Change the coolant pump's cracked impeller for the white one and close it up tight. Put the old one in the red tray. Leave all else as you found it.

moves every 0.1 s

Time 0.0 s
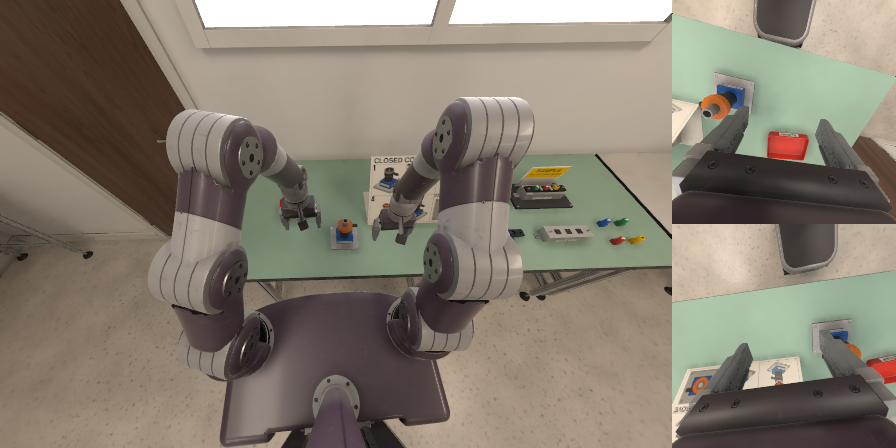C559 R545668341500600500400500492094e545548310 L473663348500600500400500491094e463551307

R500499499 L500499499
B502502496
B506506484
B512511468
B518516454
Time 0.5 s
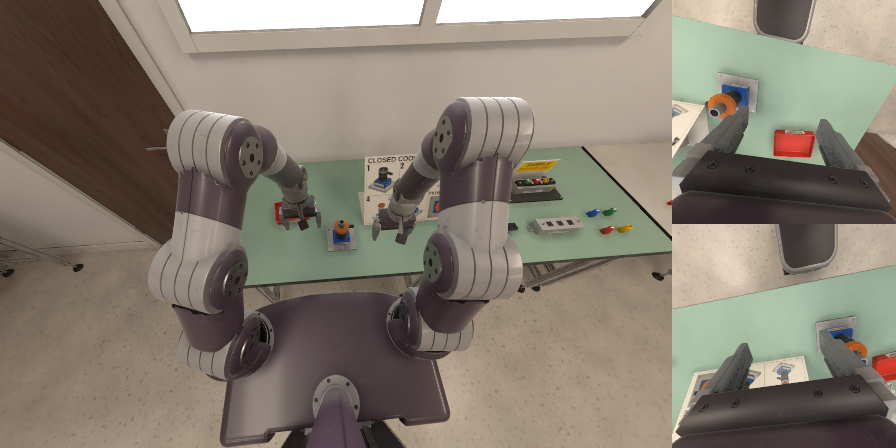C559 R545668342500600500400500492094e544548312 L472663349500600500400500491094e462551307

B523520443
B527523434
L499500500 B529525429
B529525429
B527523432
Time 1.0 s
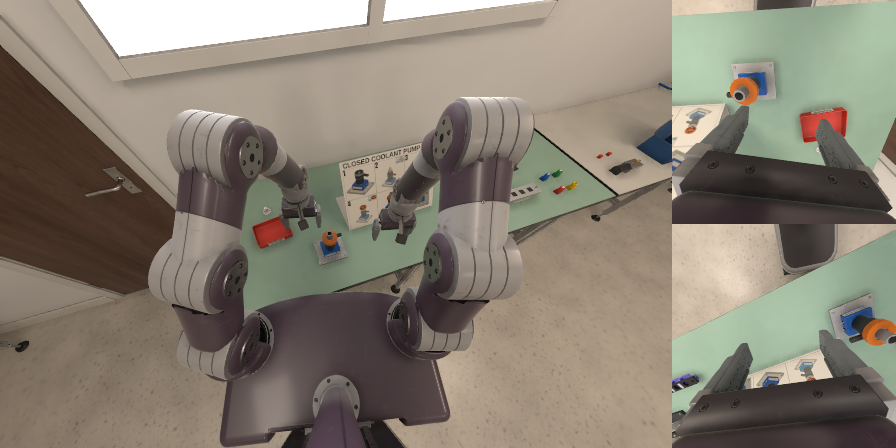C559 R545668341500600500400500492094e545548310 L473664348500600500400500491094e463551305

B524521439
B520517450
B515513463
B508507479
hold
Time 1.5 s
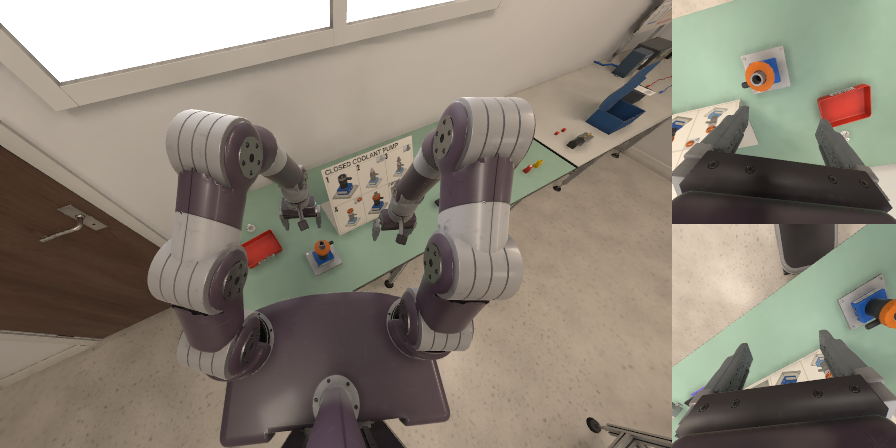C559 R546668340500600500400500492094e546548309 L473664347500600500400500491094e464551306

R501499497
hold
hold
hold
R491500500500508500500 L491500496
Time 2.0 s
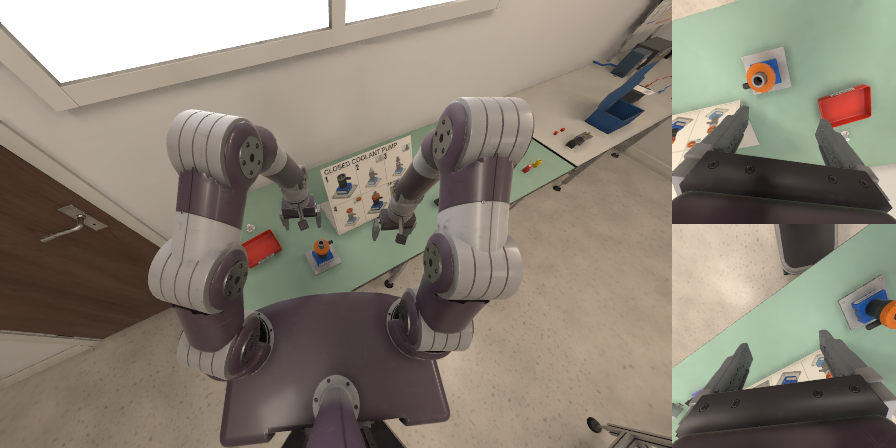C559 R545668341500600500400500493094e545548310 L472664348500600500400500491094e463551307

R483500499500519500497 L483499489
R473500498500530500500 L474499481
R464501499500539500500 L466499477
R458502499500545500500 L460499474
R456503500501548500495 L457500473
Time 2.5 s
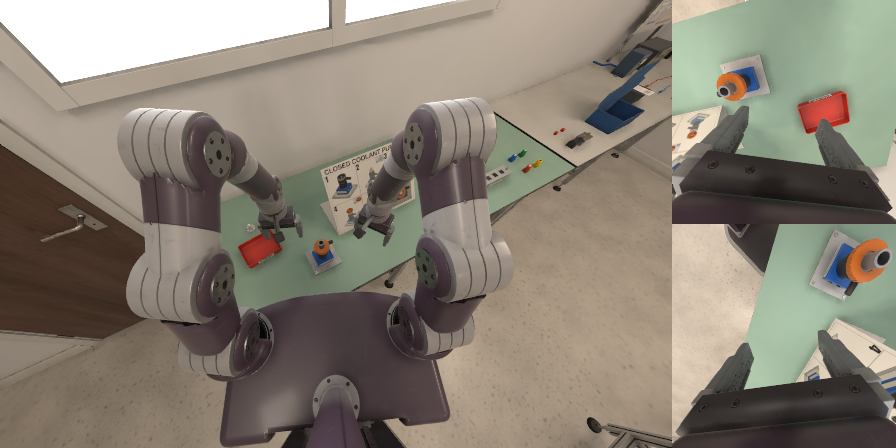C559 R527669341501600500418501557086e536549311 L456663338501600501400501491094e455547303

R454502500501550501500 L455500472
R454502500500551501500 L456500472
R454502500500551501500 L459499472
R455503500501551501496 L463499475
R456503500501550501500 L471500481
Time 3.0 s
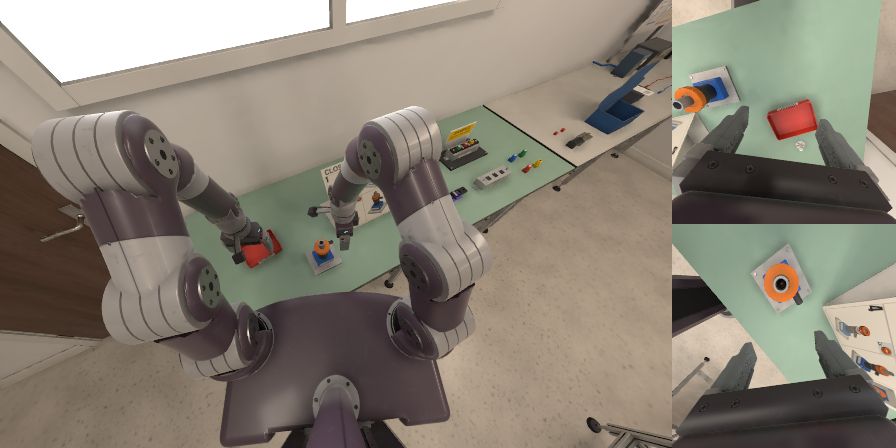C559 R503671342501600500498500600082e521553311 L435664324501600501400501492094e443544296

R457503500501548501500 L480500486
R463505500500541501500 L490499492
R472507499500532501500
R483509499501521501500
R492509499501511501500
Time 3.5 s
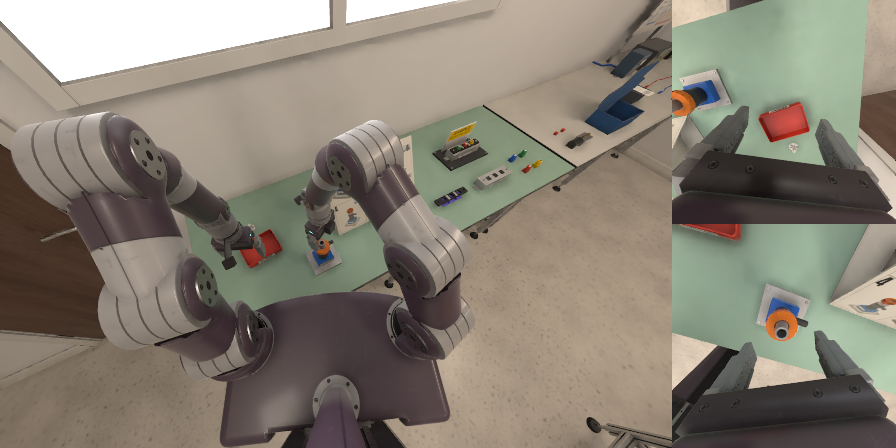C559 R488675342501600500555499584082e511558312 L431664322500600500400500492094e440543294

R497508499
R500506499500501501500
hold
hold
hold
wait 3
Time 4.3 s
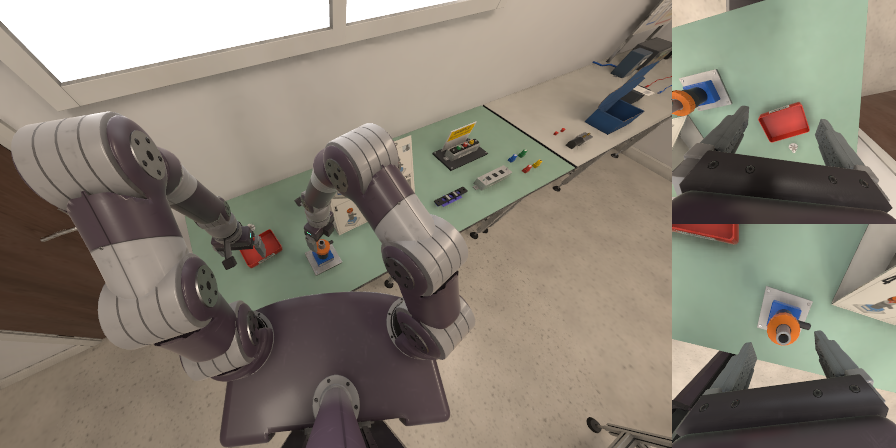C559 R487677342500600500556500583082e510560313 L431664322500600500400500491094e440543294

hold
R502499498
L501498498
hold
R501499499
hold
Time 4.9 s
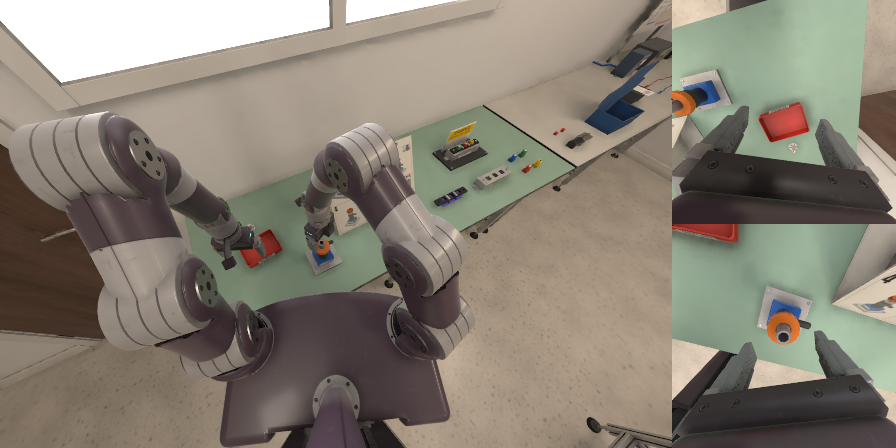C559 R487677341500600500556500583082e510560313 L431664321500600500400500491094e440543294

R501499500500500500497
R501502499
R501507499500500500497
R500512499
R500515499500501500496
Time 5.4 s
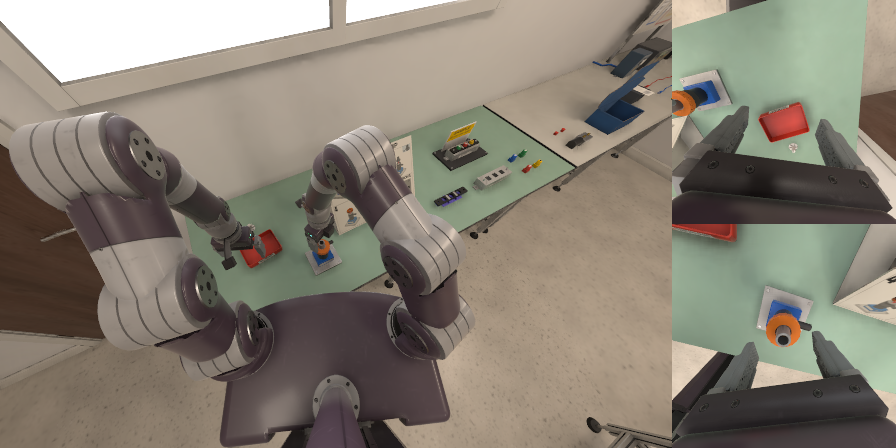C559 R487680342500600500556500583076e509562314 L431664321500600500400500491094e440543294

R501518499500502500500
R501519499500502501497
R500518499
R500516499501501500500
R501513499
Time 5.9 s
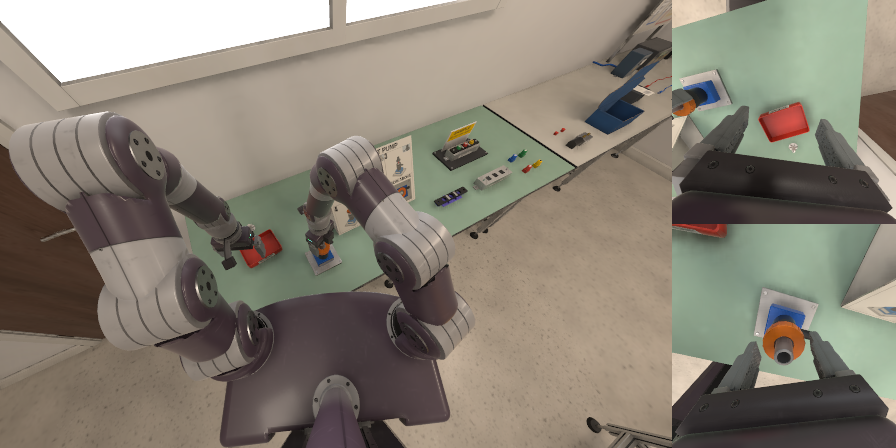C559 R487690341500600500559500581069e506570318 L431664321500600500400500491094e440543293

R501509499
hold
R501501499
R501500499500500500478
R501499499
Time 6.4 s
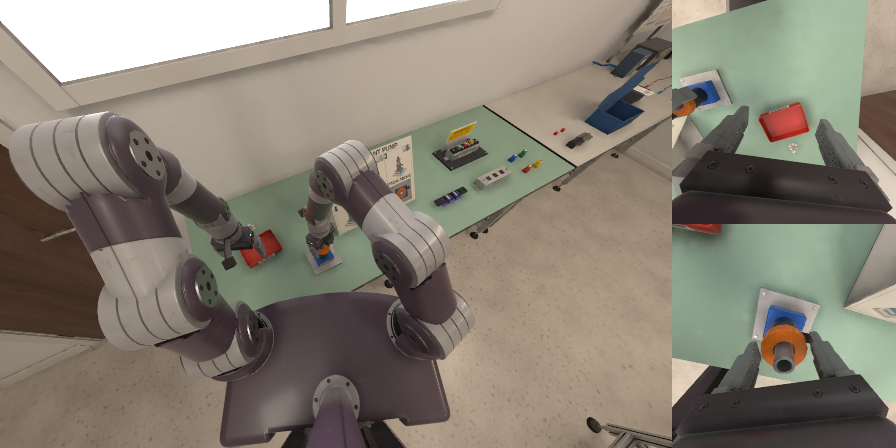C559 R487693341500600500559500581061e505572319 L431664321500600500400500491094e440543293

hold
hold
hold
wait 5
R501498499500478501500
R501498499500455501500
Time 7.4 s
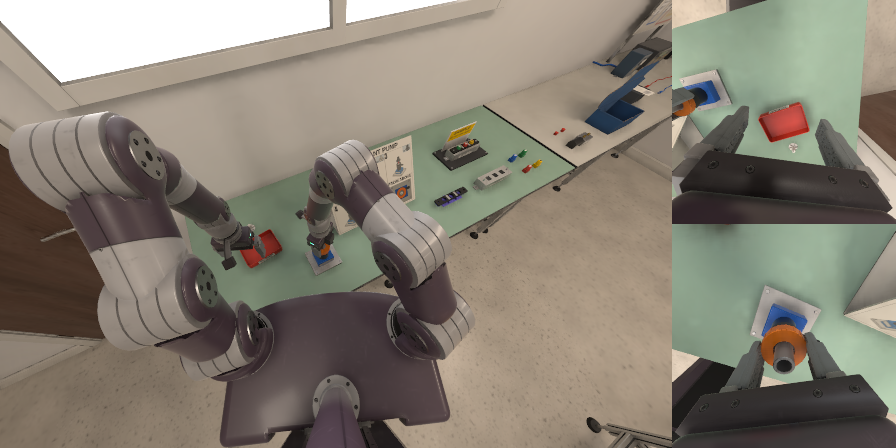C559 R487693341500600500540500592057e505572318 L431664321500600500400500491094e440543293

R501498499500445500500
R501497499499445500500 L502499499
R501498499499446500500
R501498499499445500500
R501498499499445500500
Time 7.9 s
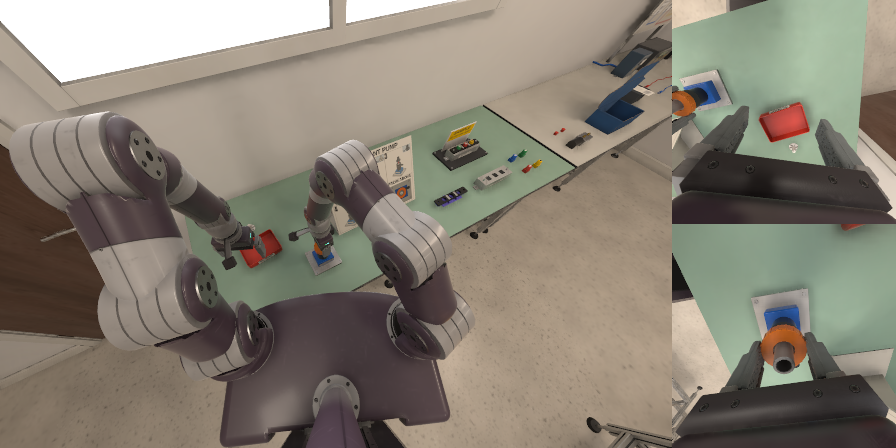C559 R487692342500600501442499581057e505572318 L431664321500600500400500491094e440543293

R501498499499445500500
R501498499499446500500
R501497499499446500500
R501498499500445500500
R501498499500445500500
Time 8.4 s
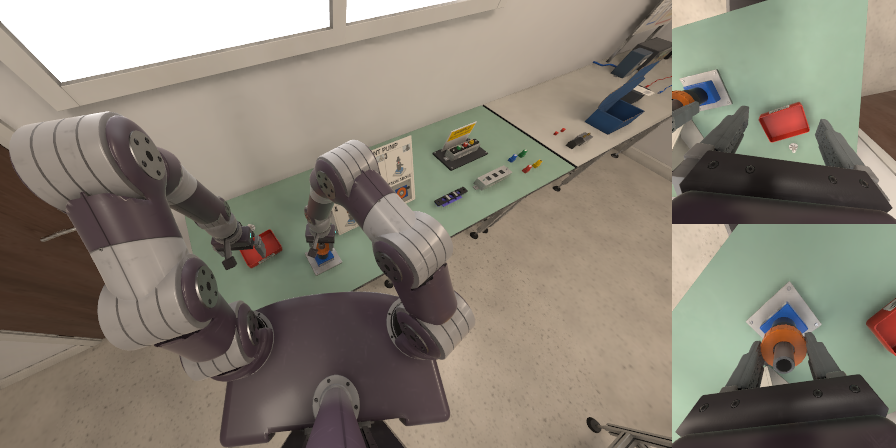C559 R487692341500600500400500493057e505572318 L431664321500600500400500491094e440543293

R501498499500445500500
R501498499500446500500
R501498499500445500500
R501498499500445500500
R501498499500445500500
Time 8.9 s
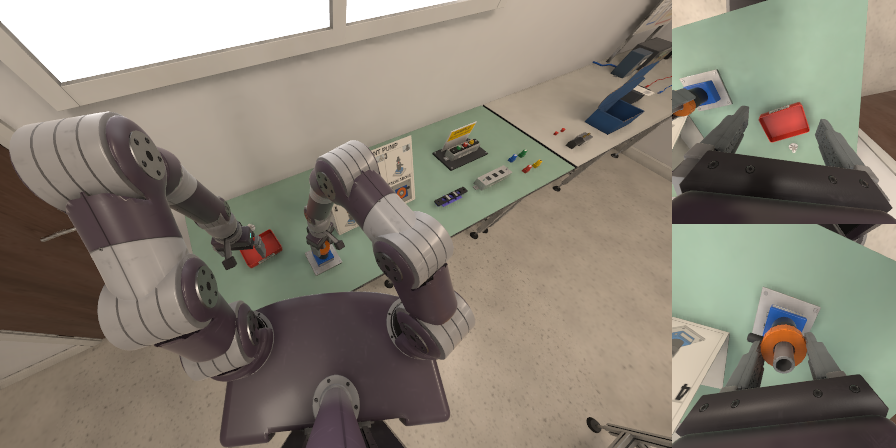C559 R487692342500600500454500411057e505572318 L431664321500600500400500491094e440543293

R501498499500445500500
R501498499500445500500
R501498499500445500500
R501498499500445500500
R501498499500445500500
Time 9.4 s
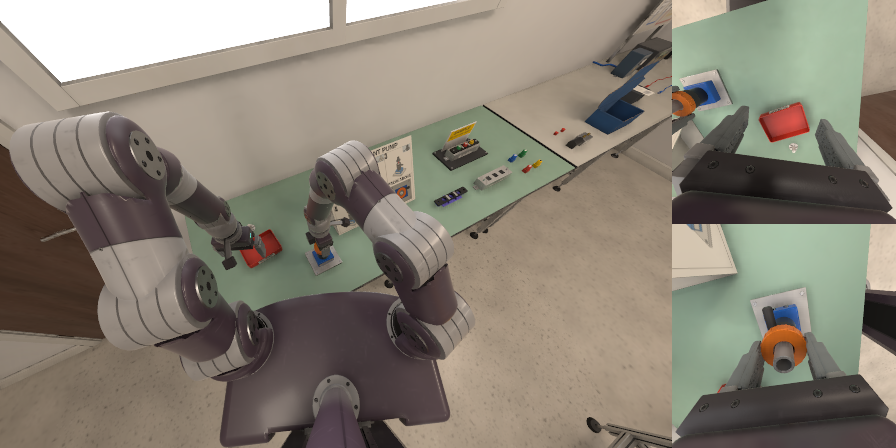C559 R487692341500600500553500415057e505572318 L431664321500600500400500491094e440543293

R501498499500446500500
R501498499500446500500
R501498499499444500500
R501498499499445500500
R501498499500445500500
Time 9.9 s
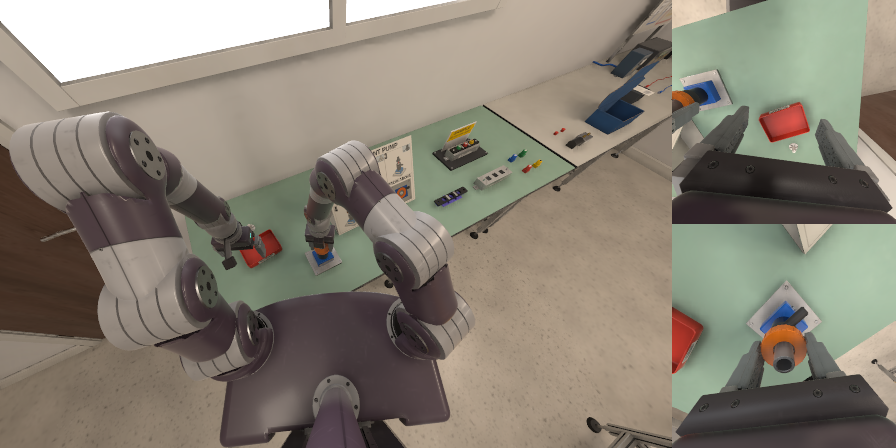C559 R487692341500600500600500500057e505572318 L431664321500600500400500491094e440543293

R501498500500449500511
R501498500500468500500
R501498499500488500500
hold
R501499499500504500500
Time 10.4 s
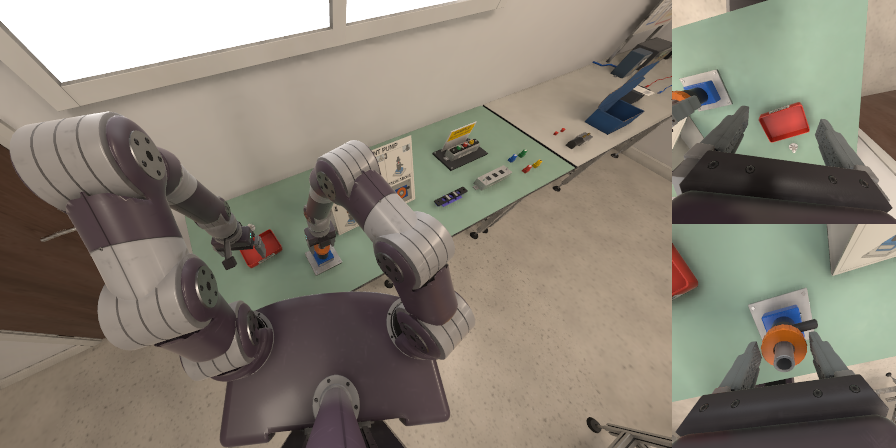C559 R487692342500600500592500538068e505571318 L431664321500600500400500491094e440543294

R501500499500524500500e498499503 Le500500499
R501500499501545500500
R501499499501554500500
R501499499500555500500
R501499499500556500500 L501499499
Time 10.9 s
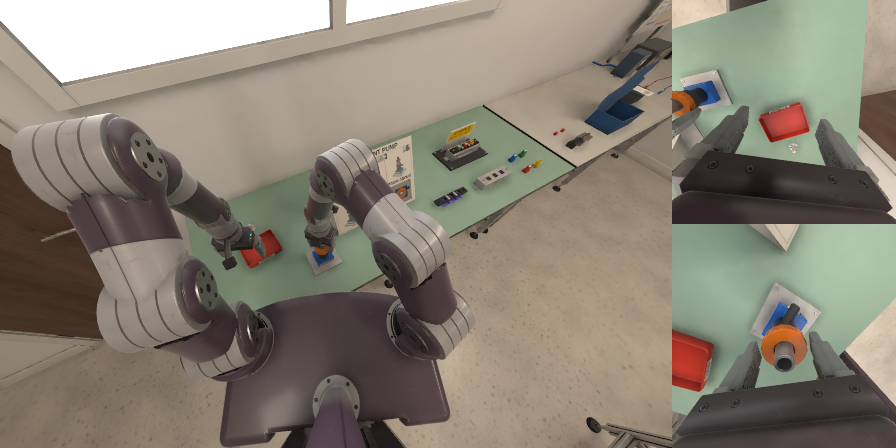C559 R487692342500600500590500456068e505571319 L431664321500600500400500491094e440543293

R501499499500556500500
R501499499500556500500
R501500499500555500500
R501500499500555499500
R501499499500556499500
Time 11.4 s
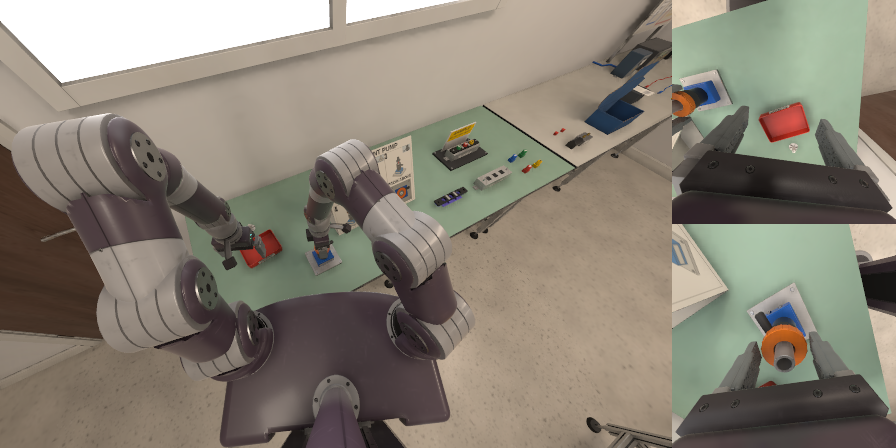C559 R487692342500600500507500400068e505571319 L431664321500600500400500491094e440543293

R501499499500556500500
R501499499501556500500
R501499499500556500500
R501499499500556500500
R501499499500555500500
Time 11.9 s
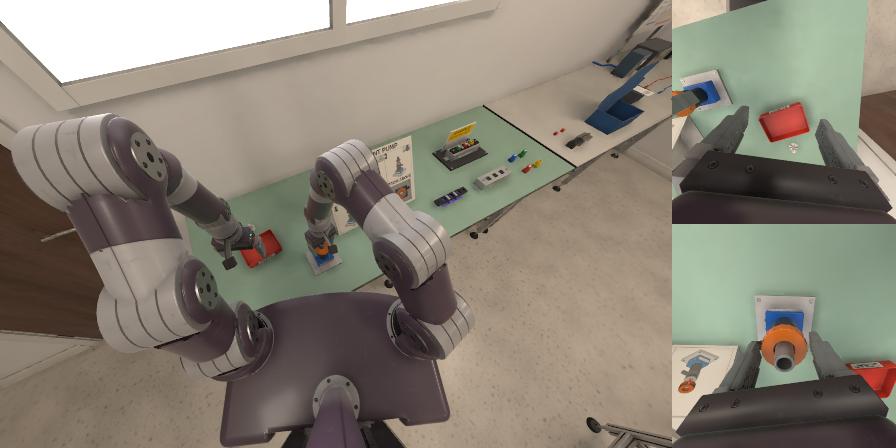C559 R487692342500600500417500444068e505571318 L431664321500600500400500491094e440543293

R501499499500556500500
R501499499500556500500
R501499499501555500500
R500499499501556500500
R500499499500556500500
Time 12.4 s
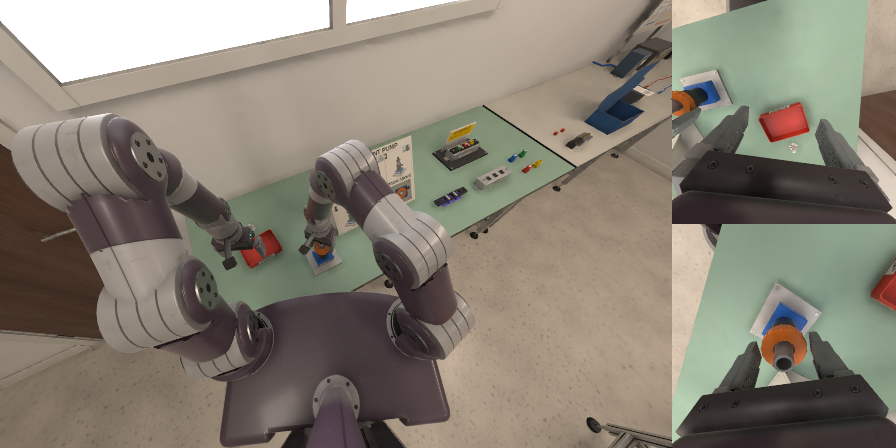C559 R487692342500600500410500544068e505571318 L431664321500600500400500491094e440543293

R501499499500555500500
R501500499500556500500
R501500499501556500500
R501499499501552500500
R501499499500532500500
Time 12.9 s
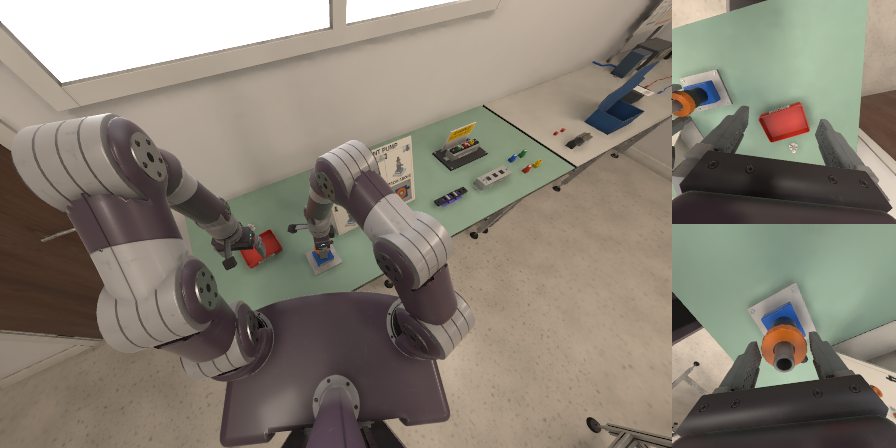C559 R487692341500600500486500599068e505572318 L431664321500600500400500491094e440543293

R501499499500511500500
hold
R501499499500500500479
hold
hold
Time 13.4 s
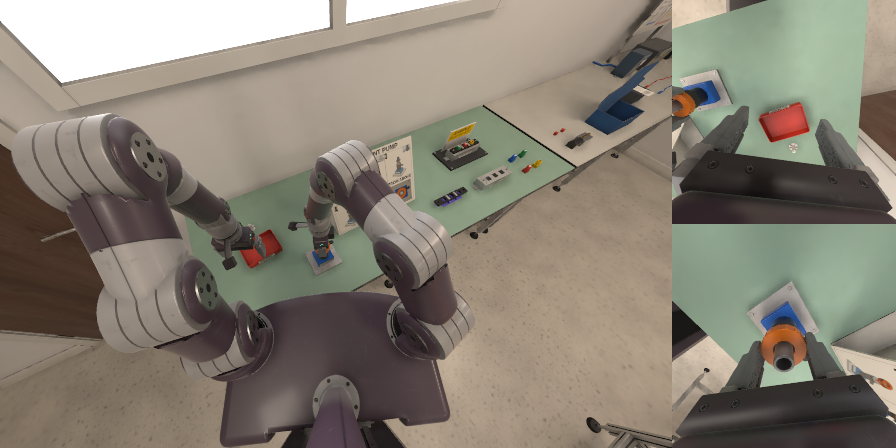C559 R487692341500600500490500600057e505572318 L431664321500600500400500491094e440543293

R501499499
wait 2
R501499499500477500500
R501499499500453500500
R501499499500444501500
R501499499500444501500
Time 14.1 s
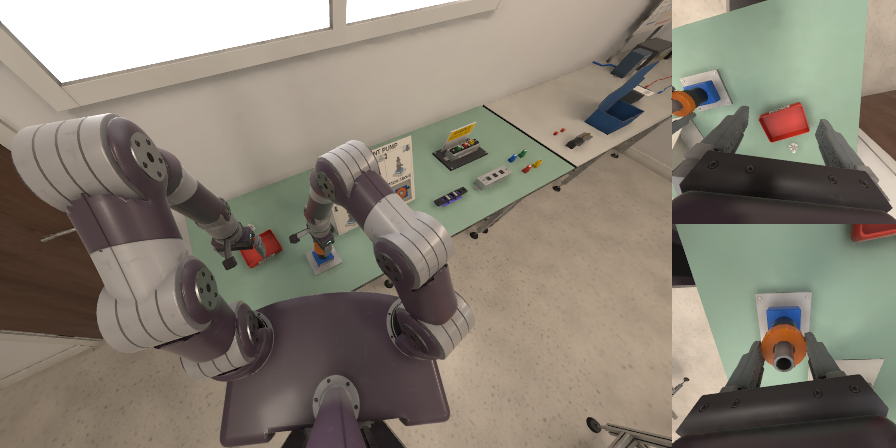C559 R487692341500600500432500574057e505572318 L431664321500600500400500491094e440543293

R501499499500444500500
R501499499500444500500
R501499499500445500500
R501499499500444500500
R501499499500444500500
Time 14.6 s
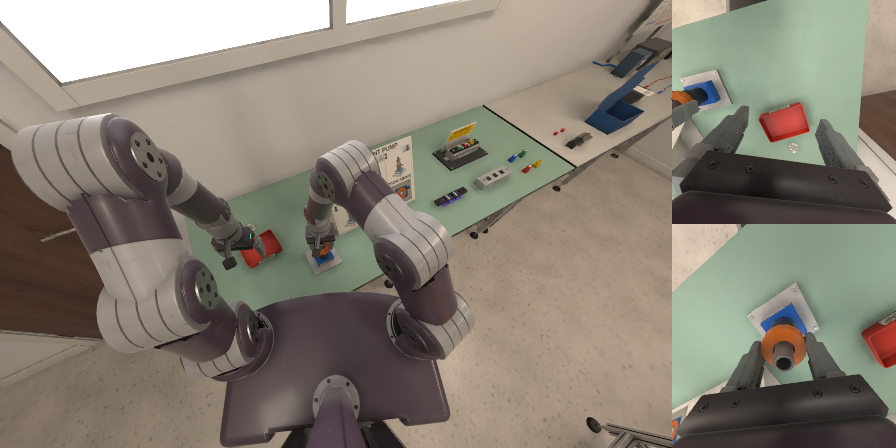C559 R487692342500600500402500479057e505571318 L431664321500600500400500491094e440543293

R501499499500444500500
R501499499499444500500
R501499499499444500500
R501499499500444500500
R501499499500444501500
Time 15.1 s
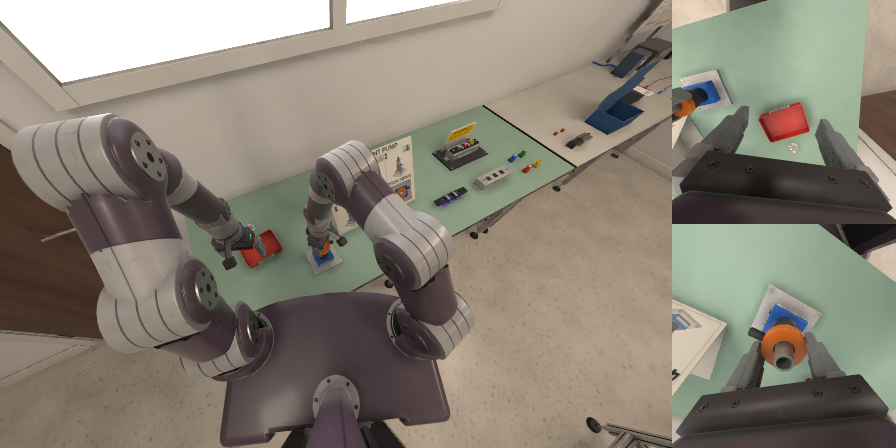C559 R487692342500600500469500405057e505571318 L431664321500600500400500491094e440543293

R501499499499444501500
R501499499499444500500
R501499499499445500500e498499503 Le500500499
R501499499499445500500
R501499499499444500500
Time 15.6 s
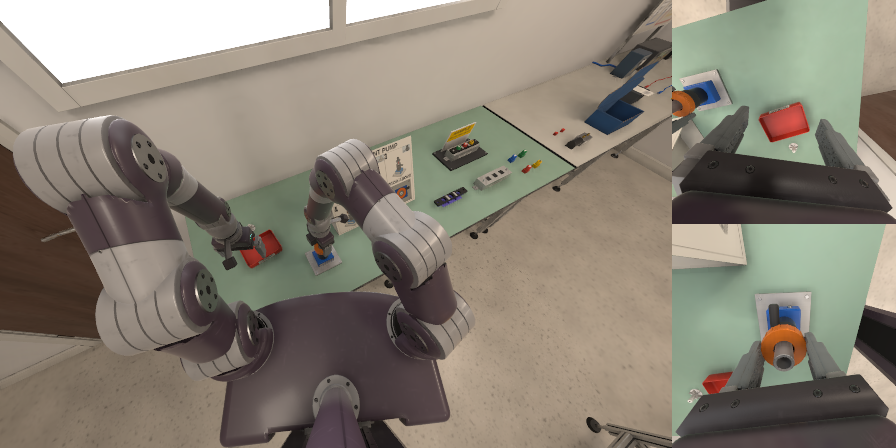C559 R487692342500600500567501426057e505571318 L431664321500600500400500491094e440544293

R501499499499444500500
R501499499499444499500
R501499499500445499500
R501499499500444499500
R501499499500447500511
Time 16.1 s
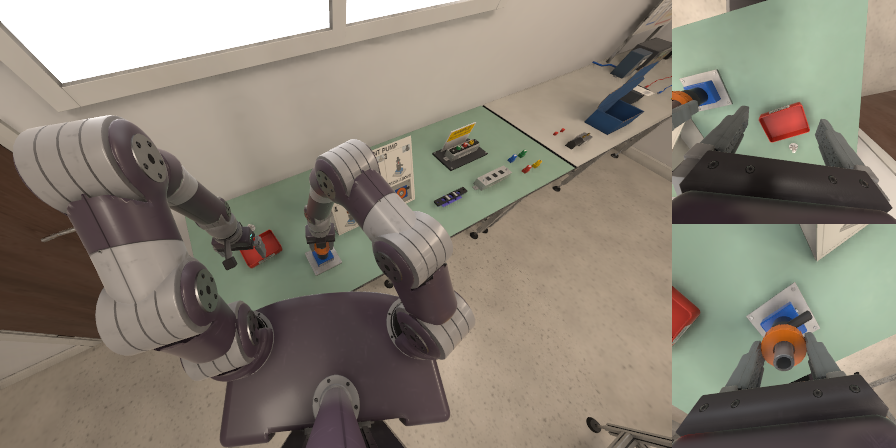C559 R487692341499600500598501519057e505571318 L431664321500600500400500491094e440544293

R501499499500466500500
hold
hold
R501499499500504499500
R501499499500523500500
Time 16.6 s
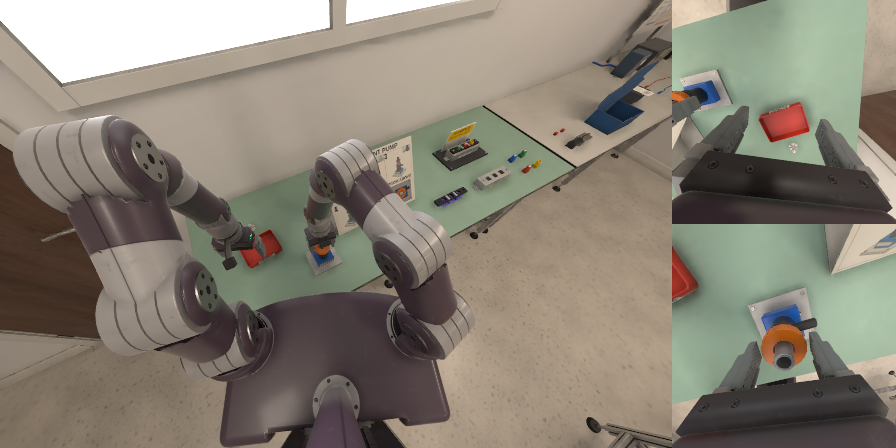C559 R487692341500600500594500533068e505571318 L431664321500600500400500491094e440544293

R501499499500544500500
R501500499500554500500
R501500499500556500500
R501499499500556500500
R501499500500555499500
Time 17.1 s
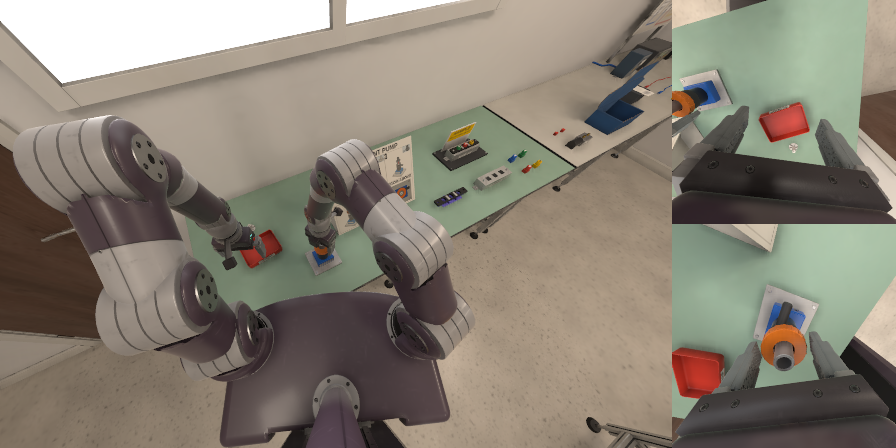C559 R487692341500600500579500438068e505571318 L431664321500600500400500491094e440544293

R501499499500556499500
R501499499501556500500
R501499499501556500500
R501499499500556500500
R501499499500555500500
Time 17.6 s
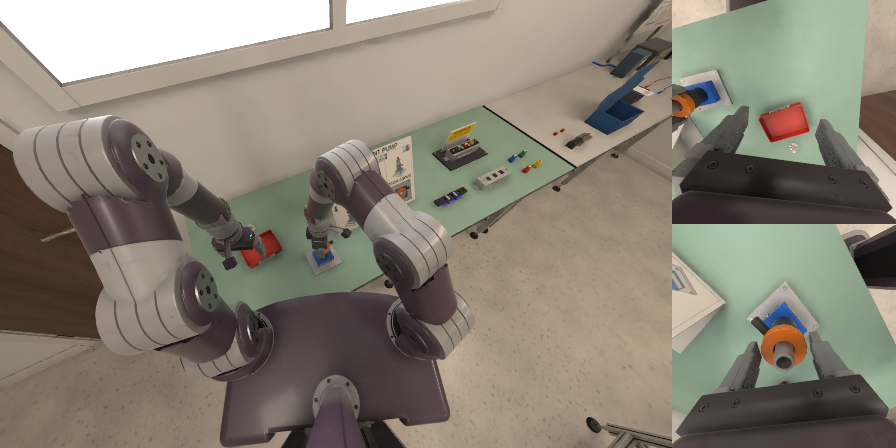C559 R487692342500600500486500401068e505571318 L431664321500600500400500491094e440544293

R501499499500555500500
R501500499500556500500
R501500499500556500500
R501499499500556500500
R500499499500556500500
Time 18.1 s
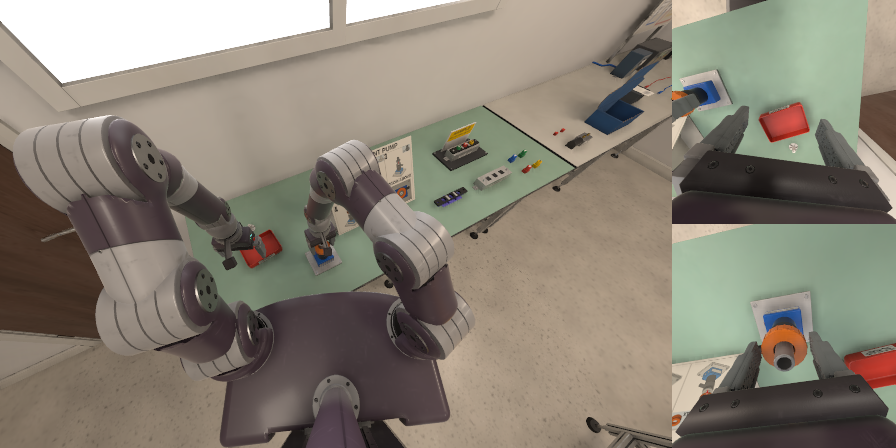C559 R487692341500600500408500462068e505571318 L431664321500600500400500491094e440544293

R500499499500556500500
R501499499500556500500
R501499500501556500500
R501499500501552500500
R501499499500533500500
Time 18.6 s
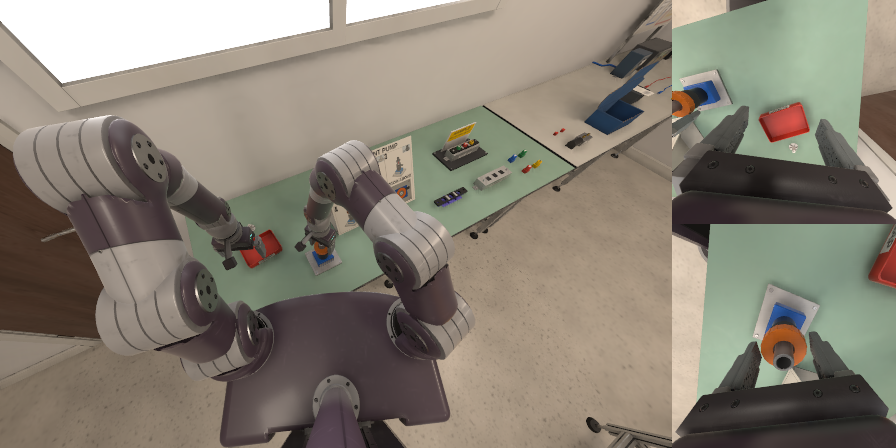C559 R487692342500600500417500556068e505571318 L431664321500600500400500491094e440544293

R501499499500512500500
hold
R501500499500500500479
hold
hold
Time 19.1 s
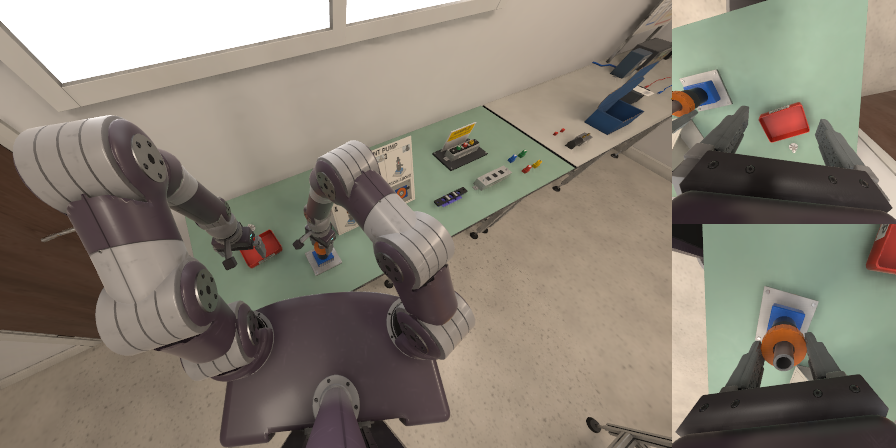C559 R487692342500600500420500560057e505572318 L431664321500600500400500491094e440544293

R501499499
R501499499500495500500
R501499499500476501500
R501499499500456501500
R501499499500446500500
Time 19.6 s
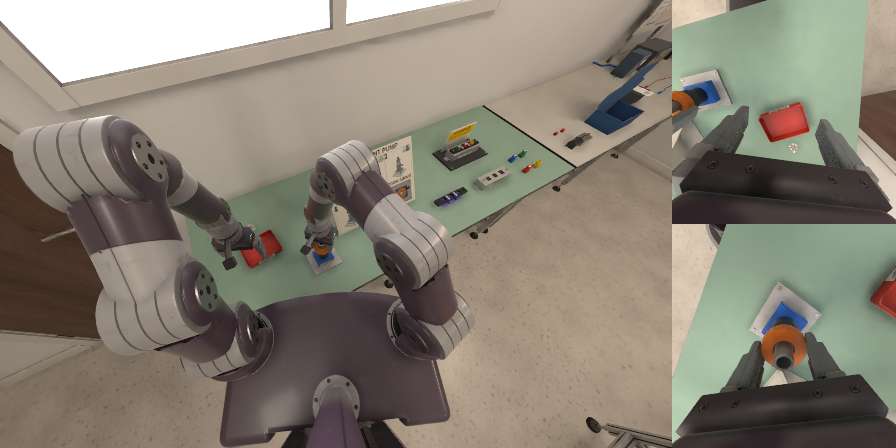C559 R487692342500600500402500519057e506572318 L431664321500600500400500491094e440544293

R501499499500445500500
R501499499500444501500
R501499499500445501500
R501499499499445500500
R501499499499444500500
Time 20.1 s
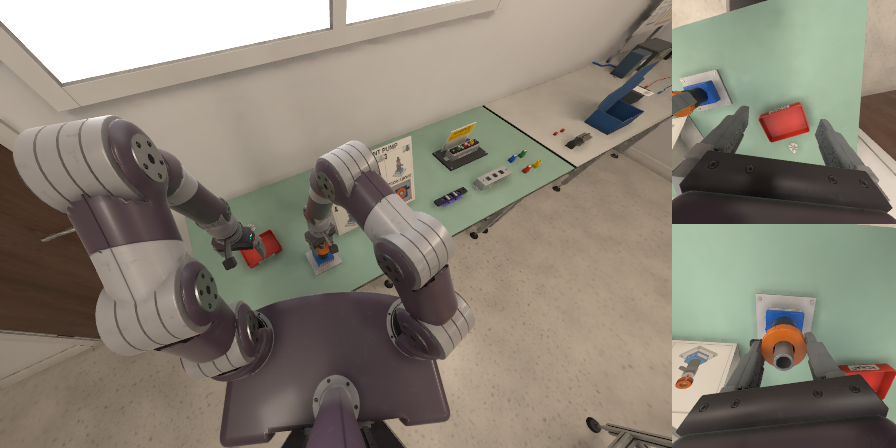C559 R487692342501600500434501425057e505572318 L431664321500600500400500491094e440544293

R501499499499443501500
R501499499499444501500
R501499499499445501500
R501499499499445500500
R501499499499444500500e498498503 Le500500499
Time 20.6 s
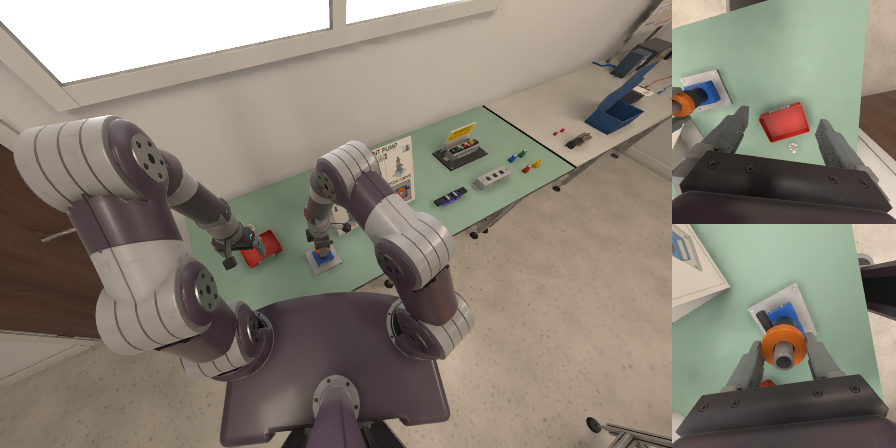C559 R487692342500600501531501405057e506571318 L431664321500600500400500491094e440544293

R501499499499443500500
R501499499499444500500
R501499499499445499500
R501499499500445499500
R501499499500444499500
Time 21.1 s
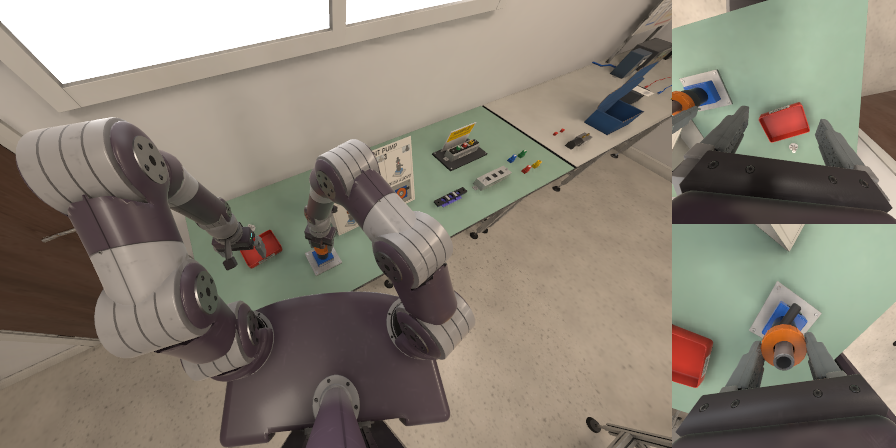C559 R487692342499600500598501479057e505571319 L431664321500600500400500491094e440544293

R501499499500444499500
R501499499500449499511
R501499499500468499500
R501499499500488499500
R501499499500498500500
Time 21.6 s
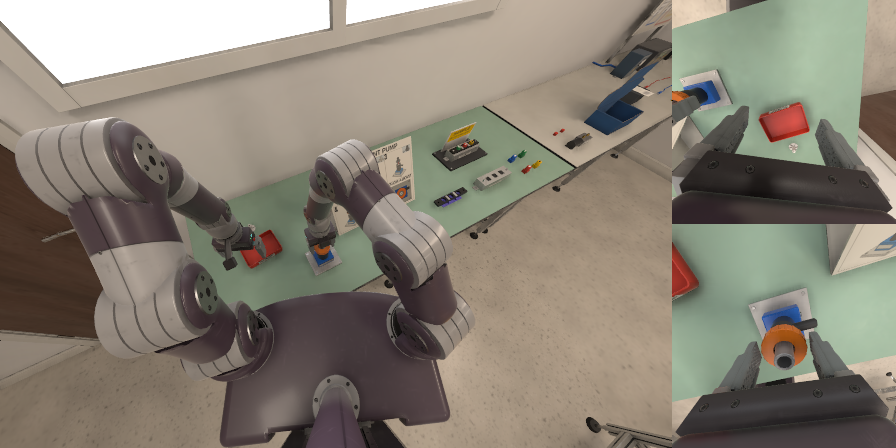C559 R487692341500600500592500539068e505571318 L431664321500600500400500491094e440544293

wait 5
R501500499
hold
hold
hold
R501499499500523500500
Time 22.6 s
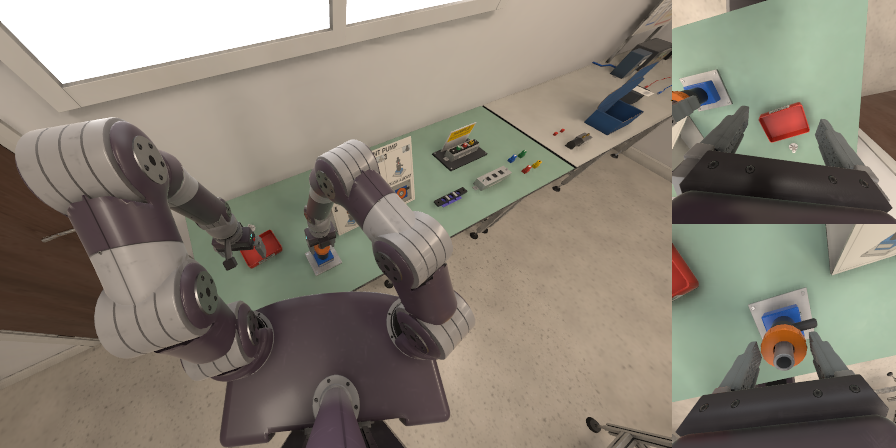C559 R487692341500600500594500535068e505571318 L431664321500600500400500491094e440544293

R501499499500546500500
R501499499500555500500
R501500499501556500500
R501500500501555499500
R501499499500556500500
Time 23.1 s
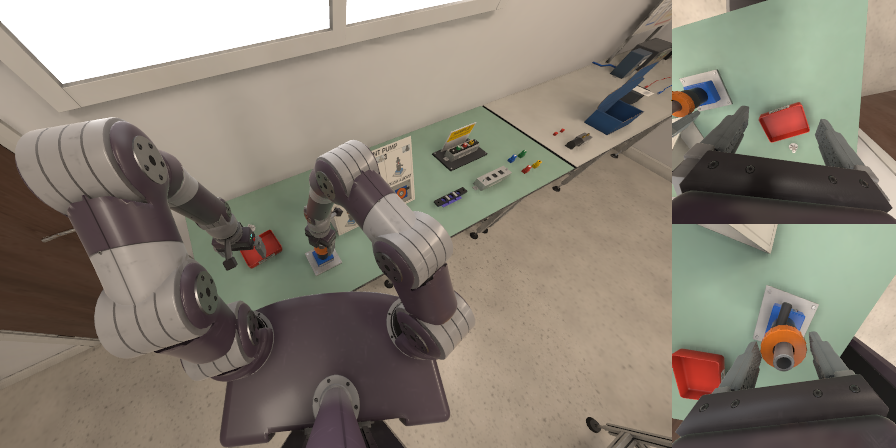C559 R487692342500600500579500438068e505572318 L431664321500600500400500491094e440544293

R500499499500556500500
R501499499500556500500
R501499499500556500500
R501499499500556500500
R501500499500556500500
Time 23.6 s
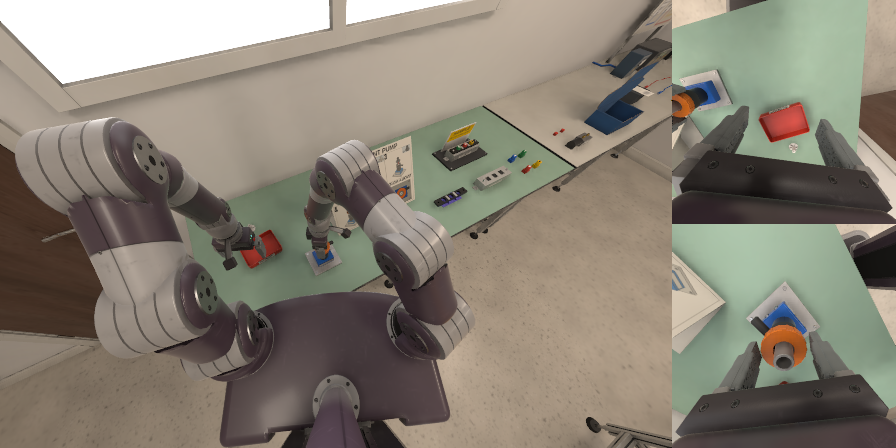C559 R487692341500600500485500401068e505572318 L431664321500600500400500491094e440544293

R501500499500556500500
R501499499500556500500
R500499499500556500500
R500499499500555500500
R501499499500555500500
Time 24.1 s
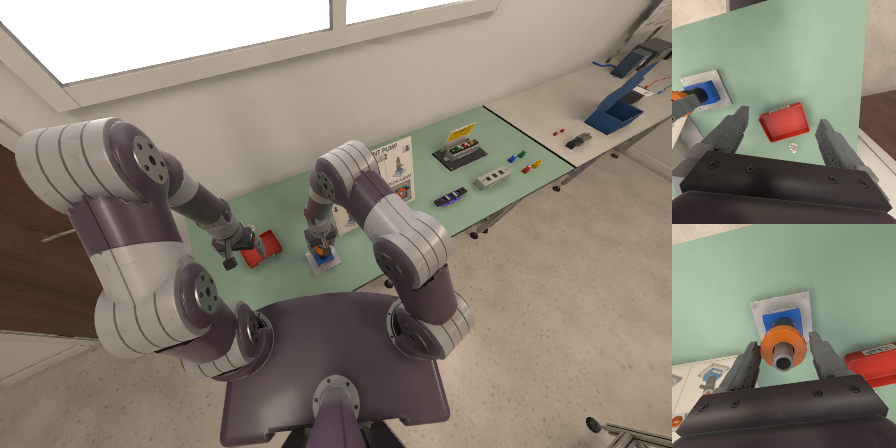C559 R487692341500600500407500463068e505572318 L431664321500600500400500491094e440544293

R501499500500555500500
R501499500500556500500
R501499499500556500500
R501499499501556500500
R501500499501556500500
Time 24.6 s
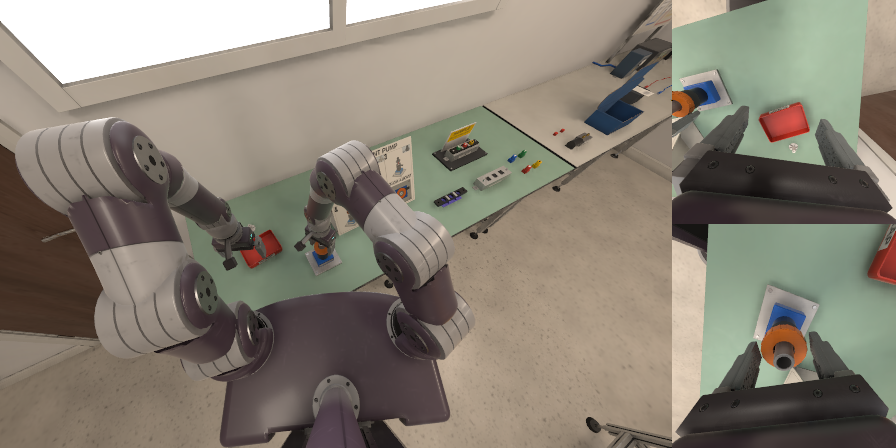C559 R487692342500600500421500562068e505572318 L431664321500600500400500491094e440544293

R501500499500556500500
R501499499500555500500
R501499499500551500500
R501499499500532500500
R501499499500511500500
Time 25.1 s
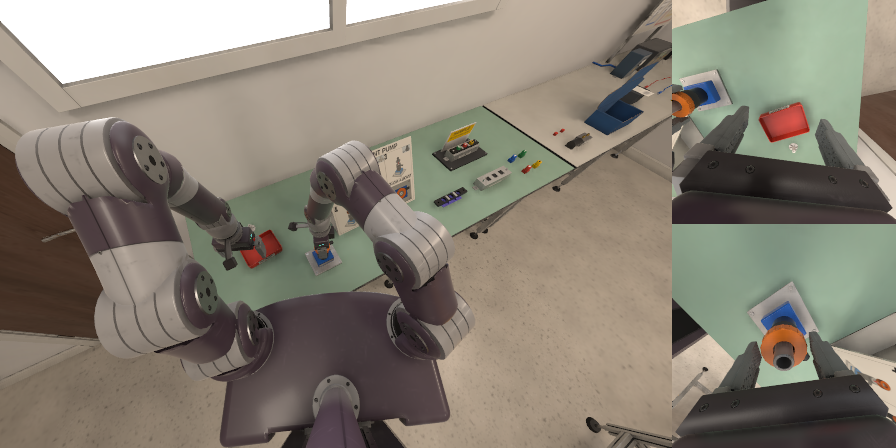C559 R487692342500600500490500600068e506572318 L431664321500600500400500491094e440544293

hold
R500500499500500500479
hold
R501499499
hold
R501499499500496500500
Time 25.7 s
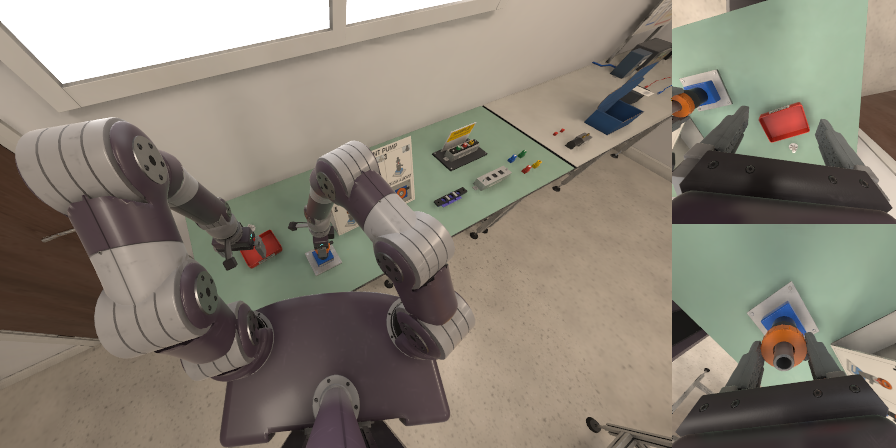C559 R487692342500600500491500600057e506572318 L431664321500600500400500491094e440544293

R501499499500477500500
R501499499500456500500
R501499499500446500500
R501499499500444500500
R501499499500444501500
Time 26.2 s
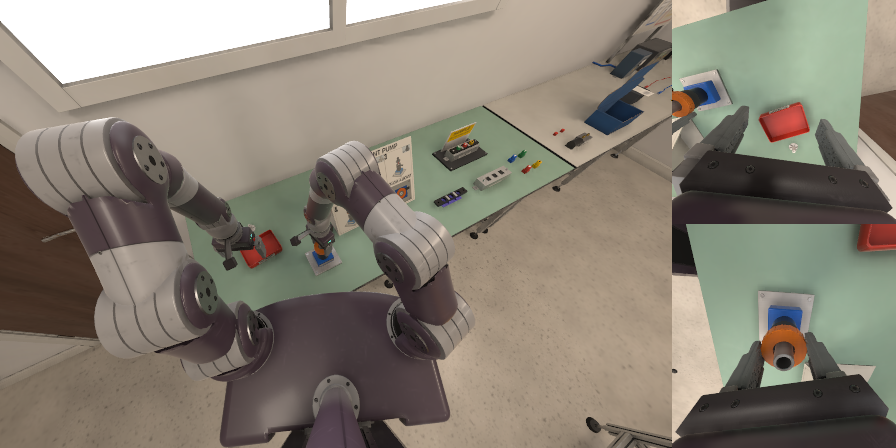C559 R487692342500600500425500566057e505572318 L431664321500600500400500491094e440544293

R501499499500444501500
R501499499500444500500
R501499499500444500500
R501499499500445500500
R501499499499444500500
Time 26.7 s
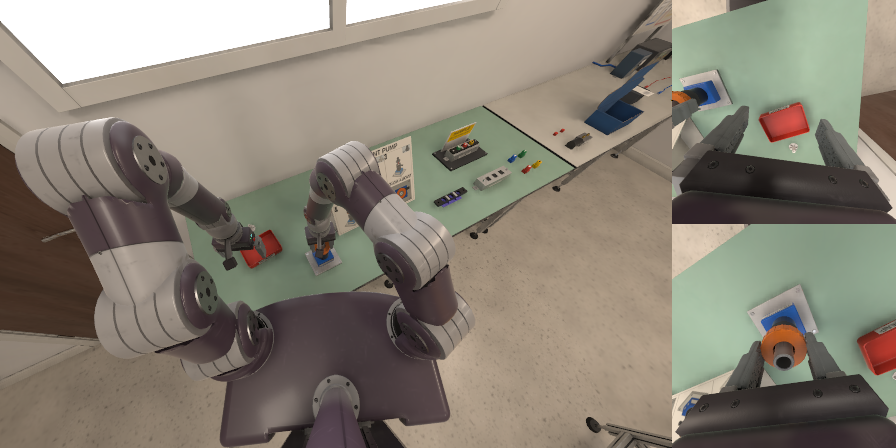C559 R487692342500600500405500469057e505572318 L431664321500600500400500491094e440544293

R501499499499444500500
R501499499500445500500
R501499499500444501500
R501499499499444501500
R501499499499445500500
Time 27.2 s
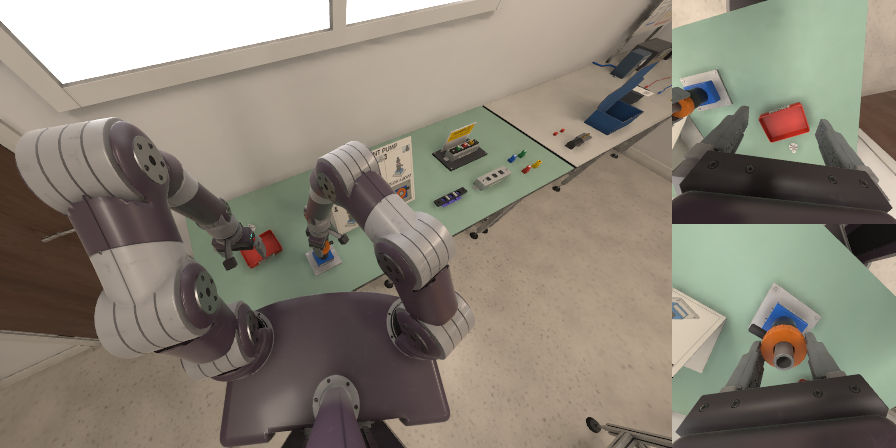C559 R487692342500600501479501402057e506572318 L431664321500600500400500491094e440544293

R501499499499444500500
R501499499499444500500
R501499499499443500500
R501499499499444500500
R501499499499444500500
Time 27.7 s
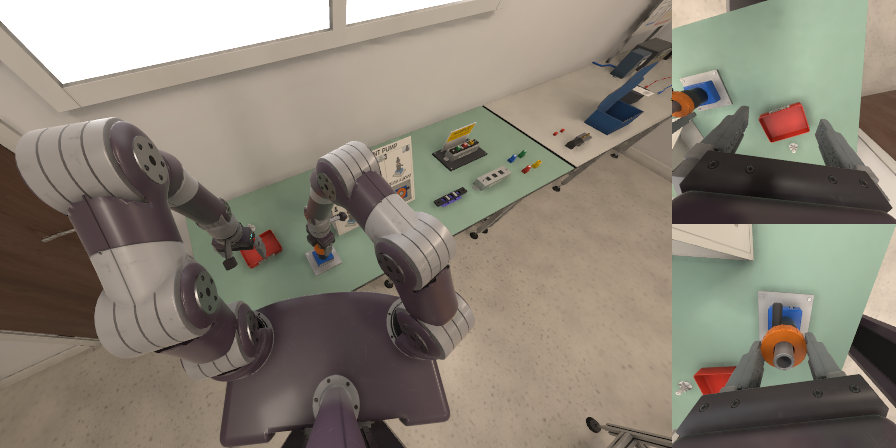C559 R487692342500600501575501433057e506572318 L431664321500600500400500491094e440544293

R501499499499445499500
R501499499500444499500
R501498499500444499500
R501499499500447500500
R501499499500467501500
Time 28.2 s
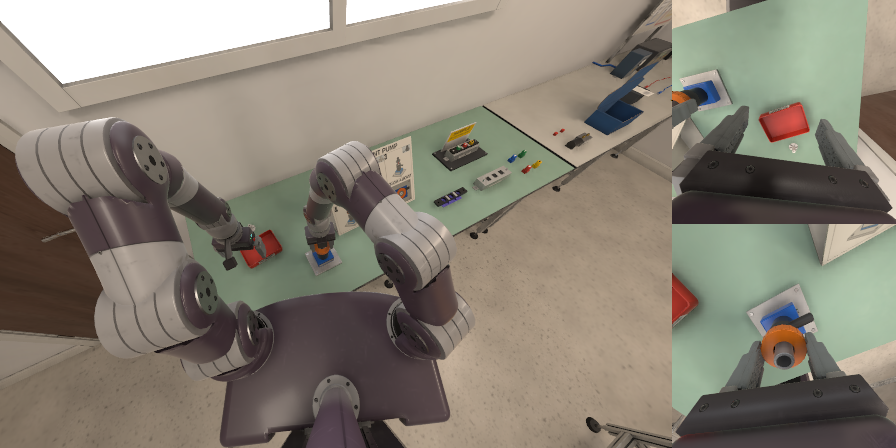C559 R487692341500600500596500529057e506572318 L431664321500600500400500491094e440544293

R501499499500489500500 L501499499
R501499500500498500500
hold
hold
R501499499500501500511
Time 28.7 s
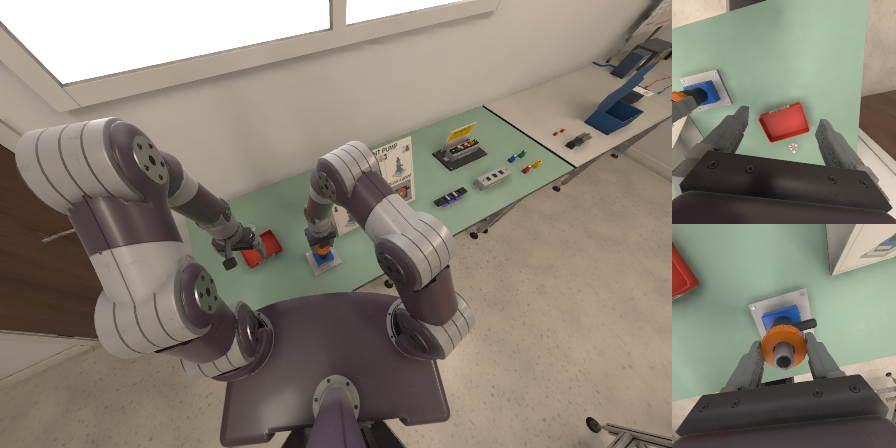C559 R487692342500600500592500539057e506572318 L431664321500600500400500491094e440544293

hold
hold
hold
R500498499
R500495499
R501491499
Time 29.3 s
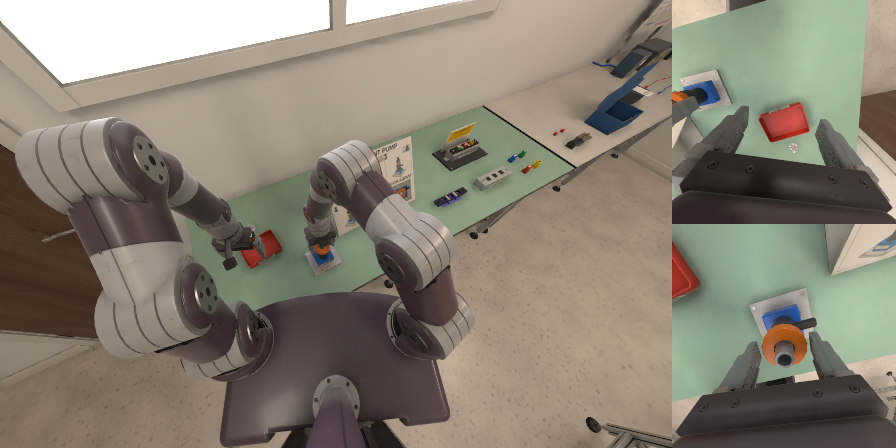C559 R487690342500600500592500538068e506571317 L431664321500600500400500491094e440544293

R502489499
R502489499
R501493499
hold
hold
R501500499500500500460
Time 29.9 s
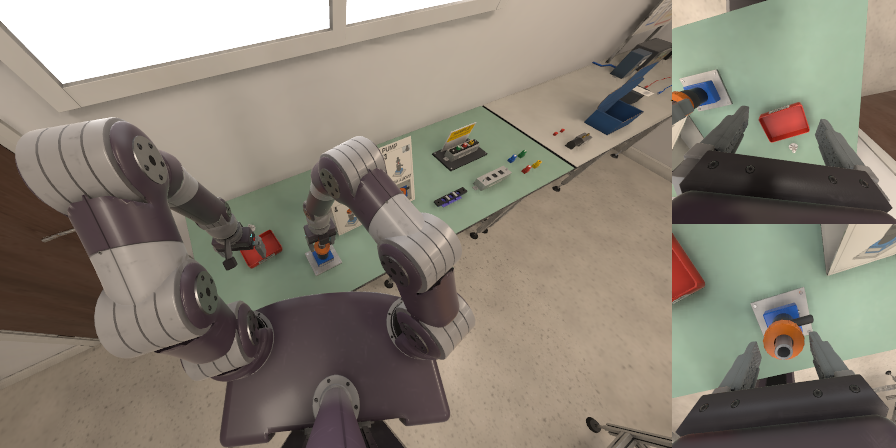C559 R487687342500600500592500538068e507568316 L431664321500600500400500491094e440544293

R501499499500500500460
R501499499500500500460
R501499499500500500479
hold
hold
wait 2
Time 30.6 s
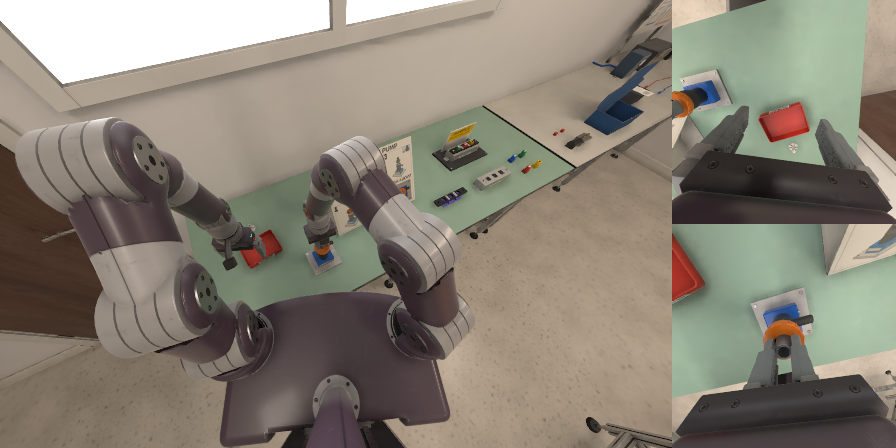C559 R487687342500600500592500538022e507568316 L431664321500600500400500491094e440544293

R501498499
R501495499
R501490499
R501485499 L503499499500500500496
R502480500 L510501502
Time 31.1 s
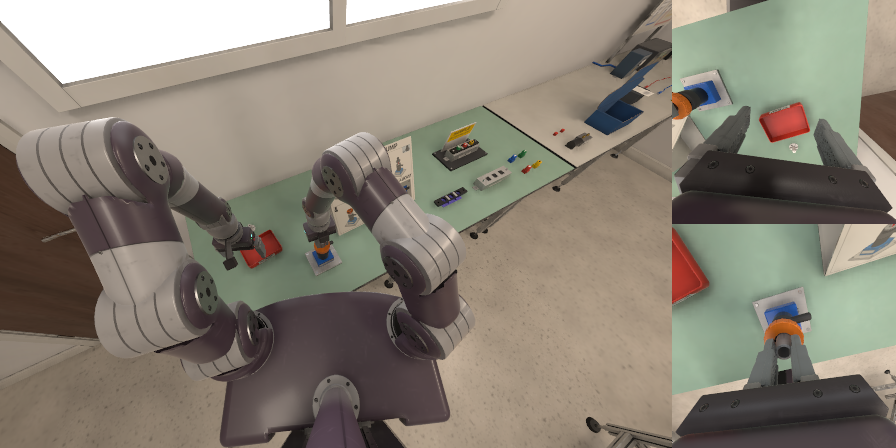C559 R487682341500600500592500538022e508565315 L432665322500600500400500491090e440544293

R505478501500501500500 L519503505500500500492
R513480504500504500500 L530505510
R523484507500508500500 L541506514500500500490
R534491512500512500500 L548507516
R543496515500515500500 L552508517501500499490
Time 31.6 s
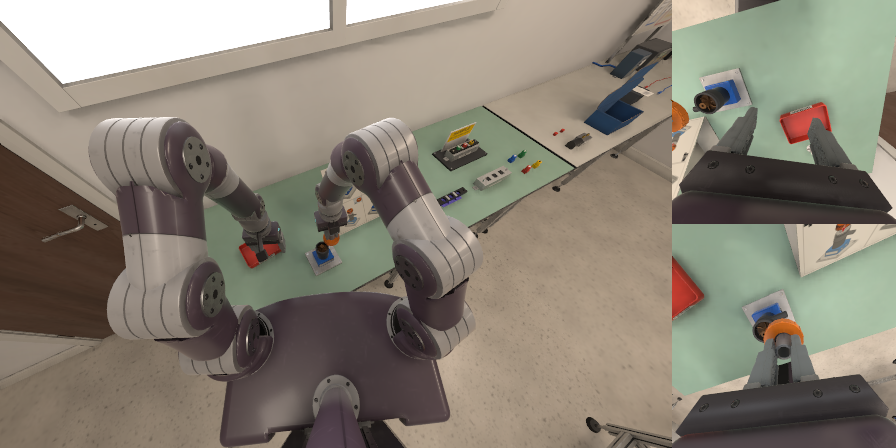C559 R498674346499600500597501525022e516558314 L450668329499600499400499491062e450547299

R548498517500517500500 L553509517
R550499517500518499500 L553509517500500499490
R550500517500518499500 L553509517
R550500517501518499500 L552509517501500499494
R547500516501517498500 L545510515
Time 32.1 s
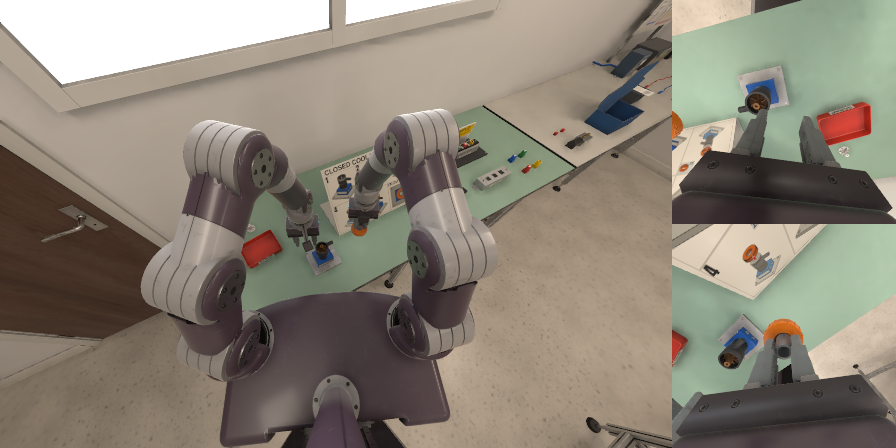C559 R524674356499600500600501492022e531558319 L478673338498600500400498491046e466554306

R543500515500515498500 L537511512
R533500512500511499500 L524512508
R523500508501508499500 L514511504
R511499503501505499500 L505509501
L501506500500500499497
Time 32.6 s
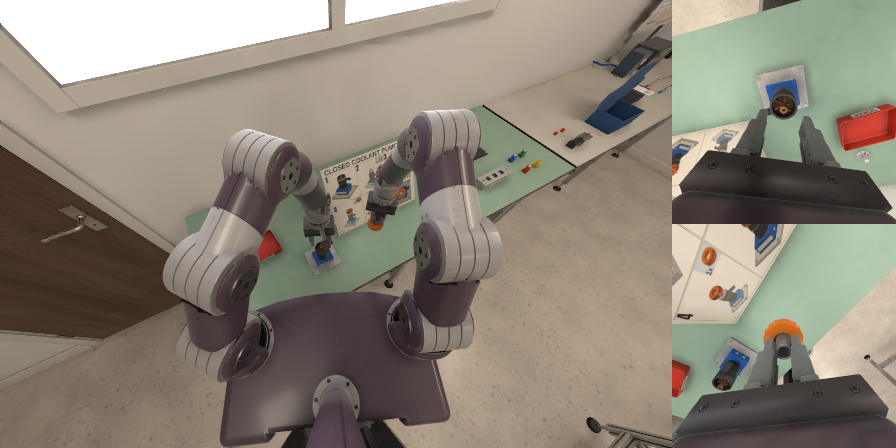C559 R537675360500600500597500476022e540559322 L487679341499600500400499491046e474561310

L499503499500500499500
hold
hold
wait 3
R499499499
R498499499 L498499499
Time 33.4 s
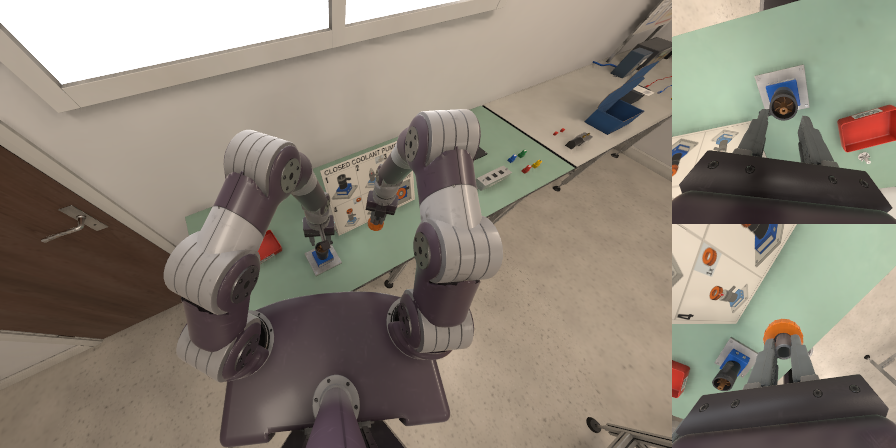C559 R537675360500600500597500476022e540559322 L487680341500600500400500491043e474561311

hold
hold
hold
L500504499500500500496
L500509499500500500488
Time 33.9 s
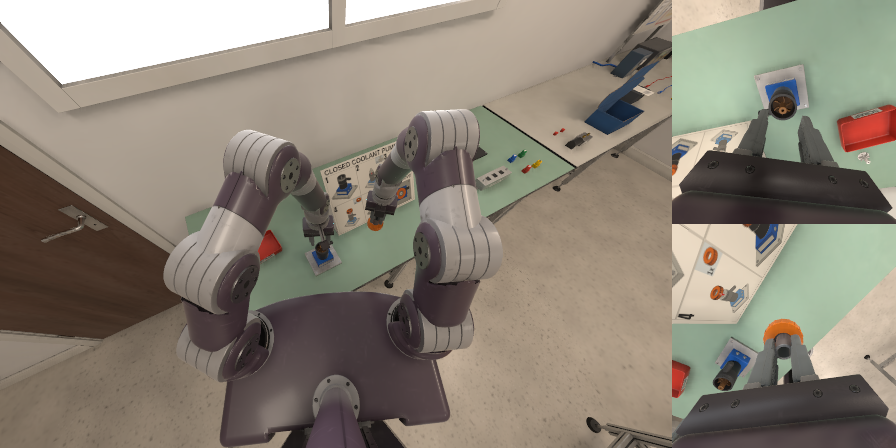C559 R537675361500600500597500476022e540559322 L487681341500600500400500491040e474562312

L500513499
L500515499500500500495
L500516499
R499499499 L499514499
L499510499
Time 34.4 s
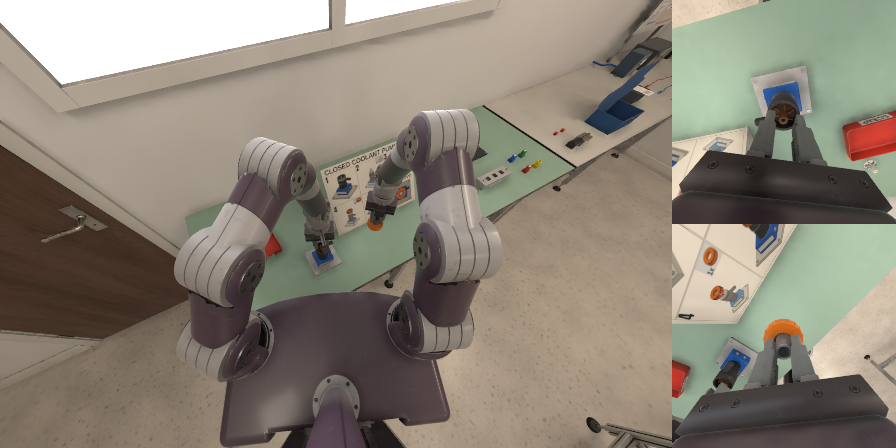C559 R537675360500600500597500476022e540559322 L487689341500600499400500491026e475568315

L500507499
L500503499
L499501499501500500497
L499500499501500500497
L499499498500500500483
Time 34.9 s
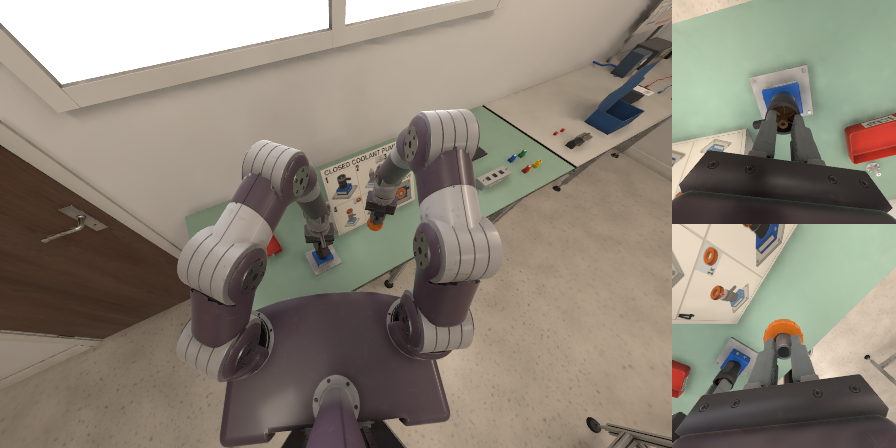C559 R537675361500600500597500476022e540559322 L487691342500600500400500491023e476570316

hold
L499499499
hold
hold
hold
L499496498
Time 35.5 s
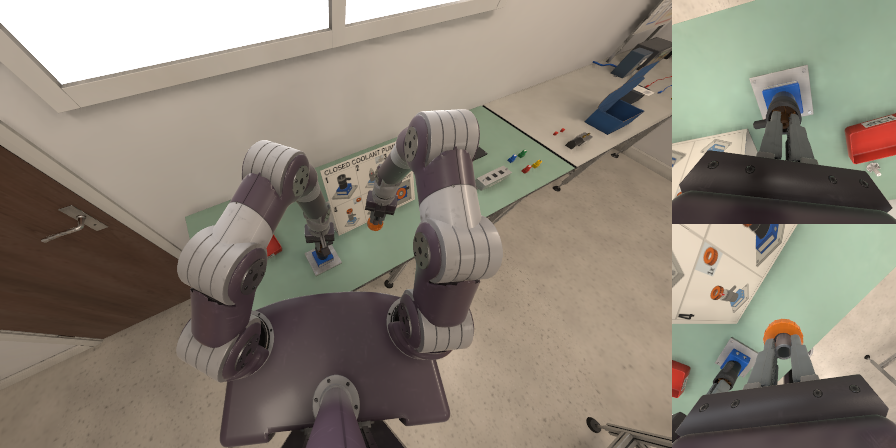C559 R537675361500600500597500476022e540559322 L487691342500600500400500491012e476570316

L499492498
L499487499
L498482499
L492480500
L484482501
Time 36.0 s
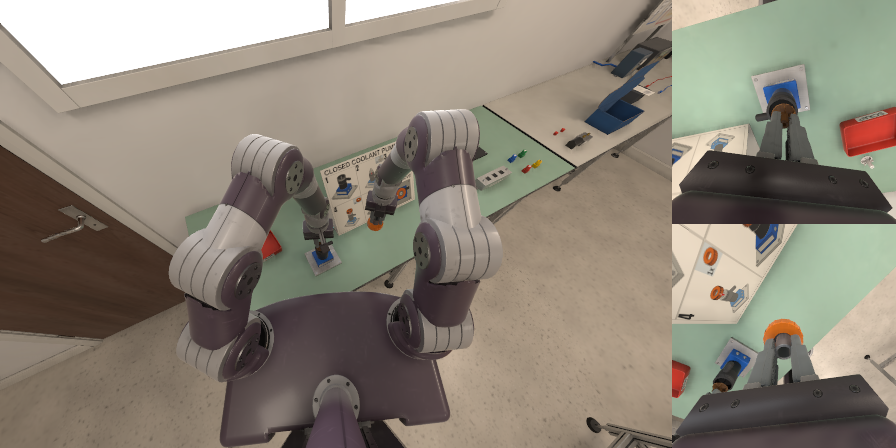C559 R537675360500600500597500476022e540559322 L485684341500600500400500491012e474564313

L472487504
L461492505
L453500507
L448507507
L447512507
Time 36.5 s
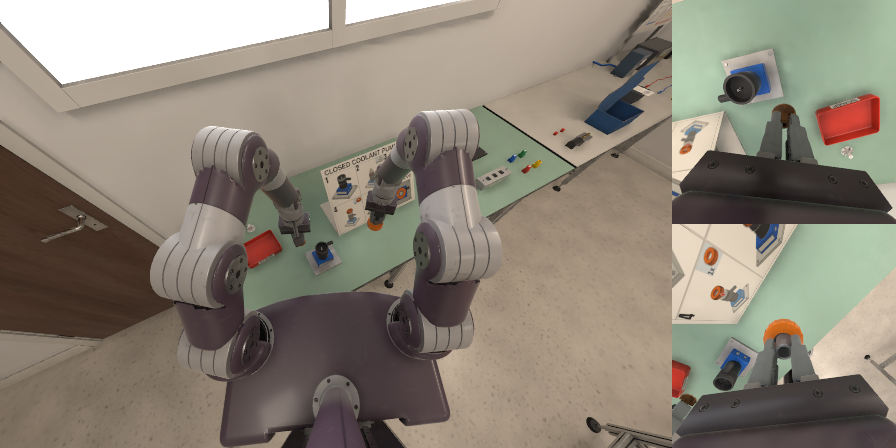C559 R537675361500600500597500476022e540559322 L465682345501600499400501491012e460562315

L447516507
L448519507
L448520506
L449520507
L450522507
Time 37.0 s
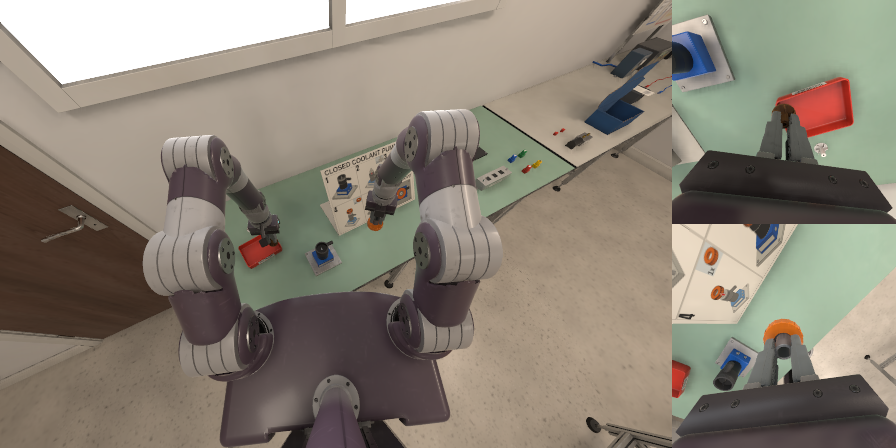C559 R537675360500600500597500476022e540559322 L437692349501600499400501491012e441571321

L458524505
L467527504
L479529503
L489530501
L496526500
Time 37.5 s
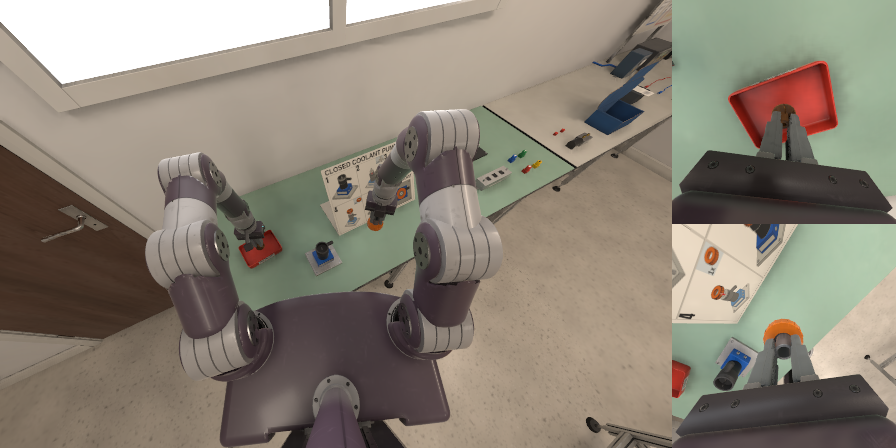C559 R537675360500600500597500476022e540559322 L422707351500600499400500491012e430585326

L499520499
L500512499
L500506499501500500522
L501502499
hold
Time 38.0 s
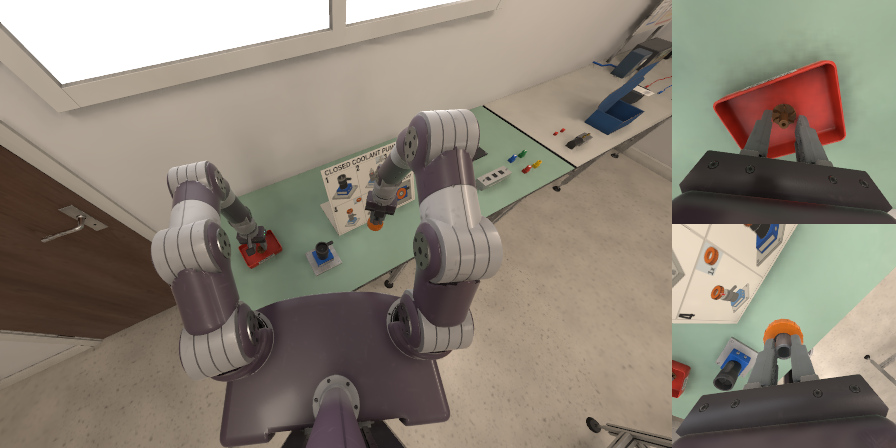C559 R537675360500600500597500476022e540559322 L421713351500600500400500491034e429591327

hold
L500499499
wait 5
L501499500
hold
hold
hold
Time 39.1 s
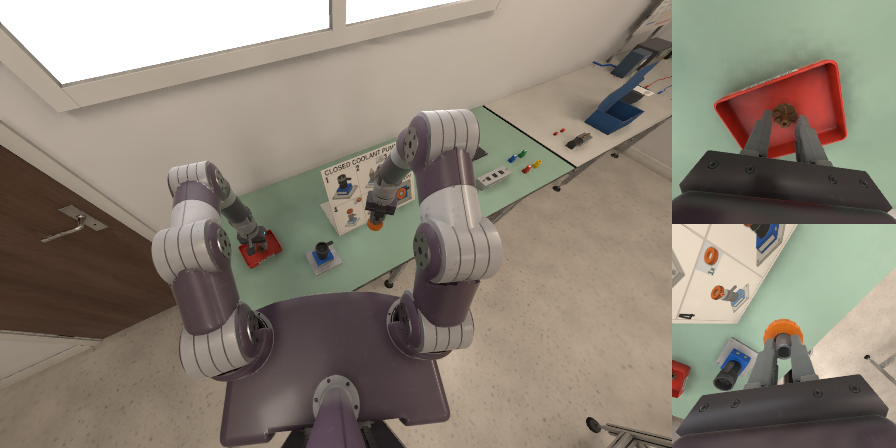C559 R537675360500600500597500476022e540559322 L422713351500600500400500491034e429591327

L501492499500500500503
L501484499500500500507
L500476500
L498471502500500500504
L495472507
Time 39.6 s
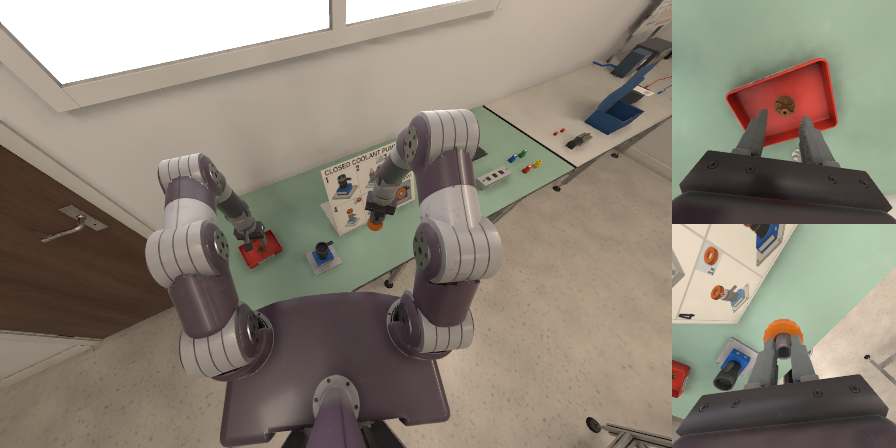C559 R537675360500600500597500476022e540559322 L421704352500600501400500491045e430583325

L490477515
L484485526
L479493533499500500504
L477498537
L477500537
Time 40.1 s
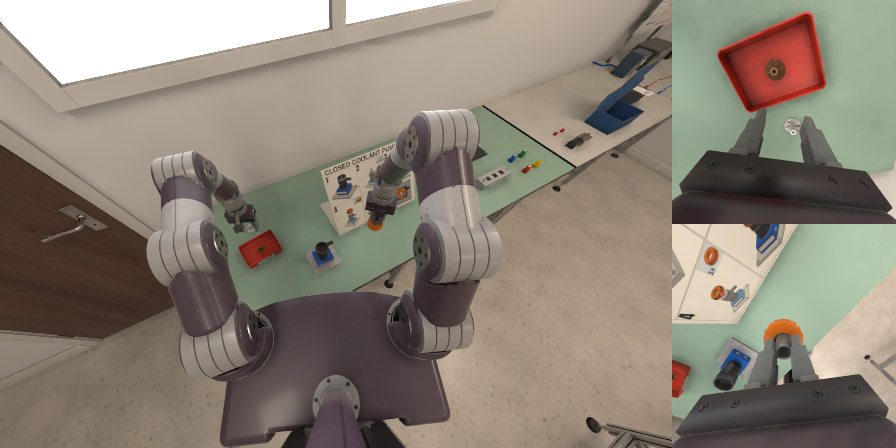C559 R537675361500600500597500476022e540559322 L412697366500600499400500491049e427585327

L480502531501500500500
L485504523
L491507513
L496509506
L499508502
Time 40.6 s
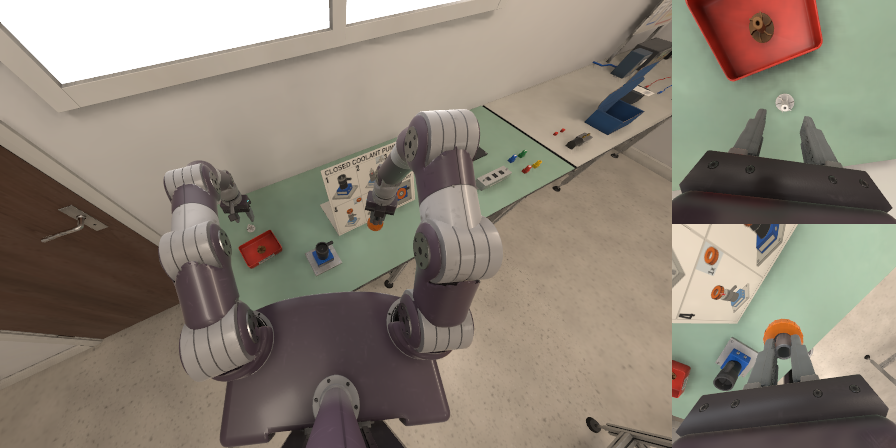C559 R537675360500600500597500476022e540559322 L405700377500600499400500491049e423596330

L500505500
hold
L501500499
hold
hold
hold
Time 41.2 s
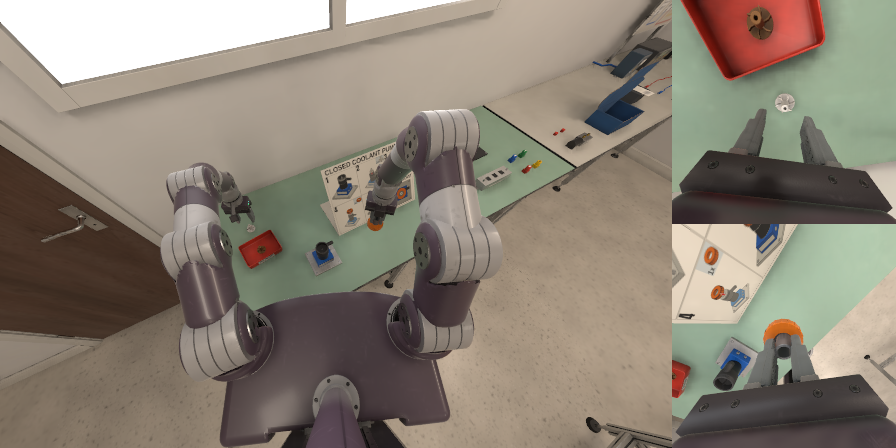C559 R537675360500600500597500476022e540559322 L405702378500600500400500491049e423597330

L500504498500500500494
L500509498500500500485
L500514498
L500517499500500500494
L501518498
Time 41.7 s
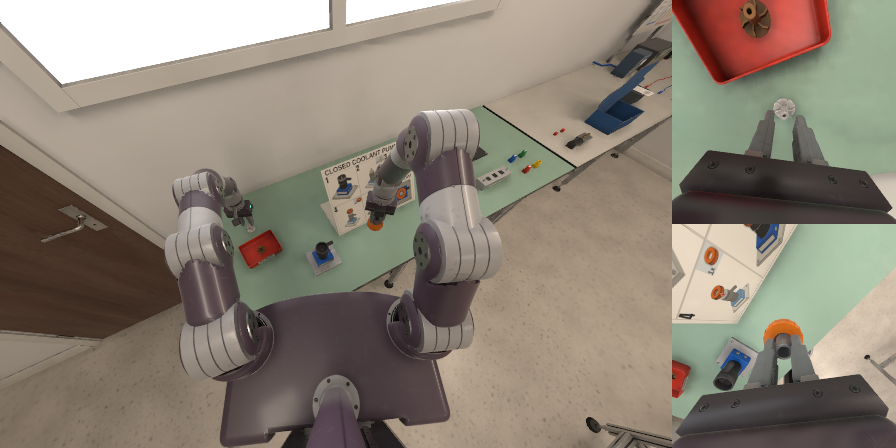C559 R537675360500600500597500476022e540559322 L405709377500600499400500491028e423602331

L501515499
L501511499
L500508499
hold
L501500499501500500497
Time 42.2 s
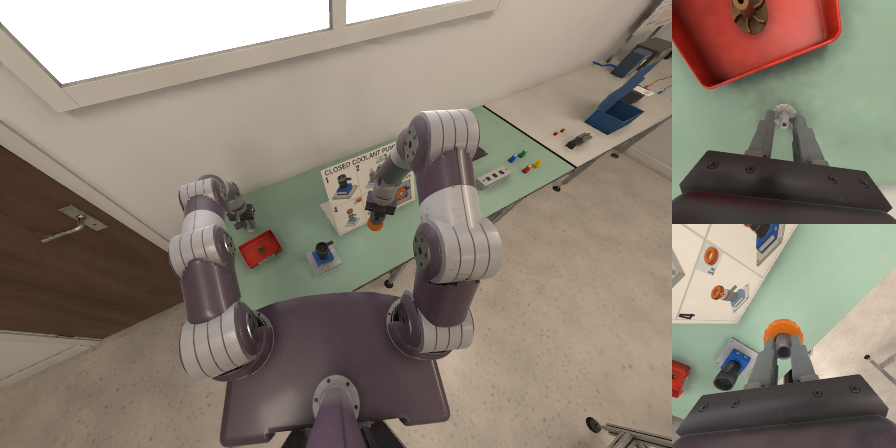C559 R537675360500600500597500476022e540559322 L405714377500600500400500491028e423608331

L501499499
L501499499500500500479
hold
hold
hold
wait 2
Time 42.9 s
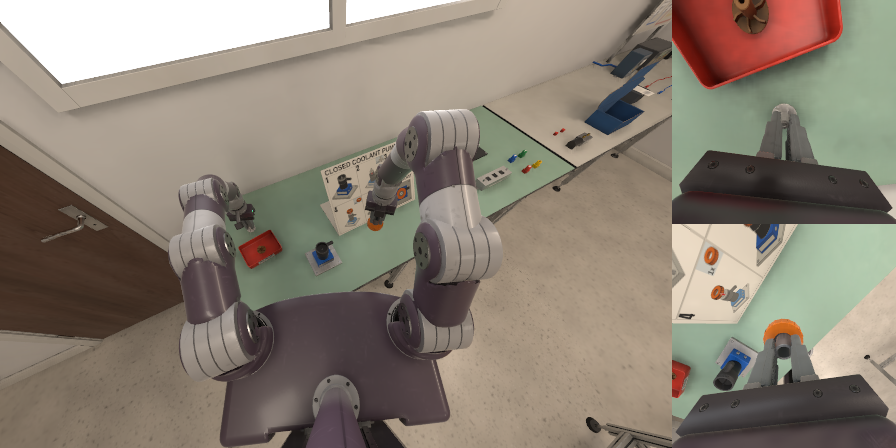C559 R537675360500600500597500476022e540559322 L405714377500600500400500491012e423608331

L500492498
L501484498
L507477496
L516473492
L526473487
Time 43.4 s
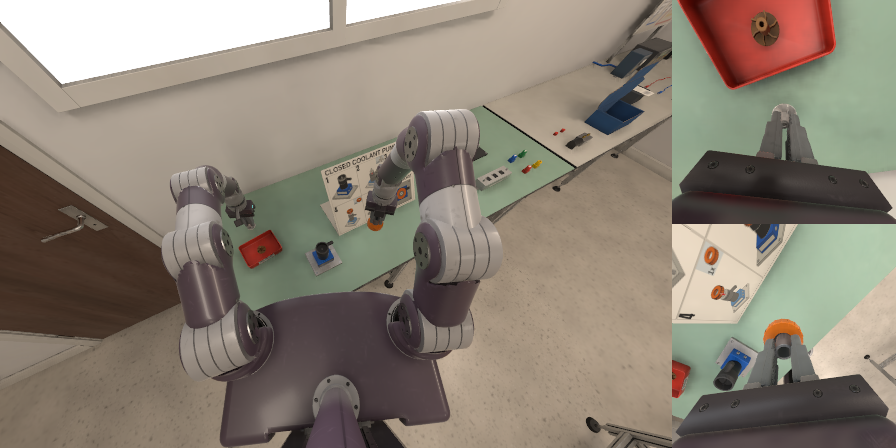C559 R537675360500600500597500476022e541559322 L409704375500600501400500491012e425598330

L535474484
L543477481
L548479478
L549480477
L549481477
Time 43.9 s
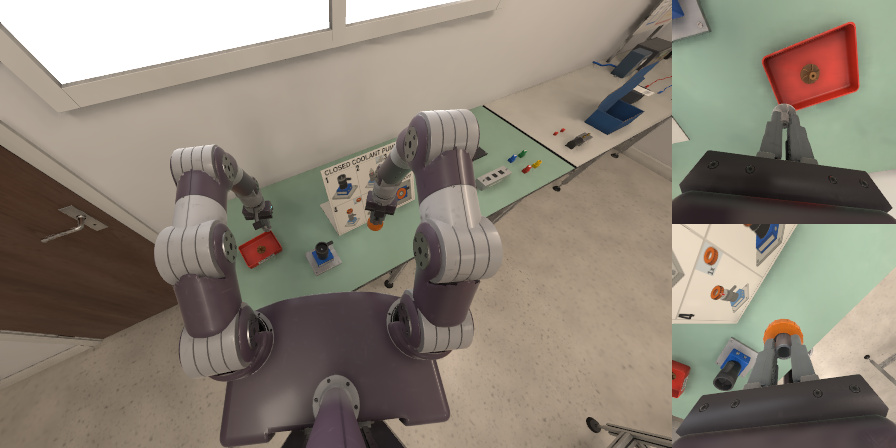C559 R537675360500600500597500476022e540559322 L433693365500600501400500491012e438579327

L549481477
L549481477
L549481477
L549481477
L548483478
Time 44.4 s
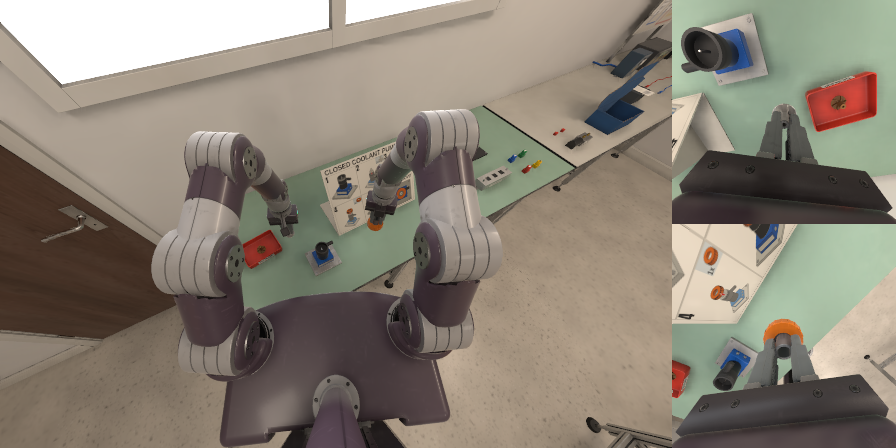C559 R537675360500600500597500476022e540559322 L458683354500600501400500491012e454567319

L549485478
L550488477
L548492477
L542498480
L533503484
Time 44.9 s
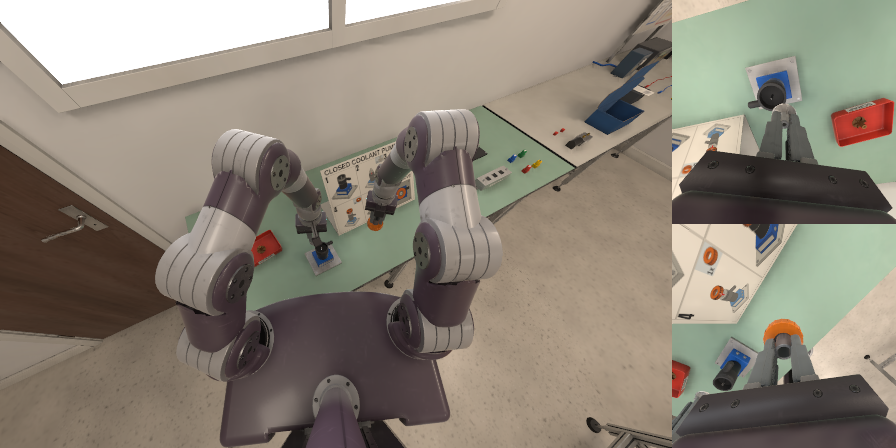C559 R537675361500600500597500476022e540559322 L482679343500600500400500491012e469561312

L521507490
L510509494
L504509497500500500500
L501507499
L500503499
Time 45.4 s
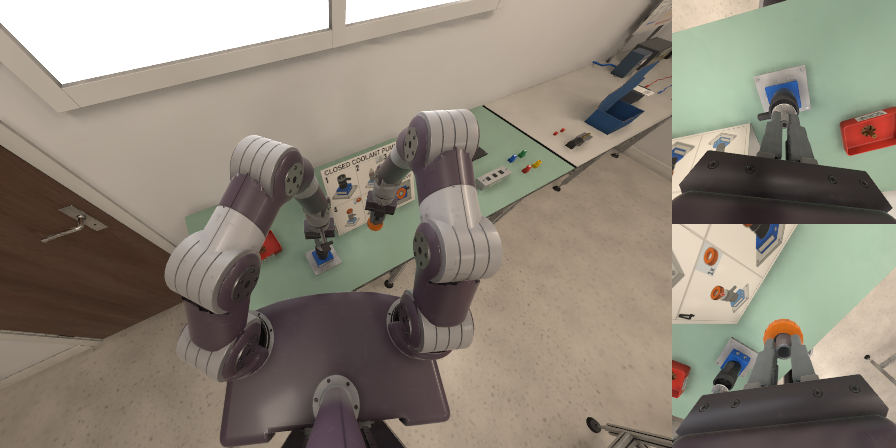C559 R537675361500600500597500476022e540559322 L487684341500600500400500491012e474564312

hold
hold
hold
L499500499
L498500499
hold
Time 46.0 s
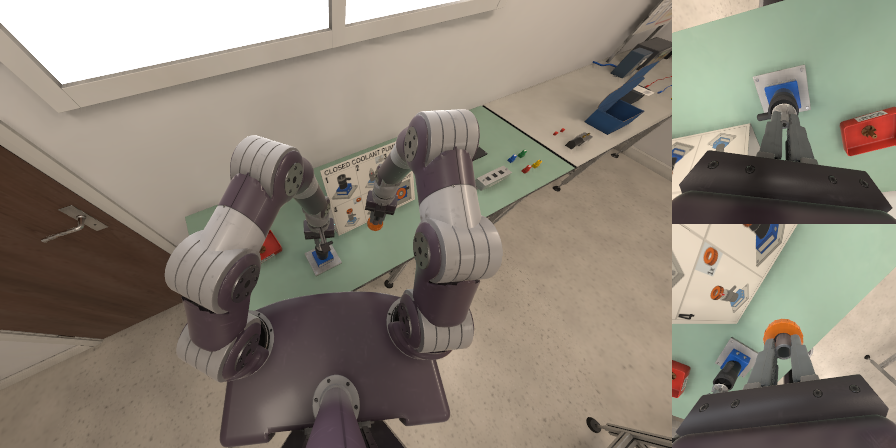C559 R537675361500600500597500476022e540559322 L487684341500600500400500491012e474565312

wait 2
L500500499
L500502499
L500504499
L499505499
L499505499
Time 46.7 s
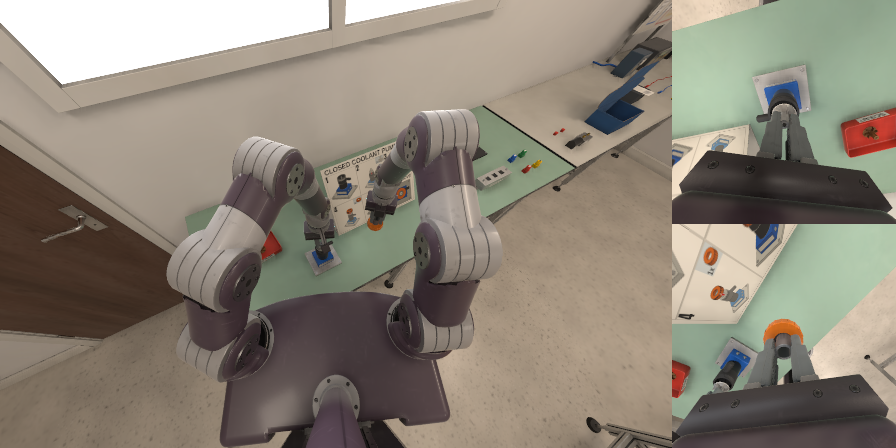C559 R537675361500600500597500476022e540559322 L487686341500600500400500491012e475566313

L499505499
L500499499
hold
hold
hold
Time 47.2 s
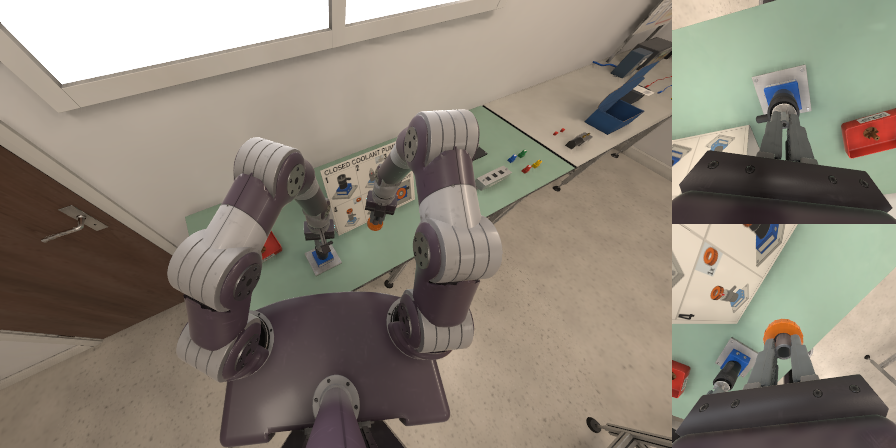C559 R537675361500600500597500476022e540559322 L487686341500600500400500491012e475566313

hold
hold
hold
hold
L500499500
L500501500
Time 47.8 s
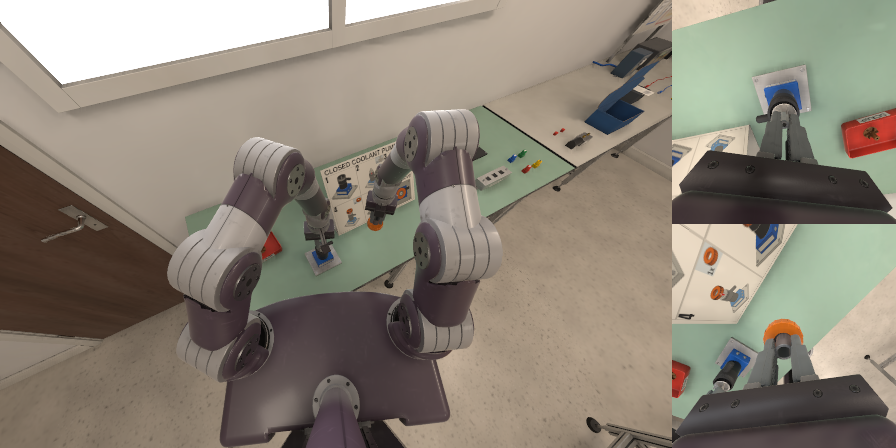C559 R537675361500600500597500476022e540559322 L487686342500600500400500491012e475566313

L500502499
L500503499
L500504499
L499504499
L499504499
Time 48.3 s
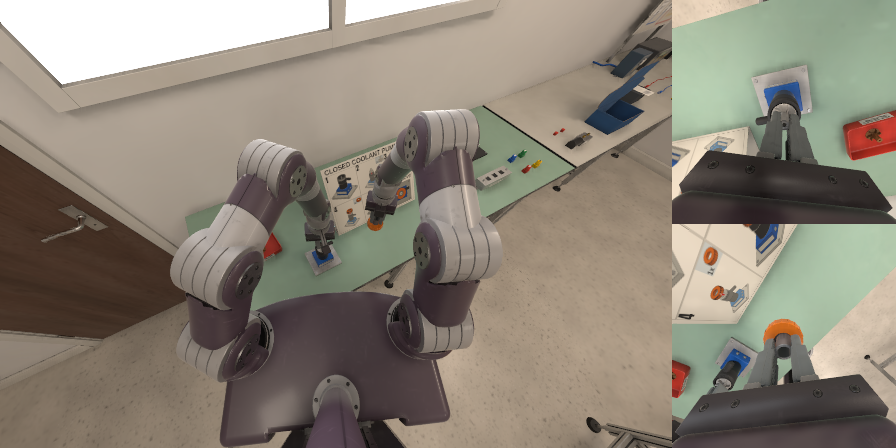C559 R537675361500600500597500476022e540559322 L487688342500600500400500491012e475568314

L499504499
L500504499
L500504499
L500504499
L499503499
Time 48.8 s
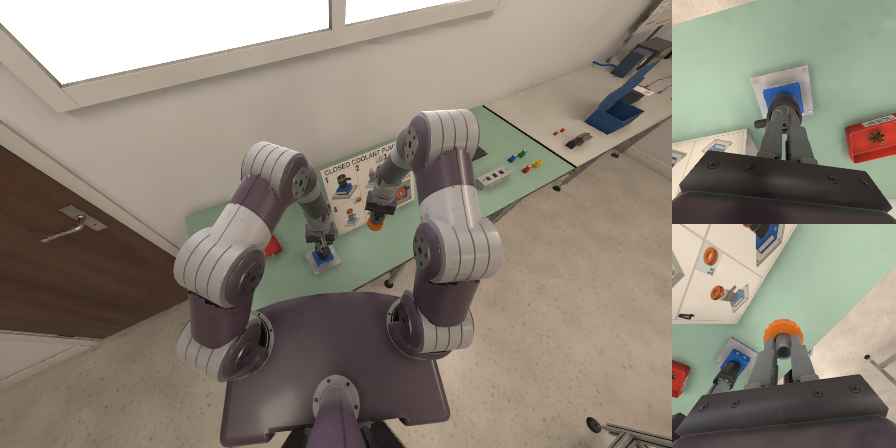C559 R537675361500600500597500476022e540559322 L487691342500600500400500491012e476570316

hold
hold
hold
L500499498500501500522
hold
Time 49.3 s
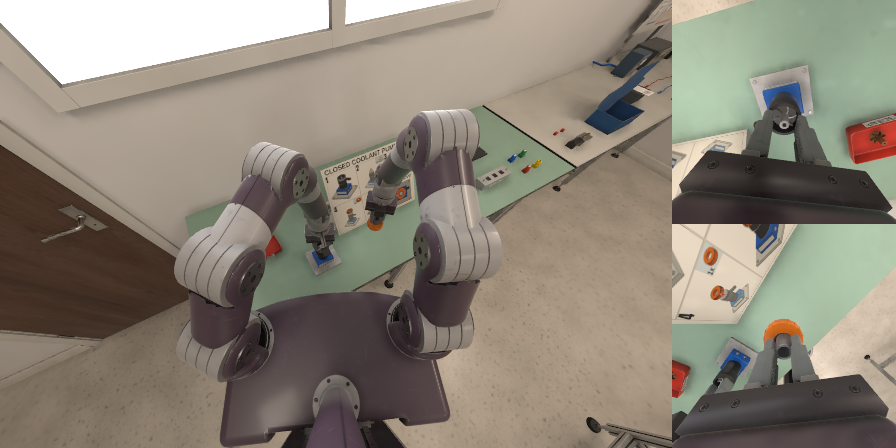C559 R537675361500600500597500476022e540559322 L487691342500600500400500492034e476570316

L499499499500500500500
L499499499
hold
hold
L500493499500500500505
R498499498 L499487499500500500515
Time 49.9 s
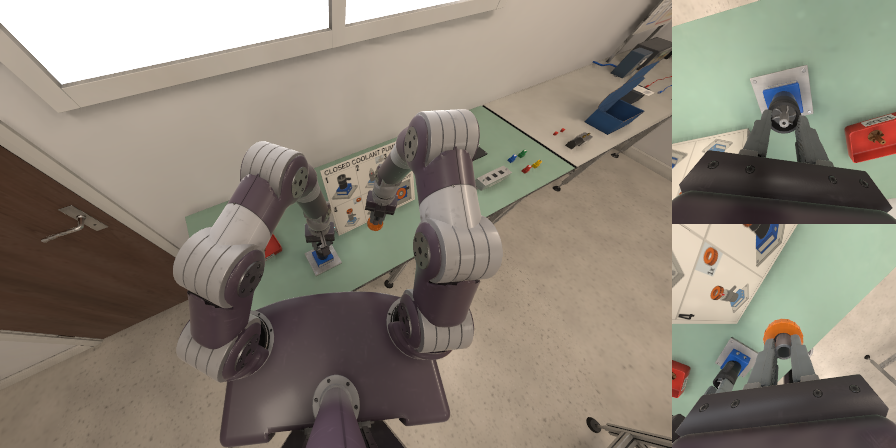C559 R537675360500600500597500476022e540559322 L487689341500600500400500492048e476569315

R491499495500497500500 L494481498
R481499492500493500500 L488477496500500500509
R469498488500489500500 L477478492
R459498484500486500500 L466481490500500500509
R453498482500483500500 L456485488
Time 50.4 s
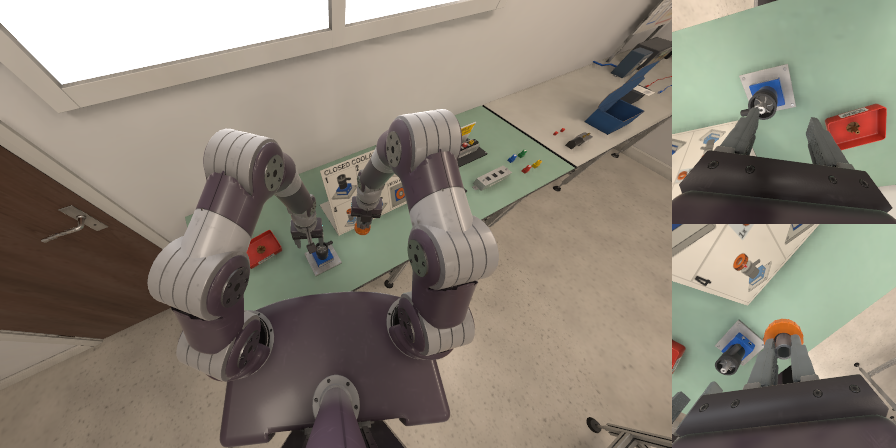C559 R522674355501600500600499494022e532558320 L476679339500600500400500492067e468560310

R450499480500482501500 L451488486500500500508
R448499479500481501500 L448489485
R449499480500482501500 L448490485500500501509
R452500481499483501500 L449490485
R456502482499484501500 L449490485499500501507
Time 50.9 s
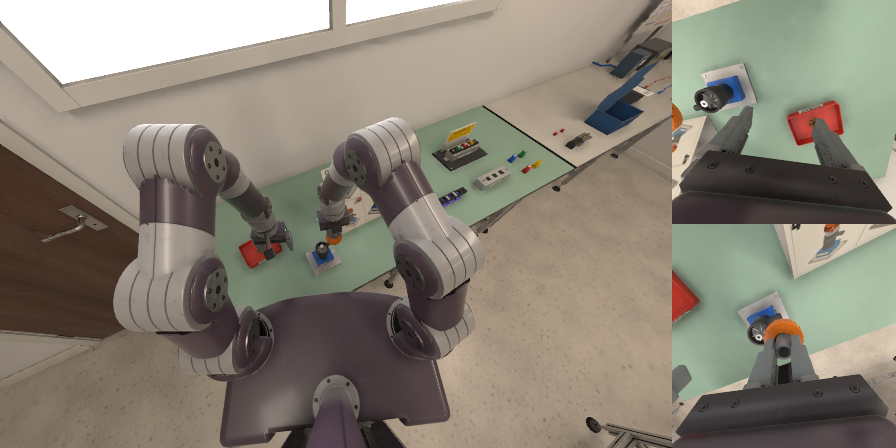C559 R496675345501600500596499527022e517558314 L449673331501600501400501492091e451553305

R465505486500487501500 L452490486
R475509490500491501500 L456491487500500501503
R487512494500495501500 L466493489
R496513497 L476494493
R501510499 L488497496
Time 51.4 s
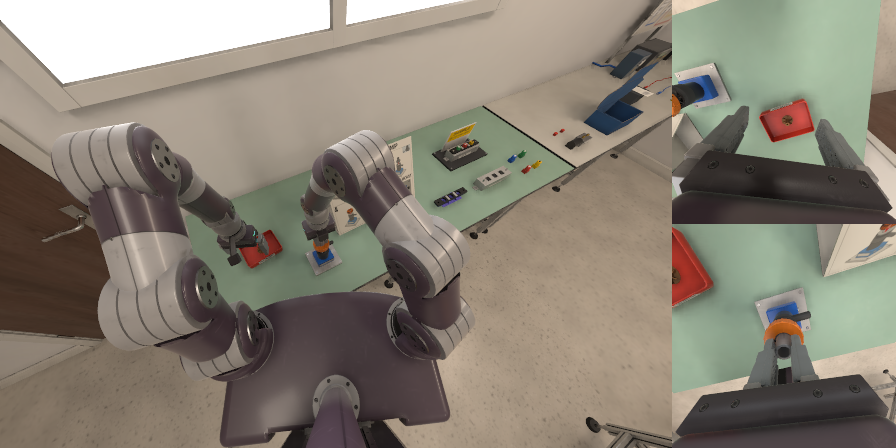C559 R487681342501600500592499538022e509563313 L430670326501600501400501492094e439549299

R502507500
R501504499
R501501499
hold
hold
hold
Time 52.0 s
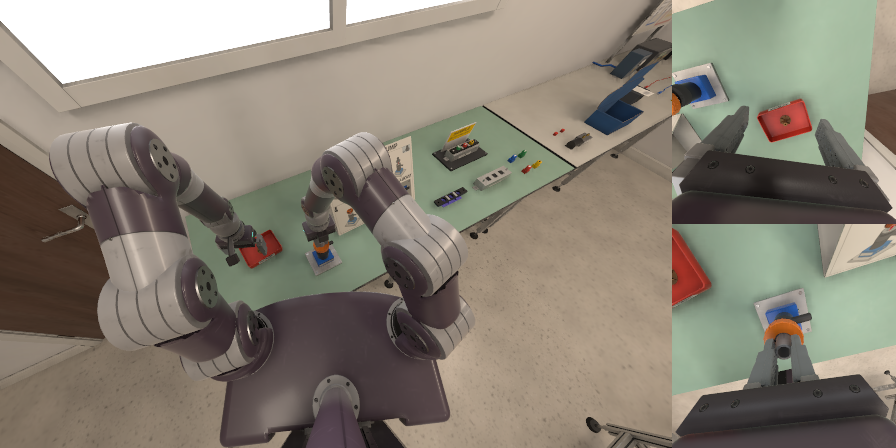C559 R487682342500600501592500538022e508565314 L430670326500600500400500492094e438549298

hold
R502499499 L502499500
hold
R502499499
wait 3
R501502499
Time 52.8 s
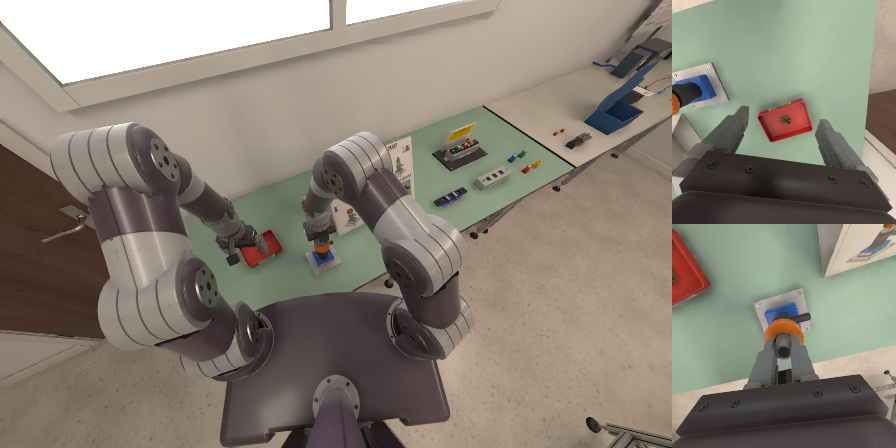C559 R487682342500600501592500538022e509565314 L430670326500600500400500492094e439549298

R501504499
R501505499
R501504499
R501505499
R501505499
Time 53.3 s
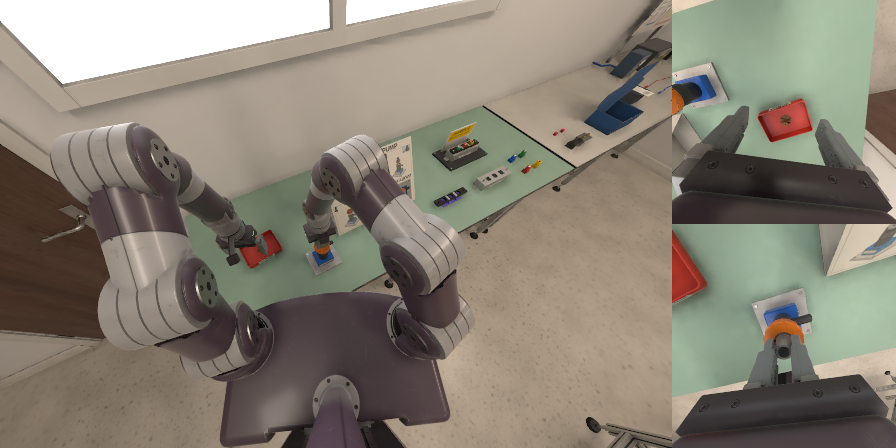C559 R487685342500600501592499538022e508567315 L430670326500600500400500492094e439549298

R501505499
R501504500
R501503500
hold
hold
R501499499500500500500 L501499499
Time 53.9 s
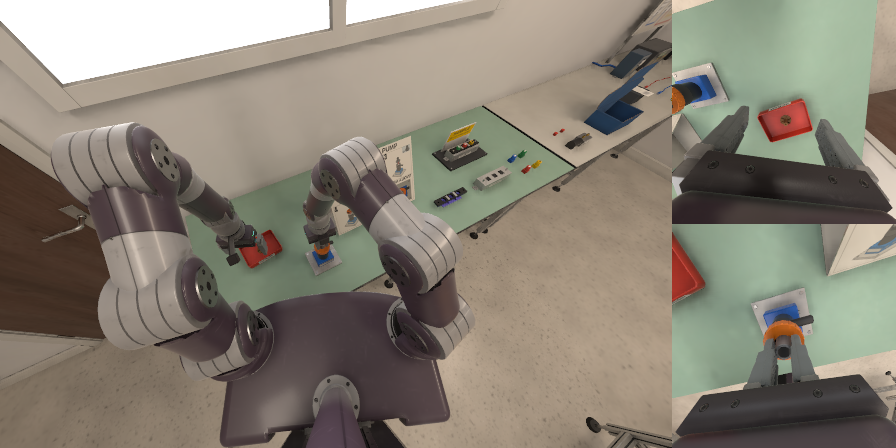C559 R487687342500600500592500538022e507568316 L430670326500600500400500492094e438549299

hold
hold
hold
R501499499500500500540
R501499499500500500540
R501499499500500500540
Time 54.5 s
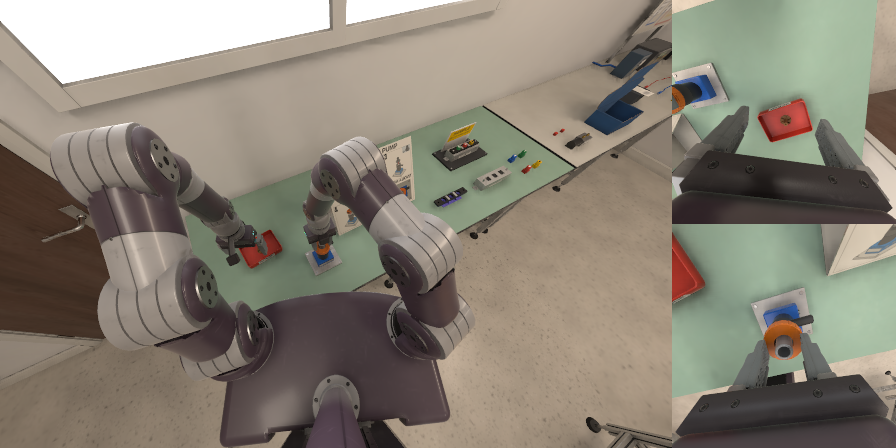C559 R487687342500600500592500538060e507568316 L430670326500600500400500492094e439549298

hold
hold
hold
R501502499
R501506499
R501510499
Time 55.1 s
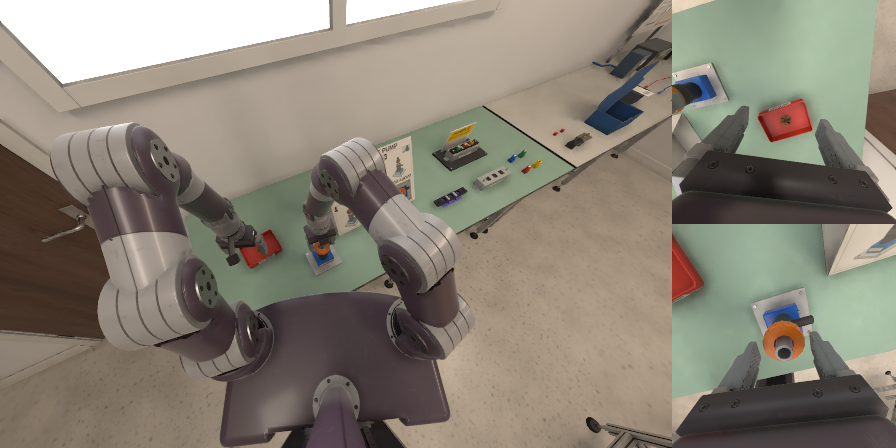C559 R487688342500600500592500538069e507569316 L430670326500600500400500492094e439549298

R501511499
R501509500
R501504499
hold
hold
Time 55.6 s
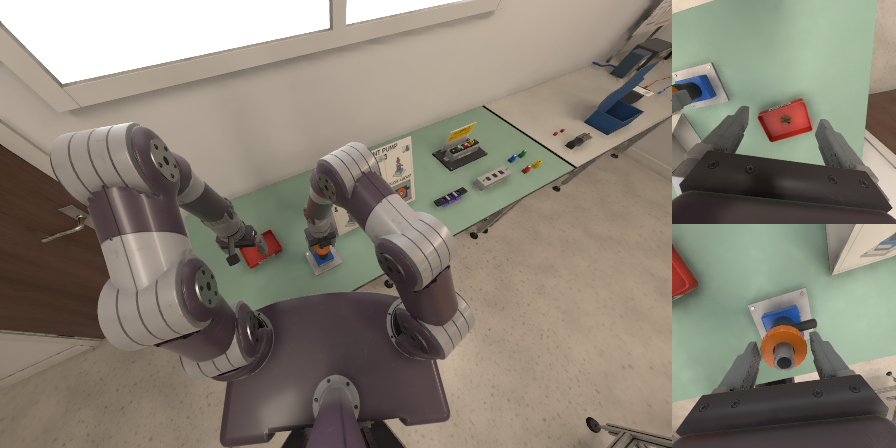C559 R487692341500600500592500538069e506572317 L430670326500600500400500492094e439549298

R501499499501500500477
hold
hold
hold
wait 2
R501500499500523500500
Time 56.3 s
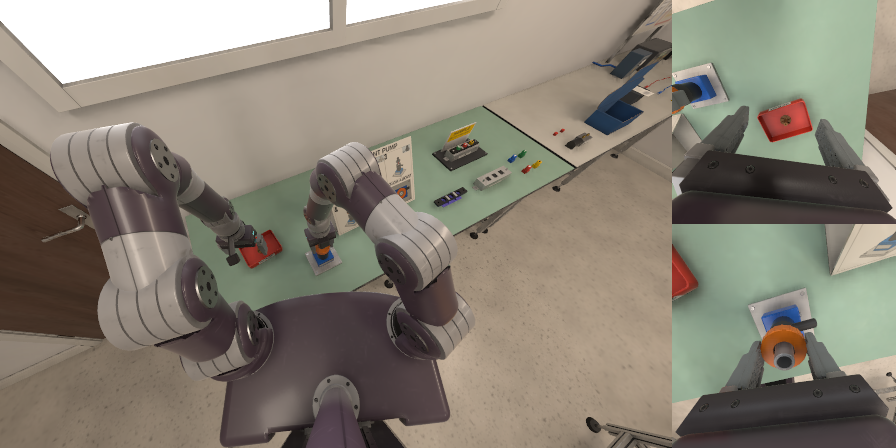C559 R487692341500600500592499538057e506572317 L430670326500600500400500492094e439549298

R501500500500546501500
R501500500500555500500
R501500500500556500500
R501500500501556500500
R501500500501556500500
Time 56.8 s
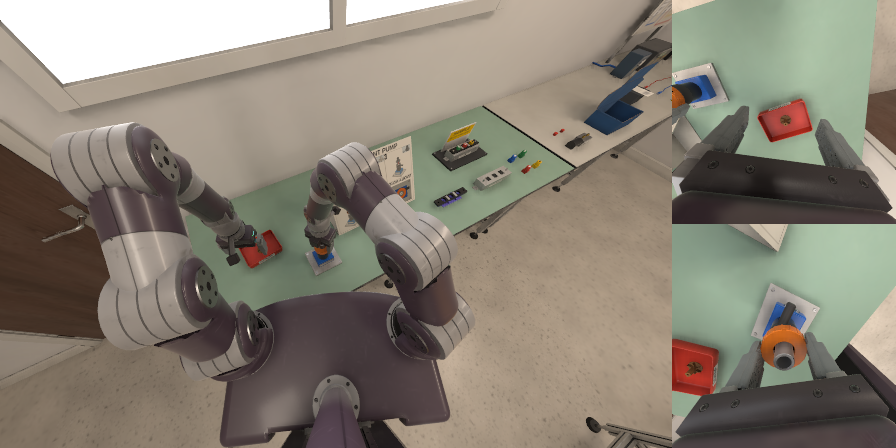C559 R487692342500600500584500446057e506572318 L430670326500600500400500492094e439549299

R501500499501555500500
R501500499501554500500
R501500499501555500500
R501500499501555500500
R501500499501555500500
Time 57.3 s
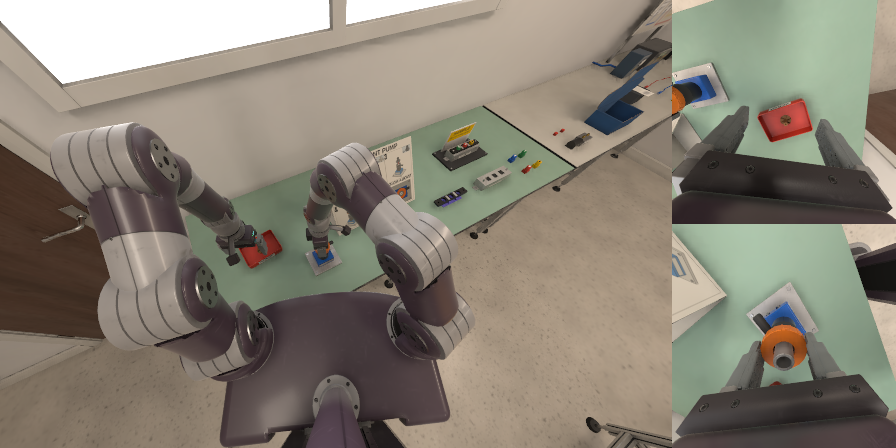C559 R487692341500600500497500400057e506572317 L430670326500600500400500492094e439549298

R501500499501554500500
R501500499501554500500
R501500499501554500500
R501500499501554500500
R501500499501555499500
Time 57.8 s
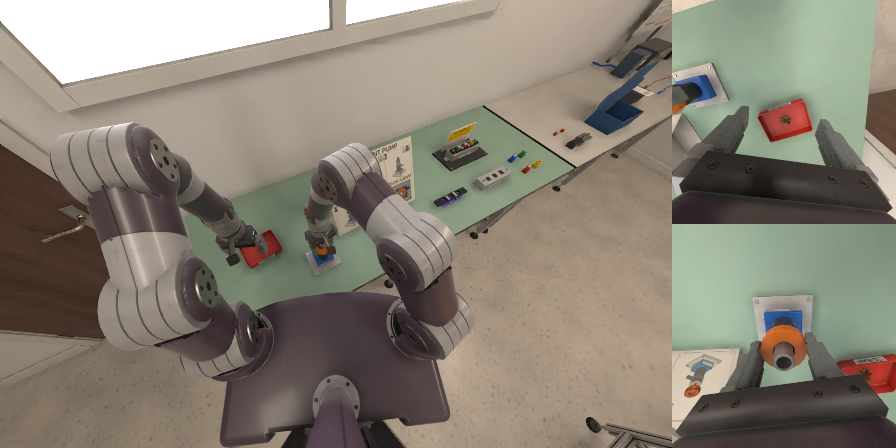C559 R487692341499600500414499450057e506572317 L430670326500600500400500492094e438549298

R501500499501554499500
R501500499501554499500
R501500499501555499500
R501500499500555499500
R501500499500554499500
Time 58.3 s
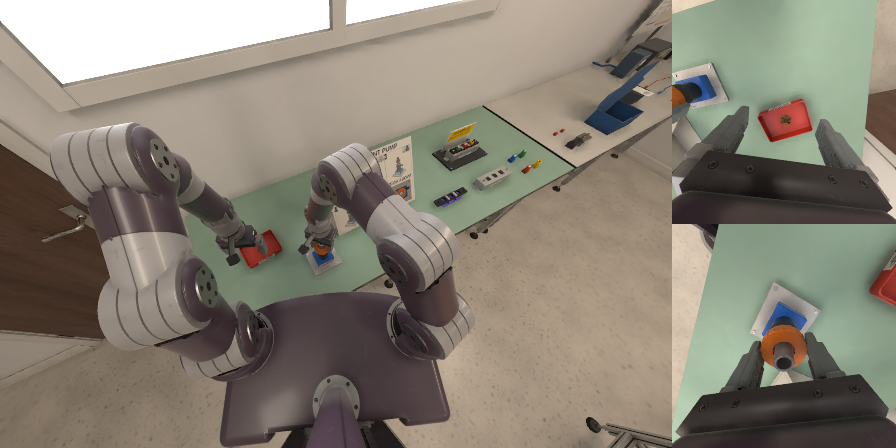C559 R487692342499600501412499547057e506572317 L430670326500600500400500492094e438549298

R501500499500555500500
R501500499500555500500
R501500499500555500500
R501500499500555500500
R501500499500555500500
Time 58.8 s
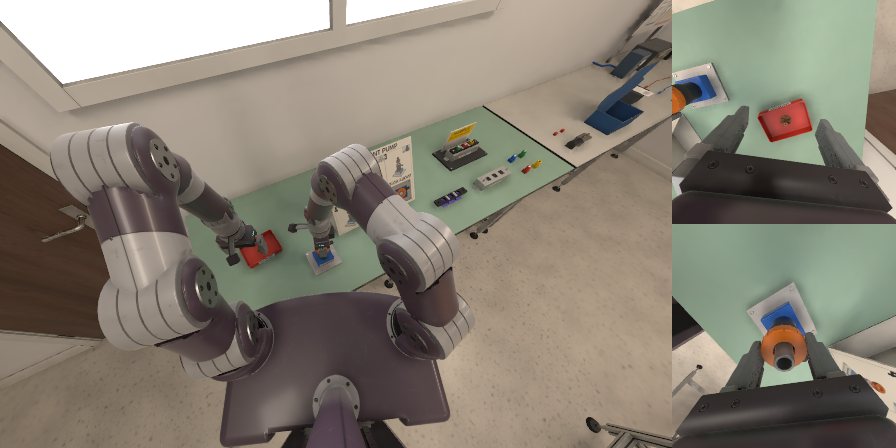C559 R487692342500600501495499600057e506573317 L430670326500600500400500492094e439549298

R501500499500554500500
R501500499500550500511
R501500499500532500500
R501500500500511500500
hold
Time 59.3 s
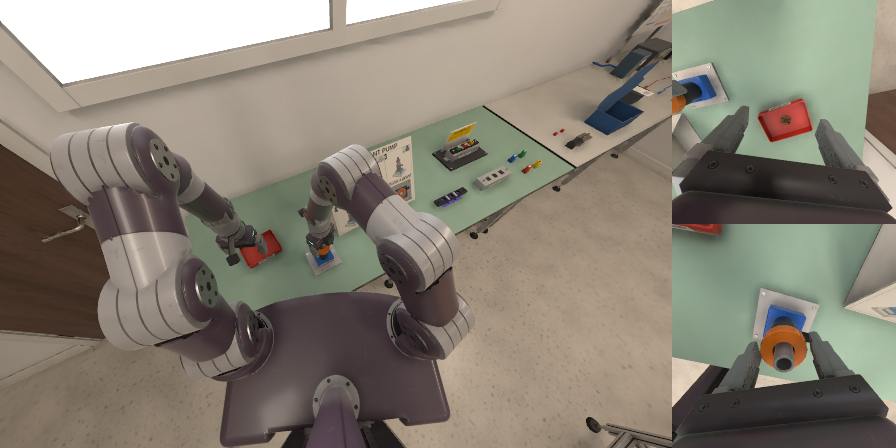C559 R487693342500600500559500581068e506573317 L430670326500600500400500492094e439549298

R501499499500496500500
R501499499500477500500
R500499499500456500500
R500499499500446501500
R501499499500444501500
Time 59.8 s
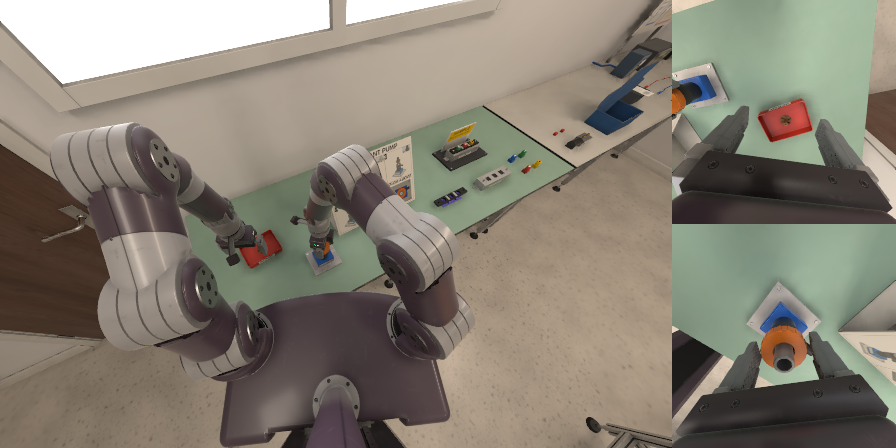C559 R487693342500600500509500600068e506573317 L430670326500600500400500492094e439549298

R502499499500444500500
R501499499500444500500
R500499499500444500500
R501499499500445500500
R501499499500444500500
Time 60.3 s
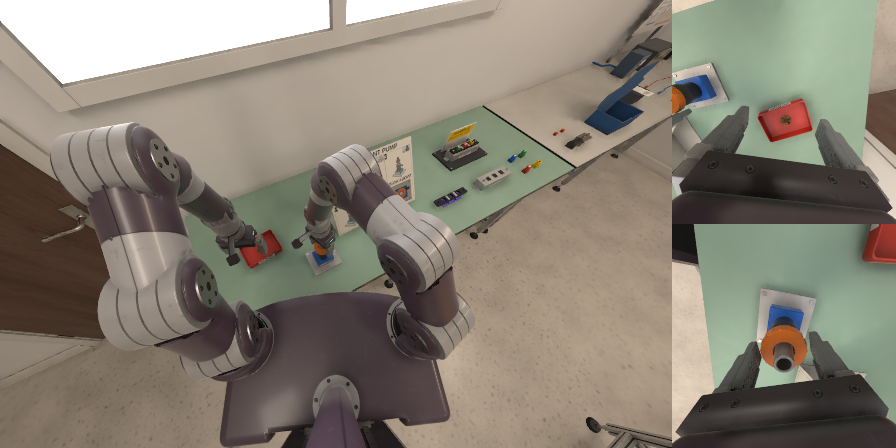C559 R487692342500600501419500558068e506573317 L430670326500600500400500492094e439549298

R501500499499444500500
R501500499499444500500
R501499500500444500500
R501499499500445500500
R501499499500444500500
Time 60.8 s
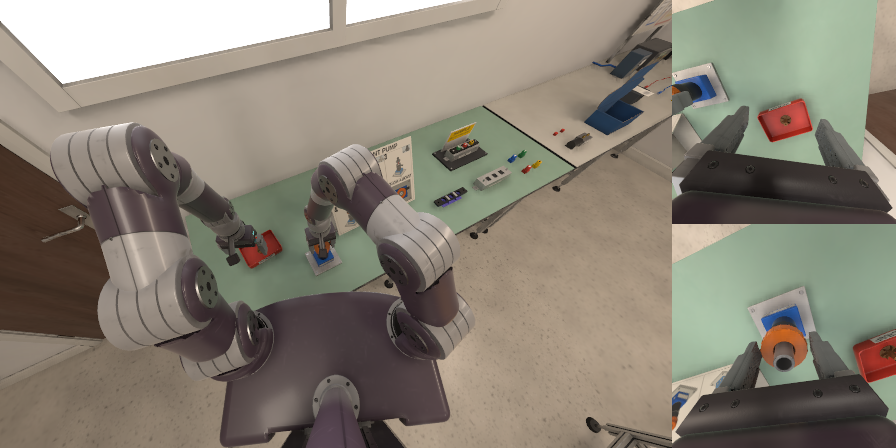C559 R487693342500600500409500459068e506573317 L430670326500600500400500492094e439549298

R501499499500444500500
R501499499500444500500
R501499499500444500500
R501499499500444500500
R501499499500445500500
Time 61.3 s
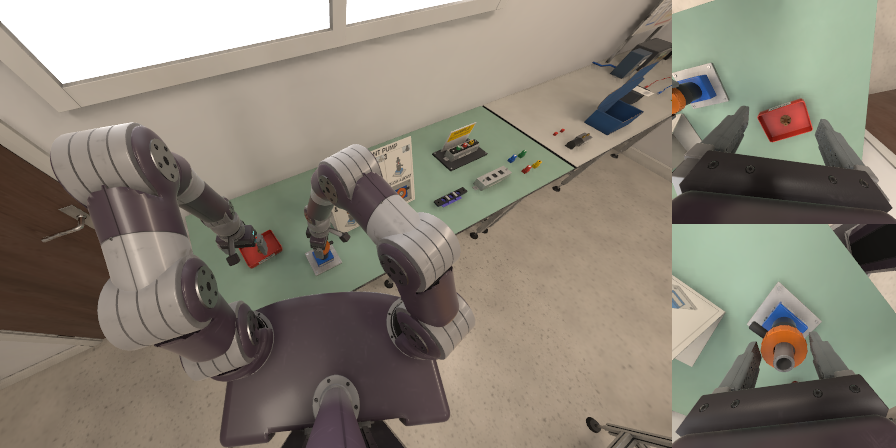C559 R487692342500600500490500400068e506573317 L430670326500600500400500492094e439549298

R501499499500445500500
R501499499500444500500
R501499499500444500500
R501499499500444500500
R501499500500448500500
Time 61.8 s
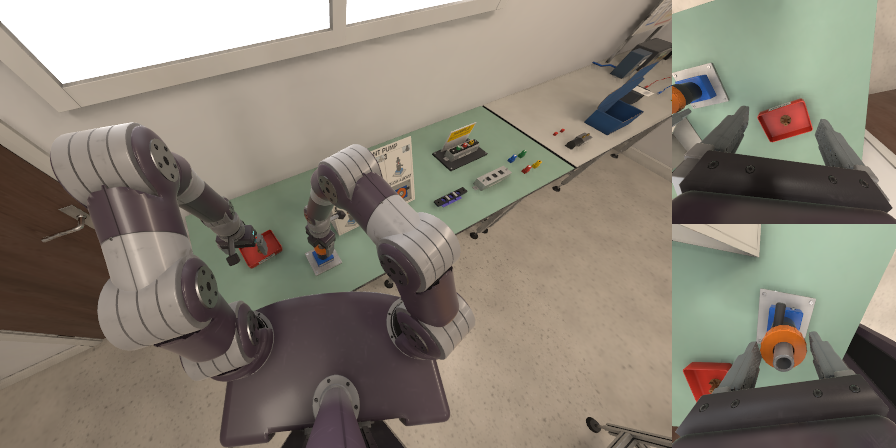C559 R487692341500600500581500442068e506573317 L430670326500600500400500492094e439549298

R501500500500468500500
R501500499
hold
R501499499500500500479
hold
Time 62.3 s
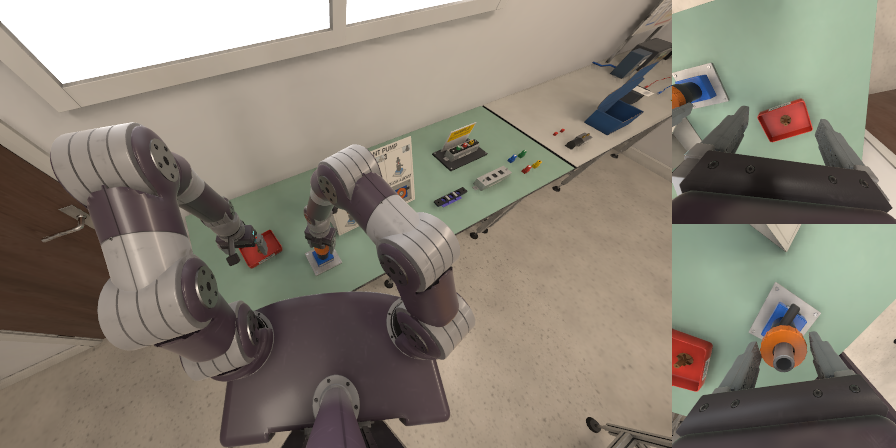C559 R487693342500600500594500467064e506573317 L430670326500600500400500492094e439549298

hold
R501499499
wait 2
R501499499501523501500
R501499499501546500500
R501499499501555500500
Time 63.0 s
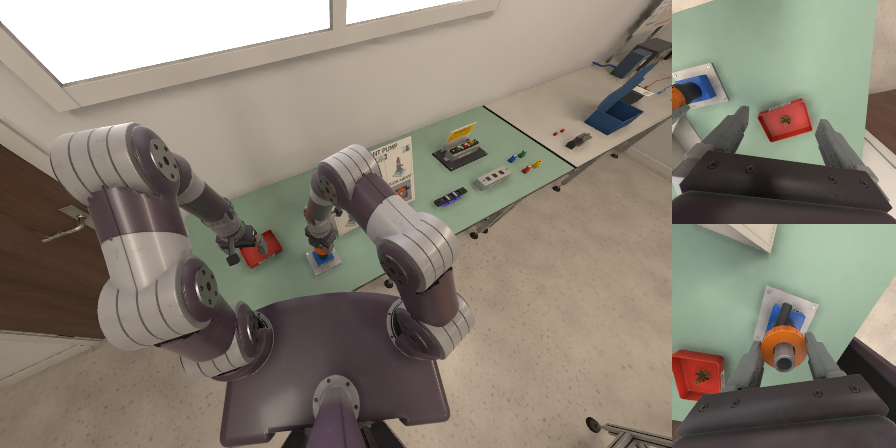C559 R487693341501600500578500438057e506573317 L430670326500600500400500492094e439549298

R501499499501556501500e498499503 Le500500499
R501499499501556501500
R501499499501555500500
R501499499501557500500
R501499499501556500500
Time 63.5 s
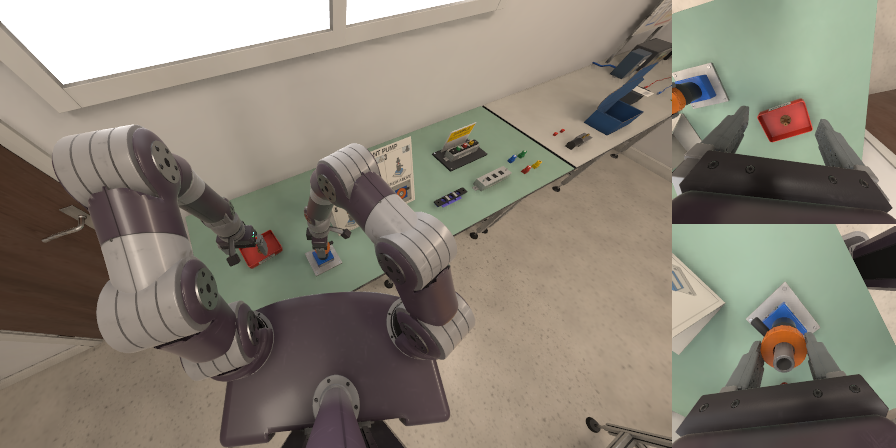C559 R487693341500600500485500401057e506573318 L430670326500600500400500492094e439550298

R501499499501555500500
R501499500501556500500
R501499500501556500500
R501499500501556499500
R501499500501555499500
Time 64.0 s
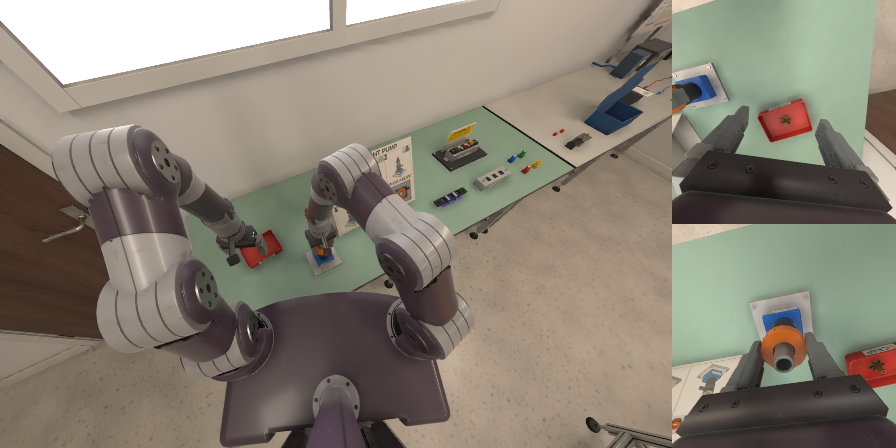C559 R487693342499600499407499463057e506573318 L430670326500600500400500492094e439550298

R501499500501555499500
R501499500501556499500
R501499500501556499500
R501499500500556499500
R501499500500556499500
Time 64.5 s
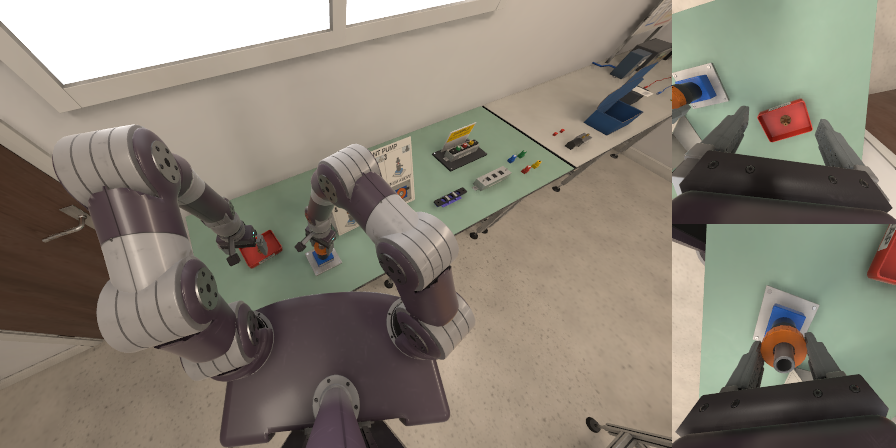C559 R487693342499600500421499562057e506573318 L430670326500600500400500492094e439550298

R501499500500555499500
R501499500500555499500
R502499499500555499500
R502499499500556499500
R502499499500556500500
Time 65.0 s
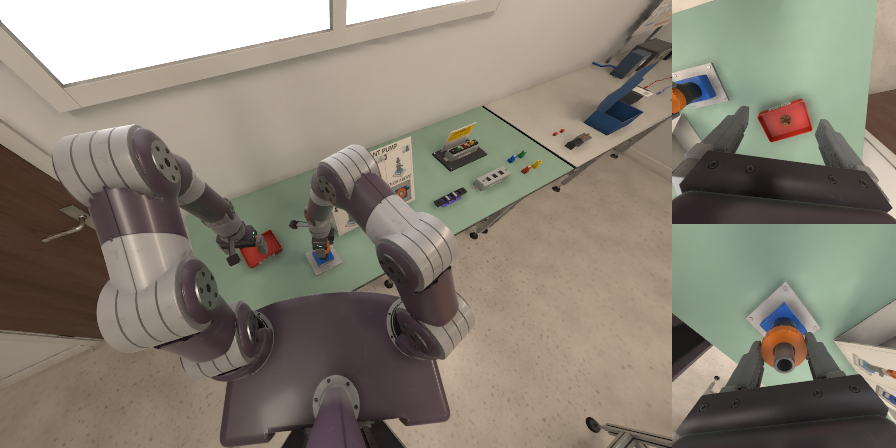C559 R487693342500600501513499599057e506573317 L430670326500600500400500492094e439550298

R501499499500553500511
R501499499500532500500
R501499499500511500500
hold
hold
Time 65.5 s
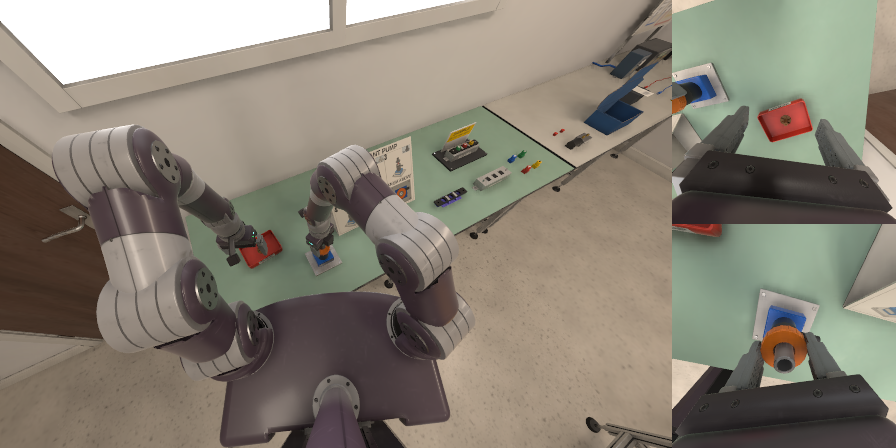C559 R487693342500600501559499580068e506573317 L430670326500600500400500492094e439550298

hold
R502499499500496500500
R501499499500477500500
R501499499500456500500
R501500499500446500500
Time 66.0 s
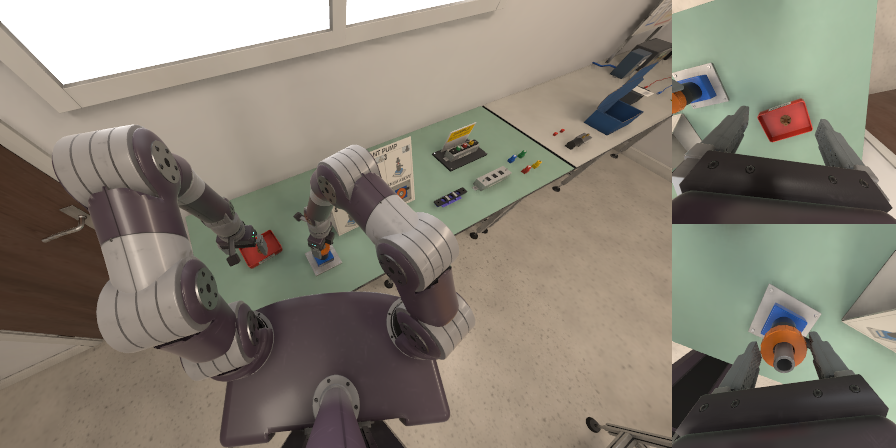C559 R487693342500600501530499595068e506573317 L430670326500600500400500492094e439550298

R501500499499444500500
R501499499499445500500
R501499499500445500500
R501499499500444500500
R501499499500444500500
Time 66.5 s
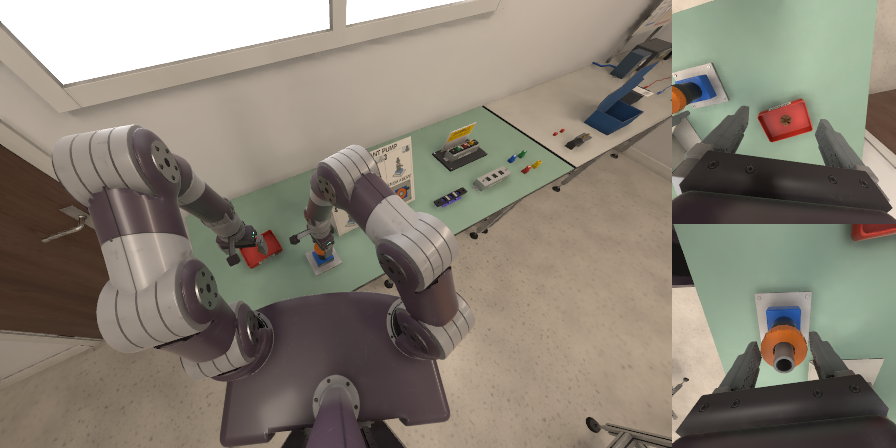C559 R487693342500600500432500574068e506573317 L430670326500600500400500492094e439550298

R501499499500445500500
R501499499499444500500
R501499499499444500500
R501500500500445500500
R501500499500444500500
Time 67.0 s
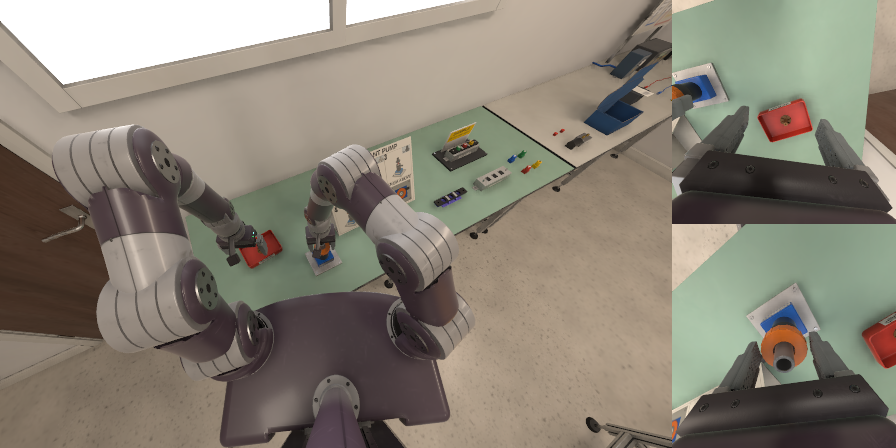C559 R487693342500600500402500479068e506573317 L430670326500600500400500492094e439550298

R501499499500444500500
R501499499500444500500
R501499499500445500500
R501499499500444500500
R501499499500444500500
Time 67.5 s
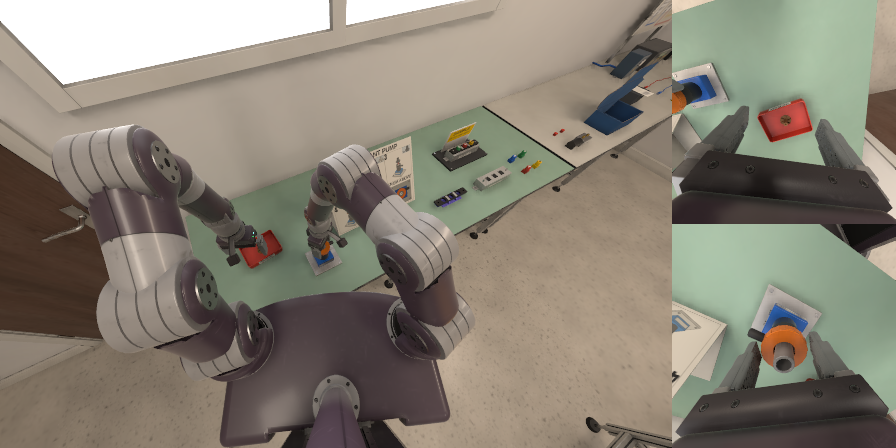C559 R487693342500600500469500405068e506573317 L430670326500600500400500492094e439550298

R501499499500444500500
R501499499500448500500
R501499499500468500500
R501499499500488500500
hold
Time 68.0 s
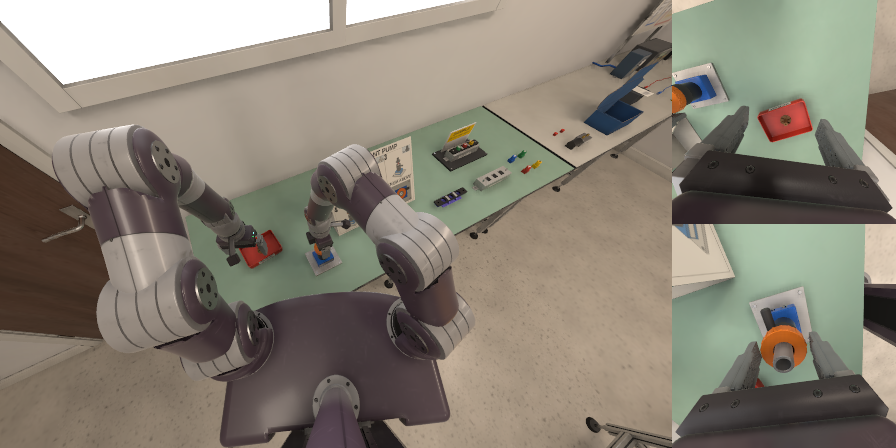C559 R487693341500600500539500408068e506573317 L430670326500600500400500492094e439550298

R501500499500501500479
hold
R501499499
hold
R501499499500504500500
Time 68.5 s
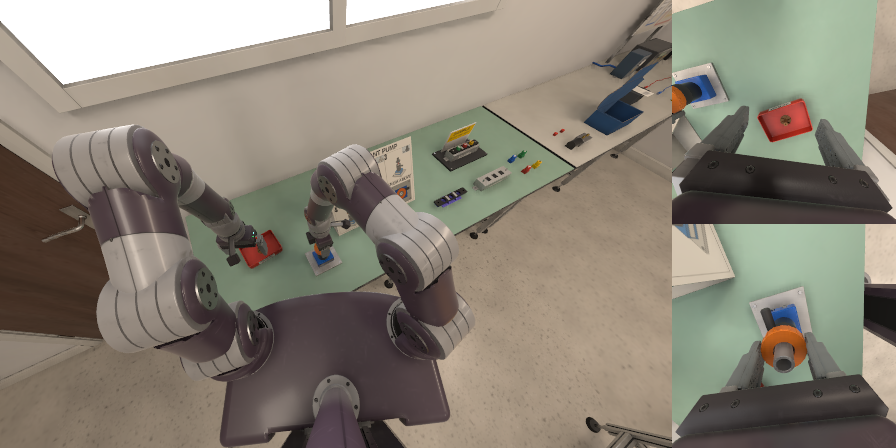C559 R487693341500600500538500408057e506573317 L430670326500600500400500492094e439550298

R501499499500523500500
R501499499500544500500
R501499499501554500500
R501499499501556500500
R501499499500555500500
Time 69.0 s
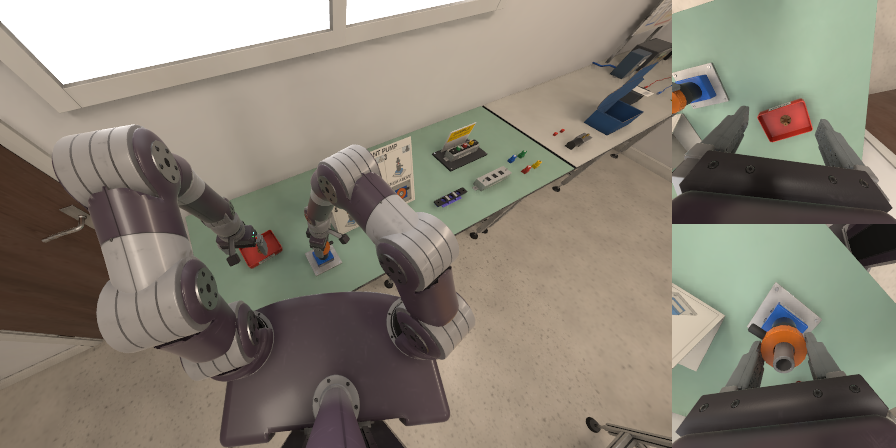C559 R487693341500600500465500406057e506573317 L430670326500600500400500492094e439550298

R501499499501555500500
R501499500501556500500
R501499500501555500500
R501499500501556500500
R501499500500556500500
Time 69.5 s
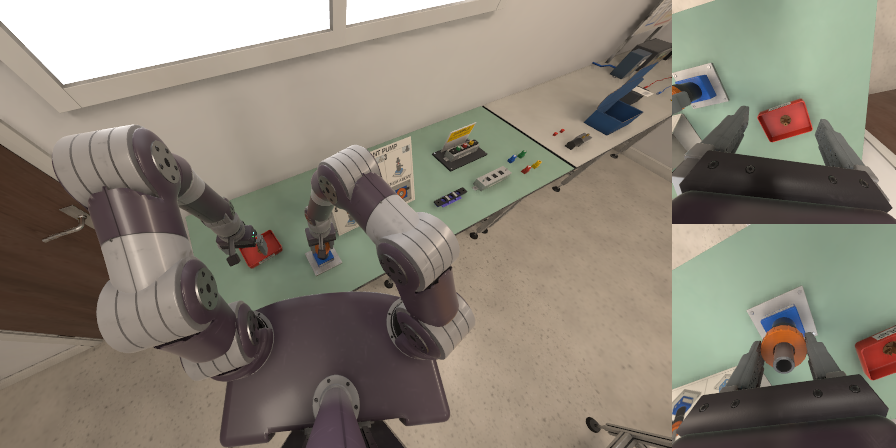C559 R487693342499600500401499483057e506573317 L430670326500600500400500492094e439550298

R501499500500555499500
R501499500500556499500
R501499500500555499500
R501499500500556499500
R501499500500556499500
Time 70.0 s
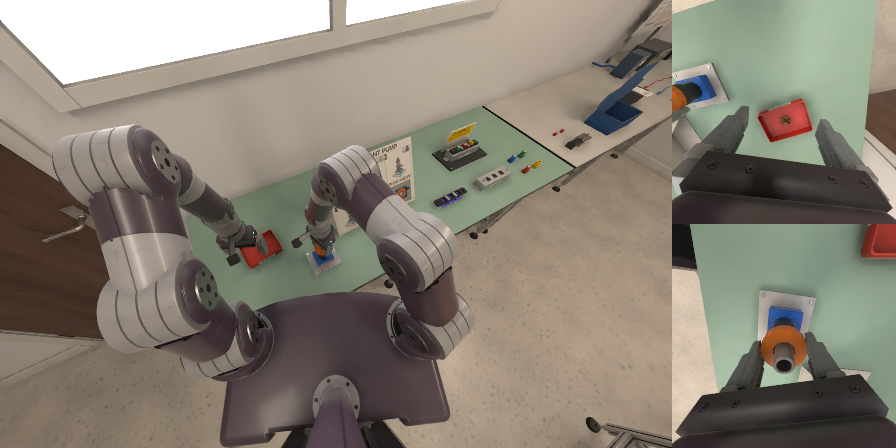C559 R487693342499600500436499577057e506573318 L430670326500600500400500492094e439550298

R501499500500556499500
R501499499500556499500
R501499499500556500500
R501499499500556500500
R501499499500552500500
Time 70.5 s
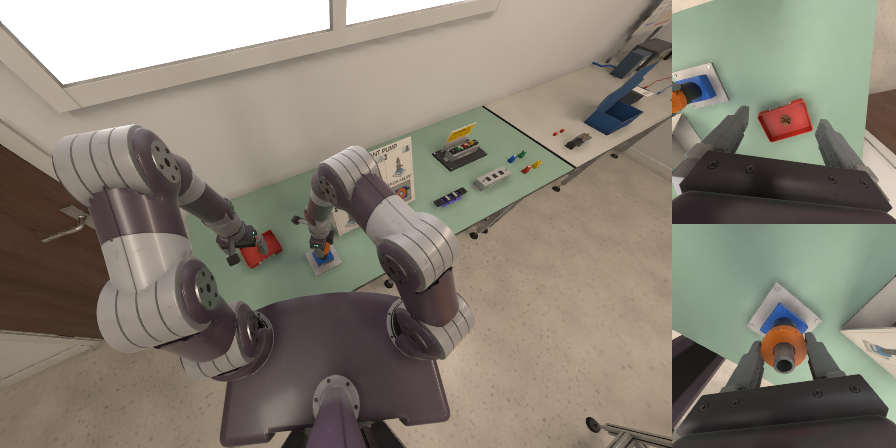C559 R487693341500600500534500594057e506574317 L430670326500600500400500492094e439550298

R501499499500533500500
hold
hold
hold
R501499499500500500511
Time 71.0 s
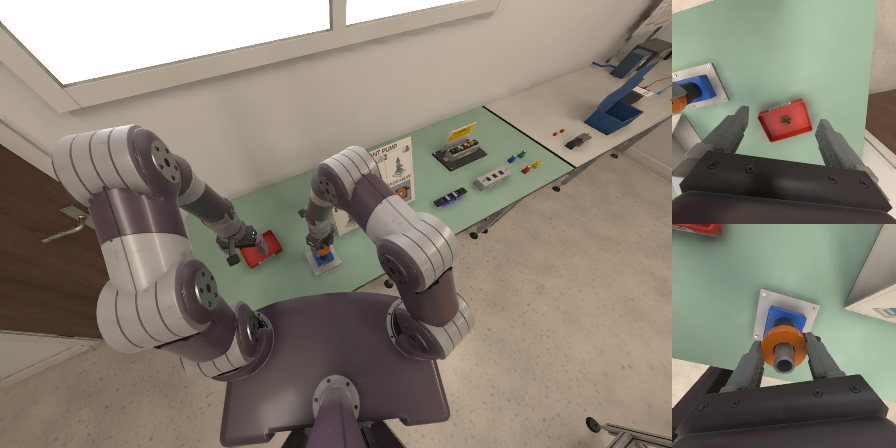C559 R487694342500600500559500581057e506574317 L430670326500600500400500492094e439550298

hold
hold
hold
R501500499500487500500
R501500499500465500500
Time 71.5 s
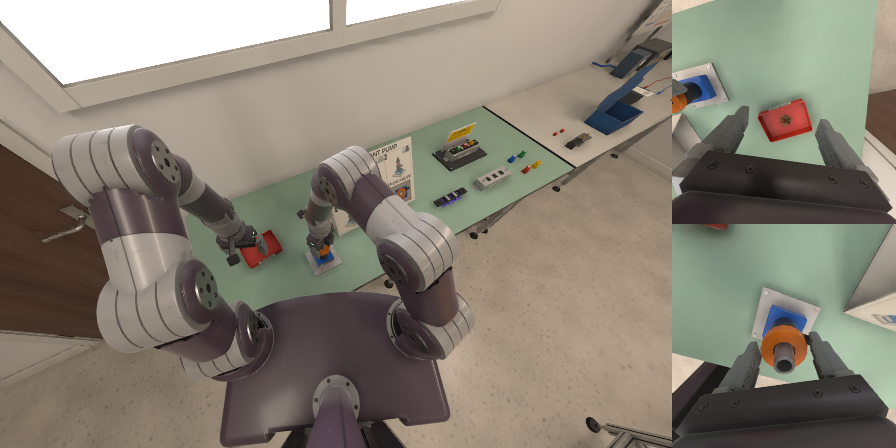C559 R487694342500600500547500588068e506574317 L430670326500600500400500492094e439550298

R501499499500450500500
R501499499500445500500
R501499499500444500500
R501499499500444500500
R501499499500443500500
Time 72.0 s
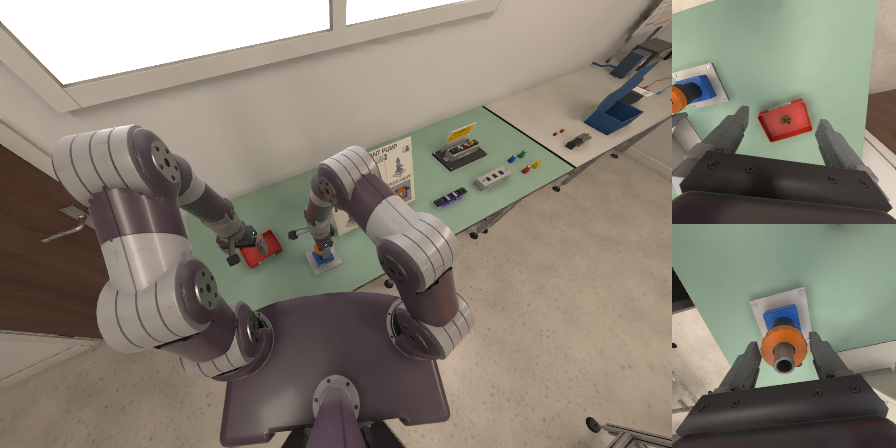C559 R487694341500600501449500586068e506574317 L430670326500600500400500492094e439550298

R501499499500444500500
R501499500499444500500
R501499500499444500500
R501500499500444500500
R501500499500444500500
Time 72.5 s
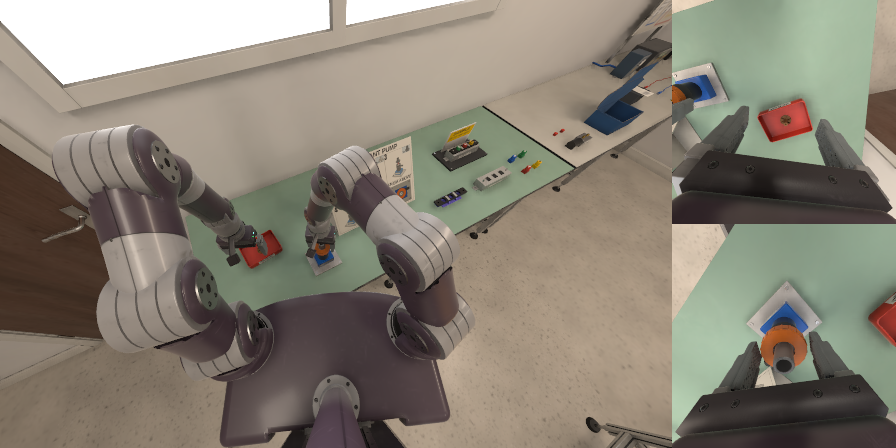C559 R487694341500600500400500499068e506574317 L430670326500600500400500492094e439550298

R501499499500444500500
R501499499500444500500
R501499499500445500500
R501499499500444500500
R501499499500444500500
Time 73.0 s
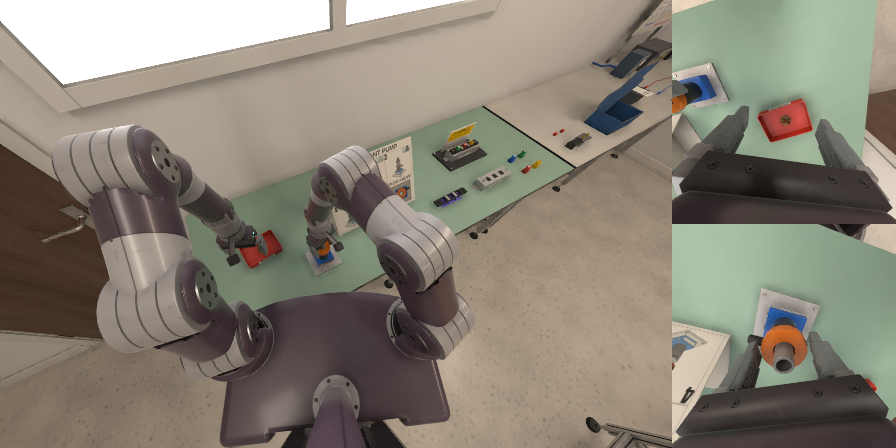C559 R487694342500600500451500413068e506574317 L430670326500600500400500492094e439550298

R501499499500444500500
R501499499500445500500
R501499499500444500500
R501499500500444500500
R501499500500444500500
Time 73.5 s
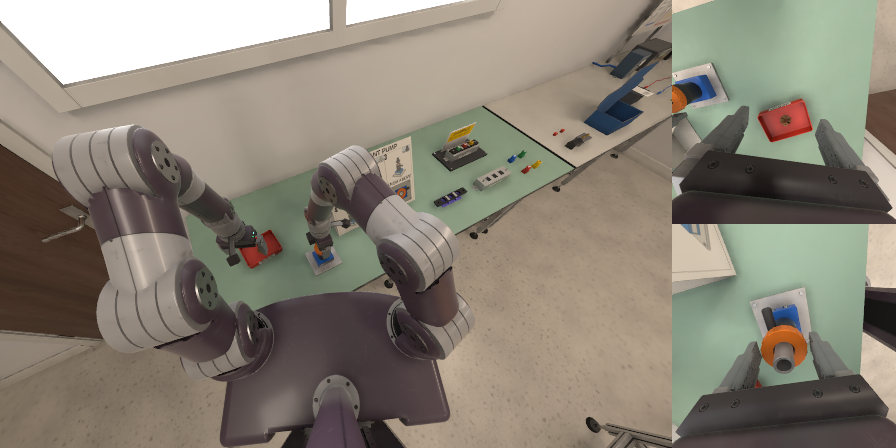C559 R487693342500600500550500414068e506574317 L430670326500600500400500492094e439550298

R501500499500445500500
R501500499500444500500
R501499499500445500500
R501499499500444500500
R501499499500456500500
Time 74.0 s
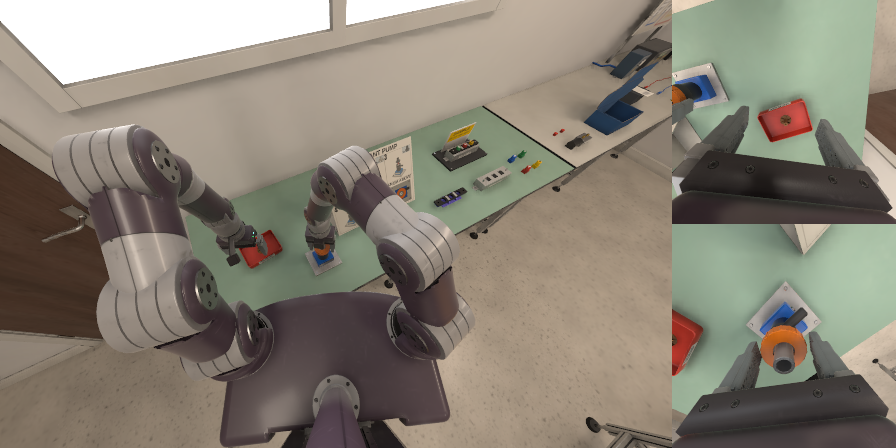C559 R487694342500600500600500498068e506574317 L430670326500600500400500492094e439550298

R501499499500478500500
hold
hold
R501499499500501500479
hold
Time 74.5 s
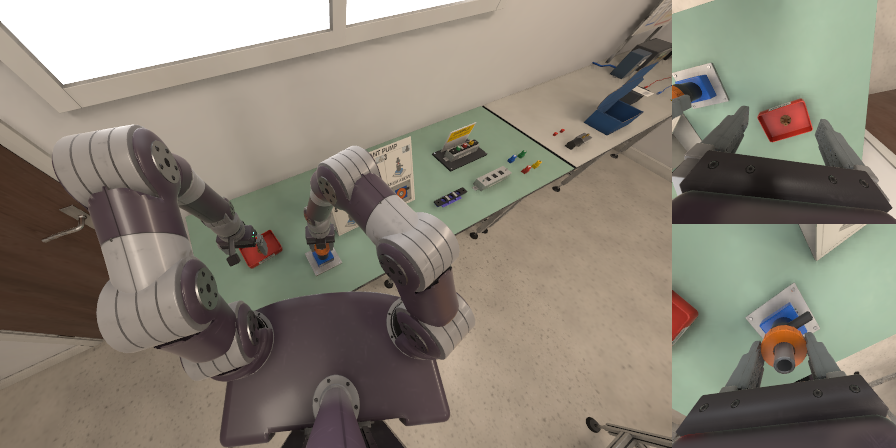C559 R487693342500600500600500508057e506574317 L430670326500600500400500492094e439550298

hold
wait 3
R501500499500523500500
R501500499501546500500
R501500499501556500500e498499503 Le500500499
R501500499501556500500
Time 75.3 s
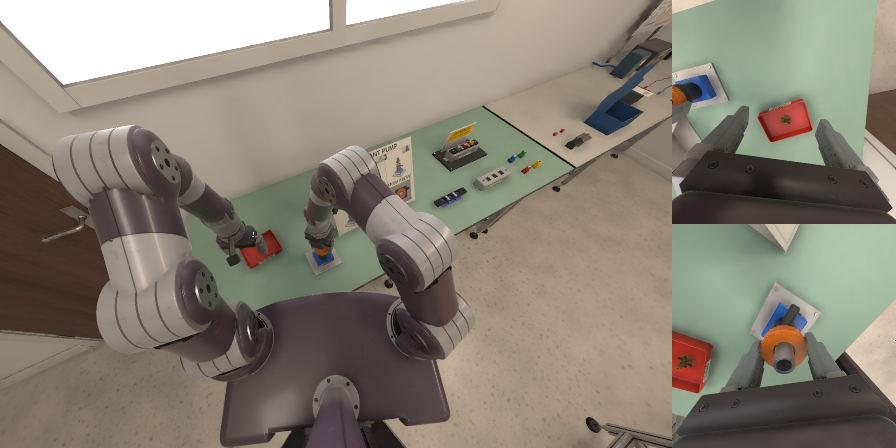C559 R487694342500600500590500455057e506574318 L430670326500600500400500492094e439550298

R501500499501556500500
R501500499501555500500
R501500499501556500500
R501500499501556500500
R501500499501556500500
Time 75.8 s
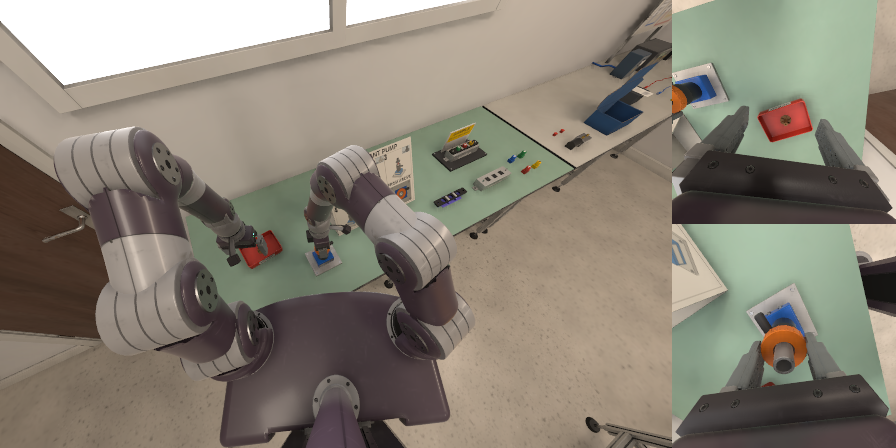C559 R487694341500600500507500400057e506574318 L430671326500600500400500492094e439550298

R501500499501556500500
R501500499501556500500
R501500500501555500500
R501500500501556500500
R501500500501556499500
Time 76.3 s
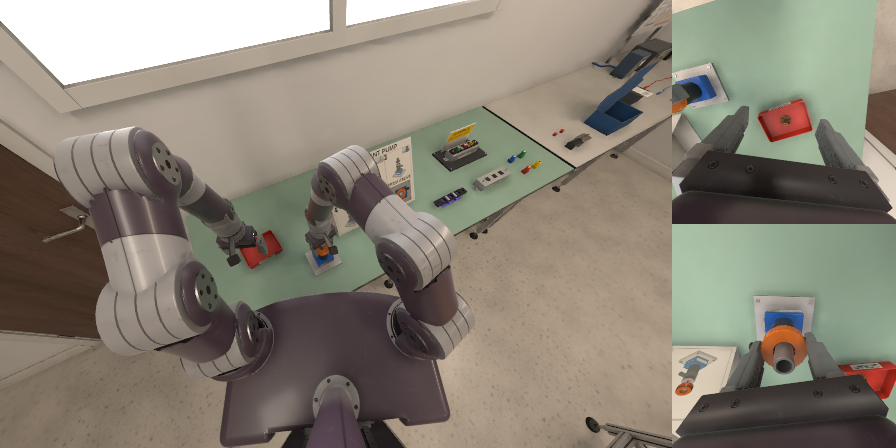C559 R487694342499600499417499444057e506574318 L430671326500600500400500492094e439550298

R501500500501556499500
R501500500501556499500
R501500500501556499500
R501500500501554499500
R501500500500548499500
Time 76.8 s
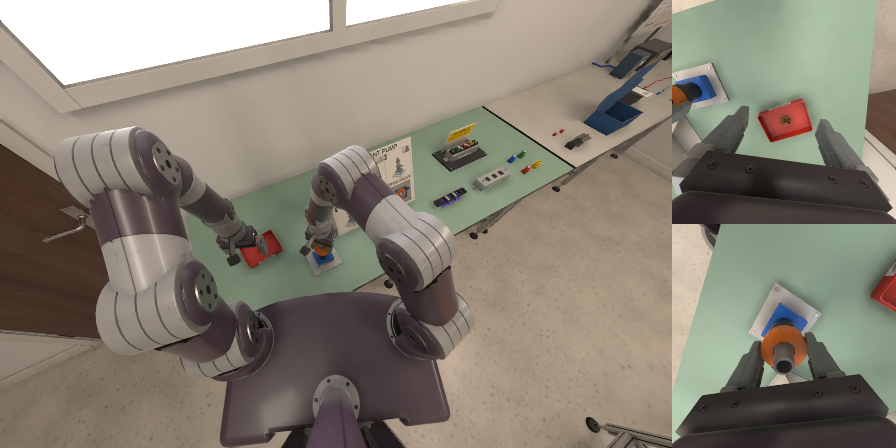C559 R487694342499600500410499543057e506574318 L430671326500600500400500492094e439550298

R501500500500541499500
R501500500500533499500
R501500500500528499500
R501500500500523499500
R501500499500520499500
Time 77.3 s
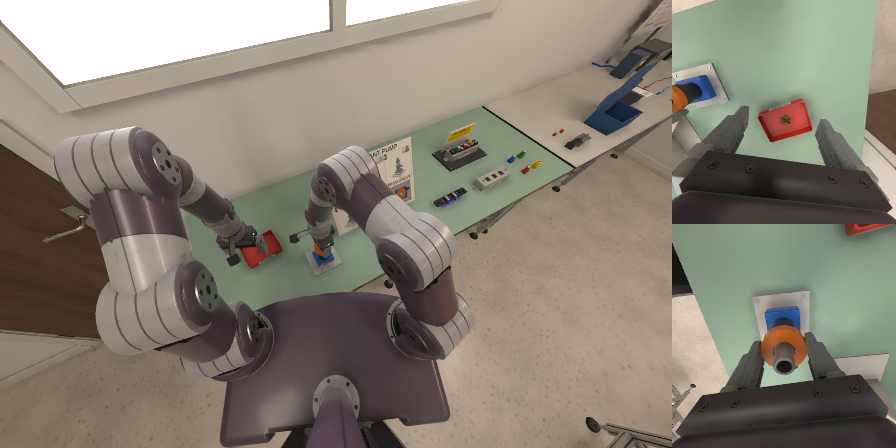C559 R487694342499600501449499586057e506574318 L430671326500600500400500492094e439550298

R501500499500519499500
R501499499500497500500
hold
hold
hold
hold
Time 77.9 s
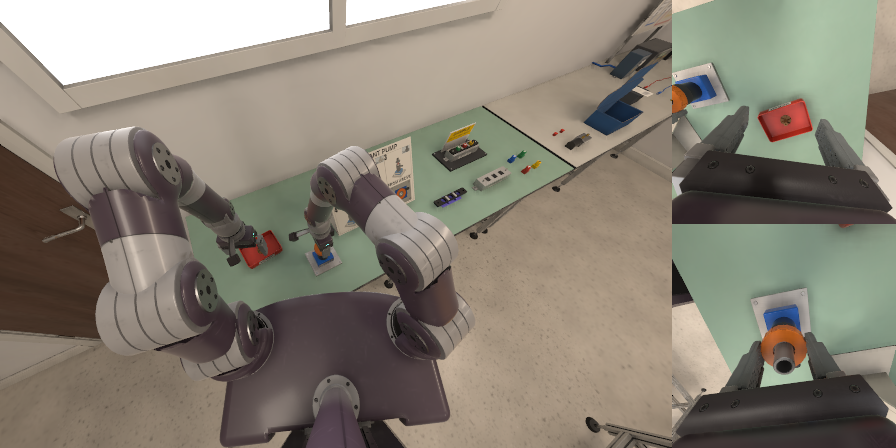C559 R487694341500600501454499589057e506574317 L430671326500600500400500492094e439550298

R500499499500498500517
hold
hold
hold
R501498499500499500505
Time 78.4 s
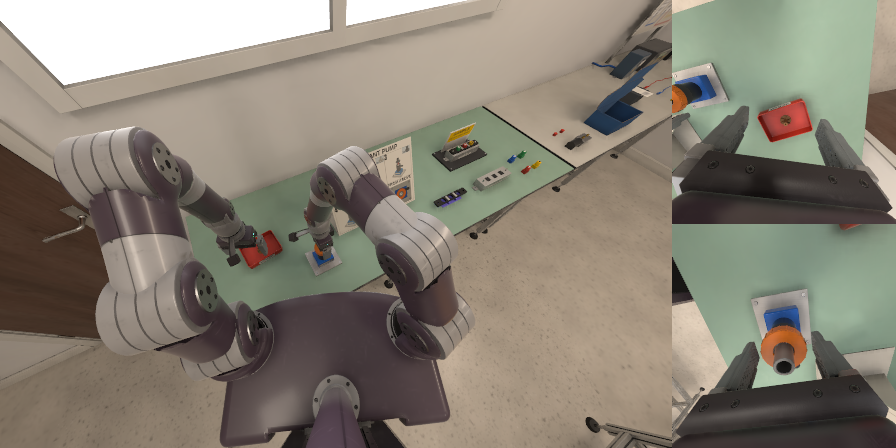C559 R487694342500600501452500588074e506574317 L430671326500600500400500492094e439550298

R501493499
R501485499500500501510
R502475498
R503466497500500500505
R505461494
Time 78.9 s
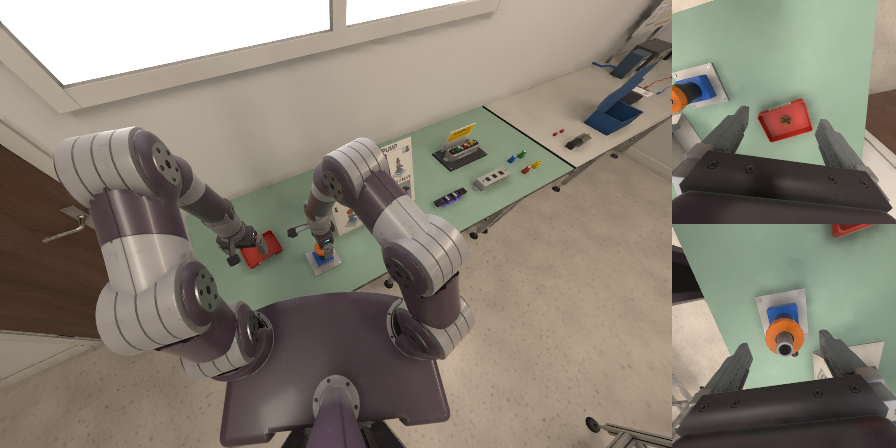C559 R487684341499600501452499588094e509566314 L430671326500600500400500492094e439550298

R507458492
R509459490
R510463489
R508471490
R506479492499500499500
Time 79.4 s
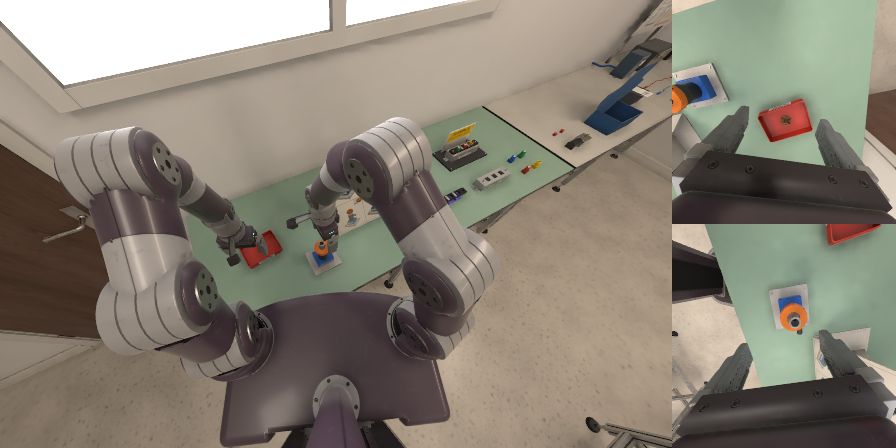C559 R491665337499600501452498588094e517551303 L430671326500600500400500492094e439550298

R504489495
hold
hold
hold
hold
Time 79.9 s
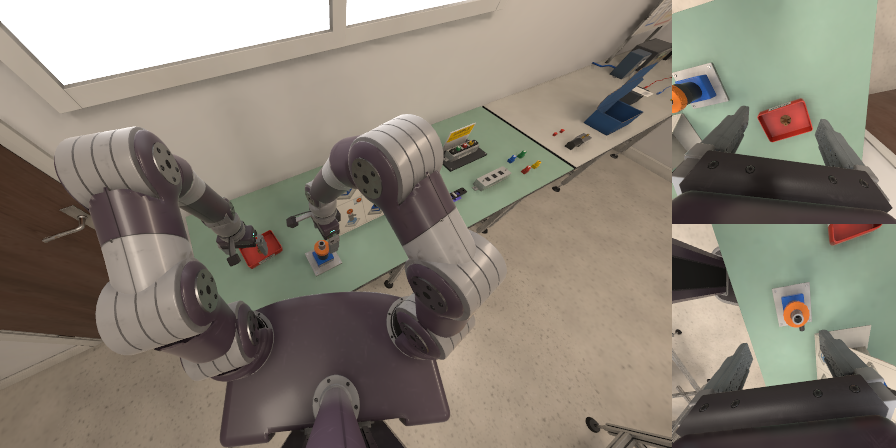C559 R492662336500600500452500588094e518550302 L430671326500600500400500492094e439550298

hold
hold
hold
hold
hold
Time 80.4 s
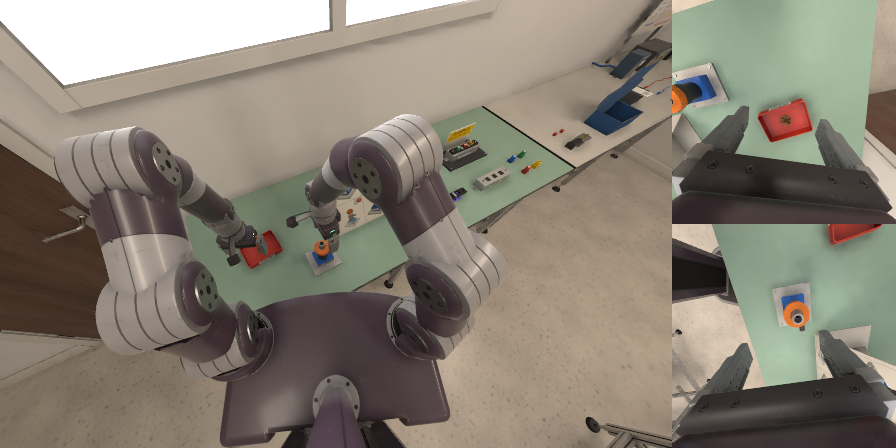C559 R492662336500600500452500588094e518550302 L430671326500600500400500492094e439550298

hold
hold
hold
hold
hold
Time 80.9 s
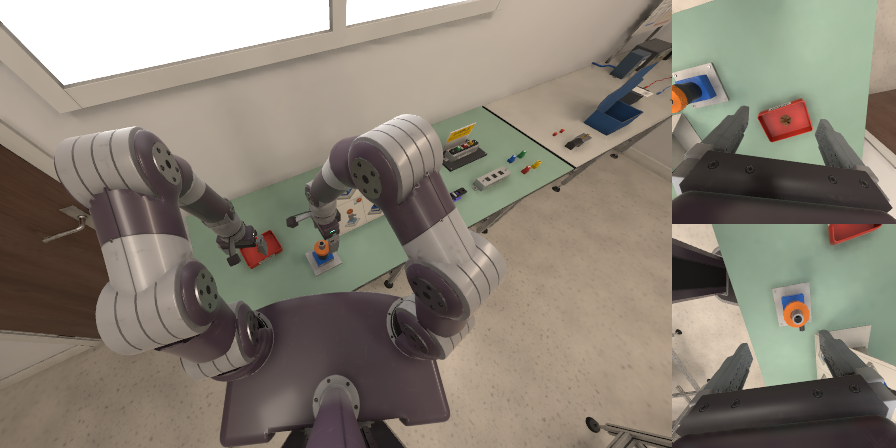C559 R492662336500600500452500588094e518550302 L430671326500600500400500492094e439550298

done
